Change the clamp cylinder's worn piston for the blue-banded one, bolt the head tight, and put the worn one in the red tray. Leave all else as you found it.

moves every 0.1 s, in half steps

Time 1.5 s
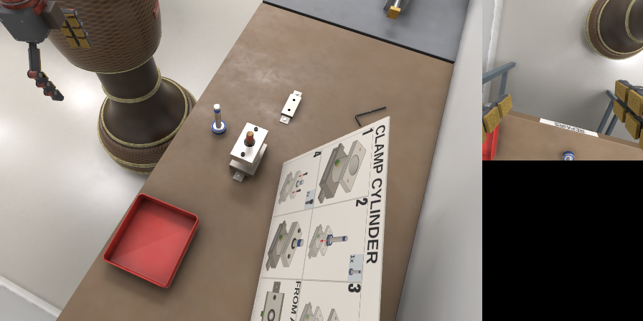C564 R410631365500600500509500600132e396495443

R499496502
R499496502 B503499500
B512496500
B523491500
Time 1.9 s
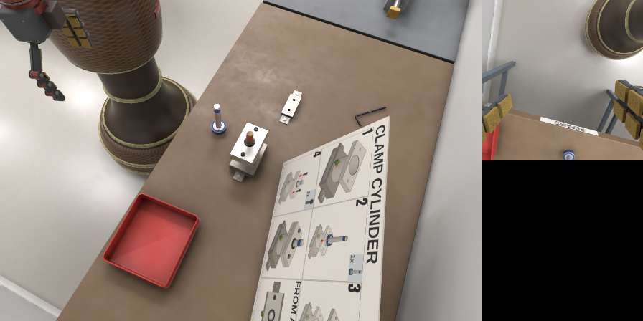C564 R412631364500600500509500600132e398495442

B533488499
B538486499
B539486499
B535487500
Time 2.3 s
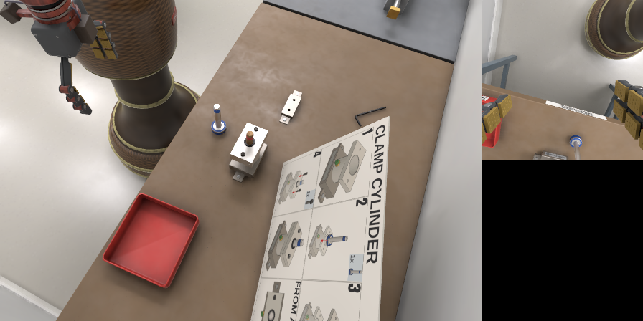C564 R428631356499600500510500600132e411495436

B527490500
B516494500
hold
hold
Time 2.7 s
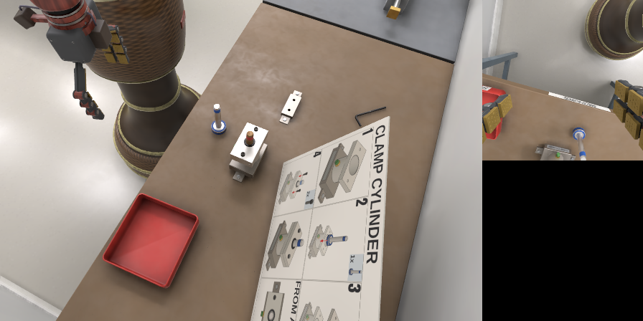C564 R432631354500600500510500600132e418494433

hold
hold
hold
hold
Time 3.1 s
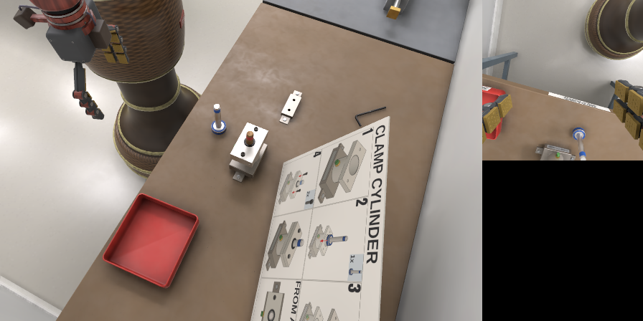C564 R433631353500600500510500600132e418495432

hold
hold
R523496493500504500460
R553498483500508500460
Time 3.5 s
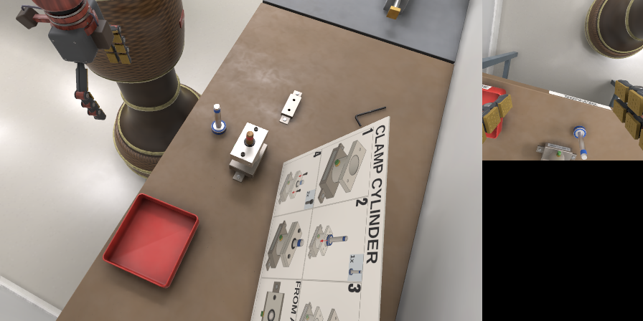C564 R435631352500600500511500599132e419495432

R582498473500510500460
R594498470500512500500
R601496466499514497500
R601498466499514497460
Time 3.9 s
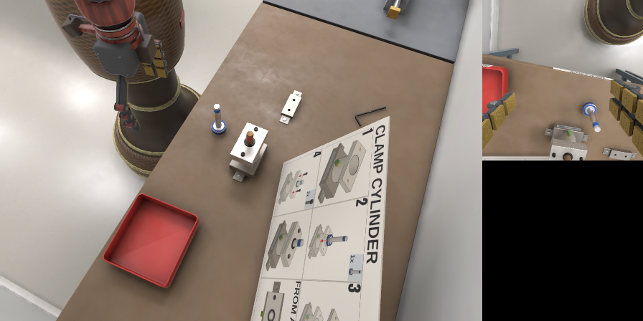C564 R455631346499600500520500598120e427498425

R598498467499512497460
R601496466499512497460
R601496466499514497460
R602498467499514497460
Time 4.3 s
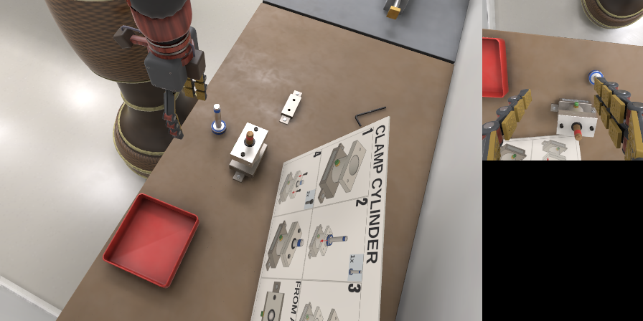C564 R476631338499600501530500596084e437504418

R602498467499514497460
R601496465499514497460
R599496465498514499460
R595500468498514499460
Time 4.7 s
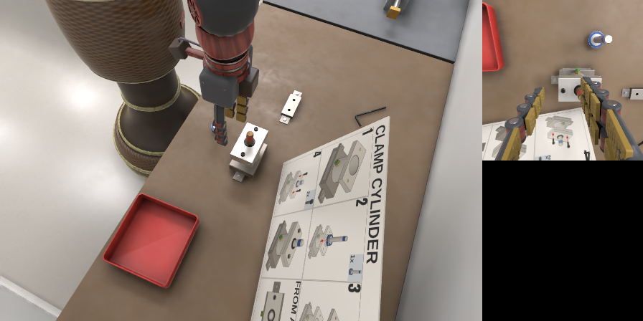C564 R497631331499600500539500592047e448512411

R576514477499510497460
R550532484499506497500
R521548493
R504552500
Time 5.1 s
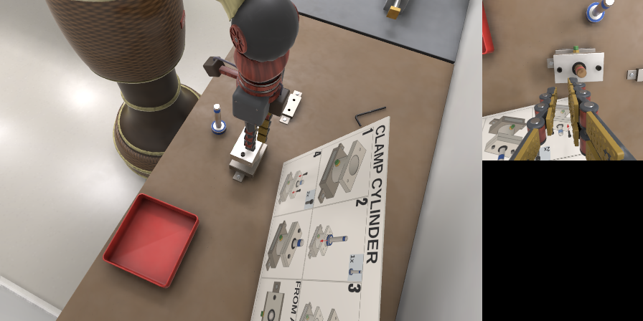C564 R506639327499600501543500591012e455520406

R498536504
R498512504
hold
hold
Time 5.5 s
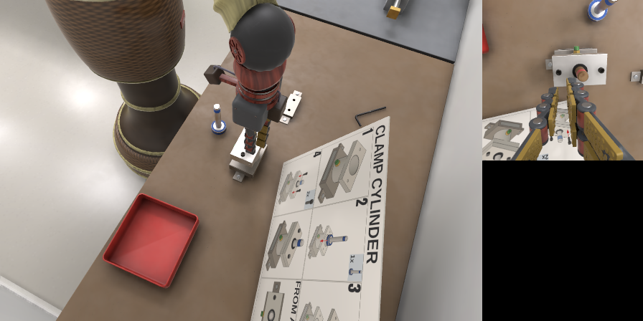C564 R506642328500600500542500591012e456522405

hold
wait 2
R496494503
hold
hold
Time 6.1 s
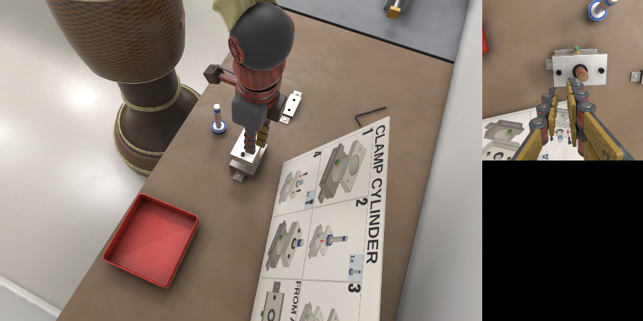C564 R506642328500600500542500591012e456522405

R496496503
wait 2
R501524498
R503550493
R503560495
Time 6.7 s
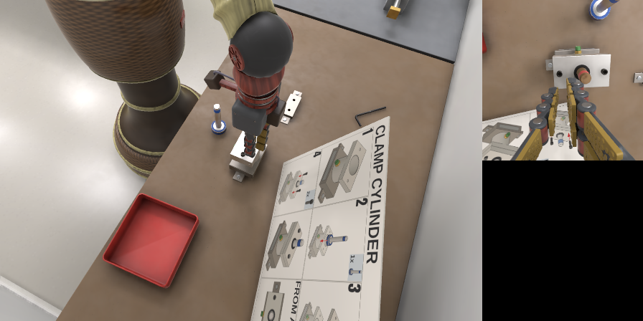C564 R506647327500600500542500591012e457525403

R500538496
R492516498
R481500498
R468494507
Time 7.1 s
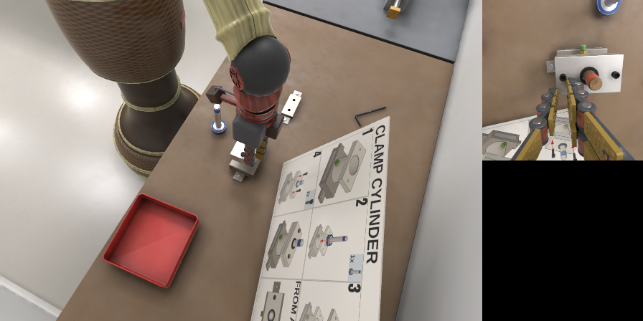C564 R506653326500600500542500591012e458527401

R456496517
R448498520
R446498520
R461498521
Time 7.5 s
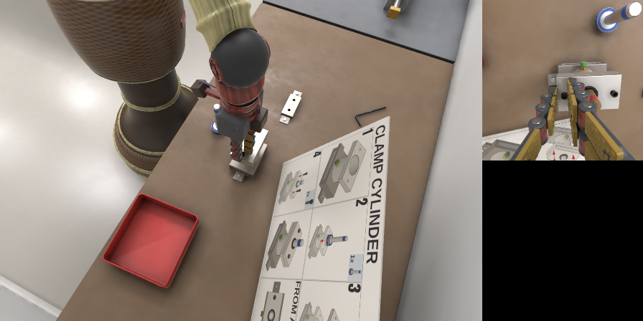C564 R499652329501600500542500591013e453523403

R481498517499500502500
R515498501
R543498490
R554496480
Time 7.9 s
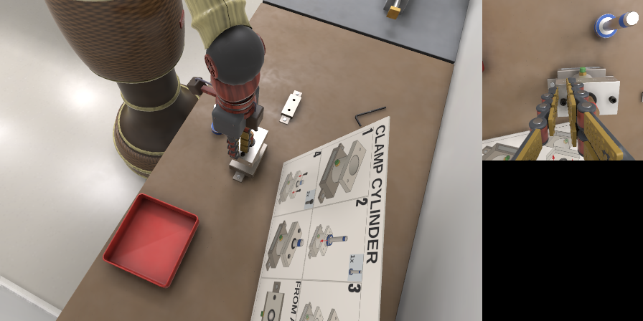C564 R499653329500600500543500590012e454524403

R550496480
R524496483
R496496489
R471494501
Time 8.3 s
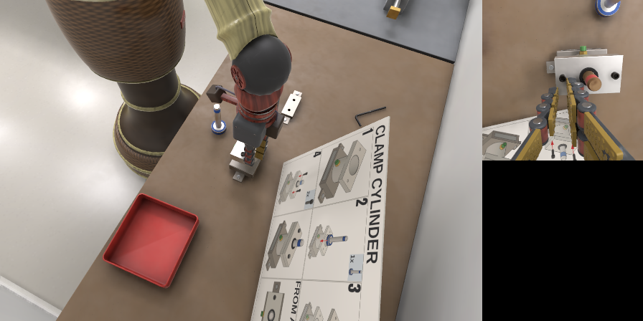C564 R506653326499600500543500591012e458528401

R455496514
R443496521
R443498521
R461498521
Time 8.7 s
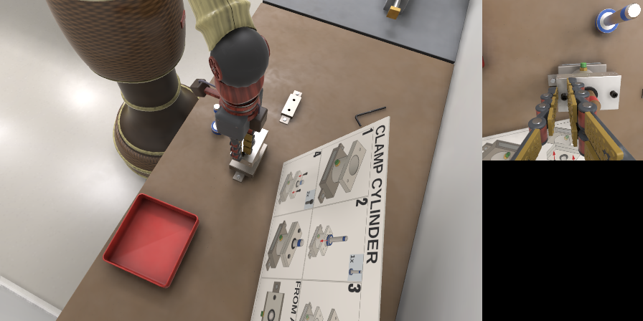C564 R498652330500600500543500590013e453523403

R483498516
R514500502
R541498489
R554496480
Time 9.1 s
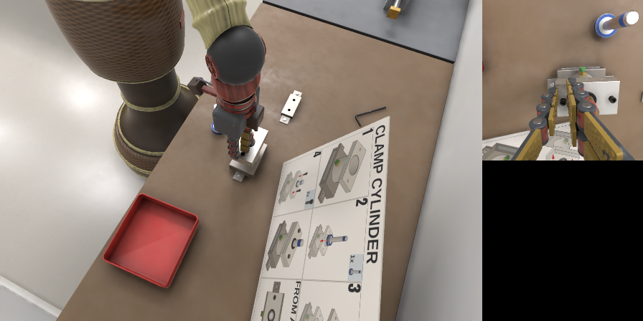C564 R499653329500600500543500590012e454524403

R550496480
R524496483
R494496490
R470494503
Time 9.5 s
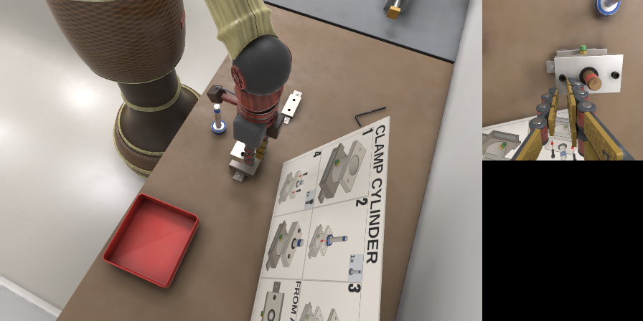C564 R506653326500600500543500591012e458528401

R455496516
R444496520
R444496520
R461496521499500502500
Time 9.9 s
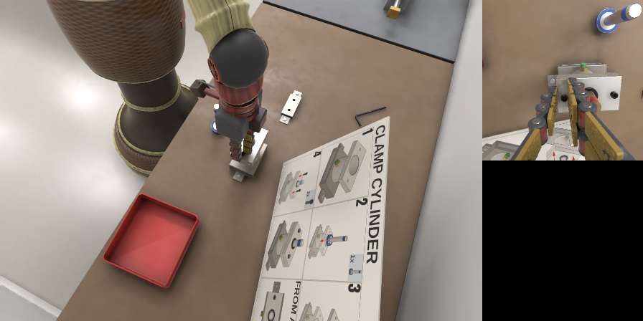C564 R498653330501600500543499590013e453523403

R483496516
R515496501
R542498487
R554498480
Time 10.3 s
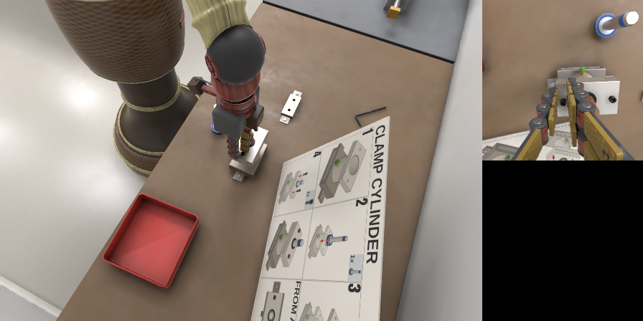C564 R499653329500600500543500590012e454524403

R550498480
R524496483
R496496489
R470494503
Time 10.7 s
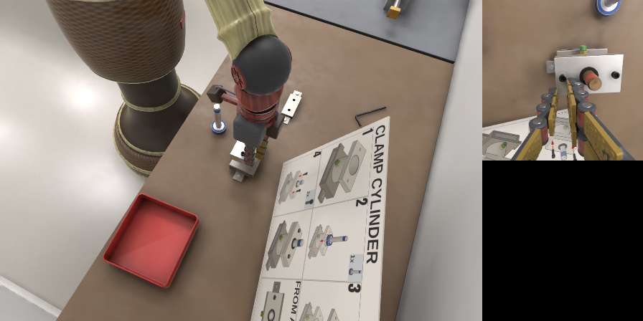C564 R506653326499600500543500590012e458528401

R455496516
R443496521
R443496521
R461496521
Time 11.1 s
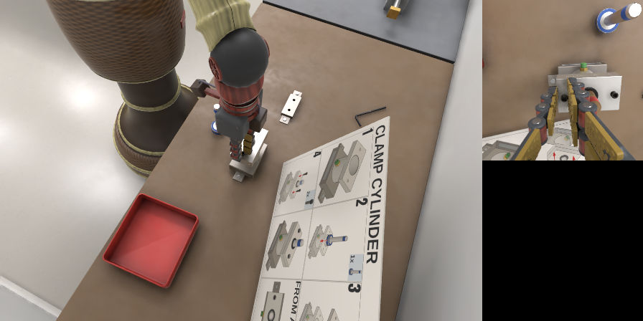C564 R498653330500600500543500590013e453523403

R484494515
R515496501
R541496489
R554498480
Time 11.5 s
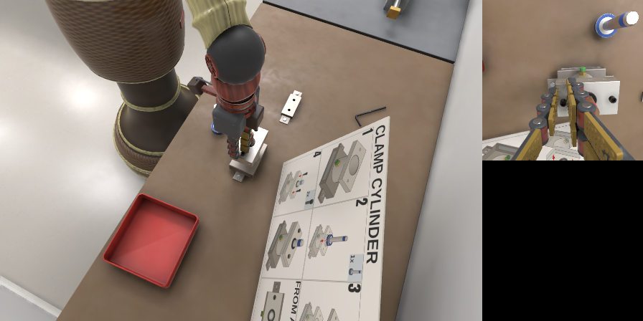C564 R499653329500600500543500590012e454524403

R550498480
R527496482
R496494489
R469494505
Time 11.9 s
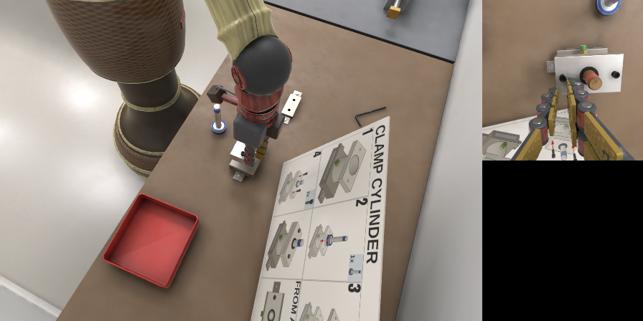C564 R506653326499600500543500590012e458528401

R455494516
R443494521
R446494520
R461496521
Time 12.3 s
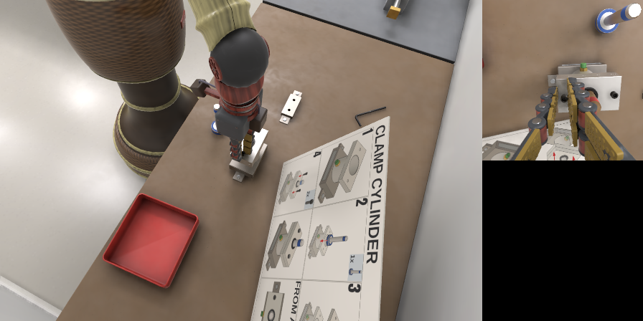C564 R498653330500600500543500590013e453523404

R483494516
R513494502
R531494491
R527496491
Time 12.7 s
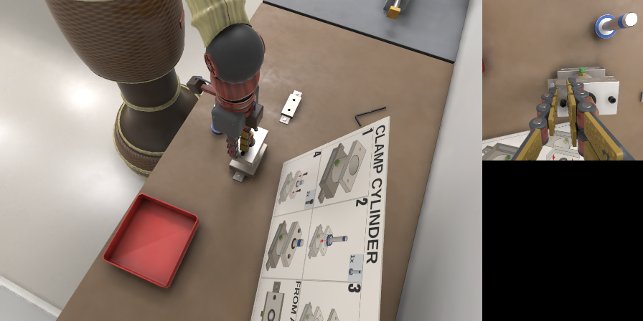C564 R499652330500600500543500590012e454523404

hold
hold
hold
hold
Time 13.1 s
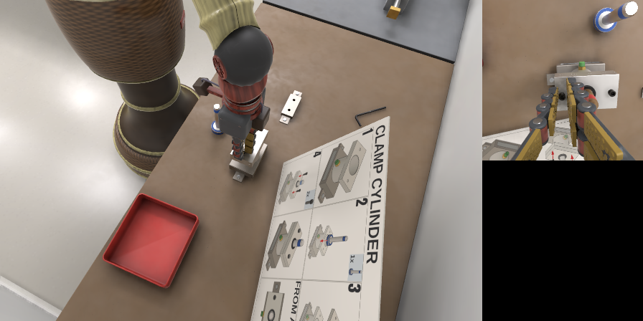C564 R500652329500600500543500590012e454524404

R493498497
R486498493
R476496499
R467496509
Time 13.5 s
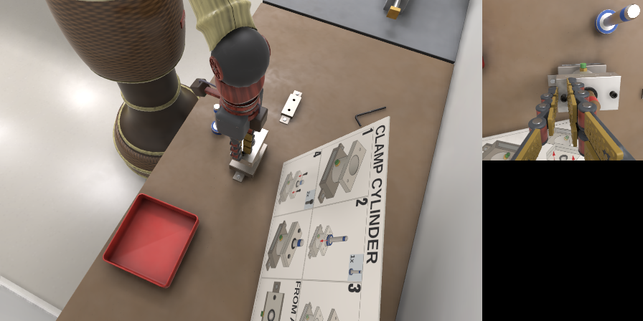C564 R499652329500600500543500590013e454523403

R471496515
R483496516
R513496504
R536498491
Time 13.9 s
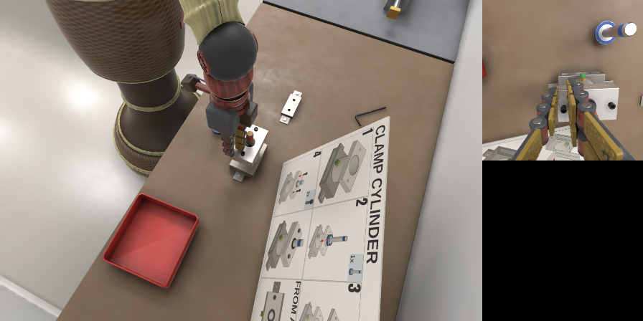C564 R496652331500600500543500590012e452522405

R526498484
R499496488
R473494500
R462492510
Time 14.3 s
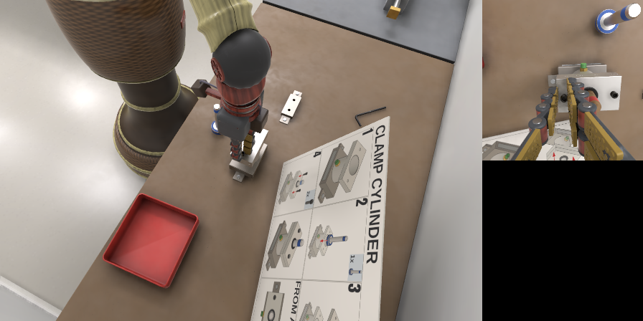C564 R499653329500600500543500590013e454524403

R464494514
R472490513
R485468508
R500444509
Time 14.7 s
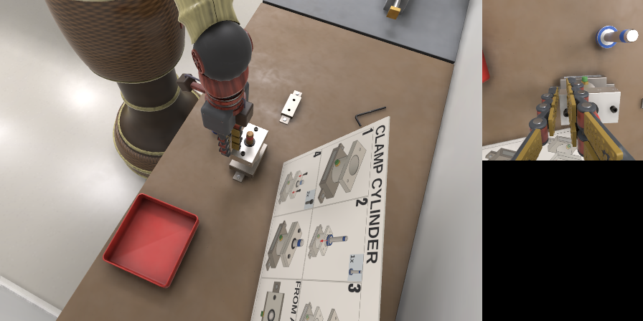C564 R493651331500600500543500590012e450520405

R523432516
R545442531
R572464544
R589490550
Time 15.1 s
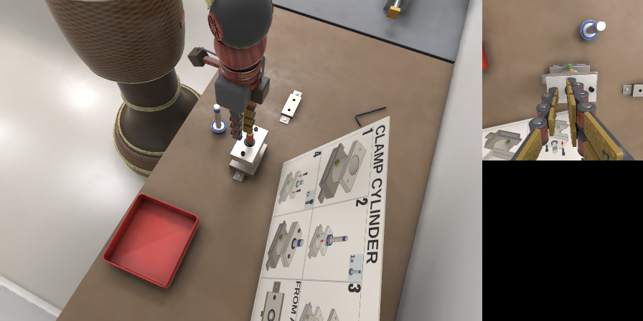C564 R502640336500600499543501590012e453515411

R578524544
R553550532
R523560516
R504554506
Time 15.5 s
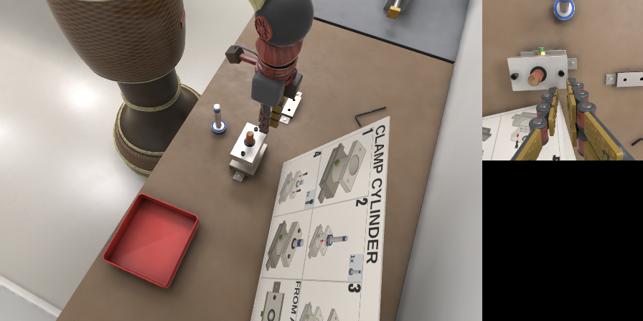C564 R515648343499600500543501590012e461520411

R496532503
hold
hold
hold
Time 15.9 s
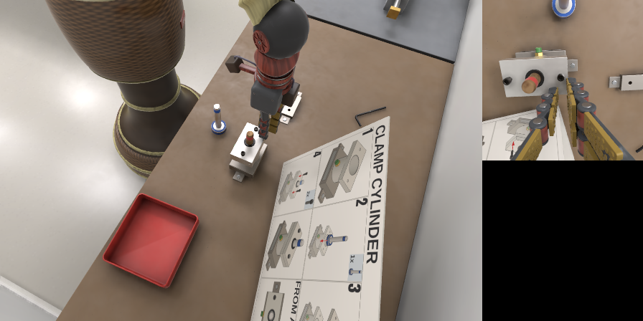C564 R514653343500600500543500590012e461522410

hold
R491496496
R483496494
R470496503
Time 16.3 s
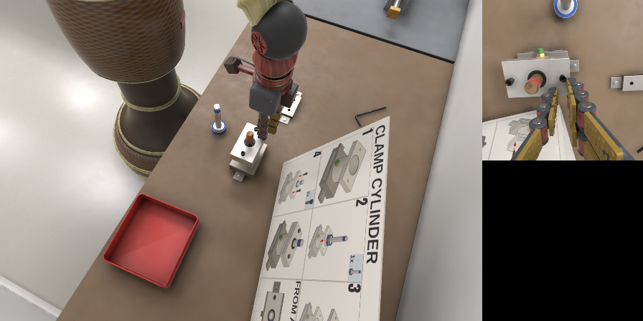C564 R513653342500600500543500590012e461522410

R457498515
R446498520
R443498521
R461498521
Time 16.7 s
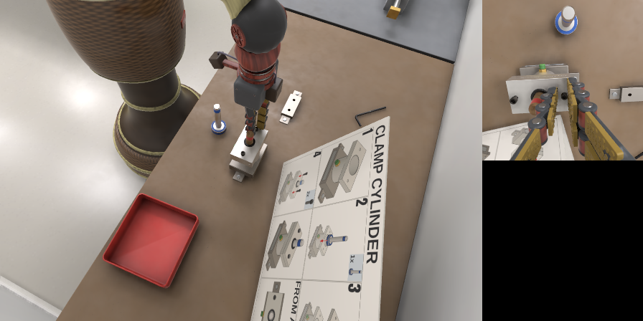C564 R506653346501600500543500590013e456518412

R483498516
R515498501
R541500489
R554498480
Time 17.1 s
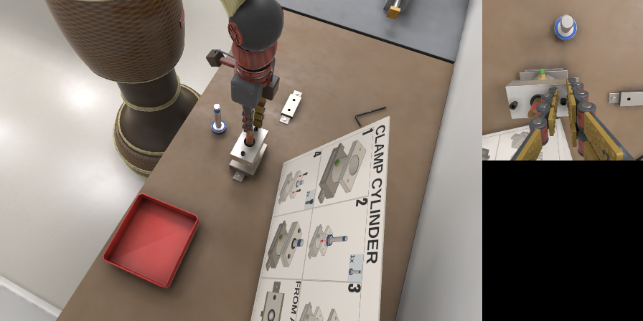C564 R507653346500600500543500590012e458519412

R550498480
R524496483
R494494488
R470494503
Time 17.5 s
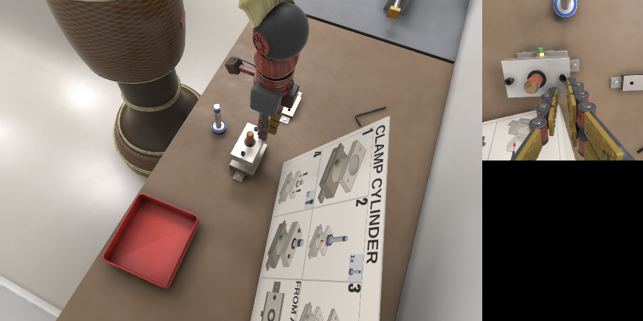C564 R514653342500600500543500590013e461523410

R455496516
R444494520
R446494520
R461496521
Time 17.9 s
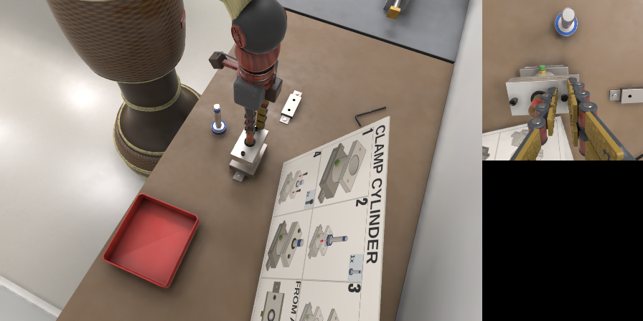C564 R506653346500600500543500590013e456518412

R484496515
R515496501
R541498489
R554498480
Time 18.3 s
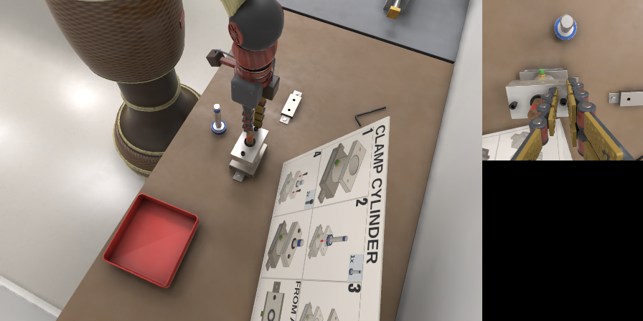C564 R507653346500600500543500590012e458519412

R551498478
R524496483
R494496490
R470494503
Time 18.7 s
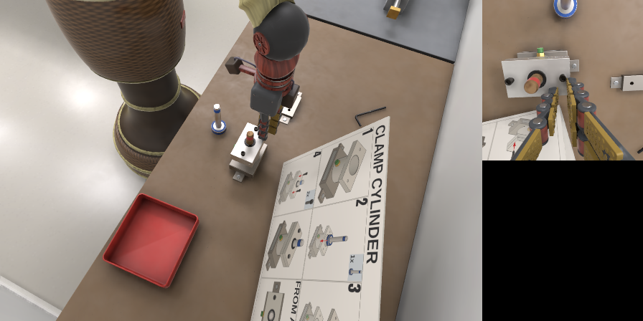C564 R514653342499600500543500590013e461523410

R455494516
R444496520
R444496520
R461496521
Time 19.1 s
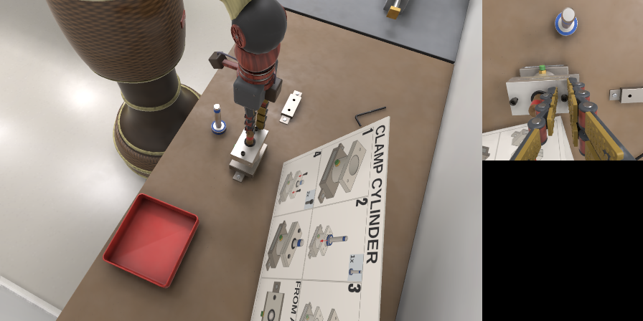C564 R506653346501600500543500590013e456518412

R484496515
R518498500
R542498487
R554498480
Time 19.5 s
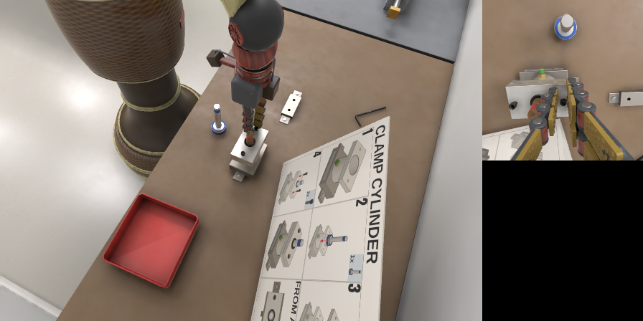C564 R507653346500600500543500590012e458519412

R550496480
R523494484
R494496488
R470496503
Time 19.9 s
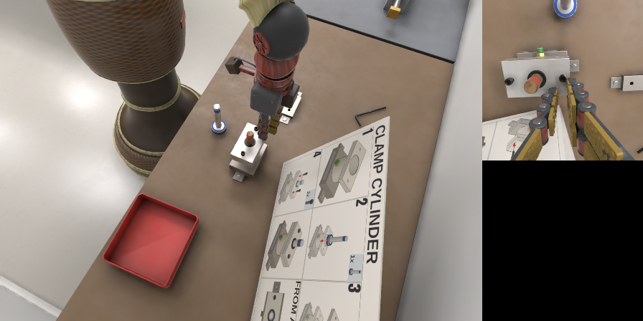C564 R514653342499600500543500590013e461523410

R455494516
R443494521
R443494521
R461496521
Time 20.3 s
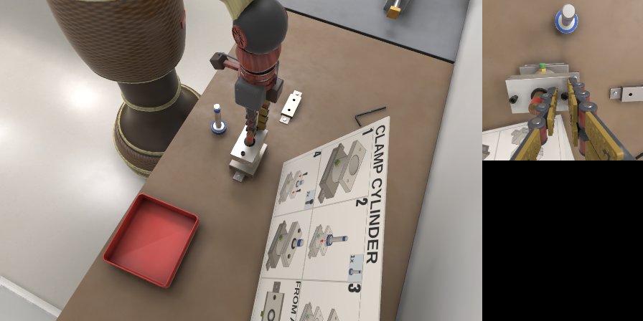C564 R506653346501600500543500590013e456518412

R481494517
R513496502
R540498486
R554500480
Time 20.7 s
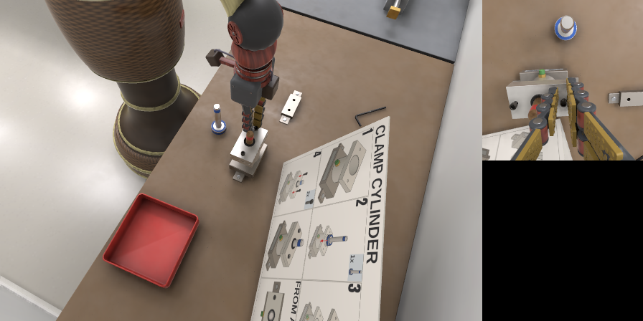C564 R507653346500600500543500590012e457519412

R551498478
R524494483
R494494490
R469494505
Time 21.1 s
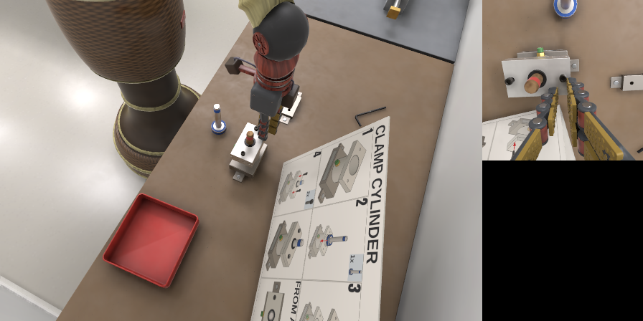C564 R514653342500600500543500590013e461523410

R455494516
R446494520
R446496520
R461496521
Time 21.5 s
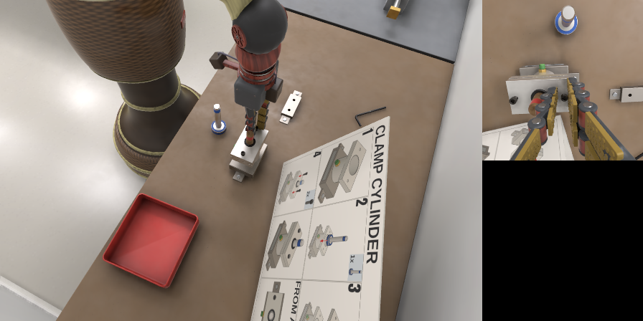C564 R506653346501600500543500590013e456518412

R481494515
R511494501
R531494491
R529496490
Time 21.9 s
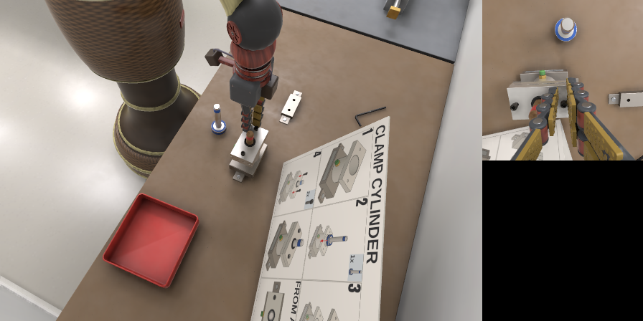C564 R506652346500600500543500590012e457519412

hold
hold
hold
hold
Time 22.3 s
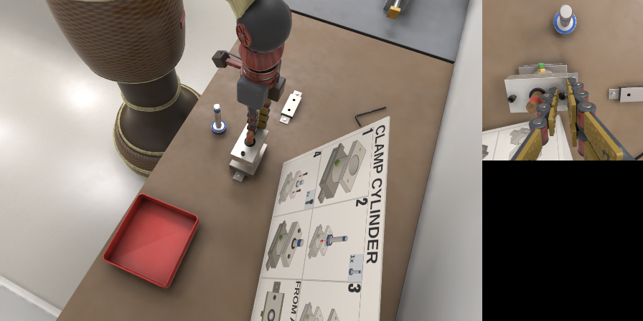C564 R508652345500600500543500590012e458519412

hold
hold
hold
R499496502
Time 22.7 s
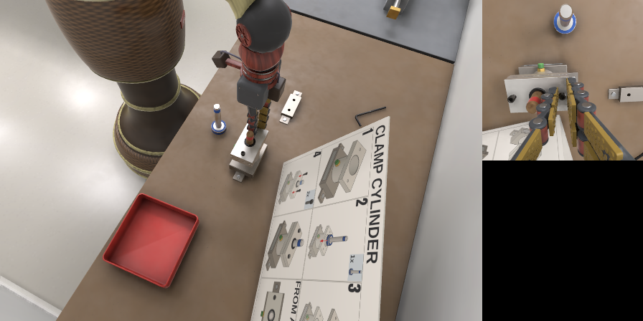C564 R508652345500600500543500590012e458519412

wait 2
R492496498
R485496495
R475496501
R467496509
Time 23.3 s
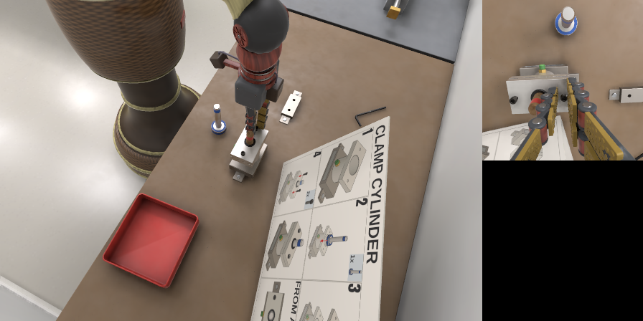C564 R507652345500600500543500590013e457519412

R470496517
R483496516
R512496503
R534498490
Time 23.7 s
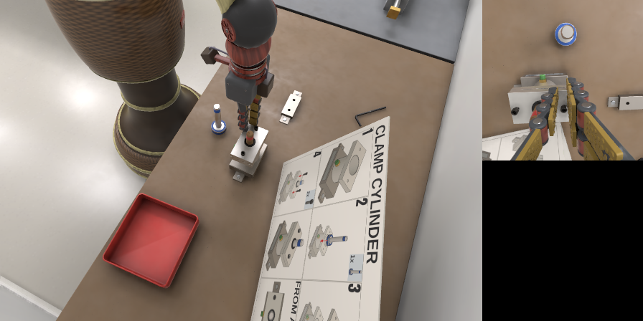C564 R504652347500600500543500590012e456517413

R526498484
R499498488
R475494501
R463494511
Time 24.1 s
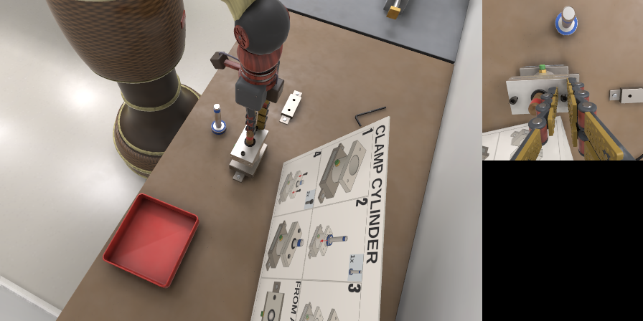C564 R507653345500600500543500590012e457519412

R465494512
R472496513
R485496508
hold
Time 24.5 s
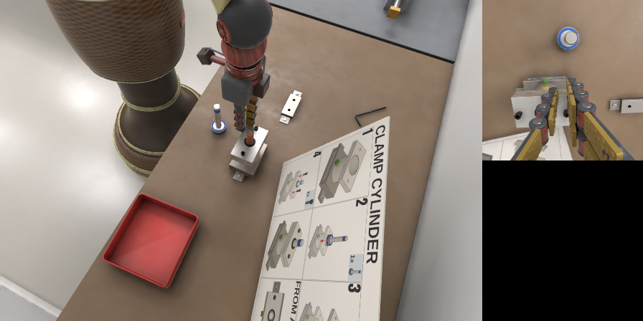C564 R501652347500600500543500590012e454517414

hold
hold
hold
hold
hold
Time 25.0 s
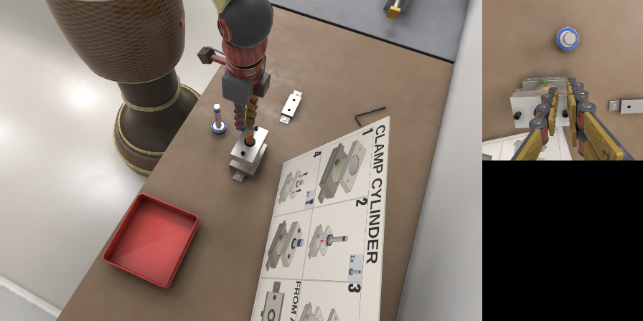C564 R501652348500600500543500590012e454516414

R496494503
hold
hold
hold
R497468501500500500540
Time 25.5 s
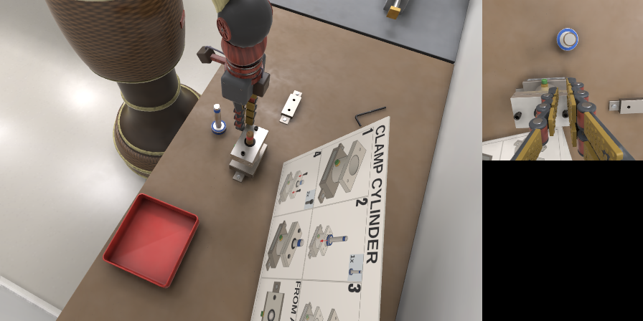C564 R501652348500600500543500590012e454516414

R497442501500500500540
R501428494500500500540
R503444488500500500540
R508466475500500500540
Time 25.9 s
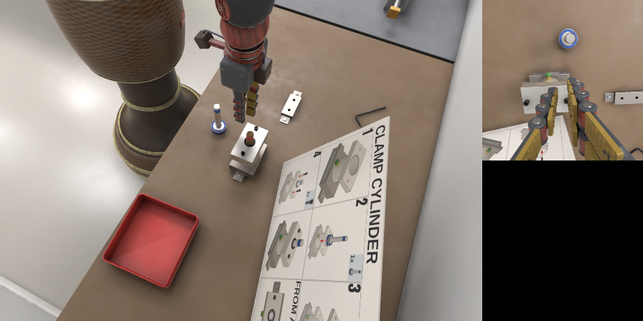C564 R501641346500600499543501590016e452512417

R511488468502500501540
R512498466502500501540
R511500468500500500540
R507502477498500499540
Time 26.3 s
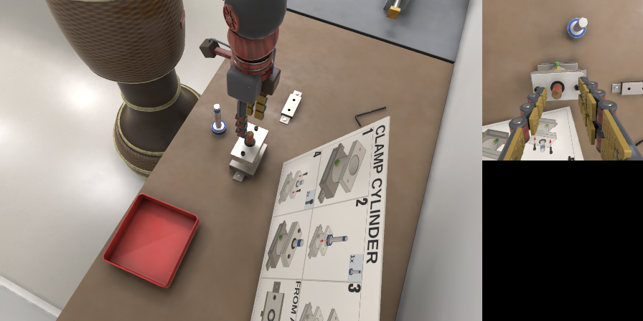C564 R504640339499600501543500590050e453515412

R502508486498500499540
R501516494498500499540
R499522497498500499534
R500524500
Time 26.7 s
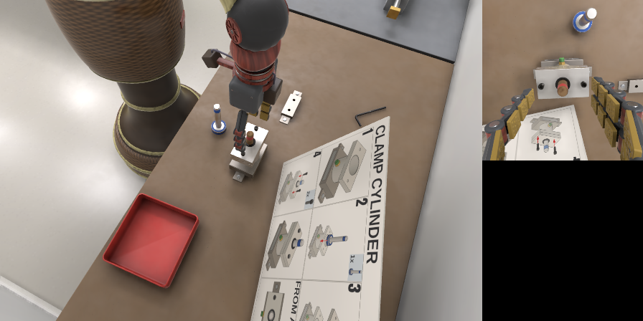C564 R505644337500600500543500590086e455518410

R499522502
R499512502
R496504503
hold
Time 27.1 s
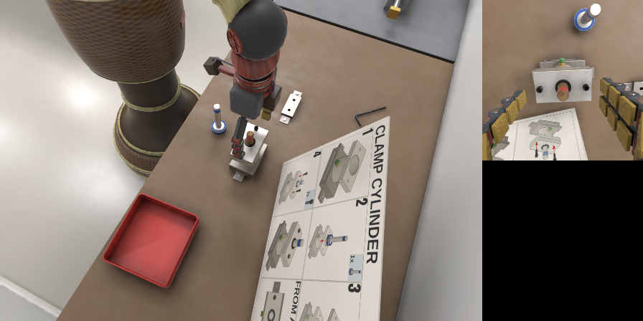C564 R505647337500600500543500590102e456520409

hold
hold
R499514502
R499532502
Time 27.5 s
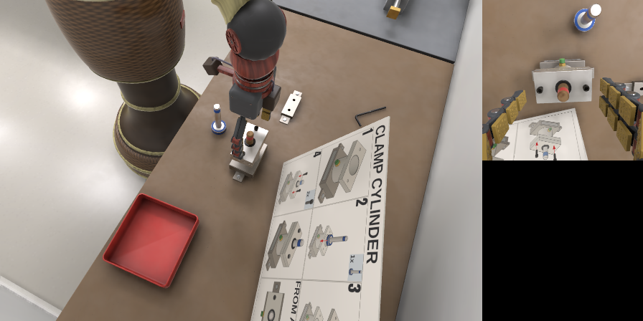C564 R505648337500600499543501590102e456520409

R498544504
R499538502500498500500
R497524505
hold
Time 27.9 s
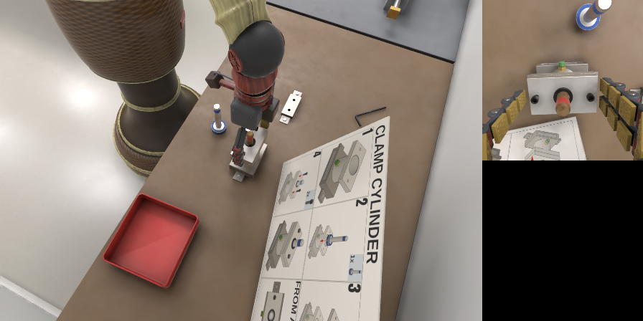C564 R505657337499600500542500591102e458524406

hold
R497494501500500500480
hold
hold
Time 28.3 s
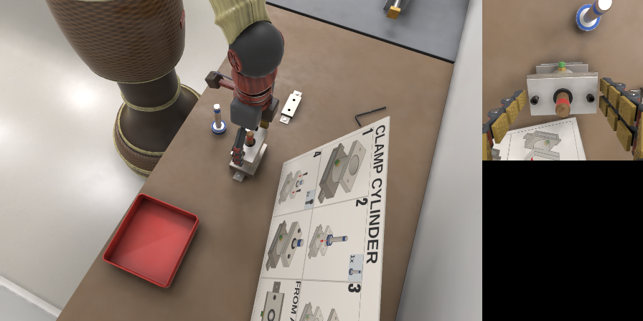C564 R505656337499600500542500591102e458524406

hold
R498496504
hold
hold
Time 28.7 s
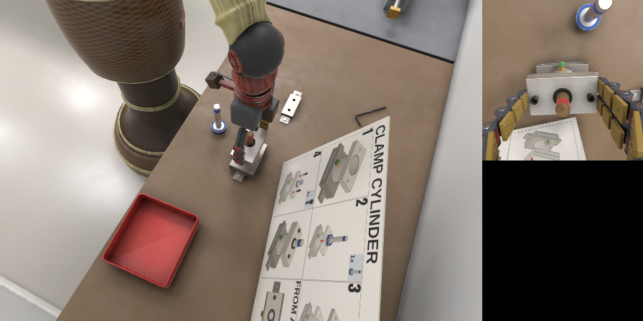C564 R505656337499600500542500591092e458524406

hold
hold
hold
hold
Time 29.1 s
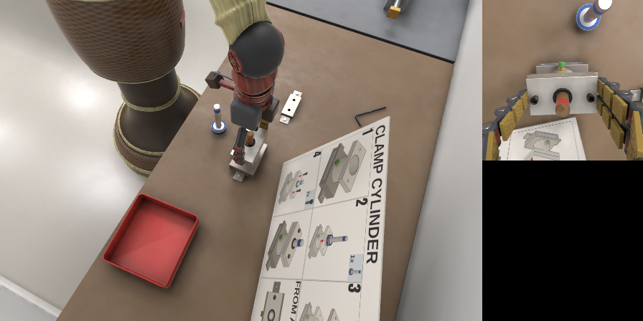C564 R505656337499600500542500591091e458524406

R499488502
R499480502
R499480502
R496486503
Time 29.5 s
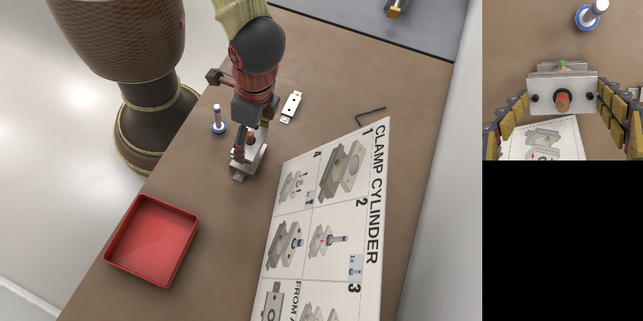C564 R505654337499600500542500591091e457523407

hold
hold
R499494502
hold
hold
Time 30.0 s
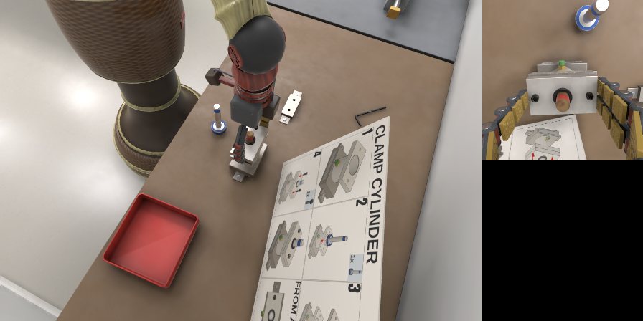C564 R505654337499600500542500591091e457523407

hold
R496476503
R496456503
R499434502
R496426503
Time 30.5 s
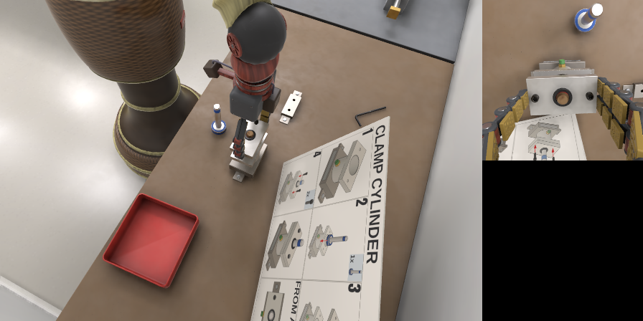C564 R505647337500600500542500591091e455520409

R489426499
R474438494
R440464487
R408486480
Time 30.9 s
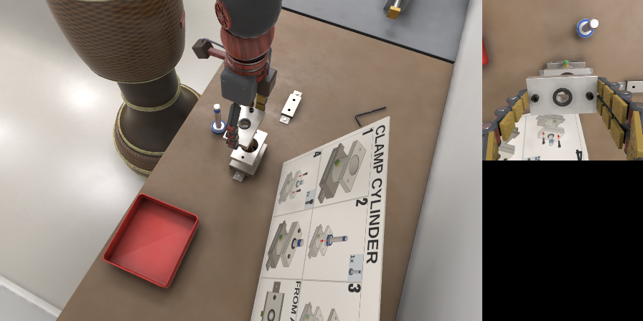C564 R500636335499600500542500591091e451514412

R389502477
R393510477
R423538485
R456572494
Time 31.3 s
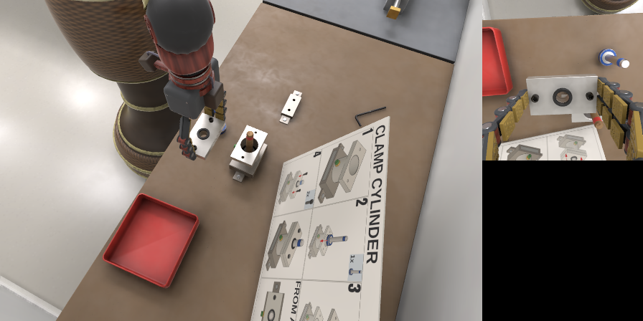C564 R479639331500600500542500591091e442513410

R484600501
R497608501
R499610502
R498604504
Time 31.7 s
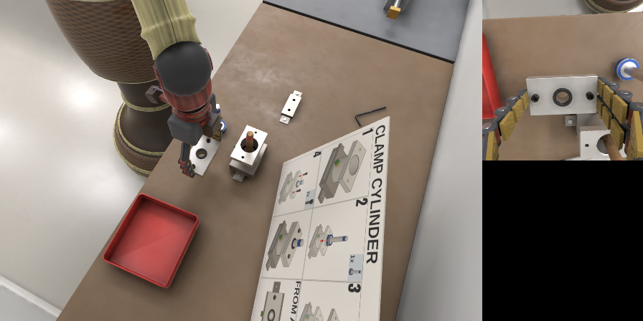C564 R478661330499600501542500591091e445523401

R498576504
R498546504498500499511
R499516502
R498504504
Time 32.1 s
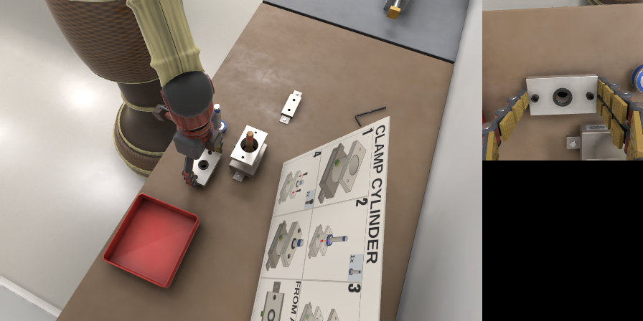C564 R478673330499600500542500591091e447530397

Re503500490
hold
hold
hold
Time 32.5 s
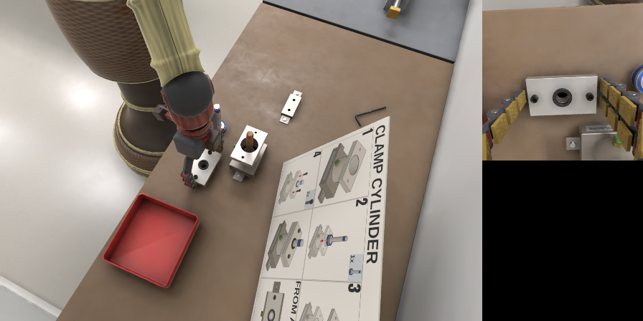C564 R478674330499600500542500591102e447529397

hold
R498468504
R499440502
R500406500
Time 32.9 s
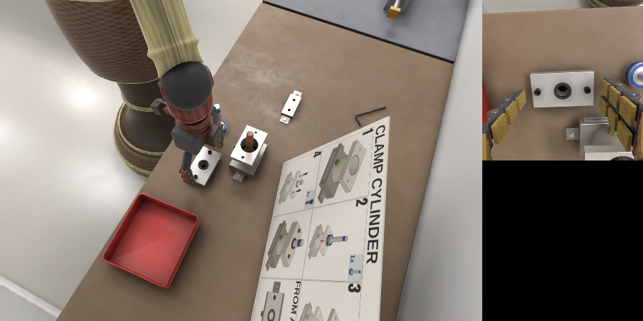C564 R478666330499600500542500591102e446526399

R498394504
R499384502
R501388503500502500500
R512410503500504500500
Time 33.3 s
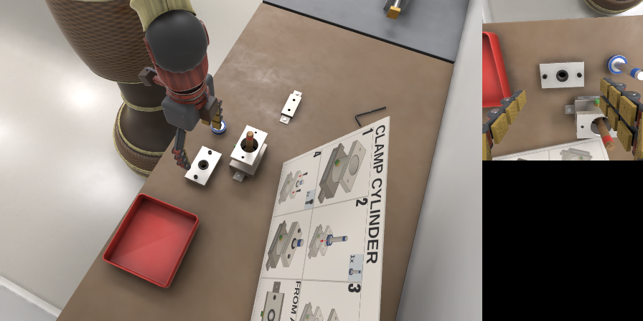C564 R478644331500600499543501590102e442515407

R523436507502506501460
R535466510502510501460
R544480510500512500460
R547490514501512498500
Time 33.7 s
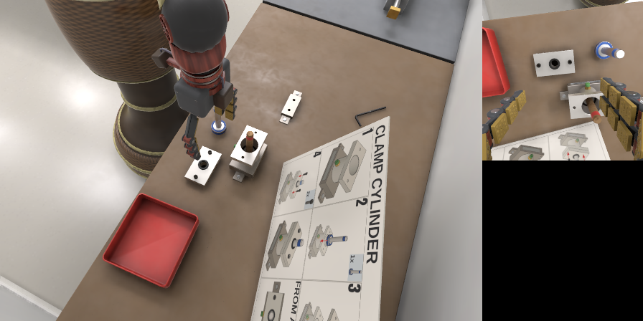C564 R486638332499600500549501587101e444512410

R549490514501512498500
R548492516501514498460
R549492514500514500460
R549494514500512500460
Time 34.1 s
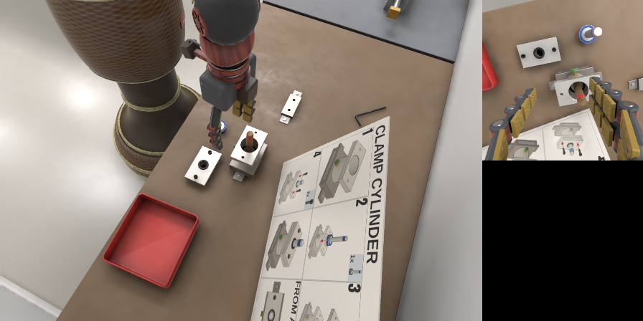C564 R496637335499600500557500582071e449514411

R547494514500512500460
R541498511499512497464
R532506511499510497500
R520520510
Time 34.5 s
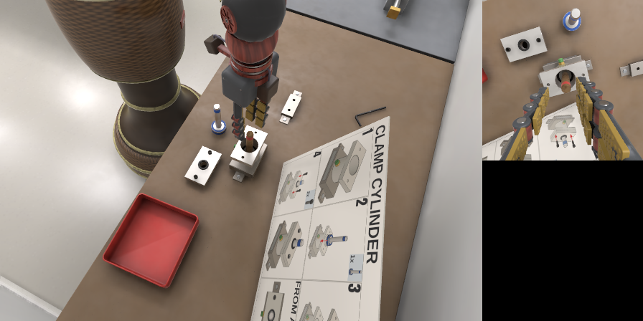C564 R504638337500600500563500578035e453515411

R511530505500502500500
R502536501
R499540502
R496542505
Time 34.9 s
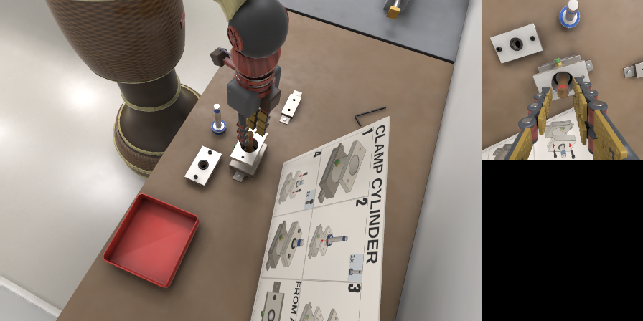C564 R505647337499600500563500578030e455519409

R498540504
R498522504
R499506502
hold
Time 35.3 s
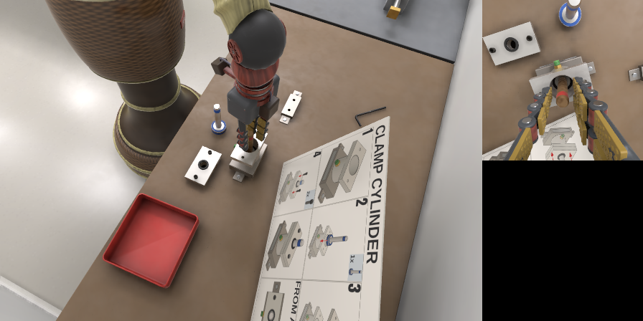C564 R505652337500600500563500578030e457522408

R496496503500500500477
hold
hold
hold
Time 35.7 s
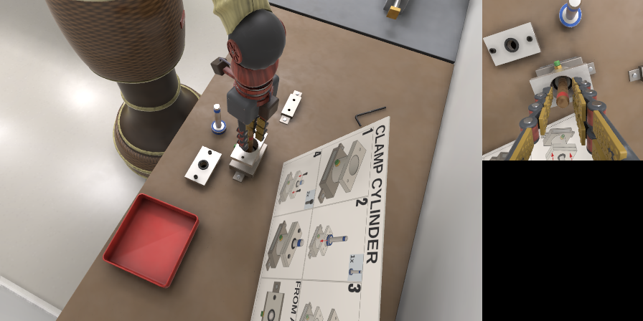C564 R505652337499600500563500578025e457522407

hold
hold
hold
hold
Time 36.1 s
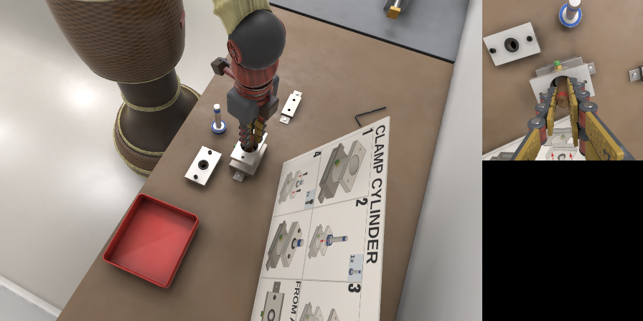C564 R505652337500600500563500578014e457522407

hold
hold
hold
hold
R499476502
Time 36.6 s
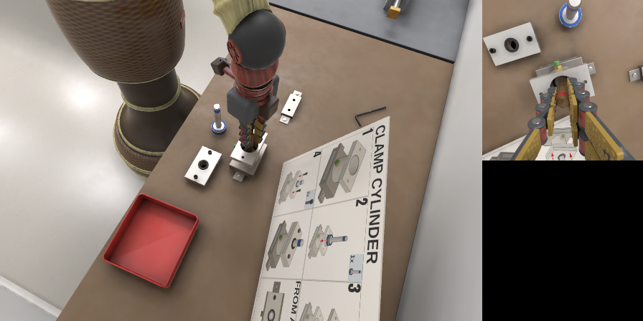C564 R505652337500600500563500578014e457522407

R499456502
R499430502
R497422501
R491422491
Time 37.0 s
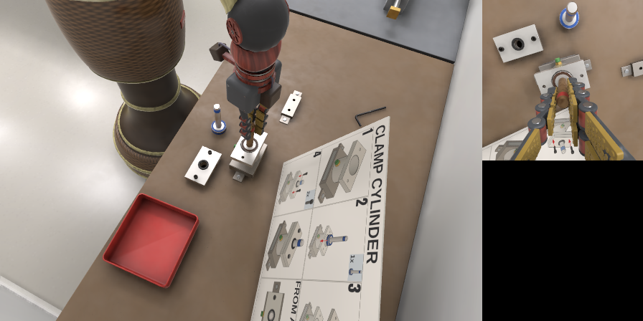C564 R505641337500600500563500578014e454517411

R477438478500498500500
R455464451500492500500
R435490429500488500500
R423506416500488500500
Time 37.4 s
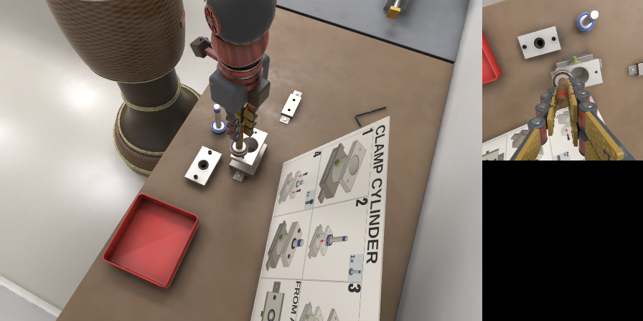C564 R497633328500600500559500580014e450516408

R422504413498488499500
R423502416498488499500
R424502419497486501500
R422504418497486501500
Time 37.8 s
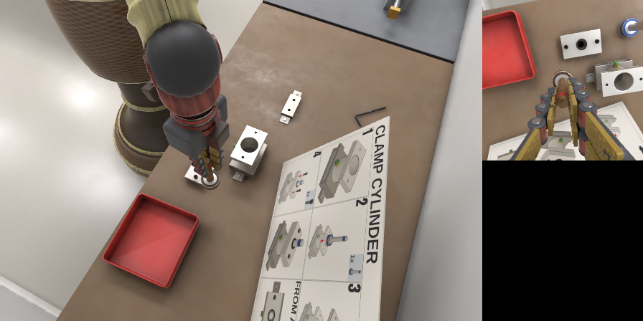C564 R482635310500600501552499585014e444522398

R423504416497486501500
R425506417498488499500
R430510424498490499500
R450526447499492502500
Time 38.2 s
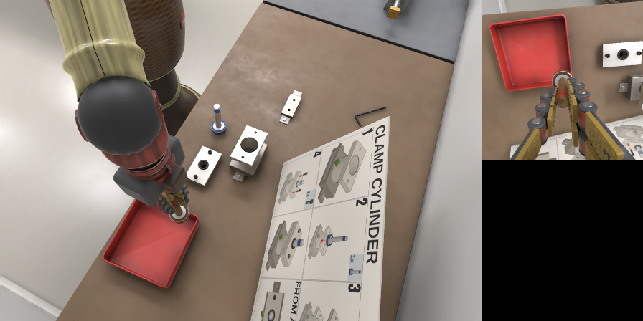C564 R467637293500600501544499590014e437531387

R471538473
R490530493497498501500
hold
hold
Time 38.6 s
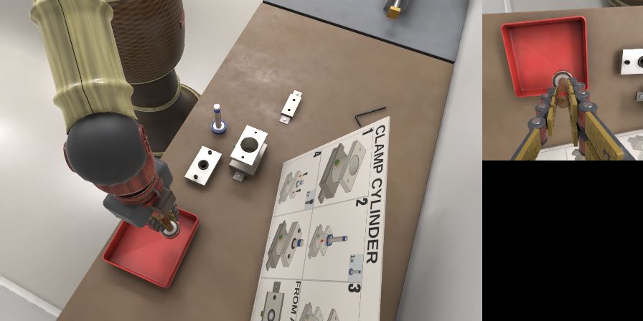C564 R463643289500600500542500591014e436536384

hold
hold
R499498502
hold
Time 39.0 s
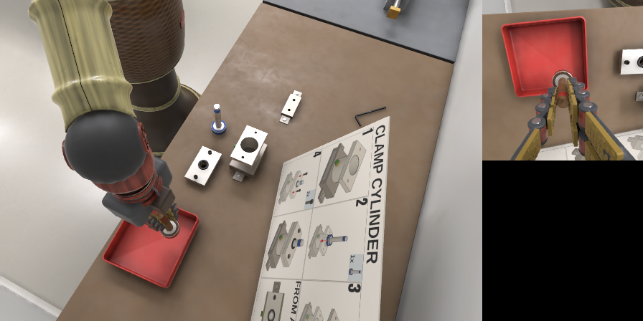C564 R463643289500600500542500591014e436536384

R500496504
R500496504
hold
hold
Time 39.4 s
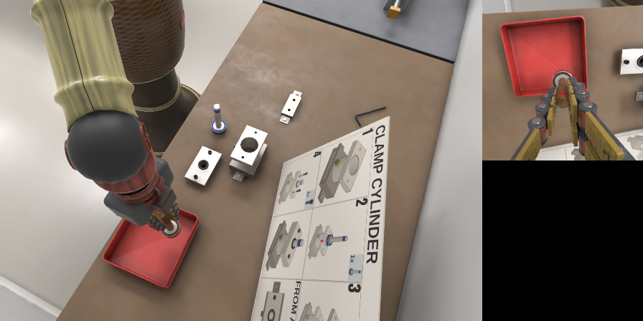C564 R464644289500600500542500591014e437536384

hold
R497520501
R496544503
R496556503
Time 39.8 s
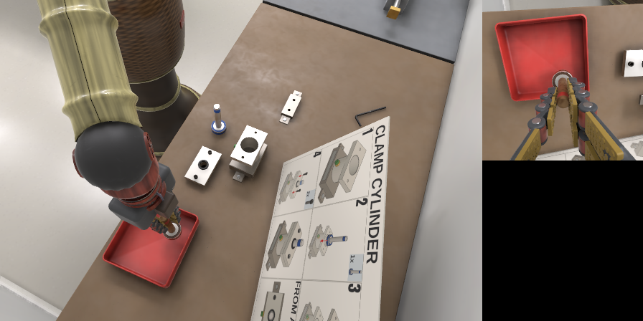C564 R463650289500600500542500591014e437538382

R497544501
R496530503
R496518505500500500518
R498504504
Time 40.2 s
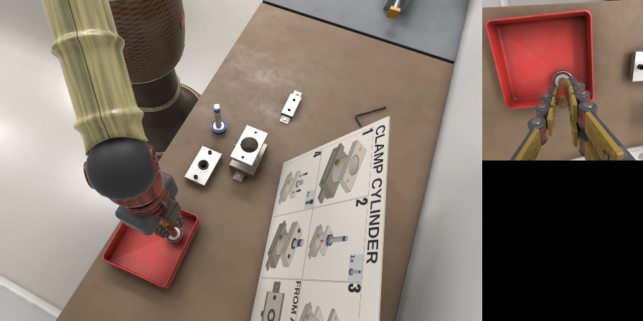C564 R463656289500600500542500591014e437542381

R498502504
hold
hold
hold
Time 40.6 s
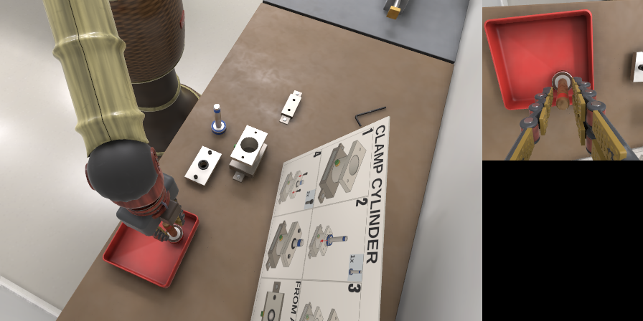C564 R463657289500600500542500591031e437543380

hold
hold
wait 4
R496494503
hold
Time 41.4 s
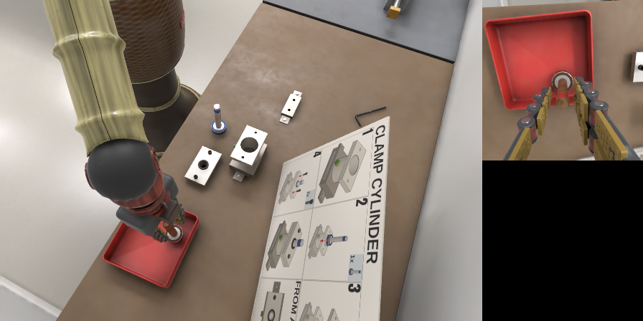C564 R463657289500600500542500591032e437542380

hold
hold
R498468504
R500440504
R502414514
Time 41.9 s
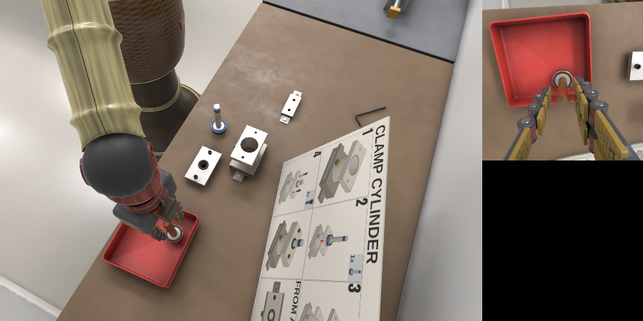C564 R463651289500600500542500591032e437539382

R507418532
R518442564
R529470592
R534488610
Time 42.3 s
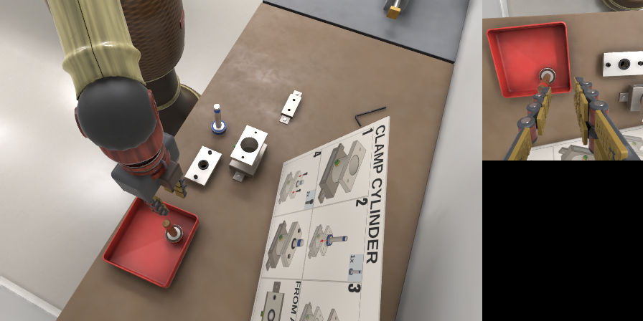C564 R467640300500600500542500591032e438527391

R535488612
R533492611
R533492611
R533490611
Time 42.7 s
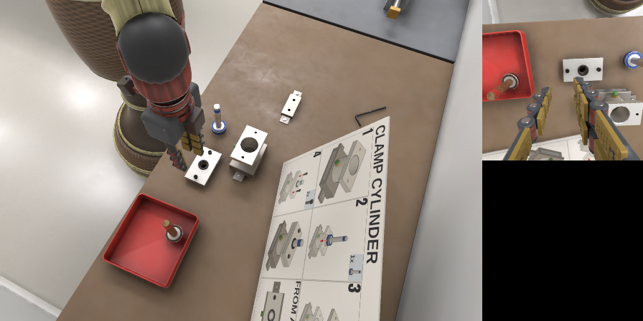C564 R474639322500600499542501591032e440515405

R533490611
R533490611
R533492611
R532496604
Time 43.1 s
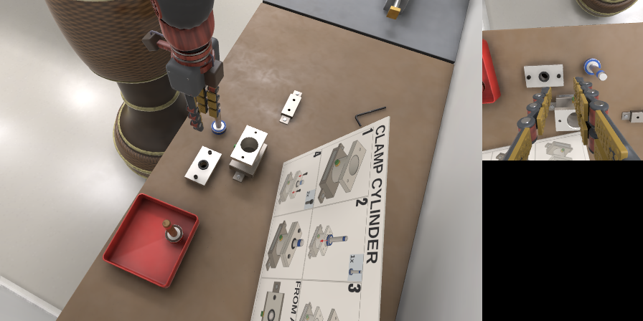C564 R481638344500600499542501591032e441507419

R527506591
R519528562
R509546536
R503538512
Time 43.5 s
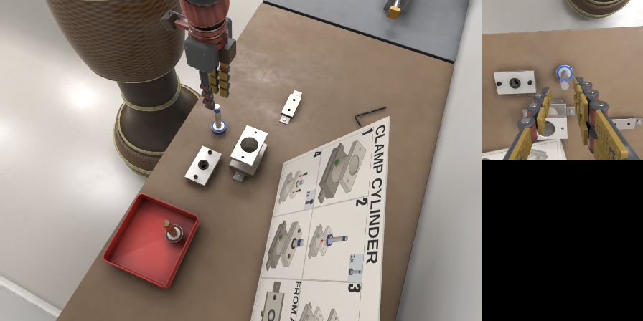C564 R486643358499600499542501591032e443505424

hold
hold
hold
hold
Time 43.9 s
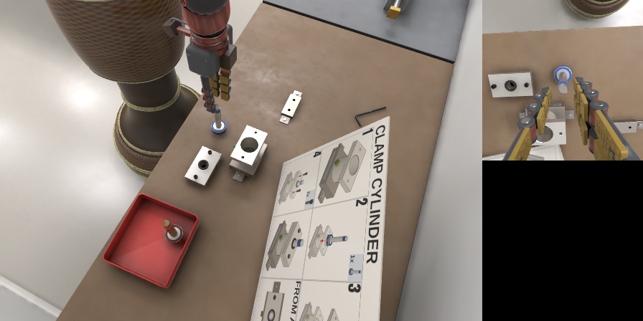C564 R486645358500600500542500591032e444506424

R498520504
R498540504
R498550504
R499538502
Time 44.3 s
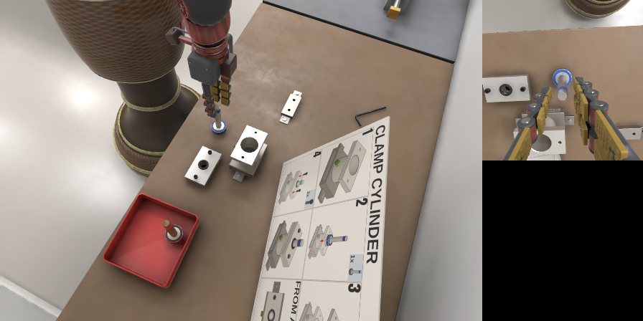C564 R486652358500600500542500591032e446509420

R498522504
hold
hold
R498496504498500499476
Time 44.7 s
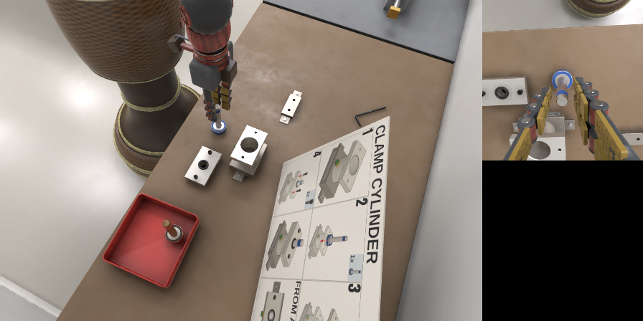C564 R486655359500600500542500591032e446511419

hold
hold
R497496501
hold
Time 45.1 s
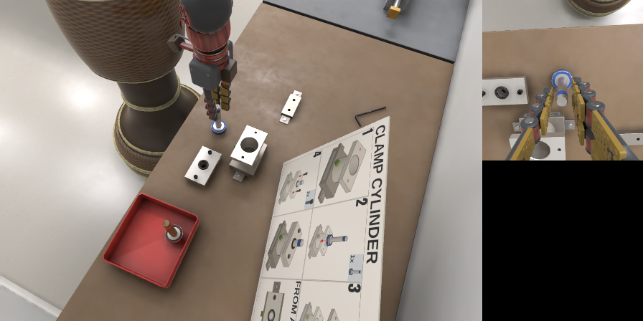C564 R486656359500600500542500591022e446511420

Re510500489
hold
hold
hold
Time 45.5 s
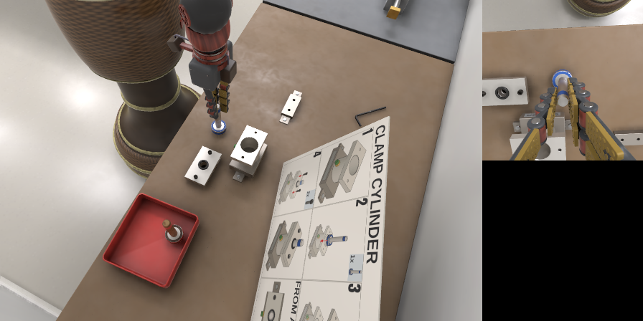C564 R486656359500600500542500591015e447510419

hold
hold
hold
R499470502500500500500
R499442502
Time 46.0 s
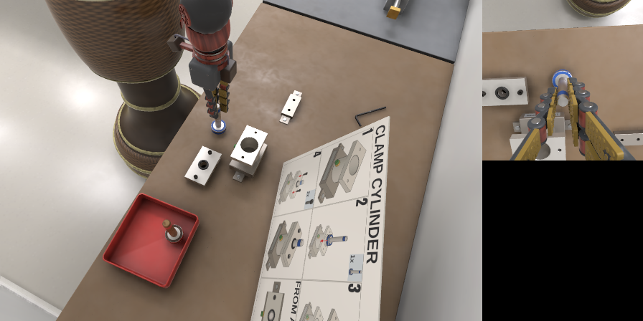C564 R486655359500600500542500591014e446510420

R500412500
R500402500
R511408487
R525428470
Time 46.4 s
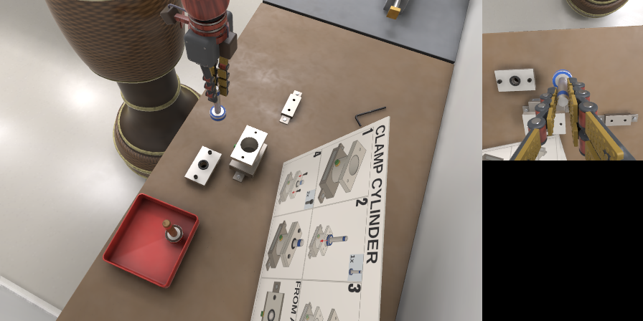C564 R487637358500600499542501591014e442502427

R545460448
R562484432
R568496424
R564500427
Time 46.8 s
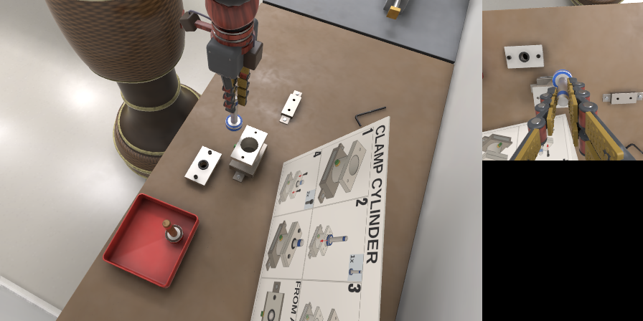C564 R498632345499600501542500591014e448508419

R546506447
R525516472
R509512491
R500502500
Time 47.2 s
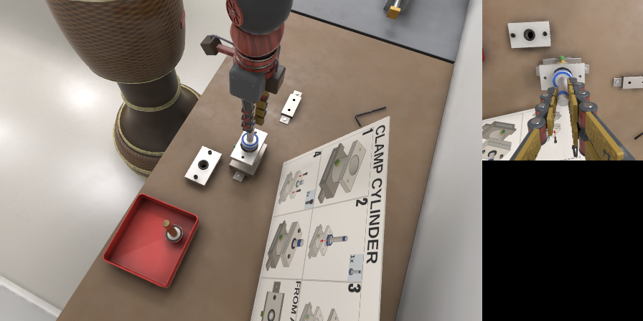C564 R505635337499600500542500591014e453514413

hold
hold
hold
hold
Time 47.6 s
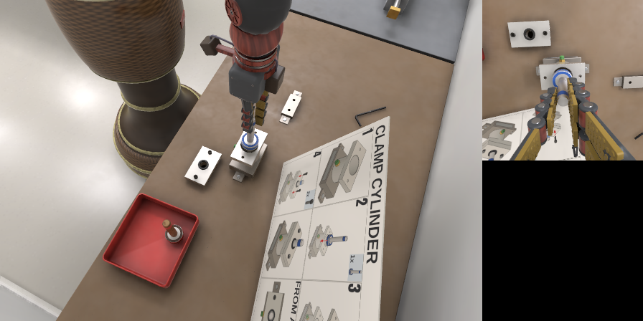C564 R505635337500600500542500591014e453514412

R496506503
R496518505
R496528505
R499530502
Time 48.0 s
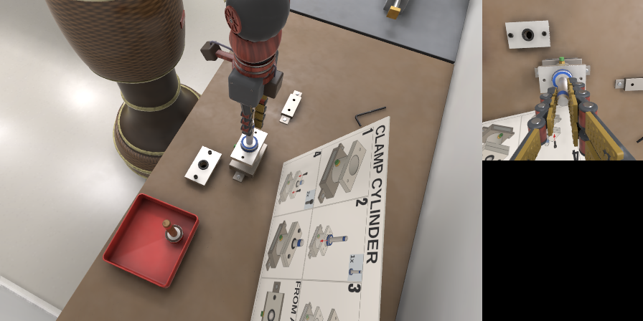C564 R505639337500600500542500591014e454516411

R499538502
R499546502
R498542504
R496528503
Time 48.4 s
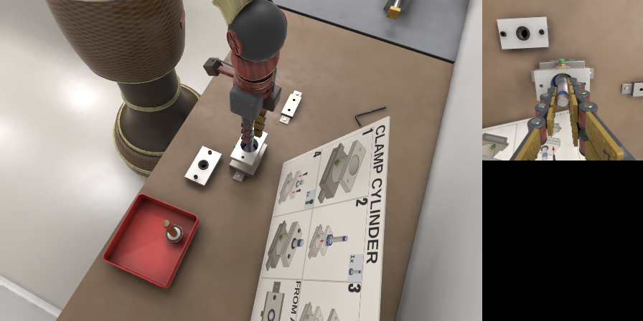C564 R505649337499600500542500591014e456520408

R497508501
R496500503
hold
hold
R498502504500500500510
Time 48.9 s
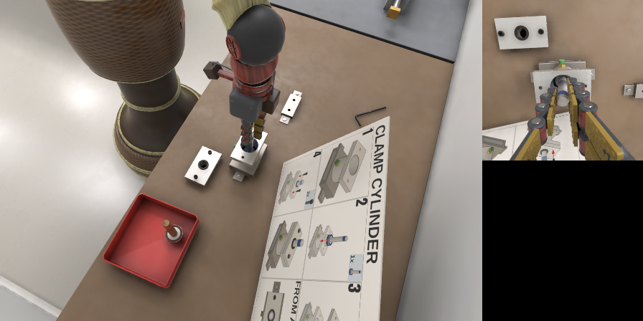C564 R505650337500600500542500591014e456521408

R498502504500500500508
hold
hold
hold
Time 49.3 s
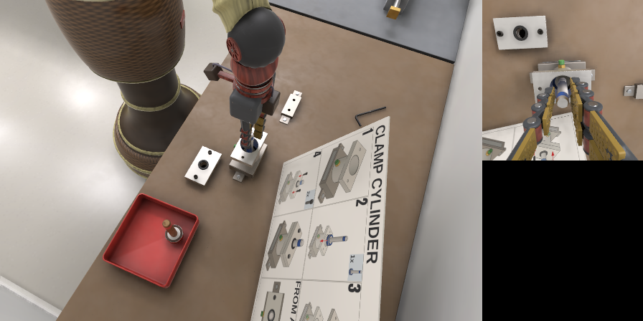C564 R505651337500600500542500591022e456521408

hold
R496480503500500500540
R497456501500500500540
R488438497500500500540
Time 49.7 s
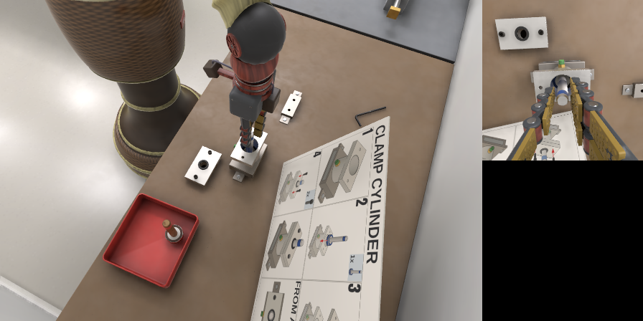C564 R505648337500600500542500591022e456520409

R470436494500500500540
R443452490500500500540
R417472484500500500540
R403494480500500500540
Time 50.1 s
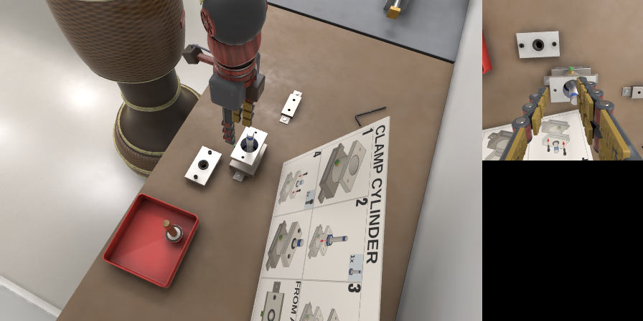C564 R495638334500600500542500591045e449514411

R401504479500500500540
R421520484501500503540
R447538490499500502540
R474562499499500502532
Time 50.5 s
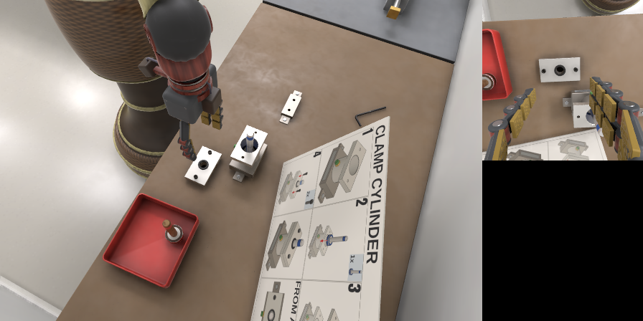C564 R479643331500600500542500591081e442514408

R488576501
R496582503
R496584503
R498564504
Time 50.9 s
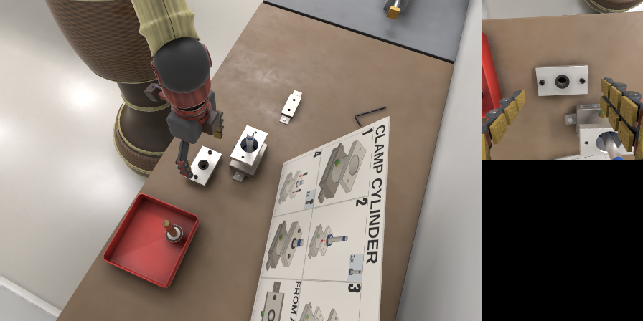C564 R478659330499600500542500591104e444522402

R498532504
R499502502
hold
hold
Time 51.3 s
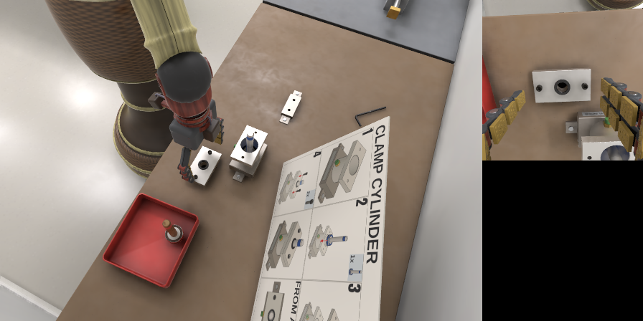C564 R478664330500600500542501591104e445524401

R497520501
R498540499
R497548501
R500534500
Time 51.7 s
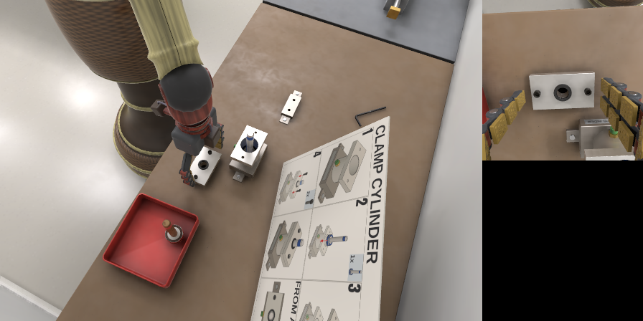C564 R478671330499600500542500591104e446528398

R498518504
hold
hold
R497496501500500500478
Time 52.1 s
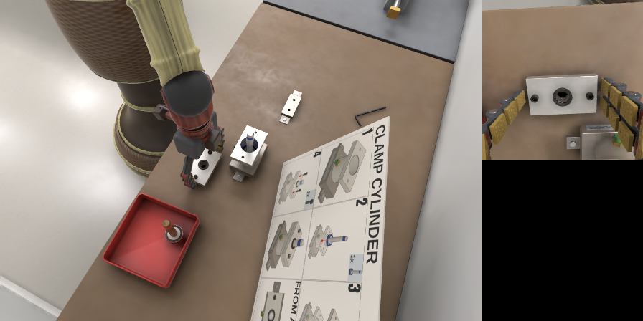C564 R478673330499600500542501591104e447529397

R499496502
R499496502
hold
hold
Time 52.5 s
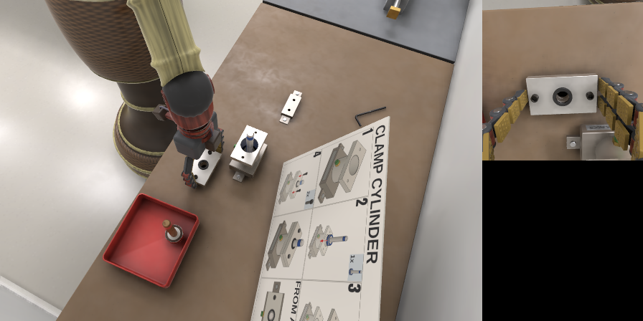C564 R478673330499600500542500591095e447529397

hold
hold
hold
hold
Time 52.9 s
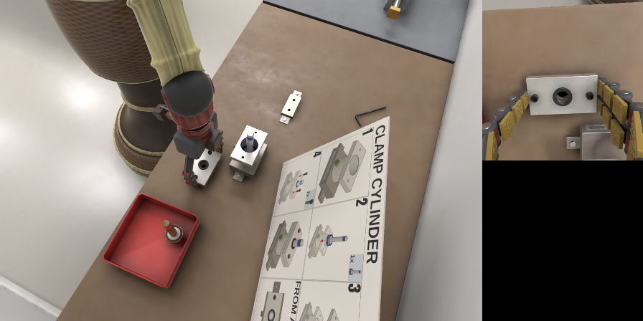C564 R478673330499600500542500591091e447529397

hold
hold
hold
R497470501
R497442501
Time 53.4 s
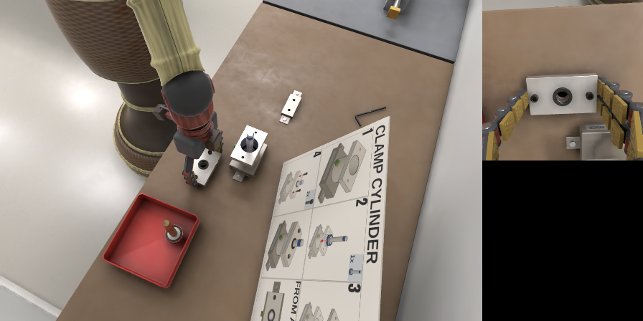C564 R478672330499600500542500591091e447529398

R500408500
R498392504
R499384502
R501386503
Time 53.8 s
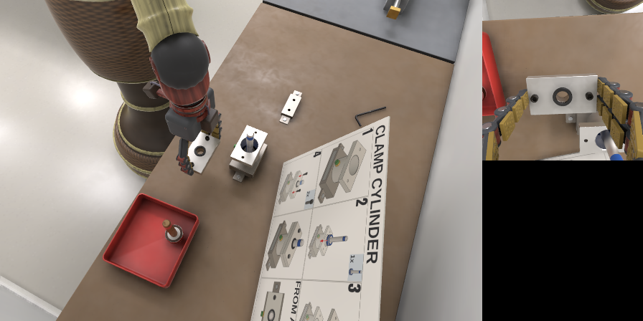C564 R477653330500600499542501591091e443518405

R513400504
R533418509
R564450515
R591480524
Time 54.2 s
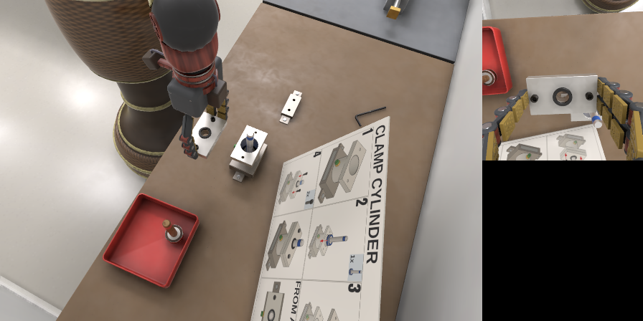C564 R484637332499600500542501591091e444512411

R604496528
R601498526
R568508520
R533520514
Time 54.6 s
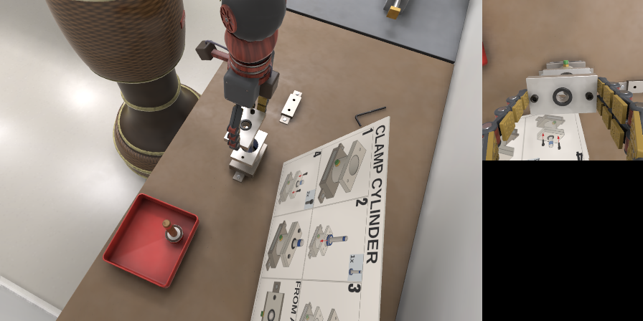C564 R504638336498600500542501591091e453516412

R508516506
R499504502
hold
hold
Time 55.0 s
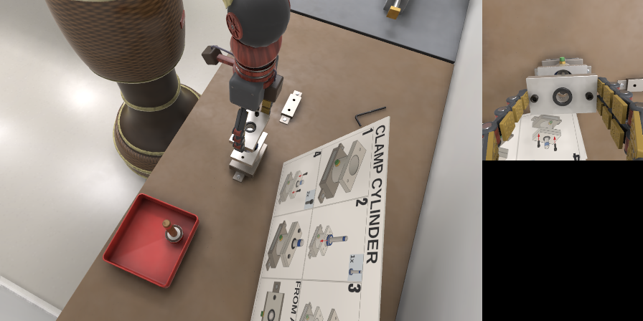C564 R505641337499600500542500591091e454517411

hold
R499508502
R499522502
R498542504
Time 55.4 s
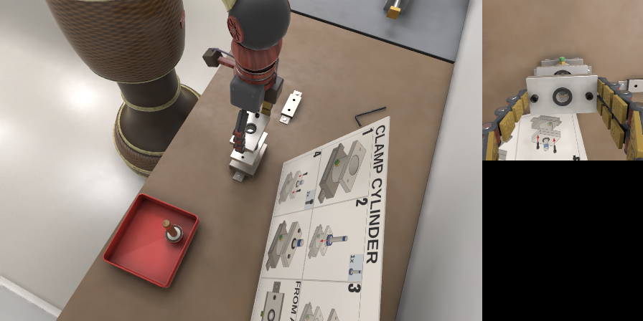C564 R505643337499600500542500591091e455518410

R498550504
R496552503
R496540503
R496530503
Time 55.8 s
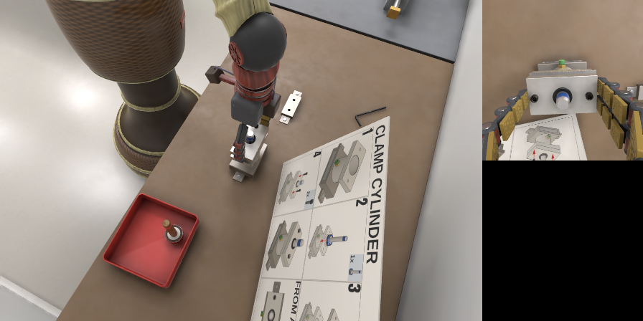C564 R505654337499600500542500591091e457523407

R498520504
hold
hold
hold
hold
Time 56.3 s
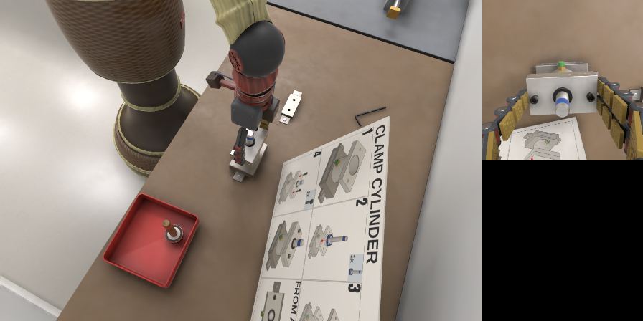C564 R505656337499600500542501591091e458524406

R496500503500500500510
hold
hold
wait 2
R499494502
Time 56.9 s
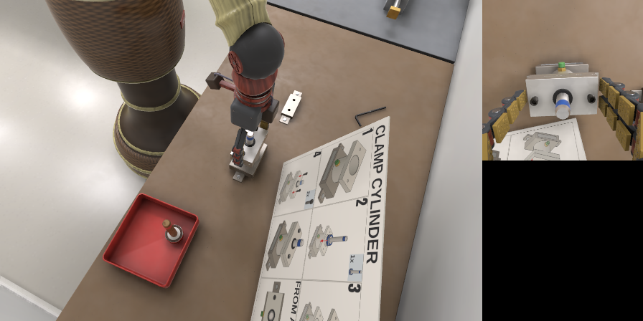C564 R505657337499600500542500591101e458525406

R499490502501500498460
R499470502501500498460
R499446502500500500460
R497422501
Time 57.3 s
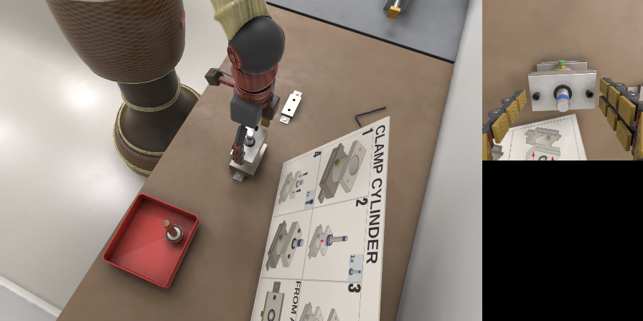C564 R505652336500600500542500591101e457522407

R495418502
R493440497500500500460
R489470490500500500460
R486492489500500500460
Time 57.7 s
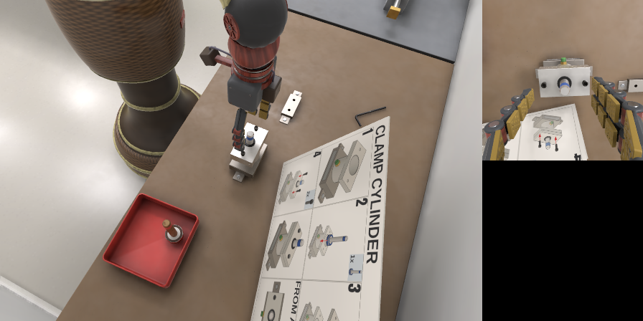C564 R504641336500600500542500591077e454517410

R486496487500500500460
R487498489500500500460
R486498491500500500460
R485500490500500500462
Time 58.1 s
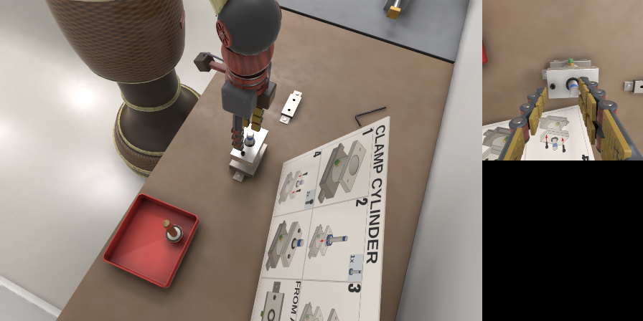C564 R502641333500600500542500591041e453518409

R485500490
R486500489
R487498489
R490496493
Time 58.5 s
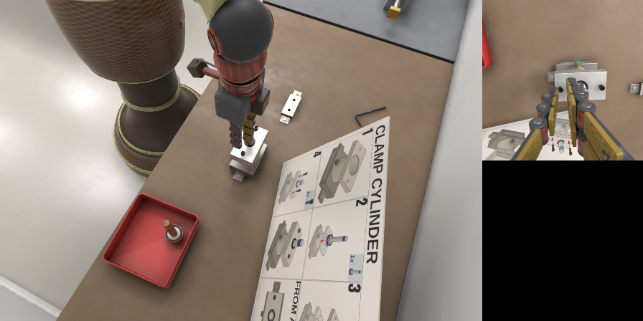C564 R499641330500600500542500591012e452519407

hold
hold
hold
hold
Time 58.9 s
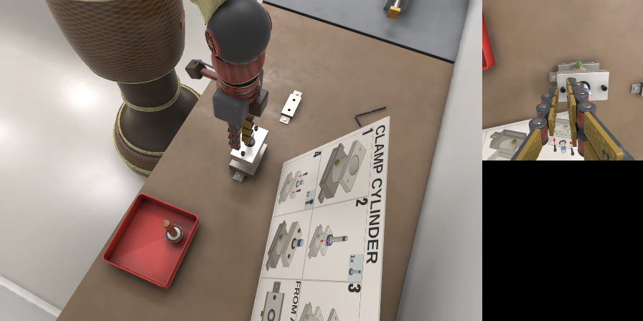C564 R499641330500600500542500591012e452519407

R489526508
R480552515
R481560515
R491536505
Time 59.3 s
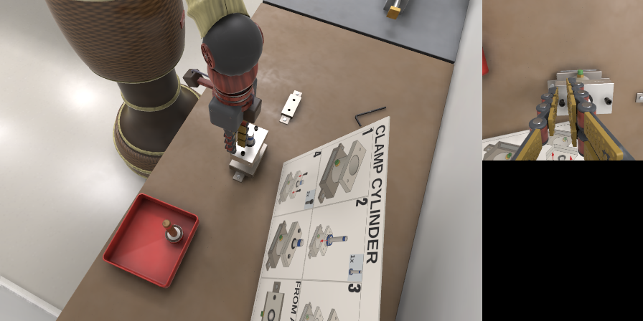C564 R496650331500600500542500591012e452521406

R498516495
R502504487
R517498484
R532496480
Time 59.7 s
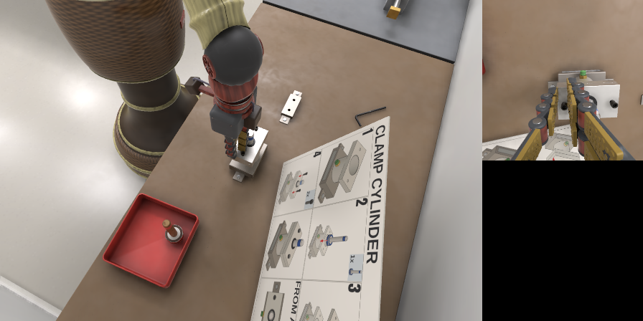C564 R497652330499600501542499591012e453524403

R546496473
R548496474
R537496487496502498500
R520494501
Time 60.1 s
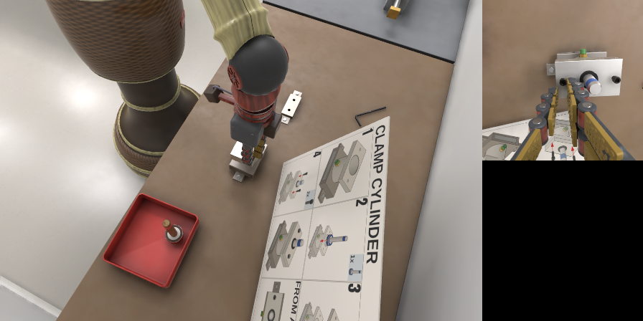C564 R506653326499600501542500591012e458529401

R485494517
R458492527
R443492530
R444494529
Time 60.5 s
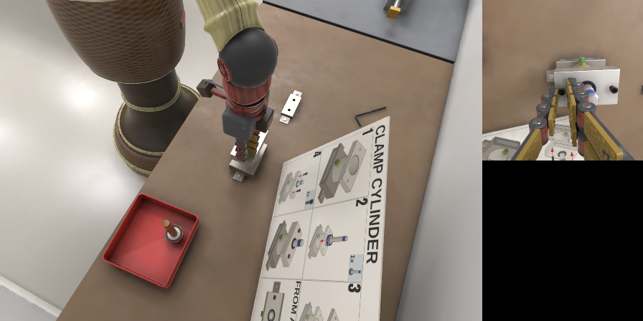C564 R500652329500600499543500590012e454524404

R465498512
R490500493
R518500480
R535498477
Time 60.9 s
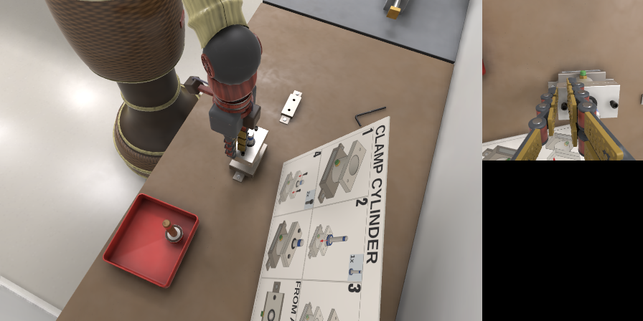C564 R497652330500600501543499591012e453524403

R546498473
R546496473
R537494487
R520494501
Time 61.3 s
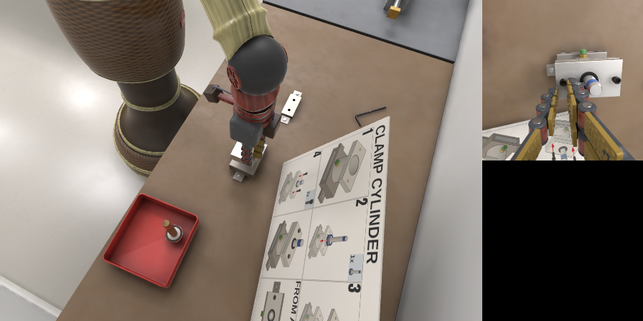C564 R506653326499600501543500590012e458529401

R488494516
R458494527
R443494530
R442494528
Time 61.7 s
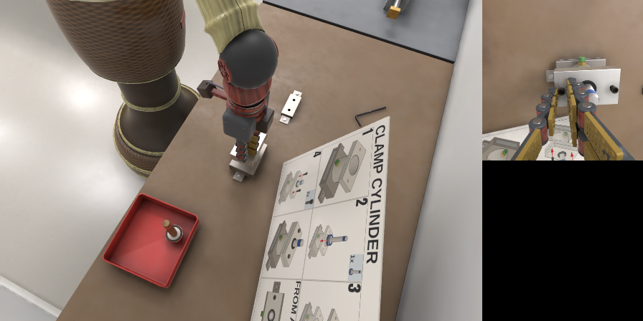C564 R500653329500600500543500590012e454524404

R463494511
R489496495
R518500480
R538500476
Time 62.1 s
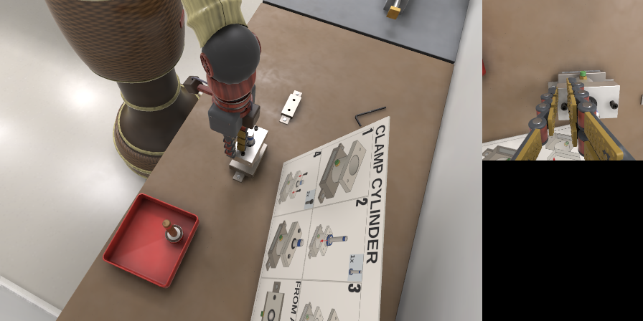C564 R497652330500600500543500591012e453524404

R549500472
R545498475
R536496486
R517496502
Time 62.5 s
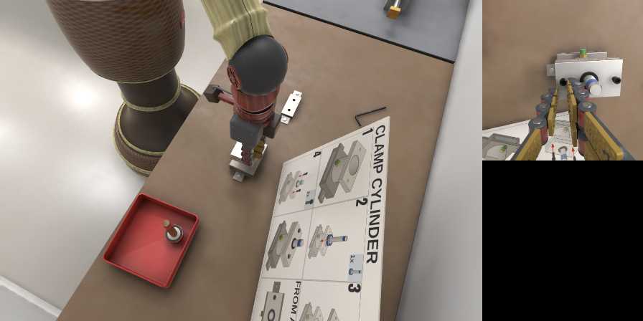C564 R506653326499600501543500590012e458529401

R488496516
R460496527
R443496530
R444496529
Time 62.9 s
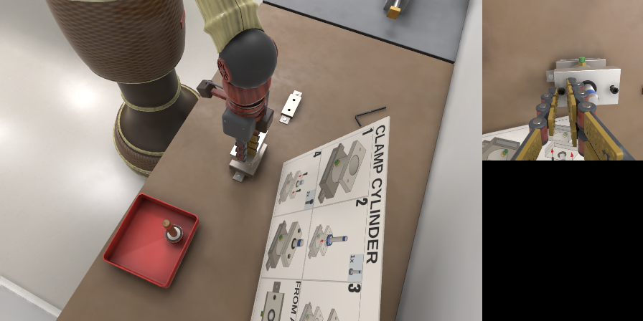C564 R500653329500600499543501590012e454524404

R463496511
R491496491
R518498480
R537500478
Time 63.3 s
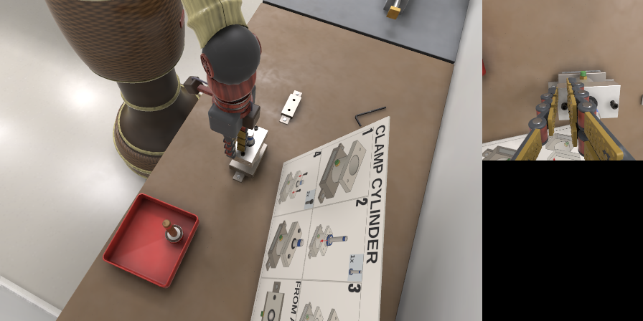C564 R497652330500600500543500591012e453524404

R548502474
R546500473
R537498487
R520496501
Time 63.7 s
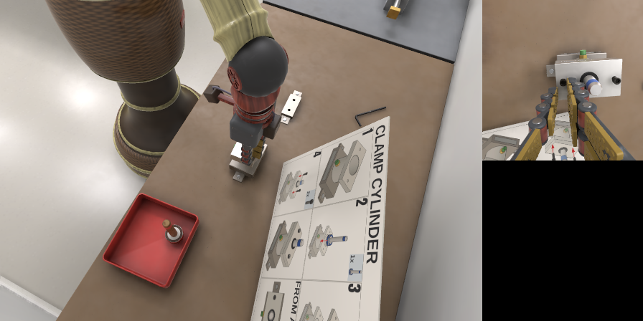C564 R505653326499600501543499590012e458529401

R489496514
R461496526
R442496532
R441496529
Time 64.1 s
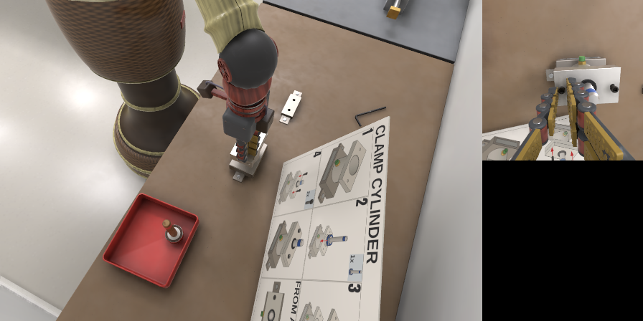C564 R501653329501600499543501590012e454524404

R460496514
R490496493
R520498481
R537500478
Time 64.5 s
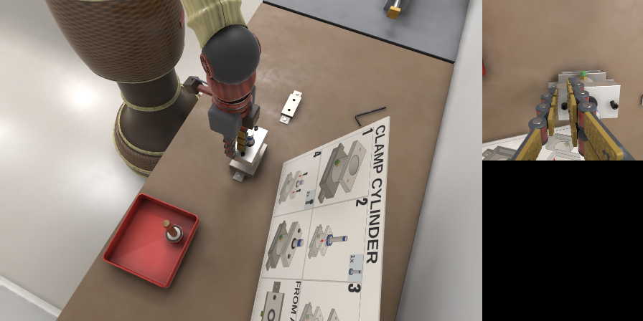C564 R497652330500600500543500590012e453524404

R549500472
R548500474
R537498487
R520498501
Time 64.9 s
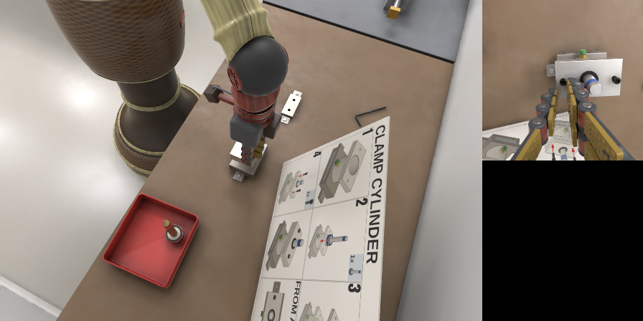C564 R505653326499600501543499590012e458529401

R491496514
R470496521
R469496518
hold
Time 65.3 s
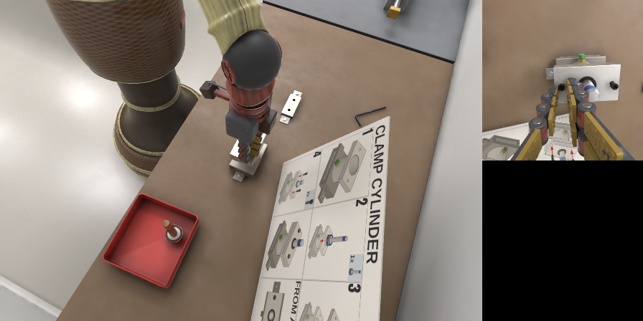C564 R503653328500600500543500590012e456526403

hold
hold
hold
R500496496
R503496488
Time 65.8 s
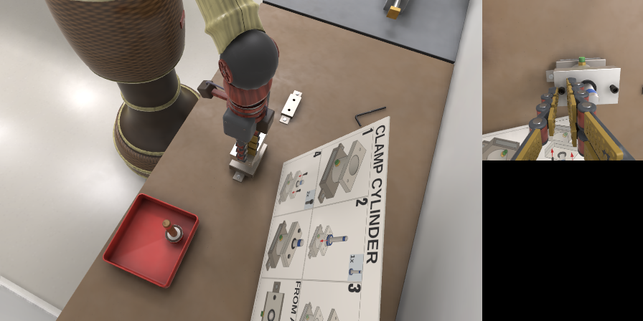C564 R502653328500600500543500590012e456526403

R513496482
R524496483
R527496491
R522492500
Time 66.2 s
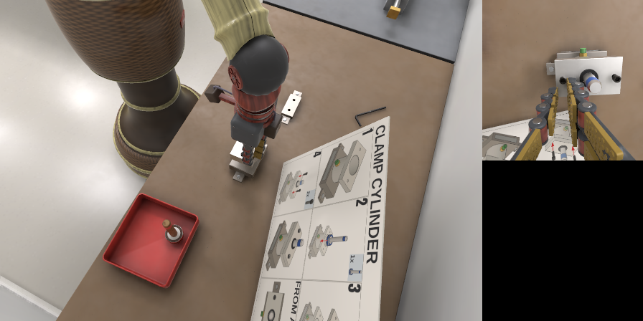C564 R506653326499600501543500590012e458529401

R513470506
R502444510
R494428526
R487436549
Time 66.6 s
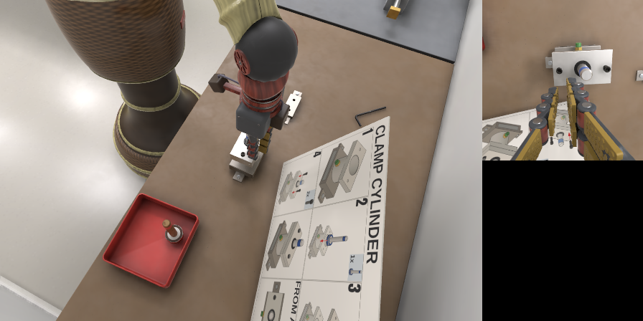C564 R507645328500600500543500590012e457524405

R484458579
R483486596
R483524587
R487548560
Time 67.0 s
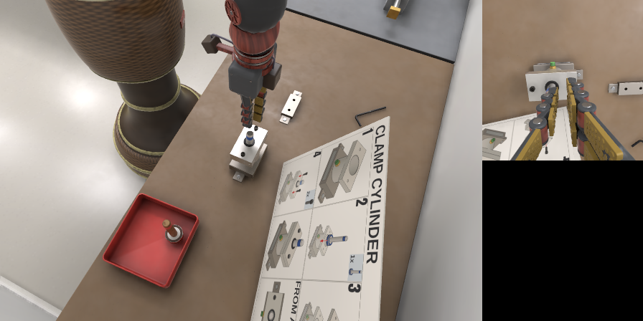C564 R505641344500600499543501590012e453514415

R492560531
R497554512
R498530504
hold
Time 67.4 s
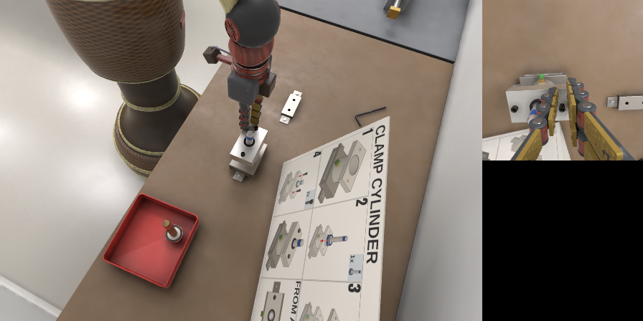C564 R504653348499600500543500590012e455518414

hold
R496494503
hold
hold
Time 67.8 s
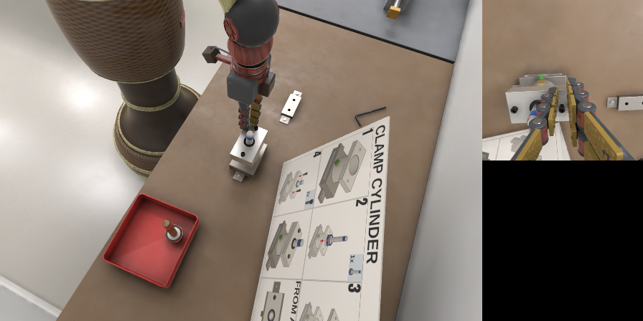C564 R504652348500600500543500590012e455517414

R498498499
hold
hold
hold
R498496495
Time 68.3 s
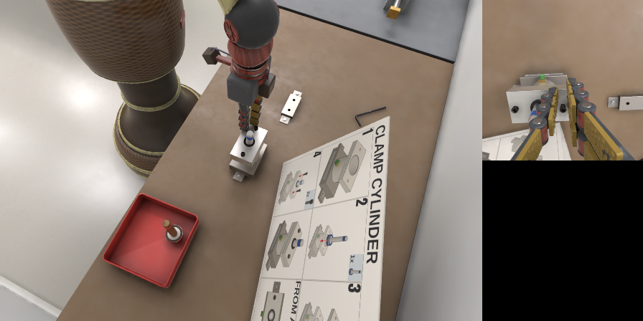C564 R504652348500600500543500590012e455517414

R502496487
R517496484
R535496479
R547496472
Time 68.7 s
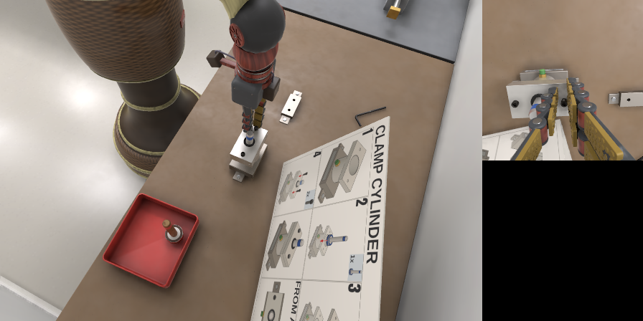C564 R507652345499600501542499591012e457520411

R549496472
R537496487496500498500
R521494499
R485492517
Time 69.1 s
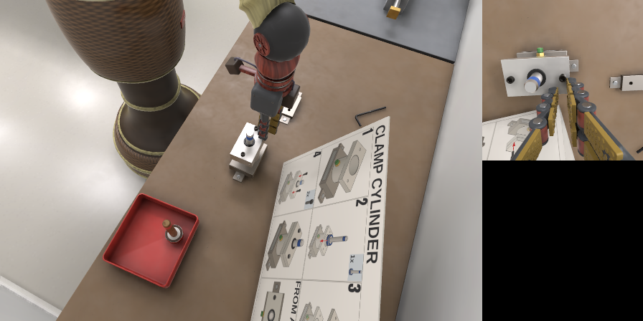C564 R514653342499600500543500590012e461523410

R458492527
R443492530
R445496527
R466500510
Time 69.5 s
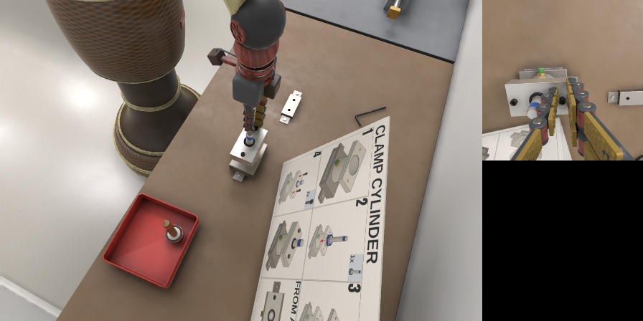C564 R505652347500600499542501591012e456518414

R491500491
R518500482
R537498478
R547498472
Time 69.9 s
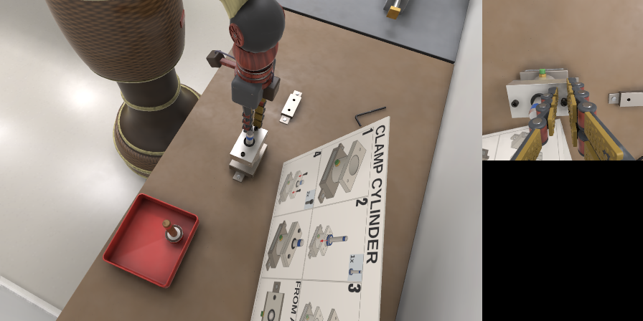C564 R507653345500600501542500591012e457520412

R546496473
R536496486
R520494501
R489494514
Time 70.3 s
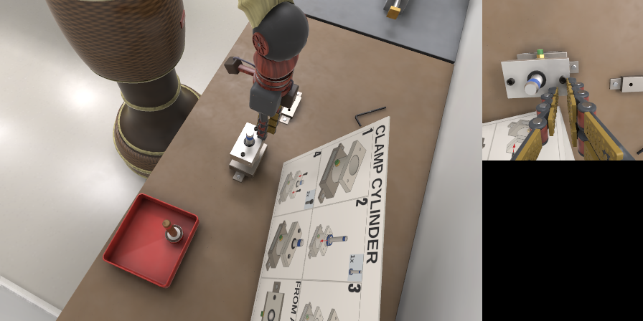C564 R514653342499600500543500590012e461523410

R461494526
R444492529
R445494527
R466498510
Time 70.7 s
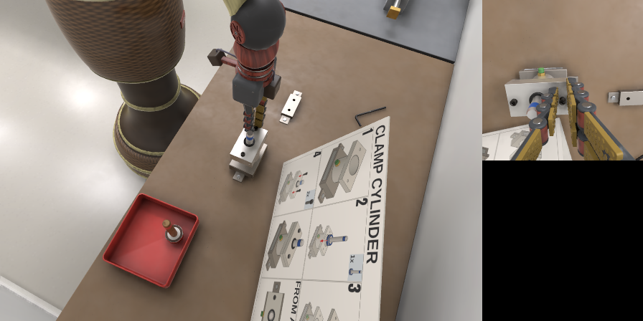C564 R505652347500600499542501591012e456518414

R491500491
R518500482
R537498478
R547498472
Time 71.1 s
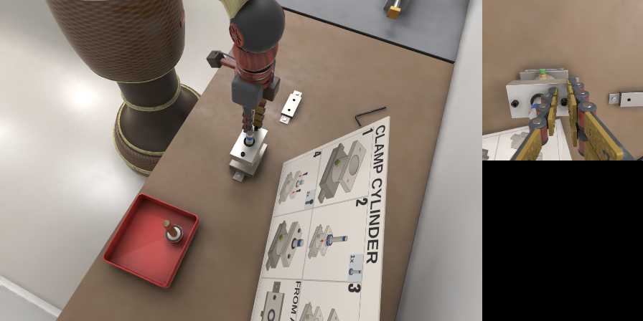C564 R507653345500600500542500591012e457520412

R546496473
R538496485
R523496498
R486496515
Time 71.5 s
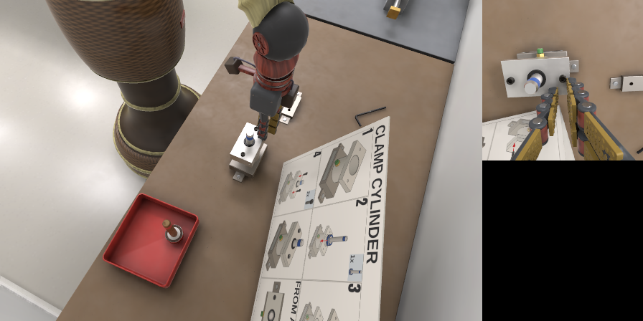C564 R514653342499600500543500590012e461523410

R458494527
R442494532
R448496526
R467498509
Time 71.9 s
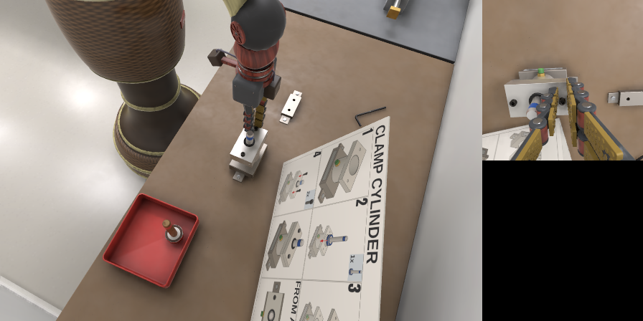C564 R505653347500600499542500591012e456518413

R491498491
R518498482
R535498477
R546496473
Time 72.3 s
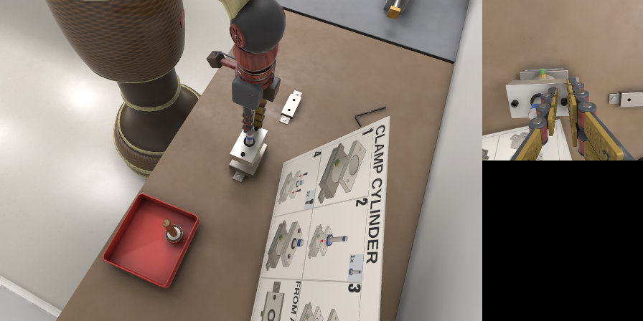C564 R507653345499600501542500591013e457520411

R546496473
R537496487
R521496499
R488496516
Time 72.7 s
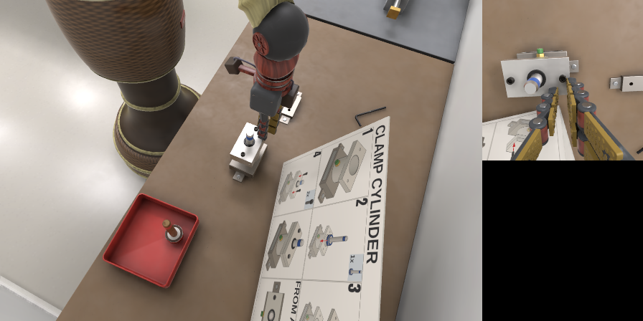C564 R514653342499600500543500590012e461523410

R460496527
R443496530
R443496526
R466496510
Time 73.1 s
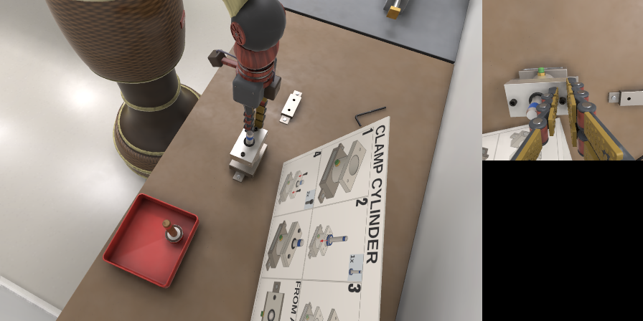C564 R505653347500600499542501591012e456518414

R490496493
R518498482
R535498477
R547498472
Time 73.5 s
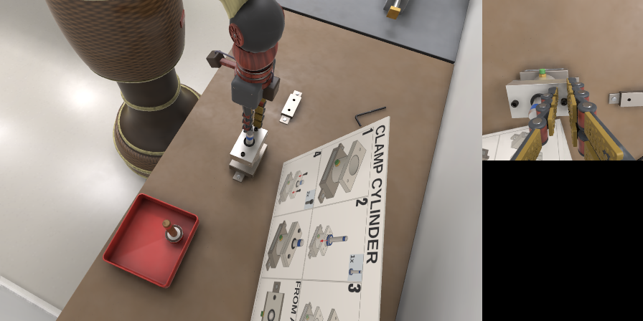C564 R507653345500600500542500591013e457520412

R546496473
R537496487
R523496498
R492498512
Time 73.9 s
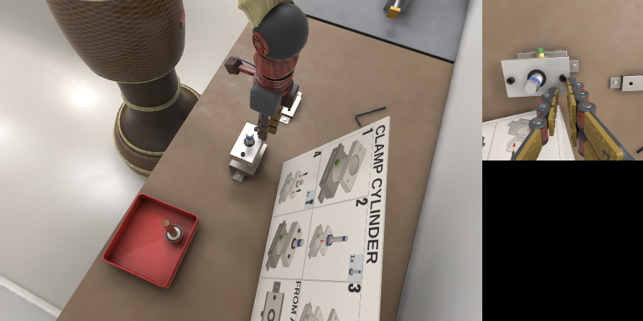C564 R514653342499600500543500590012e461524410

R468496520
R469496518
R484496510
hold
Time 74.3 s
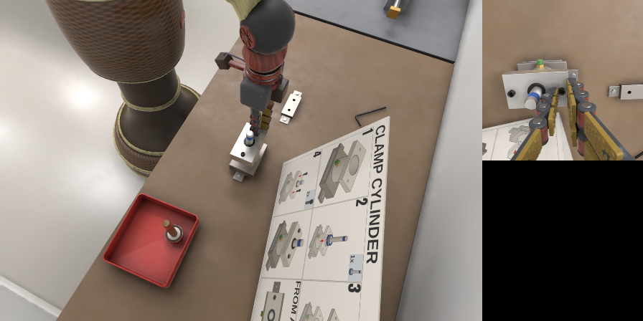C564 R510653345500600499543501591012e459521412

hold
hold
hold
R498496495
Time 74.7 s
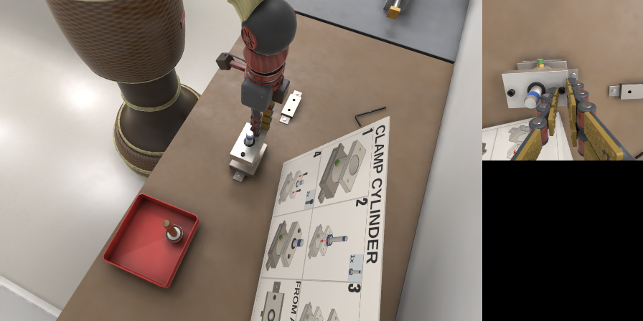C564 R510653345500600500543501591012e459521412

R502496487
R512496484
R524496483
R533496487
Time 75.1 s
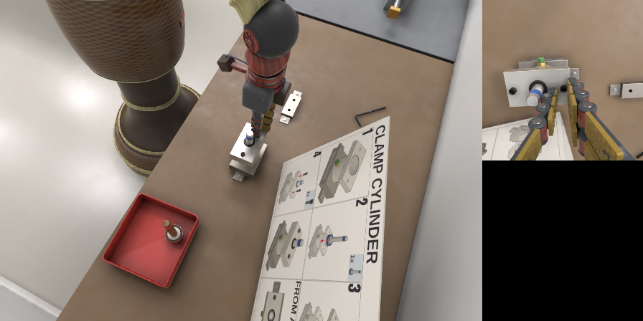C564 R511653343500600500543500590012e460523410

R525498499
R493498514
R465496523
R463496511
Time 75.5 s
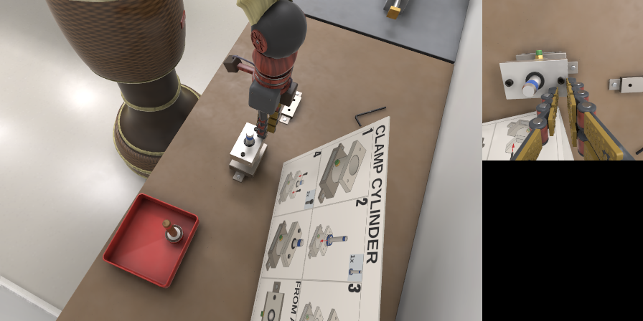C564 R512653344499600500543501591012e460522411

R483496494
R510496483
R527496482
R530496488
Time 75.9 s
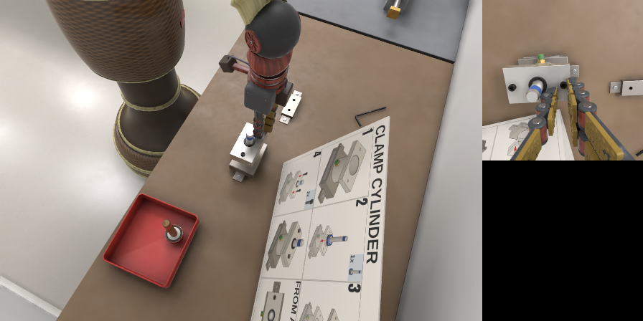C564 R512653343499600500543500591013e460523410

R523496498
R513498506
hold
hold
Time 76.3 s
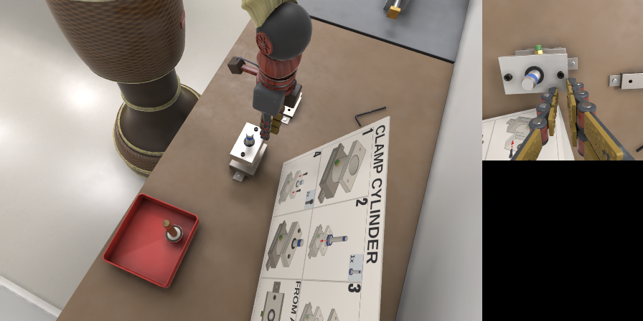C564 R515653342499600500543500590012e462524410

hold
hold
R497496501
R497492501
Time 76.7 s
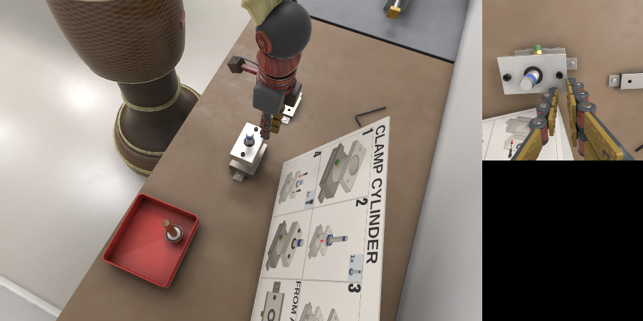C564 R515653343500600500542500591012e462523410

R499474502
R499454502
R499442502
R504442506500498500506
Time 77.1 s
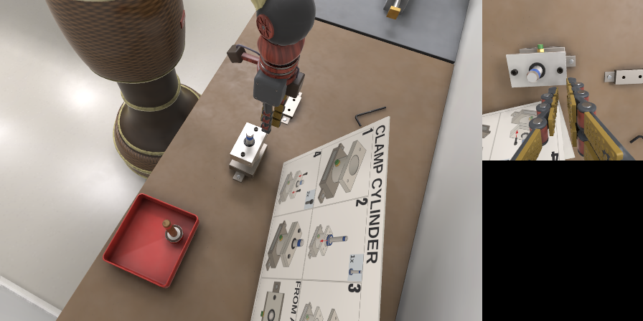C564 R515645343500600499542501591012e460520412

R534454516500488500500
R568468529500480500500
R594484539500472500500
R604492543500470500500
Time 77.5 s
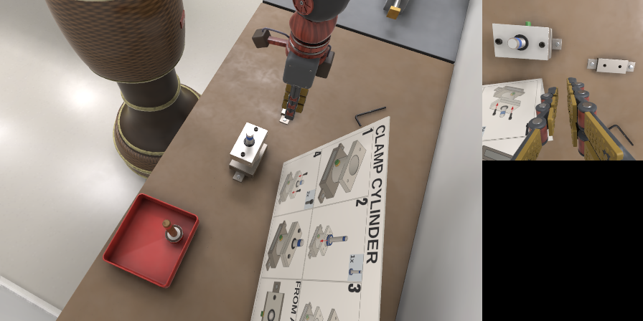C564 R530639348500600499528501596015e465520416

R604496546500468500500
R603498545500470500500
R601506544501470498500
R599516543501470498500
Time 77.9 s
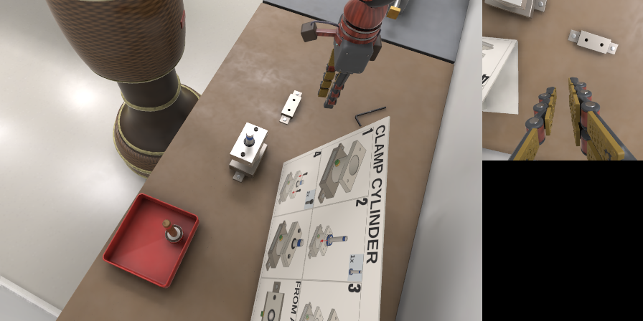C564 R551641357499600500507500600018e476527418

R597528542501470498500
R595538542499470497500
R593548542499472497500
R592552540499474497500
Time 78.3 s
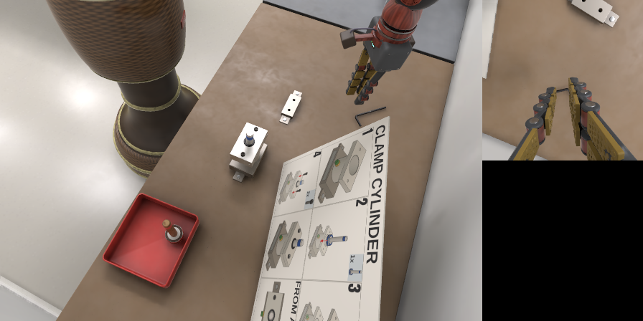C564 R571649365499600500487500599018e489539420

R586560537501474498500
R581564535501474498500
R566566529499480497500
R549558523499486497500
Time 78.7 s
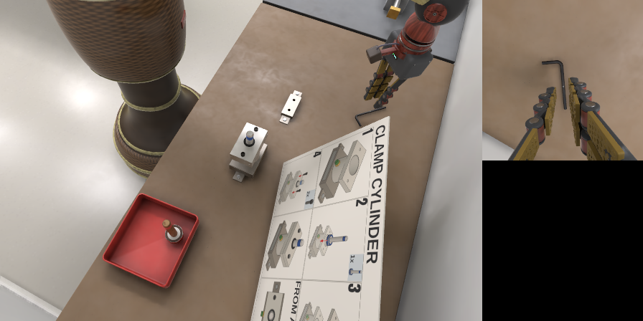C564 R587663371499600500471500596018e501556421

R523534513499492497500
hold
hold
R496496503
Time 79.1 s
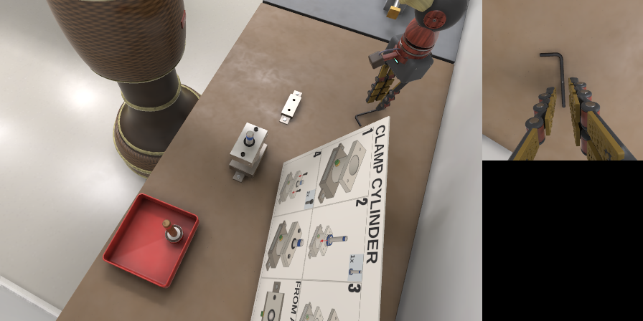C564 R589665372500600500469500595018e503561422

hold
hold
hold
hold
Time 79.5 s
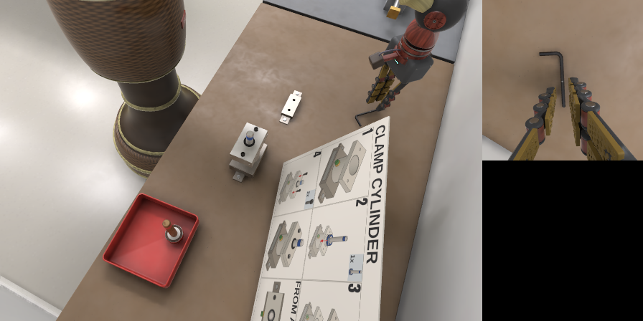C564 R589666372500600500469500595018e503561422

R494494504
hold
hold
hold
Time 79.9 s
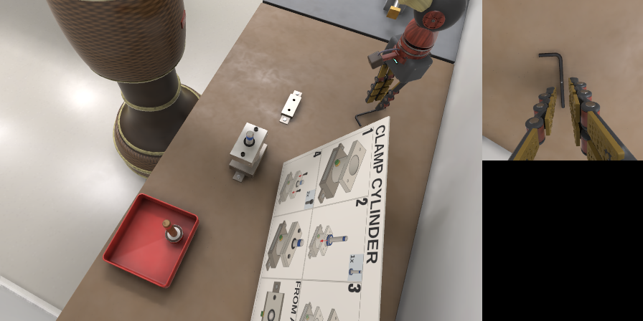C564 R589666372500600500469500595018e503561422

R499522502
R499546502
R496550503
R499528502
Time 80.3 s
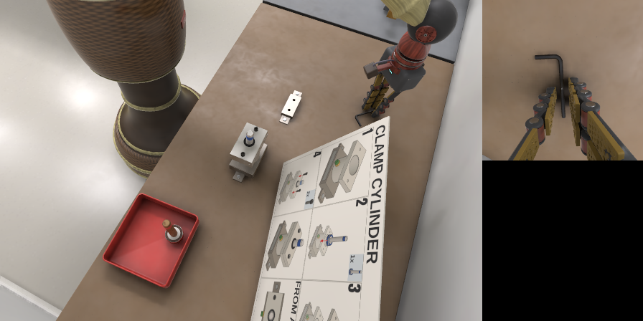C564 R589674372499600500469500595018e504566421

R499506502499500497500
R496506505500500500491
R496506503500500500491
R496506503500500500491
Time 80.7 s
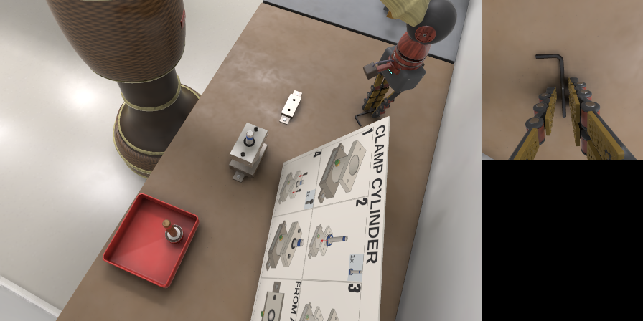C564 R589674372500600500469500595018e504567421

hold
R496506503500500500492
R496504505500500500495
hold
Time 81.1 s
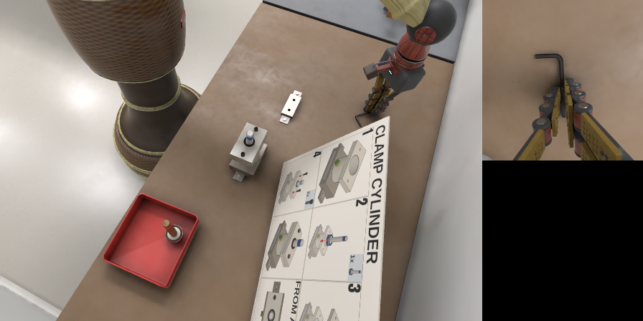C564 R590674372500600500469500595006e504567421

hold
hold
hold
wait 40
R496496505
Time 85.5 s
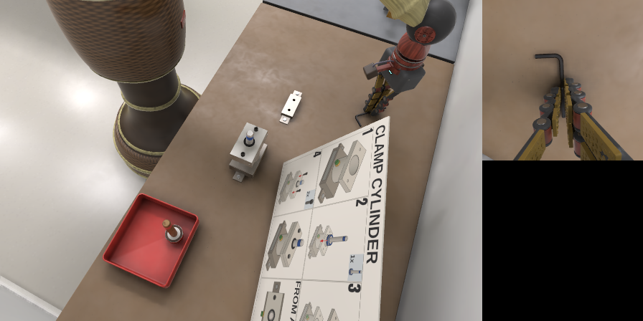C564 R590674372500600500469500595005e504567421

R496484505
R496472503
R497460501
R496466503
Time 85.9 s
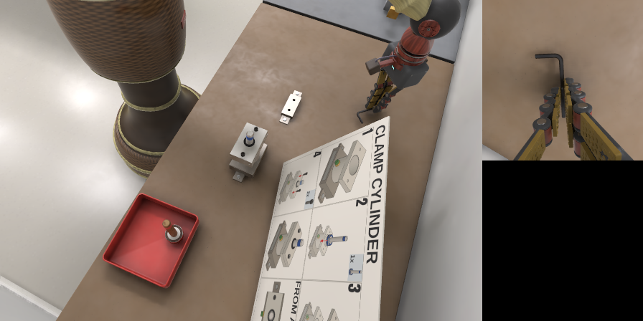C564 R589669372500600500469500595005e503564421

R496480503
hold
hold
hold
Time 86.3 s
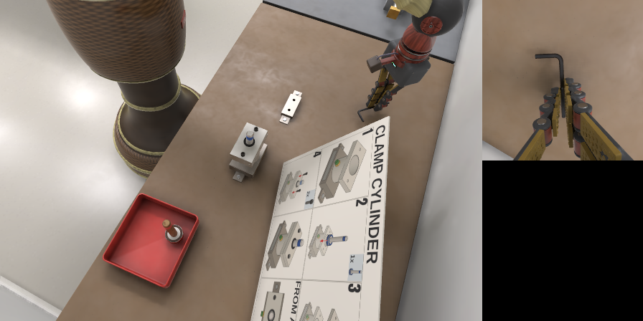C564 R589669372500600500469500595005e503563421

hold
R496458503
R496422503
R499396502
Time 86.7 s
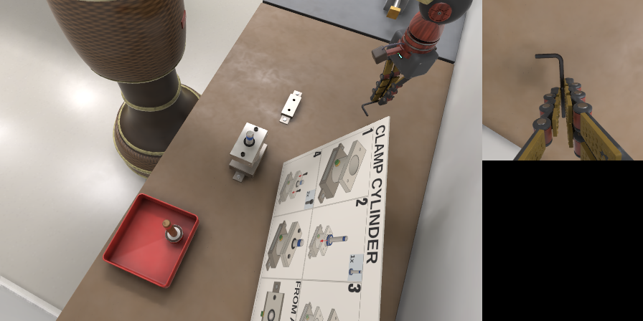C564 R589659372500600500469500595005e502558422

R491404505
R470412503500504500500
R444422502500510500500
R411444500500516500500
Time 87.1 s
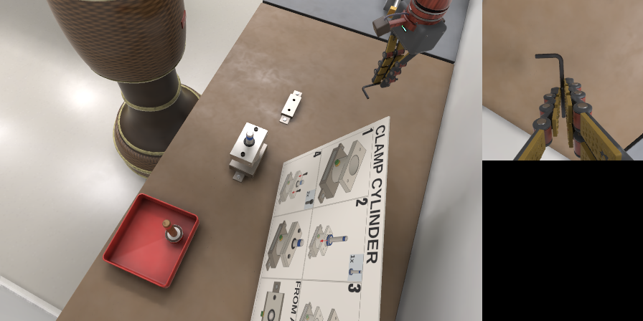C564 R582643372501600499473501596005e496544424

R394468500499520502500
R383488499501522503500
R385494495501522503500
R385496489502524501500
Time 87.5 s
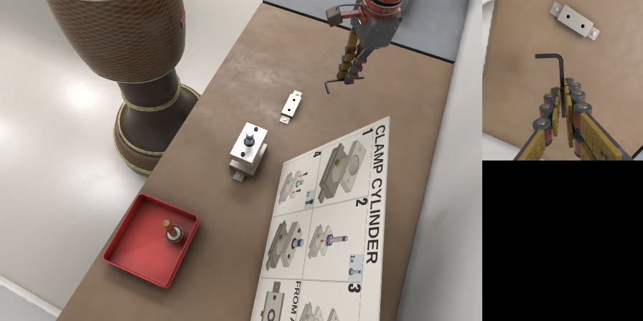C564 R559641371501600499488501599005e482527425

R387496486499524502500
R389496477499526502500
R391496468501528503500
R398496453502530501500
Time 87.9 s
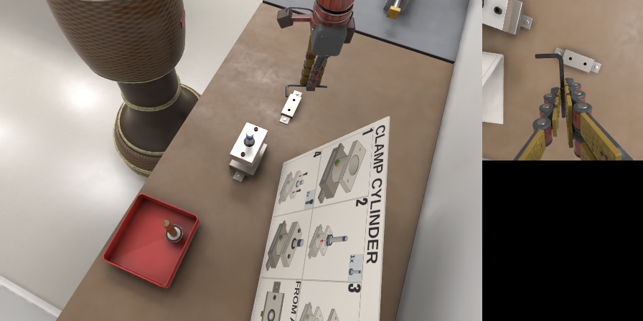C564 R537641365501600499507500600005e470518425

R405496443501530503500
R416496431499532502500
R425496420499532502500
R436502411499532502500
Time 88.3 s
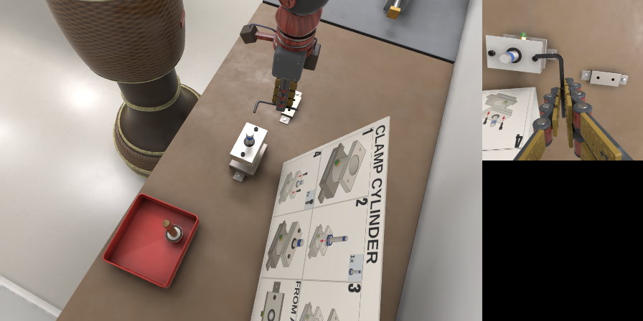C564 R521641350500600500529500596005e462517419

R447514412499530502500
R464536436499522502500
R480552464499512502500
R492540489
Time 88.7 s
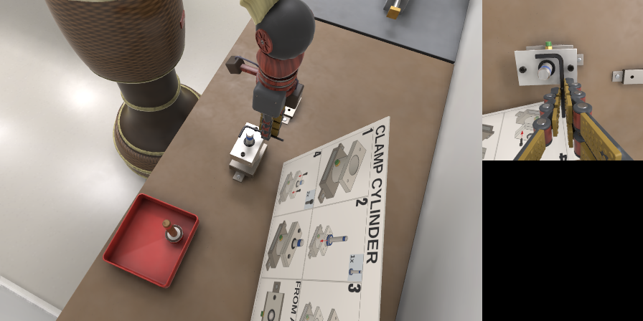C564 R515649338499600501542500591005e461523409

R496514498498502499500
hold
R496494503498500499500
hold
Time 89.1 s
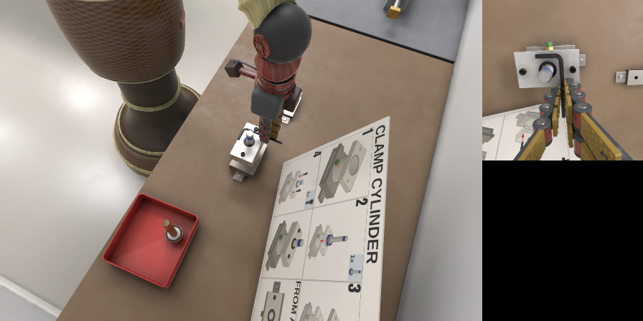C564 R514650338500600500542500591005e461524409

R499502502
R501510503
R501514503498498499500
R499512502
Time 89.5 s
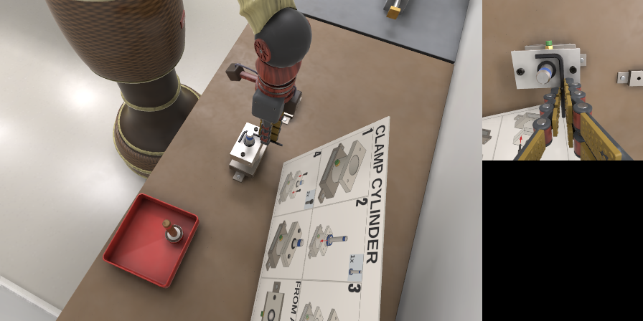C564 R515653338500600499541501591005e461525408

R496504503501500498518
hold
R496498503500500500500
R499498502
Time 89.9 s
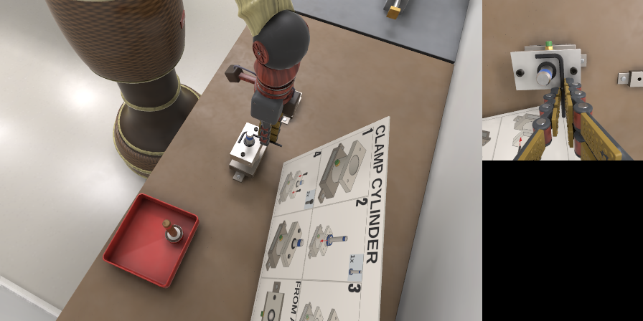C564 R514653338500600500541500591008e461526408

hold
hold
hold
hold
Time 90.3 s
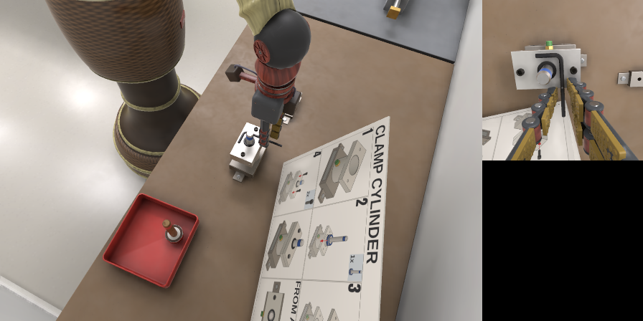C564 R515653338500600500541501591022e462526408

R504498500
R513492495497500501500
R526492492489502504500
R529492494474502512500
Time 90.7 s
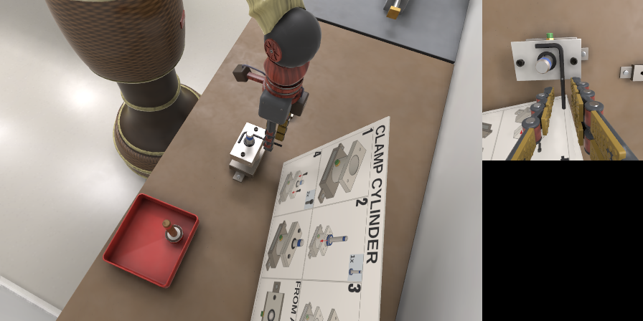C564 R518652336498600495542505591024e463527408

R526496501460500518500
R516500508446498525500
R506506512438498528500
R500508509437500530500
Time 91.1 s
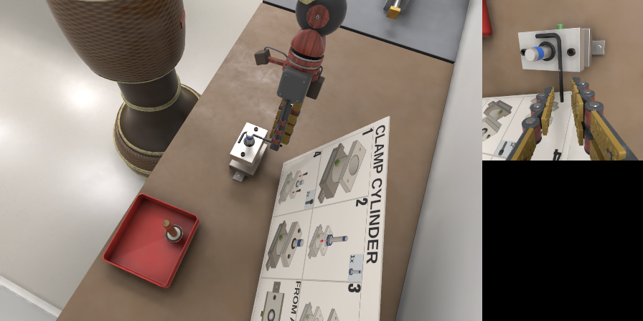C564 R521654337481590460537544582024e471526418

R499510506437500530500
R499508502435498529500
R501506503432498530500
R498504504432498531500
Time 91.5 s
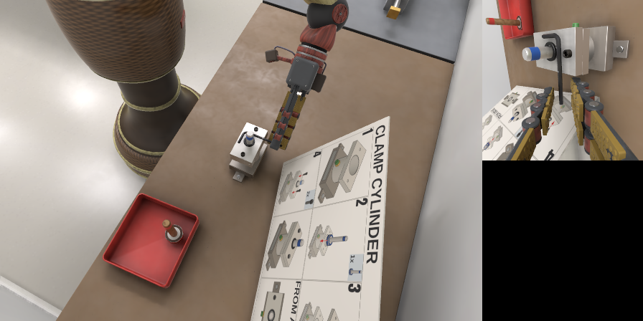C564 R521656337466559427524581554024e482537426

R499504502432500531500
R497504501430498531500
R496504498435498529500
R496502500443498526500
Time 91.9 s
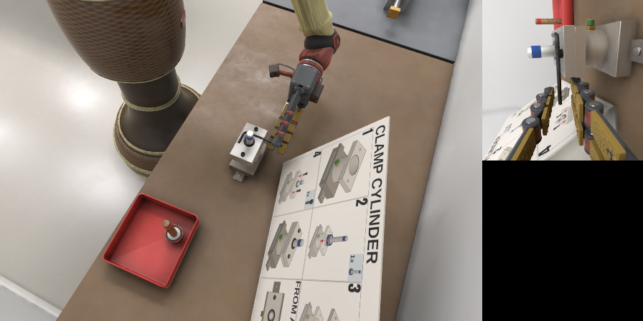C564 R522657337458515410506599514024e494560429

R496498500458500518500
R496496503478498509500
Re520518492
R496492503497500501500
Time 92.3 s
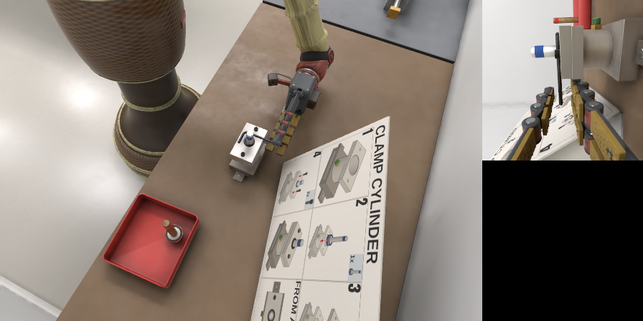C564 R522657337458500409500600500024e498571428

hold
hold
R499498502
hold
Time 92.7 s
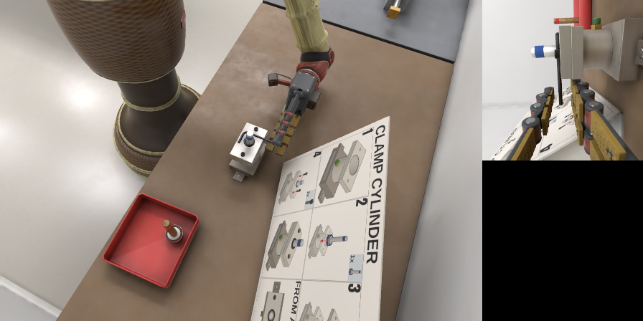C564 R522658337458500409499600500024e498571428

hold
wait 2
R494494504499498497500
R488490506499498497476
R488490506501498498500
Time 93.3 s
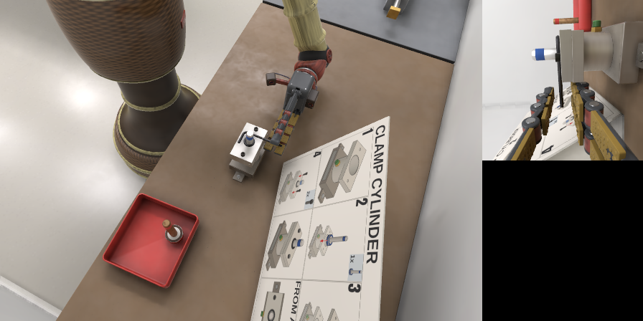C564 R520657337459500409501600500024e498570428

hold
hold
hold
R499496502
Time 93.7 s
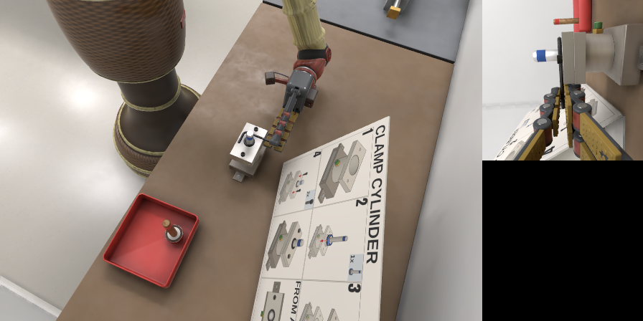C564 R520657337459500409501600500004e497569428

hold
hold
hold
hold
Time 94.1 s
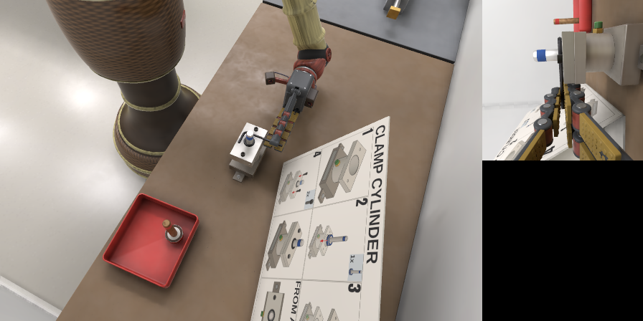C564 R520657337459500409501600500003e498569428

hold
R498492504
R499484502
R499464502503502499500
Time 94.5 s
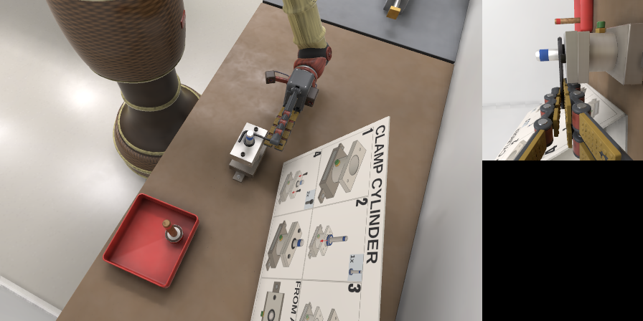C564 R520655337459500409501600500003e497568428

R500446500506502496500
R500432500519502489500
R497432501532502484500
R496436503543502481500
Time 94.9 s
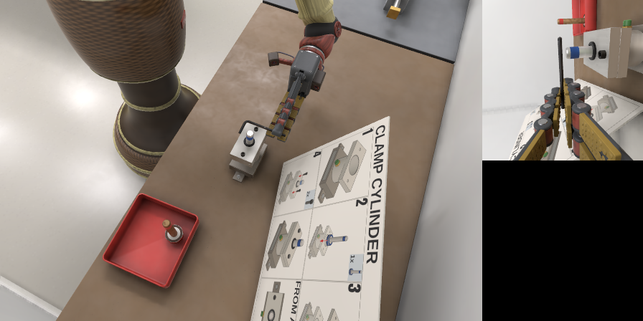C564 R520643337459517410508598516003e492552430

R496446503548500479500
R498454499551498478500
R499460497553494477500
R500466496555488478500
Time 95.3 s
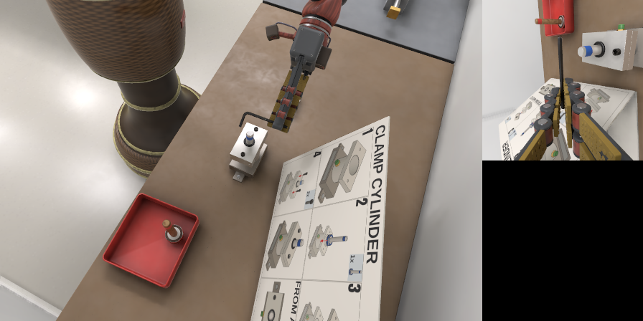C564 R520635337467553422521585549003e480529432

R497472496555482478500
R495478496557478479500
R496482494558476481500
R498488490558474486500
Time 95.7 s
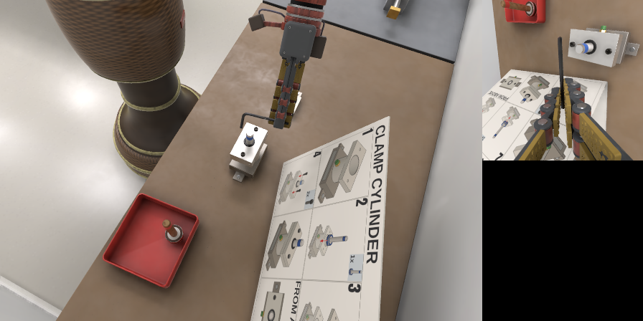C564 R520632335486582445520557580003e465514430

R498494490557472488500
R495498491557468492500
R495502493556466494500
R496520500553466497500
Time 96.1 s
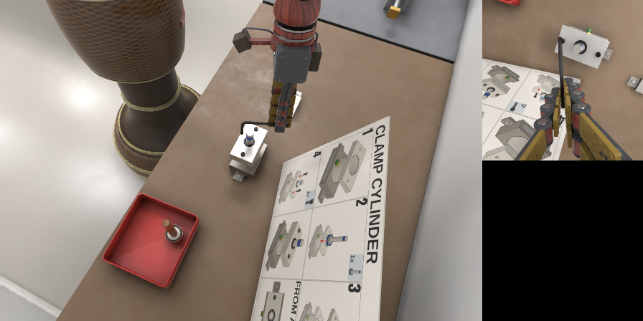C564 R519632333499598479502521598003e460513419

R496544505547468498500
R494560508533474500500
R497560507519482502500
R496540509
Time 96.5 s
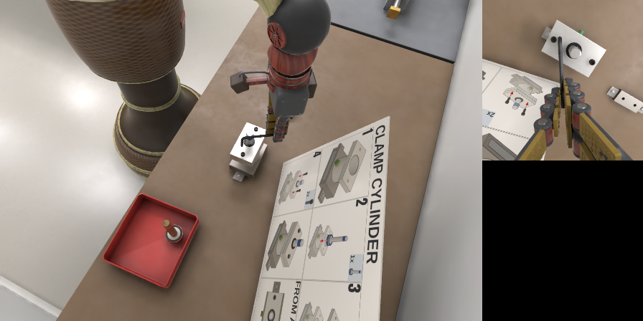C564 R519643334500600499486501599003e462522408

hold
R496498505
hold
hold
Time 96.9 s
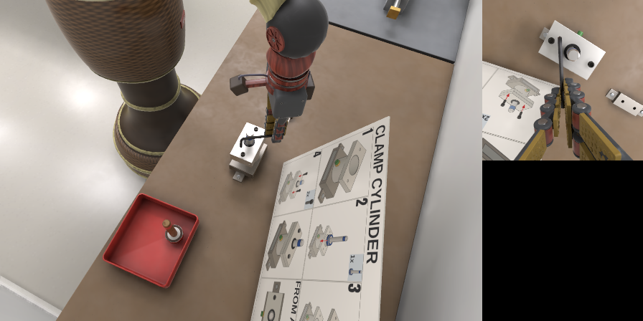C564 R519644334500600499486501599003e462523408

hold
R503498488502500496500
R506500478
R502504481502500496500
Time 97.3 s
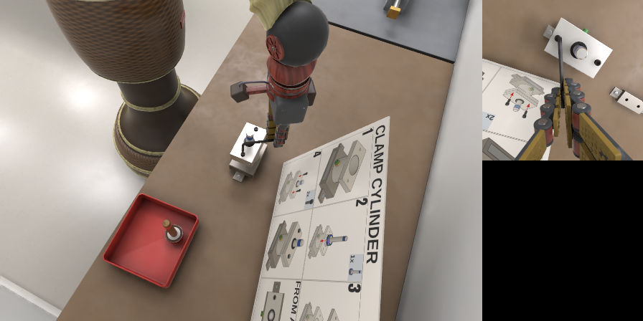C564 R520645331502600500486500599003e463525406

R501506494
R499502502
R499500506
R498500508498496499500
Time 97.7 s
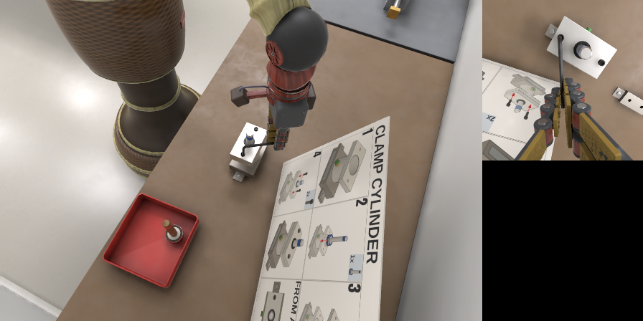C564 R520646331502600500486500599003e463526405

R498502508
R499500497501504498500
R501500489501512498500
R501500498501502498500
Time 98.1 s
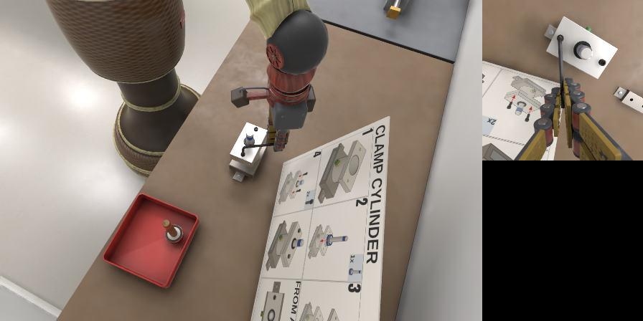C564 R520647330502600500490500599003e463527404

R499498511499488497500
R498496508499496497500
R497496496499512497500
R499498497500510500500
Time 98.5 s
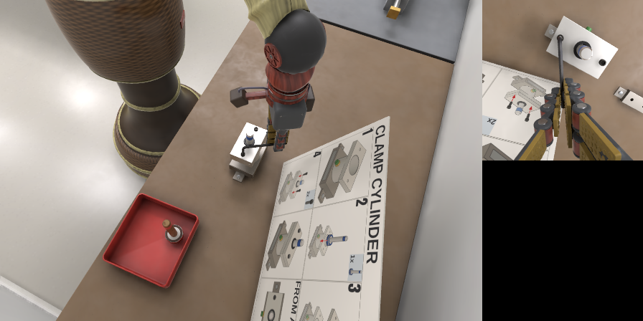C564 R520647330502600500490500600003e463527404

R498500504500496500500
hold
hold
hold
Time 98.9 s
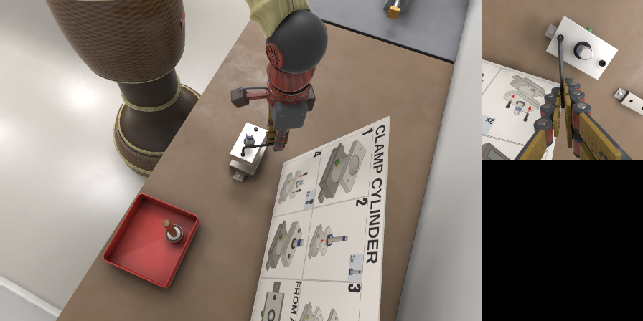C564 R520647331502600500487500599003e463527404

R499498493501514498500
R500498482501530498500
R497498470499550497500
R494498462498564499500
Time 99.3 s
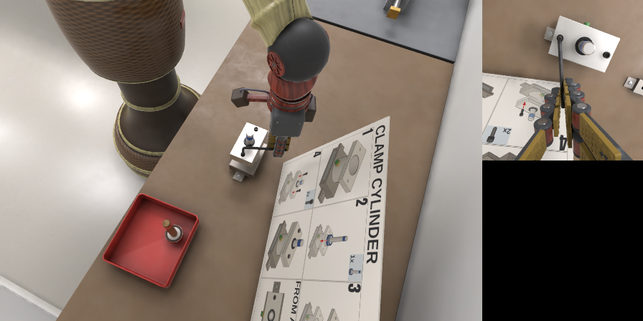C564 R520647326501600500511500599003e464529402

R488498456498572499500
R481498456498576499500
R475498459496576498500
R472498462496576498500
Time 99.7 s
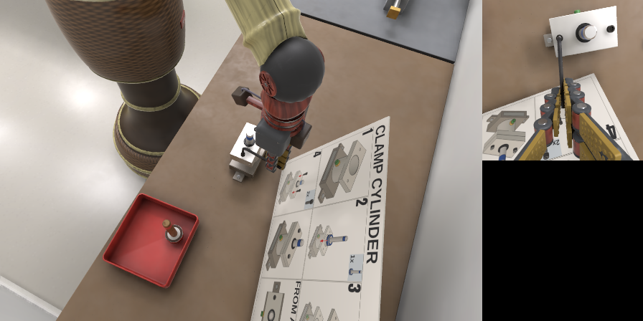C564 R516647318501600500558499581003e462533398

R466498466496576500500
R461498470497576501500
R457498475497578501500
R454498480497578501500
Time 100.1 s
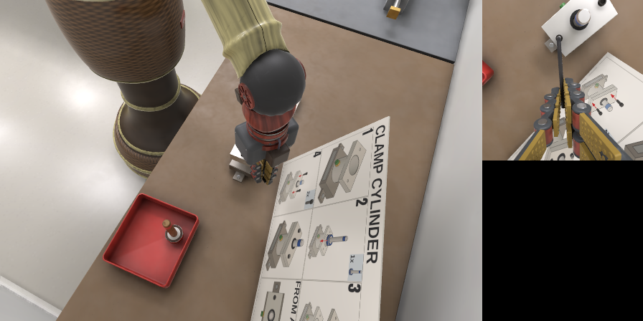C564 R509647312501600498591500542003e459534395

R451498486499578502500
R449498491499578502500
R447498499499580502500
R446498505499580502500
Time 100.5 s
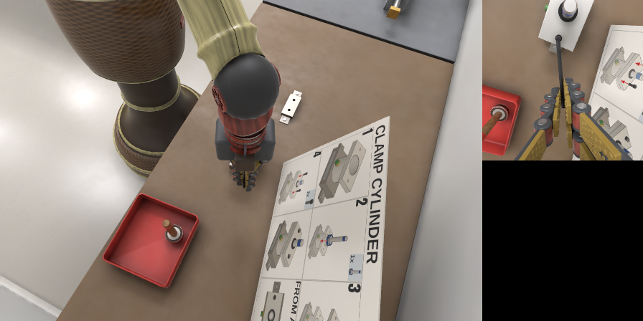C564 R500647310500600497600500493004e455531395

R447498512502580501500
R449500518502580501500
R452500526504582502500
R453500533503582504500
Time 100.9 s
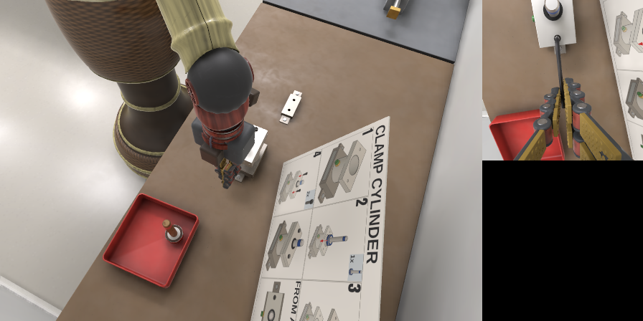C564 R492647313499600497584499445004e451527397

R457500539504582502500
R461500544504582502500
R468498549504582502500
R472498553504582500500
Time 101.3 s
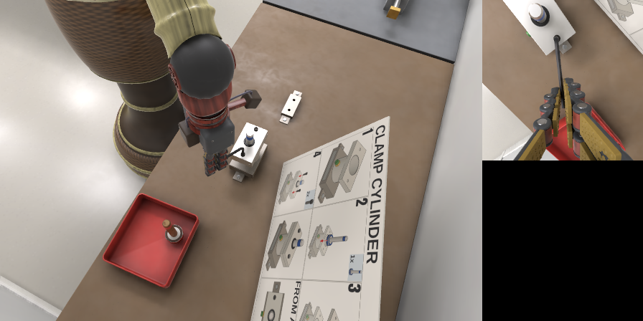C564 R485647319498600498546499411004e447522400

R479498557504582500500
R486500557504580500500
R493498552504568500500
R497500543504554500500
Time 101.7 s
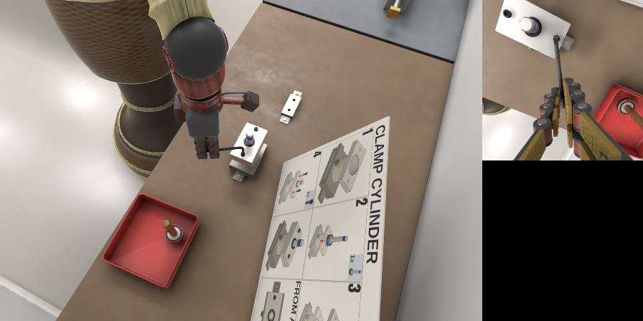C564 R483647327497600498502499400004e446517405

R499500530504534500500
hold
hold
hold
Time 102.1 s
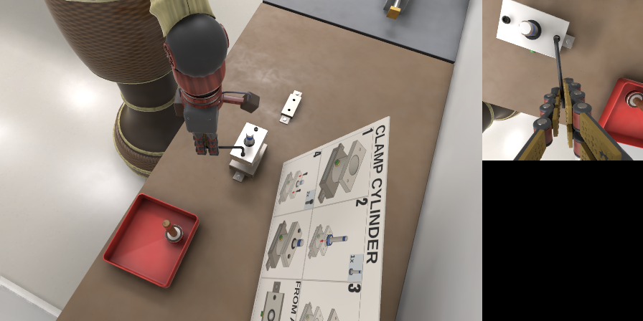C564 R483647329497600499495499400004e446517406

R500498500504484497500
R500498487504464495500
R499496484502468496500
R500494491
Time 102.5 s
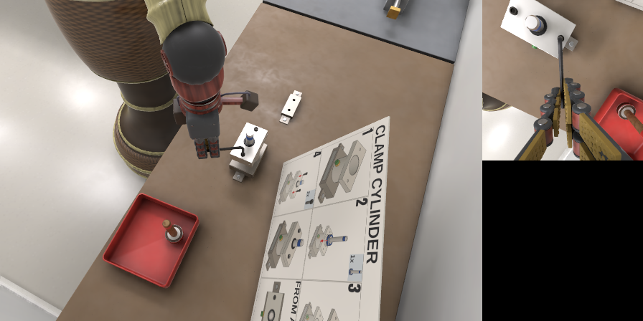C564 R483647326498600501513501401003e446519404

R500488500
R500480500499496497500
R503468488499476497500
R506460474501454498500
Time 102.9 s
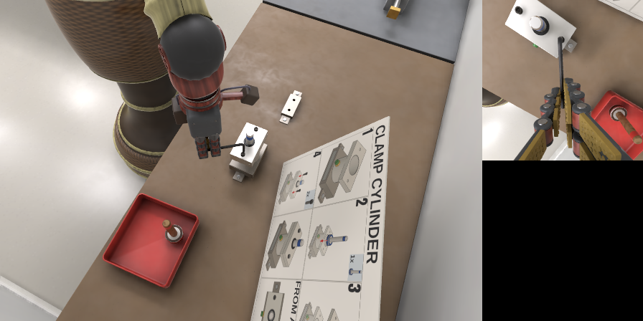C564 R484643325499600500524500403003e445518404

R512458461500436500500
R519462460500426500500
R529466463500420500500
R538472472500418500500
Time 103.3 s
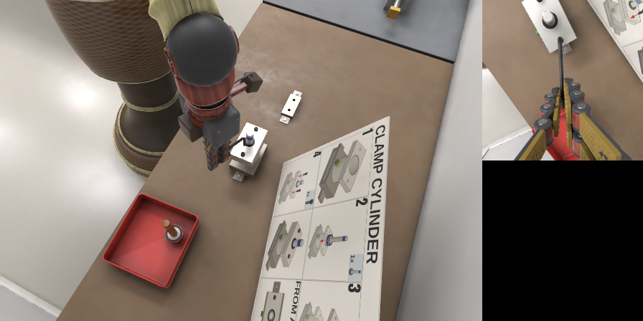C564 R488636317499600500569501428003e447520401

R545480480498418499500
R551488487498418499500
R553492497498418499500
R556494503498420499500
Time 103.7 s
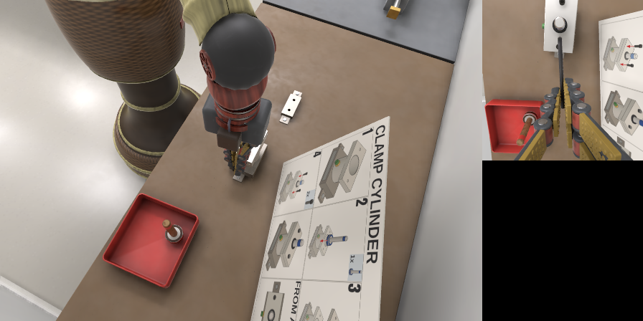C564 R499635314499600499597501477003e452524399

R557496510499422497500
R557496516501422498500
R555496524500422500500
R554494531500424500500
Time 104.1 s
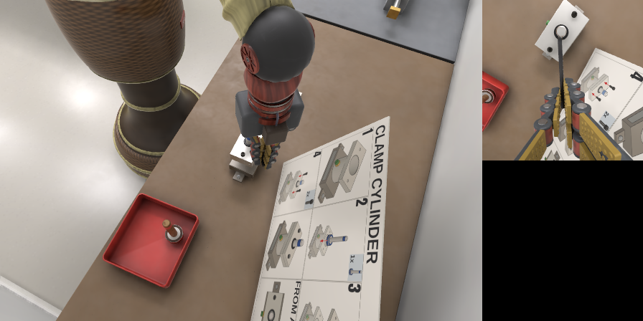C564 R511635317499600499595501531003e458526400

R552496539501426498500
R549496541501426498500
R545496546499424497500
R540496550498424499500
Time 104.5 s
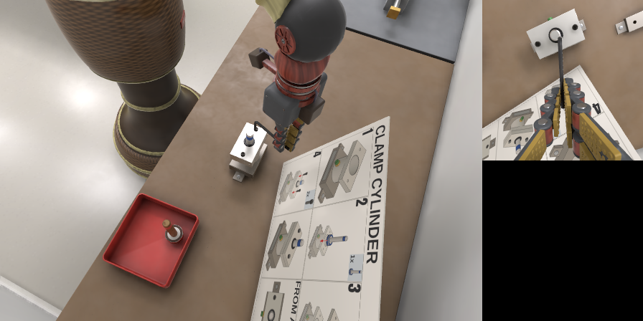C564 R521635325501600499566500575003e462526404

R535496557500426500500
R531496559500426500500
R524496560501426498500
R520494561501424498500
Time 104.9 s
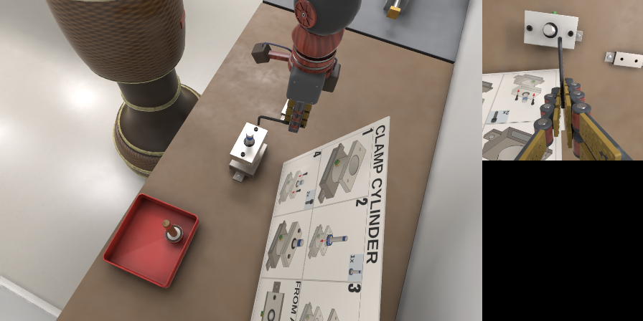C564 R528635337501600499520501598003e464522410

R510498562502422501500
R503502563500422500500
R495508562500422500500
R487514558500422500500
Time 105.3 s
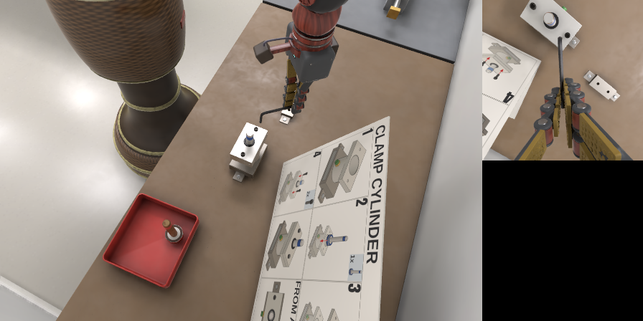C564 R528636349501600500466501594003e464518416

R479522552500420500500
R472526544500422500500
R469530536502432501500
R472526526500446500500
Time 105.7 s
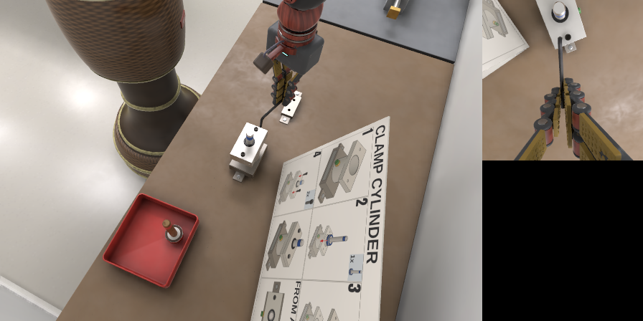C564 R523643357501600501424500565003e462515420

R481516515500468500500
hold
hold
hold
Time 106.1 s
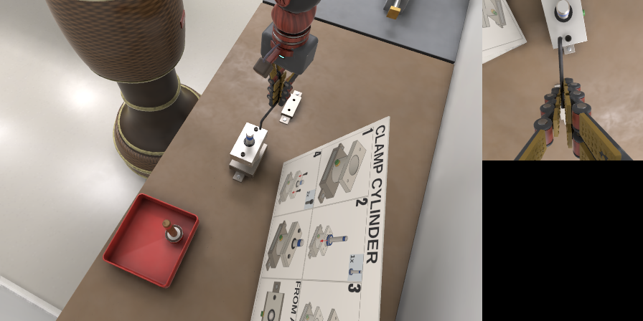C564 R522644358501600500418501558003e462515420

R489498510501500498500
R481500515502498496500
R482502514
R493502505501500498500
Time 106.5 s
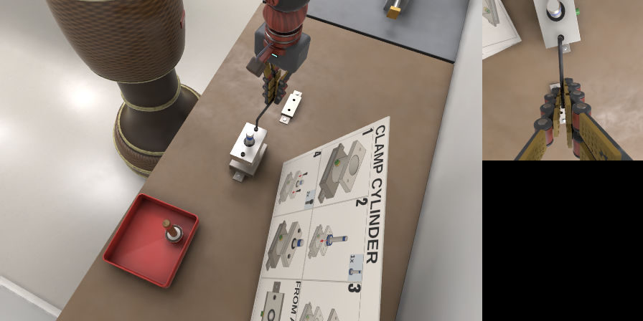C564 R519645360503600501418502557003e460514421

R499504502
R499506502
R496500505500496500500
R492498507501494498500
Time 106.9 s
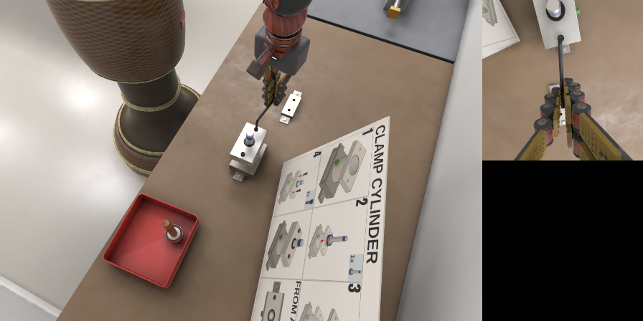C564 R519647360503600502417501556003e460514421

R499496502501504498500
R508498497500514500500
R504498502499502502500
R493498510500488500500
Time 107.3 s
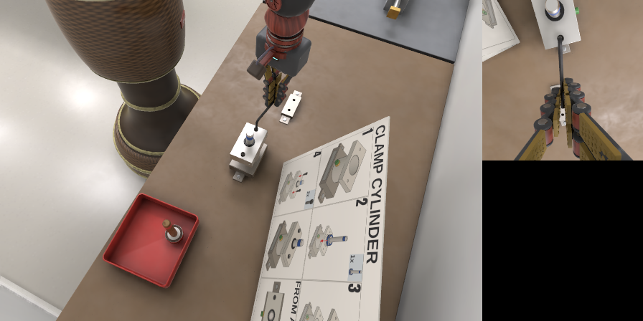C564 R520647360502600501418501558003e461515420

R495496506501494498500
R501498498501512498500
R503498499500510500500
R498500504500498500500
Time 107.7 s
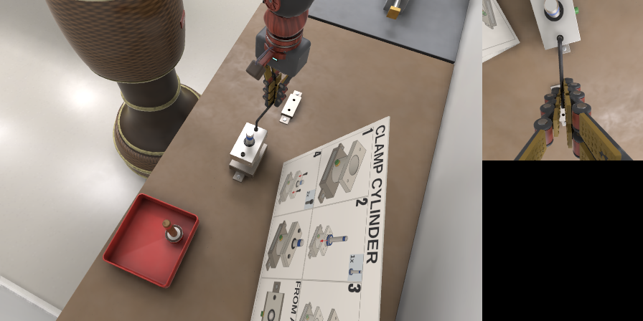C564 R520647360502600501420501559003e461515420

R496498505501492498500
hold
hold
hold
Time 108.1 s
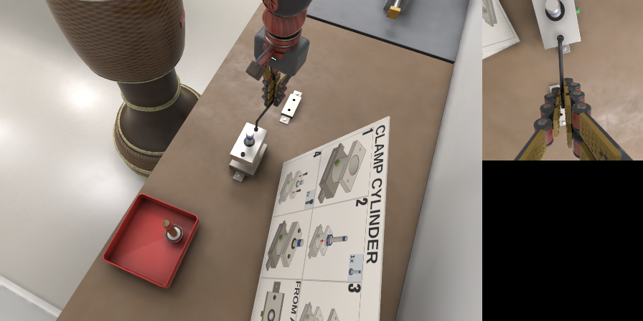C564 R520647360503600502418501557003e461515420

R506498496500514500500
R514498489501530498500
R521498479501550498500
R525498470501564498500
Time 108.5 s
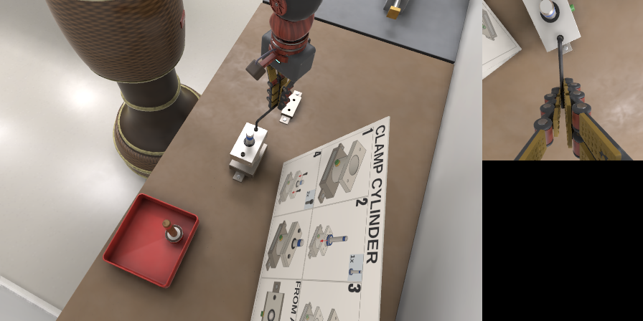C564 R523647357502600501435501576003e462516419

R524498465498572499500
R519498460499574497500
R514496458497574496500
R508496455497576496500
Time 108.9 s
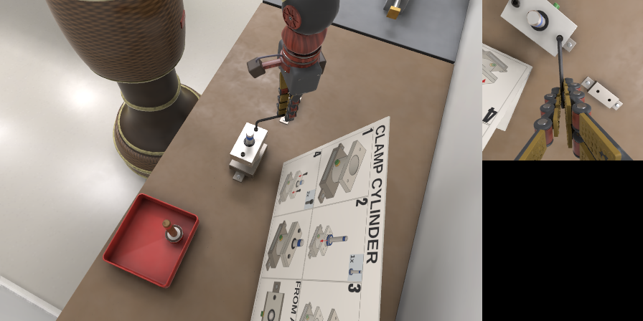C564 R527647349503600500480500598003e465521415

R502498454496576498500
R498498454498576499500
R490498455498576499500
R483496456496576498500
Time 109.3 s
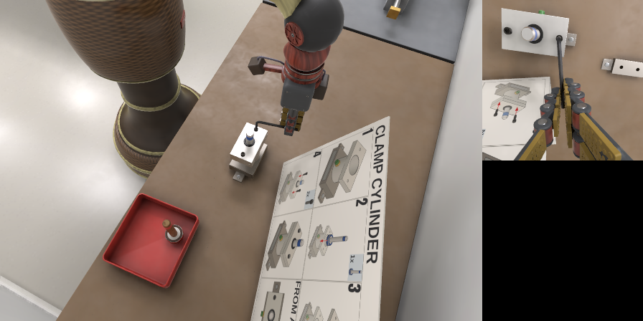C564 R526647339502600499531500595003e466525410

R478496458496576500500
R473498460497576501500
R466498464497578501500
R462496468497578501500
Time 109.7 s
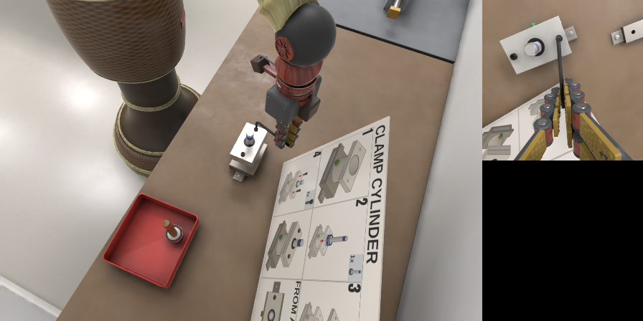C564 R522647332501600498573501568003e464527406

R458496473497578501500
R455496478497580501500
R450496485499580502500
R449498491499578502500
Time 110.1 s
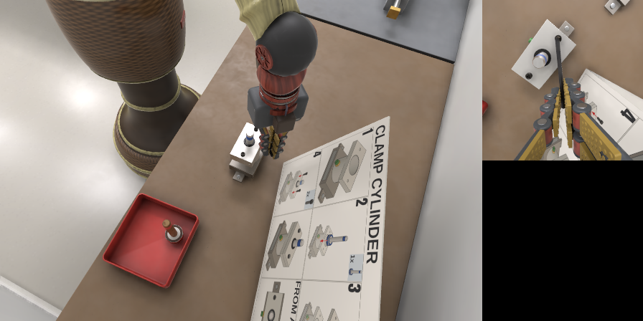C564 R514647327500600497597501524004e461526404

R455498496499566502500
R464498501499550502500
R476498504501530503500
R485498504501516503500
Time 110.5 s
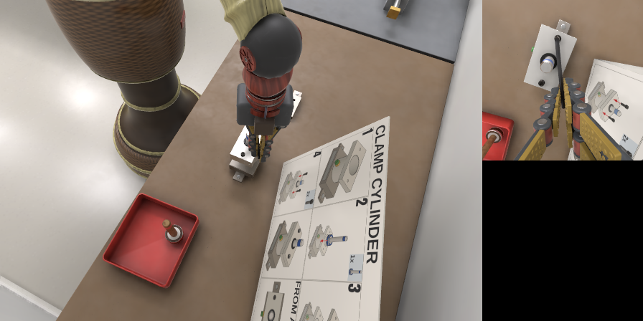C564 R509647327499600497600501498004e458525404

Re511500492
hold
hold
hold
hold
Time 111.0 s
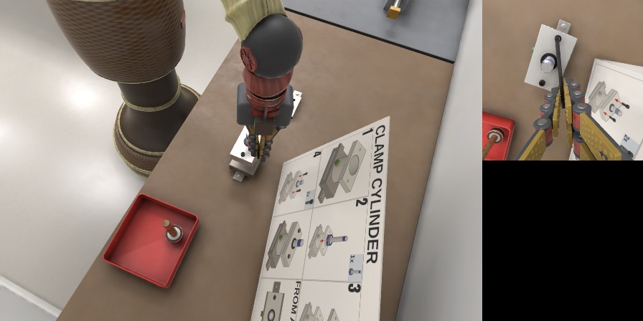C564 R509647326499600497600501498004e458524404

R502496505502486501500
R513496504502468501500
R513494504502472501500
R507492503
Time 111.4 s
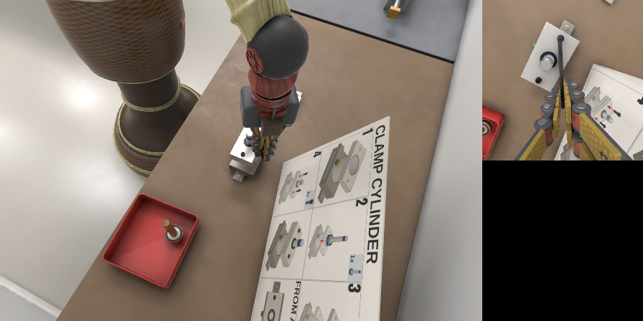C564 R511647327499600498599502513003e460525404

R500486504
R500480504500496500500
R509472504500482500500
R519466507500464500500
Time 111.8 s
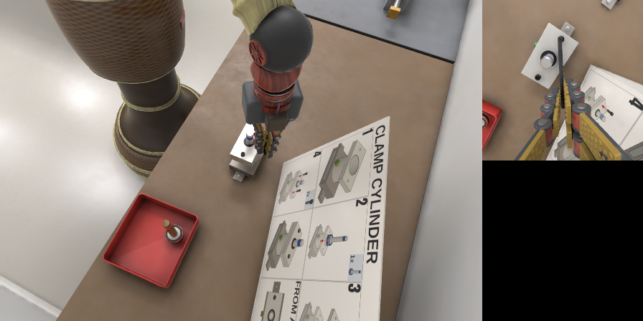C564 R512643327499600498598502521003e460524404

R531472510500446500500
R534482512500434500500
R534492516500428500500
R531496519500426500500
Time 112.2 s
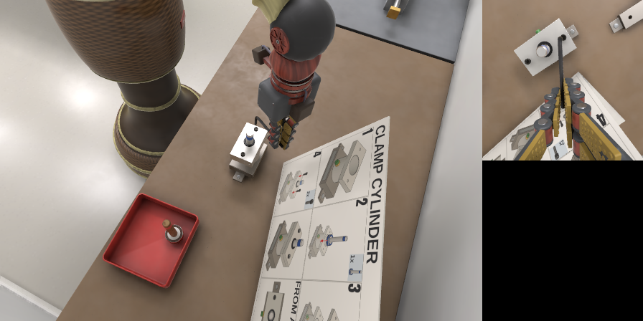C564 R520641329500600498578502563003e462524406

R527498526500426500500
R522502528501428498500
R516510527501440498500
R509516527501454498500
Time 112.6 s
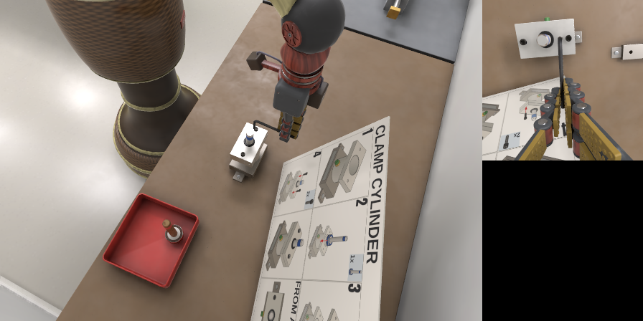C564 R524642334501600498542501591003e464524408

R505512518500474500500
hold
R498496504500498500500
hold
hold
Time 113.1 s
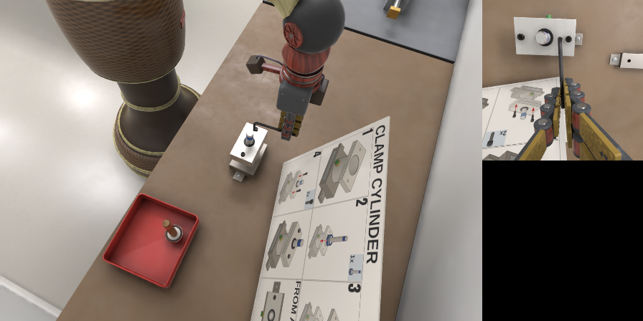C564 R525644336501600498534501594003e465524409

R501500512498504499500
R507504519497506496500
R505506518
R503502508
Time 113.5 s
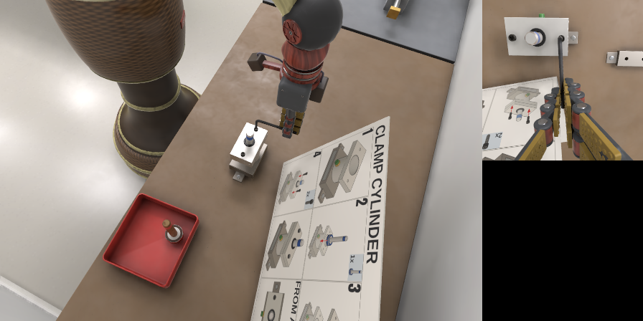C564 R526645338502600497537502593003e465523410

R499502502
R499504502
R499502506500496500500
R500498509500494500500
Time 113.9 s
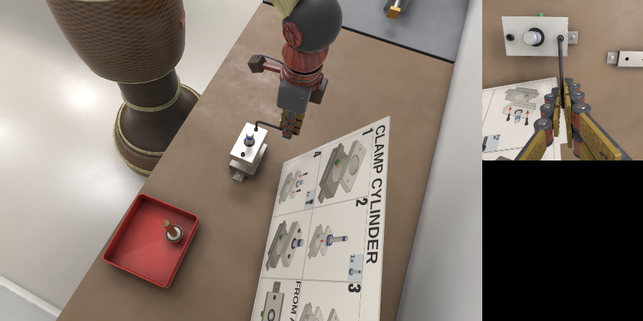C564 R526647338502600497536502593003e466524410

R497496501500504500500
R495496493500514500500
R498498499500502500500
R502498510500488500500
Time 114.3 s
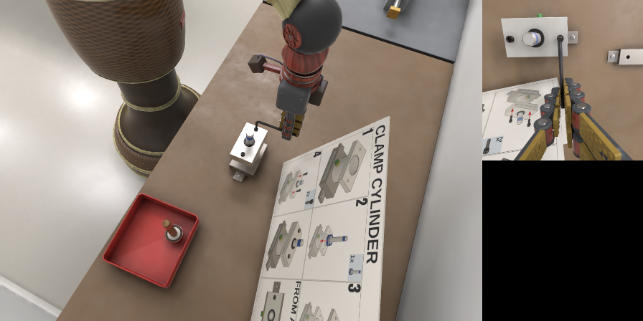C564 R526647338502600498538502592003e466525409

R499498506498496499500
R495496497498512499500
R495498497500510500500
R498498504500498500500
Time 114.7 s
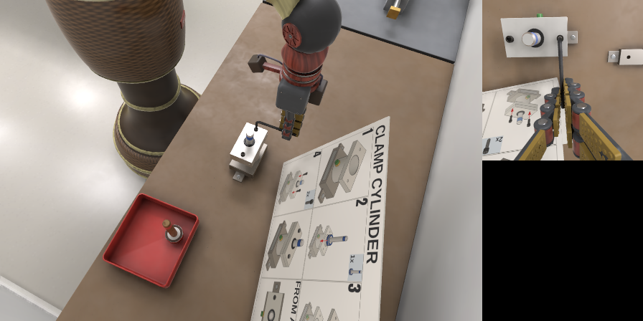C564 R526647338502600497539502592003e466524409

R499498506500494500500
hold
hold
hold
hold
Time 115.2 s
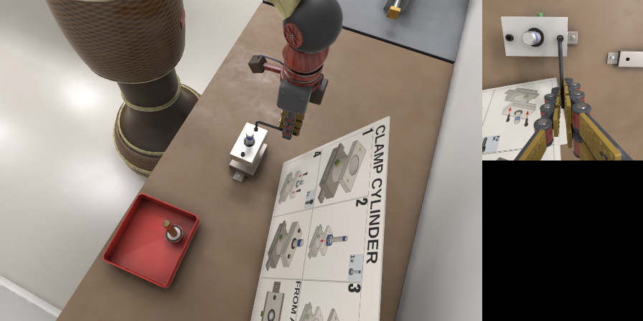C564 R526647338502600497537502593003e466524409

R494498495501514498500
R489498486501530498500
R481498475500548500500
R475498470498562499500
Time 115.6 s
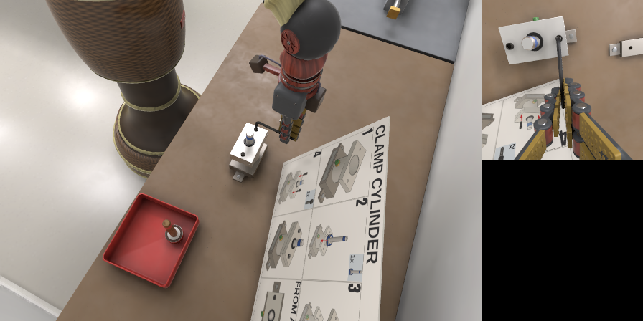C564 R524647335501600498555501583004e465526408

R466498466497574501500
R459498465497578501500
R453498468497580501500
R450498474499578502500
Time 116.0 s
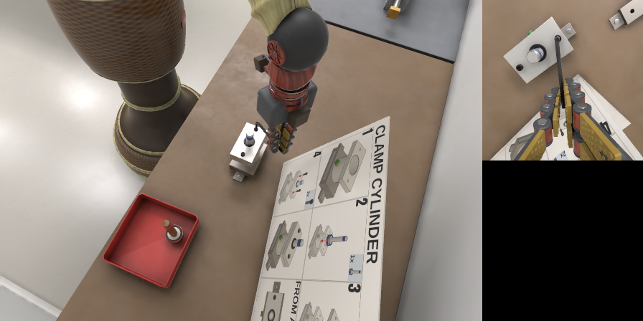C564 R518647329500600497588501547004e463526405

R455498483499566502500
R462498491499550502500
R473496496498532504500
hold
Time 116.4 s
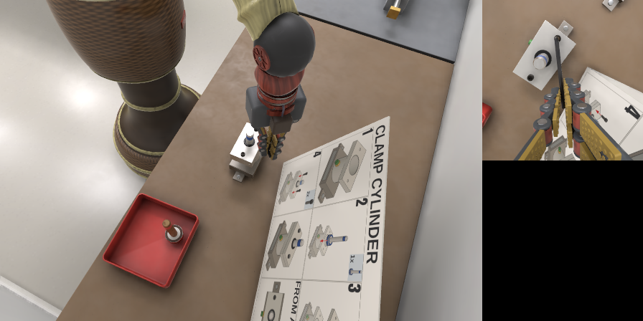C564 R514647327500600497597501524004e460526404

hold
hold
R500496504501484503500
R512496508501464503500
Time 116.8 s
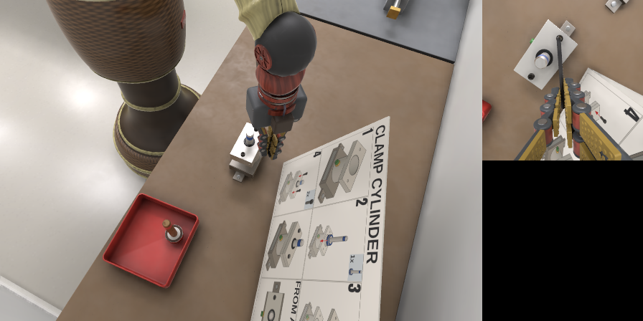C564 R514647327499600497595502531003e461526404

R514494509502468501500
R508492506
R500486504
R498476504499498502500
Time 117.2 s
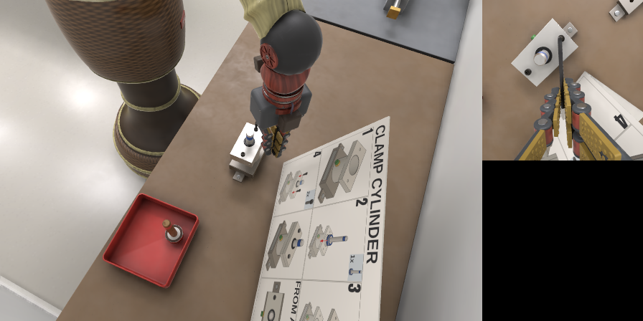C564 R516646328499600497591502541003e462526404

R502452505498494504500
R506430505496486509500
R512422508491476518500
R514436513485468531500
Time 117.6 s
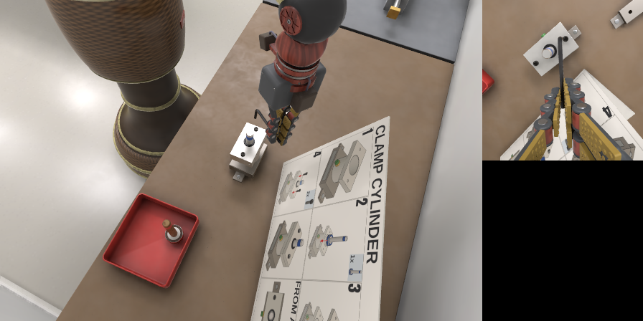C564 R518634329491599493585511551003e462522408

R515460516475462539500
R511480519468458543500
R505496522463458544500
R503498521458460542500
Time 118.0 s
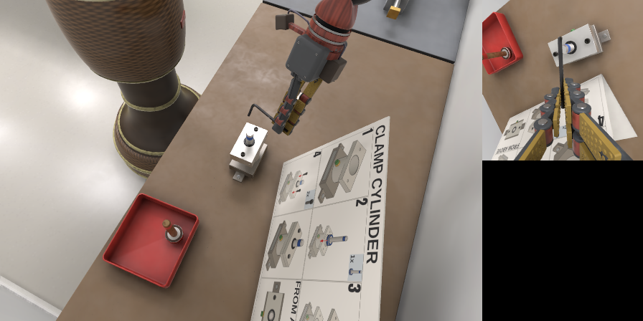C564 R520630332469589466561546565003e470521418

R501504521455464538500
R499506520452466535500
R498514519450470534500e546526538
R497518516448474530500e552540530
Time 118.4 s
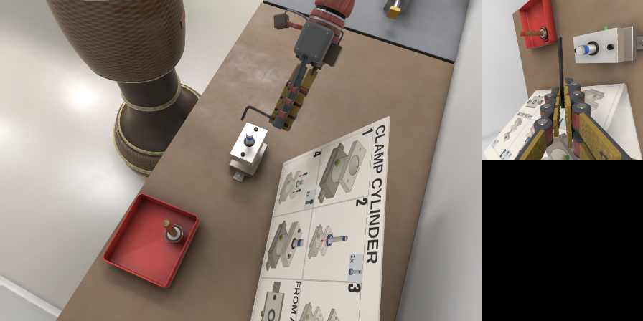C564 R520632336462564433532577555003e477522428

R498526514446480529500e559562520
R497534512447486528500e567584508
R498540508448492526500
R500544504448496524500
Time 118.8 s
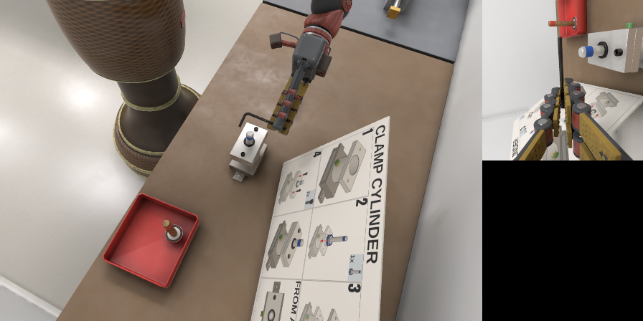C564 R520639337459529413512596526003e489535430

R498558504452498521500
R498564504458498518500
R496566503472500513500
R496560505483500507500
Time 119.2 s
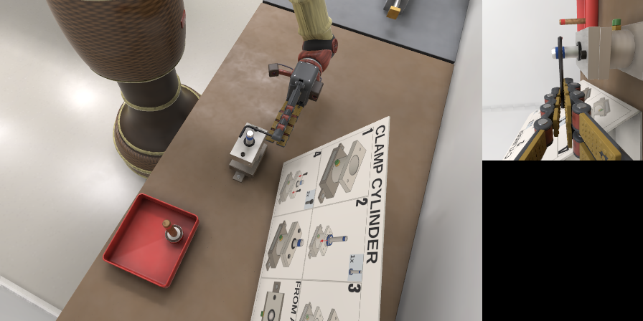C564 R521652337457502410501600502003e499560427

R494540504
R496520505
R497504501
R497502501503500499516
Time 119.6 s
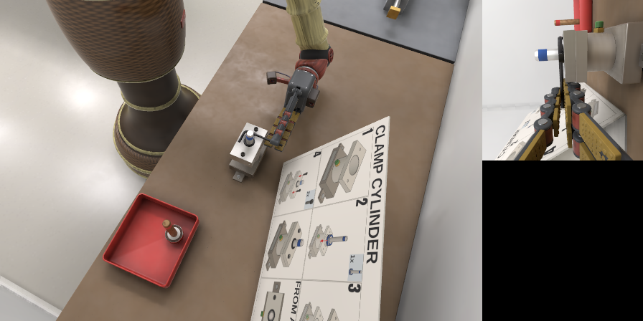C564 R520656337458500409501600500003e501567426

R499500502500500500500
hold
hold
hold
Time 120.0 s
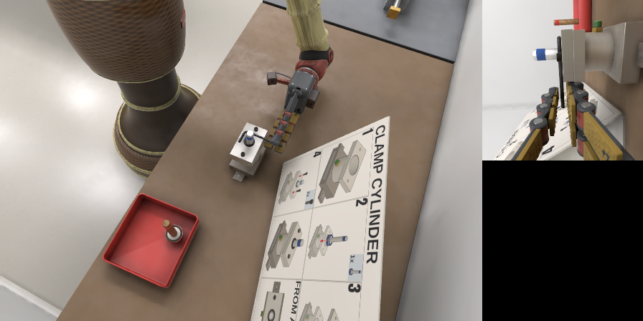C564 R521657337458500409501600500015e501567426

hold
hold
hold
R497496501503500499500
R501496503517500493500
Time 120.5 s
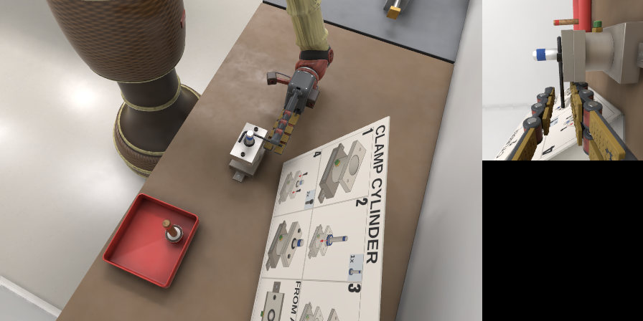C564 R521657337458501409501600501022e501567426

R504494502534500485500
R505488503549500477500
R502488501560500473500
R502486501566500470500
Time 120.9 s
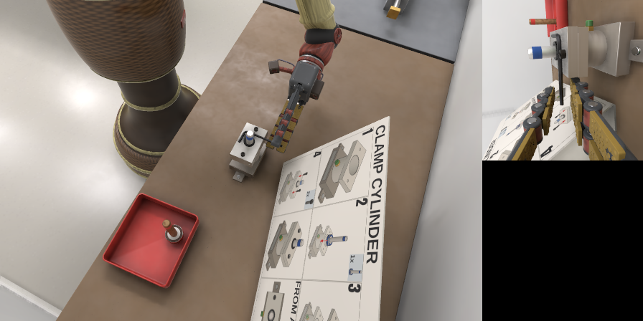C564 R522656337460533414513594530022e495549427

R499488502566502470500
R499490502566502470500
R498490499566502470500
R497488496567500468500
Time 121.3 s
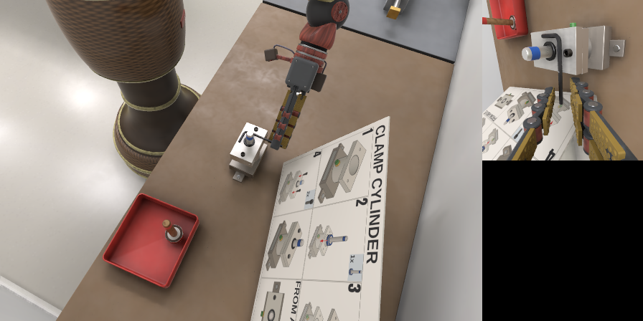C564 R521655337471574439531568567022e481530423

R495488496567500468500
R494490495566500470500
R492494494563502470500
R491496496558502472500
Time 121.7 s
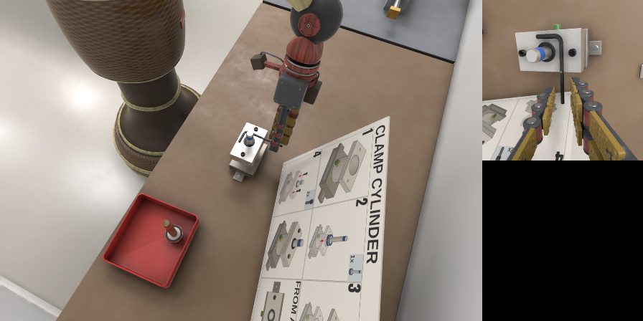C564 R520654336489597477541525588022e470524412

R490496497547500476500
R492496503529498485500
R496498505
hold
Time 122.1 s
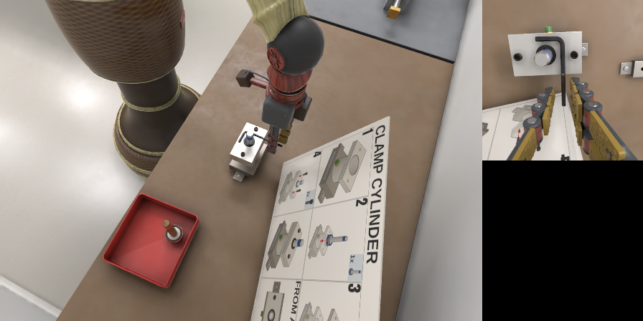C564 R519654335500600499542501591022e465526405

hold
hold
R494496504501504498500
R491496505501506498478
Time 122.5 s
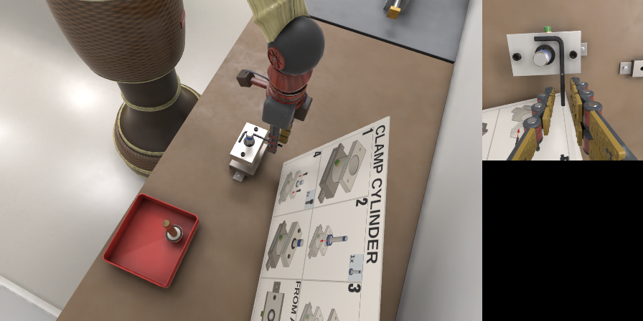C564 R519654336500600500542500591022e465526405

hold
R496496503500502500500
hold
hold
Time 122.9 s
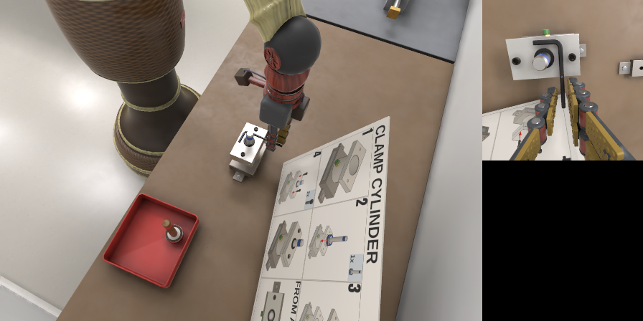C564 R519654336500600500544500590011e465526405

hold
hold
hold
hold
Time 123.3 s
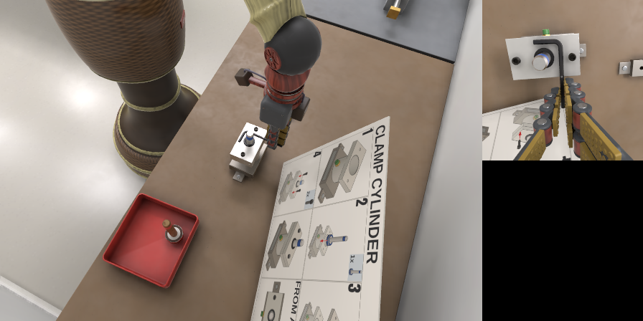C564 R519654336500600500544500590004e465526405

hold
R498492504
R498480504
R502460505
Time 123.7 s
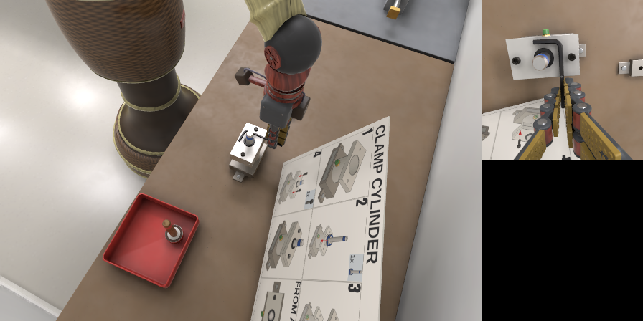C564 R519653336500600500544500590004e464525405

R521438512500494500500
R543426525500486500500
R572444539500478500500
R591476551502472501500
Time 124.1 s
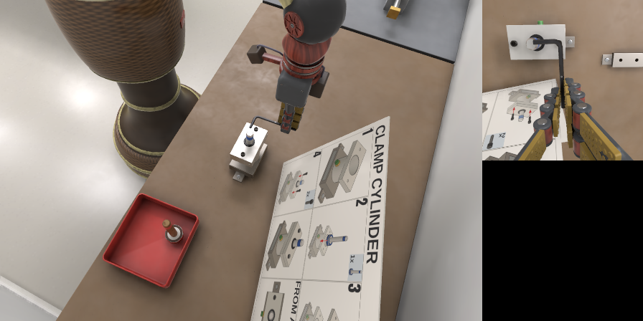C564 R527641340501600499537500593004e466521410

R603498554502470501500
R605498553500468500500
R600496555501468498500
R597496556499470497500
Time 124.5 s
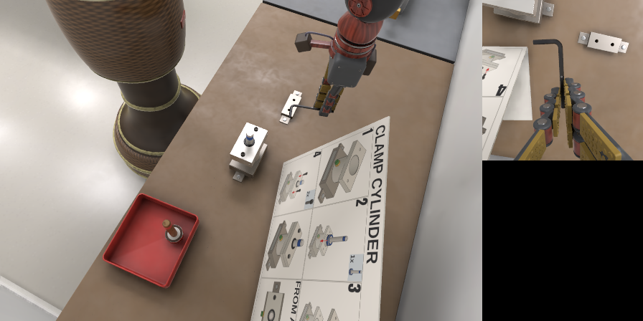C564 R548641350499600500515500599004e477527414

R600496555499470497500
R602496556499470497500
R600498555501470498500
R601496553501470498500
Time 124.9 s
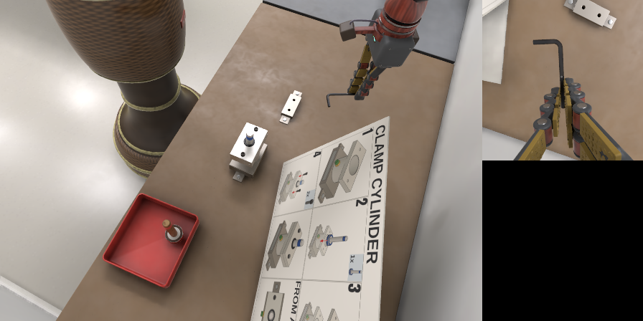C564 R569641361500600500495500600004e488535419

R601498553501468498500
R596504553499470497500
R577540544498476499500
R551578531499484497500
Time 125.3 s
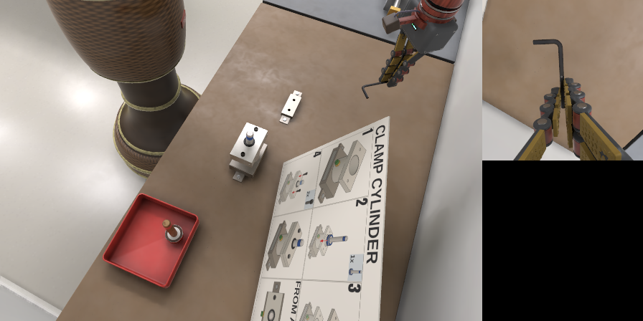C564 R589643371499600500474500597004e500549423

R527610517501490498500
R515612510501494498500
R504604506
R497586505
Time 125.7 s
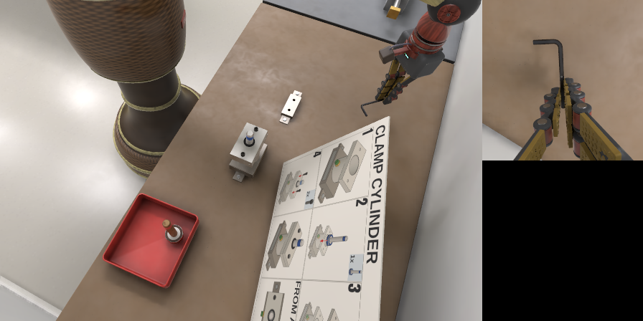C564 R594666373499600501469499595004e506565422

R496554503
R495524502
R496506500
R495500502
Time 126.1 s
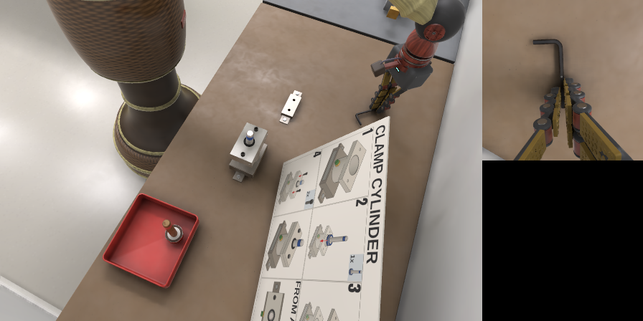C564 R594674373500600500469500595004e506568421

R496500503
hold
hold
R496498503500500500510
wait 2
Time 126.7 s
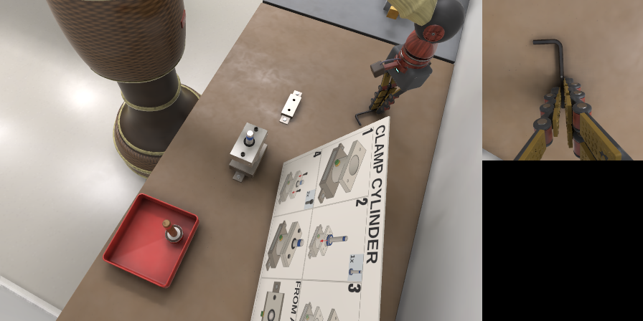C564 R594674373500600500470500595004e506569421

hold
hold
hold
R496496505
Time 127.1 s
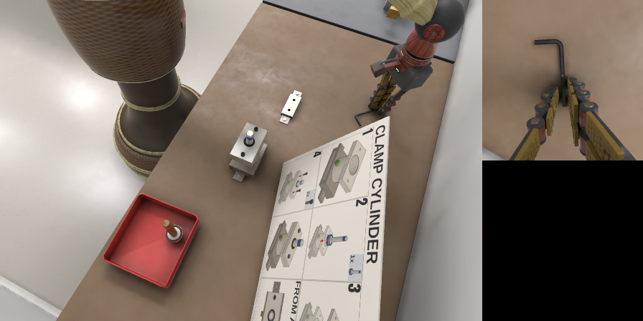C564 R594674373500600500470500595015e506569421

R496472505
R494444504500500500534
R488414506
R476404513
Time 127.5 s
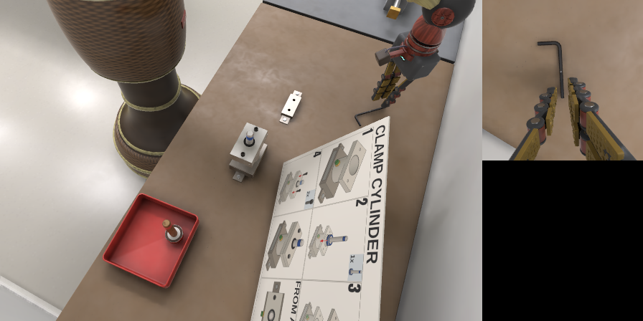C564 R592663374500600500470500595016e505562422

R466398519
R460394523
R457392524
R458398522
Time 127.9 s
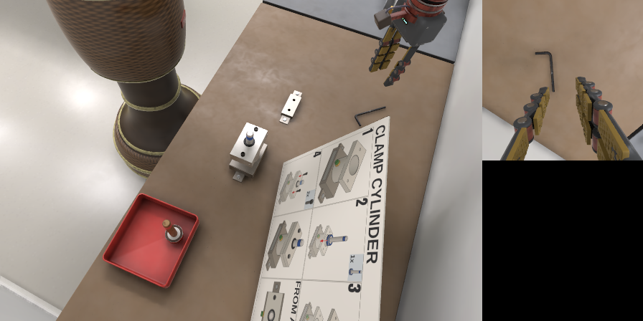C564 R585642378501600500470500595042e497542426

R473434516
R488470507
hold
hold
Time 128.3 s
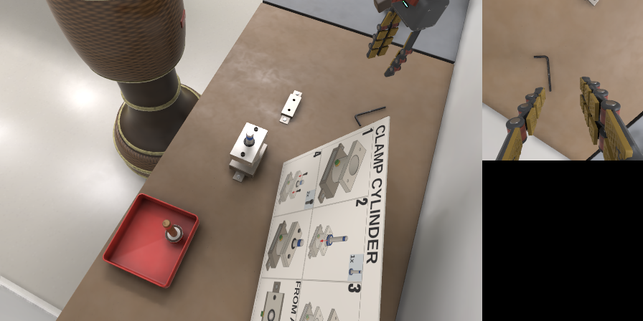C564 R583637379500600500470500595050e494535428

hold
R496494505
hold
R496494505
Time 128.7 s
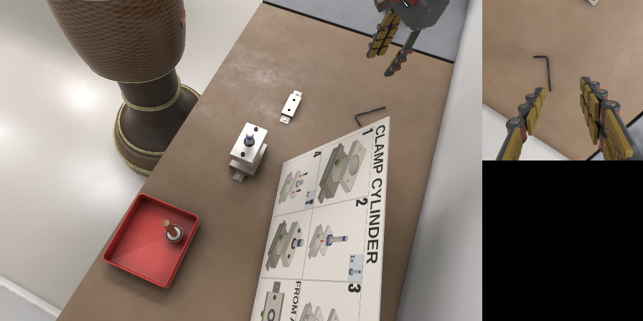C564 R582637379500600500470500595050e494535428

R496494505
hold
hold
hold
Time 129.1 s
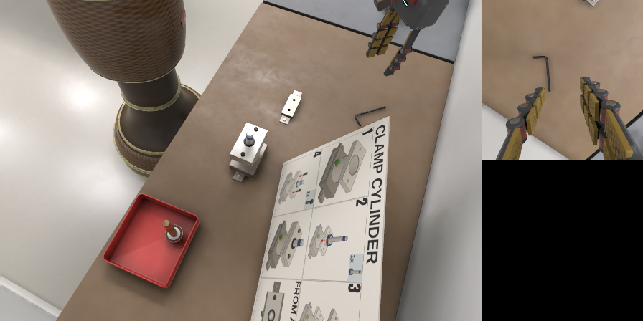C564 R582636380500600500470500595050e494535428

hold
hold
hold
hold
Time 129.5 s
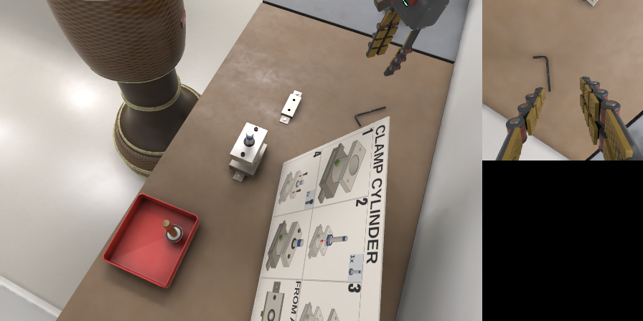C564 R582636380500600500470500595050e494535428

hold
hold
hold
hold
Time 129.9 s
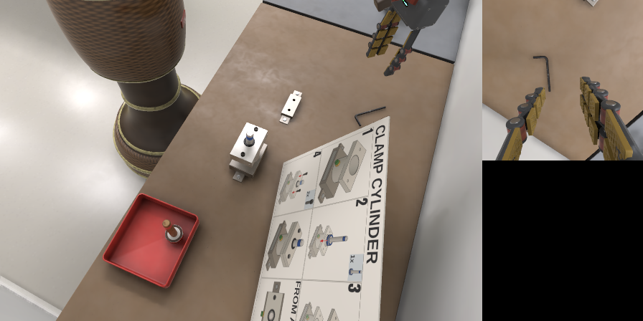C564 R582636380500600500470500595050e494535428

done
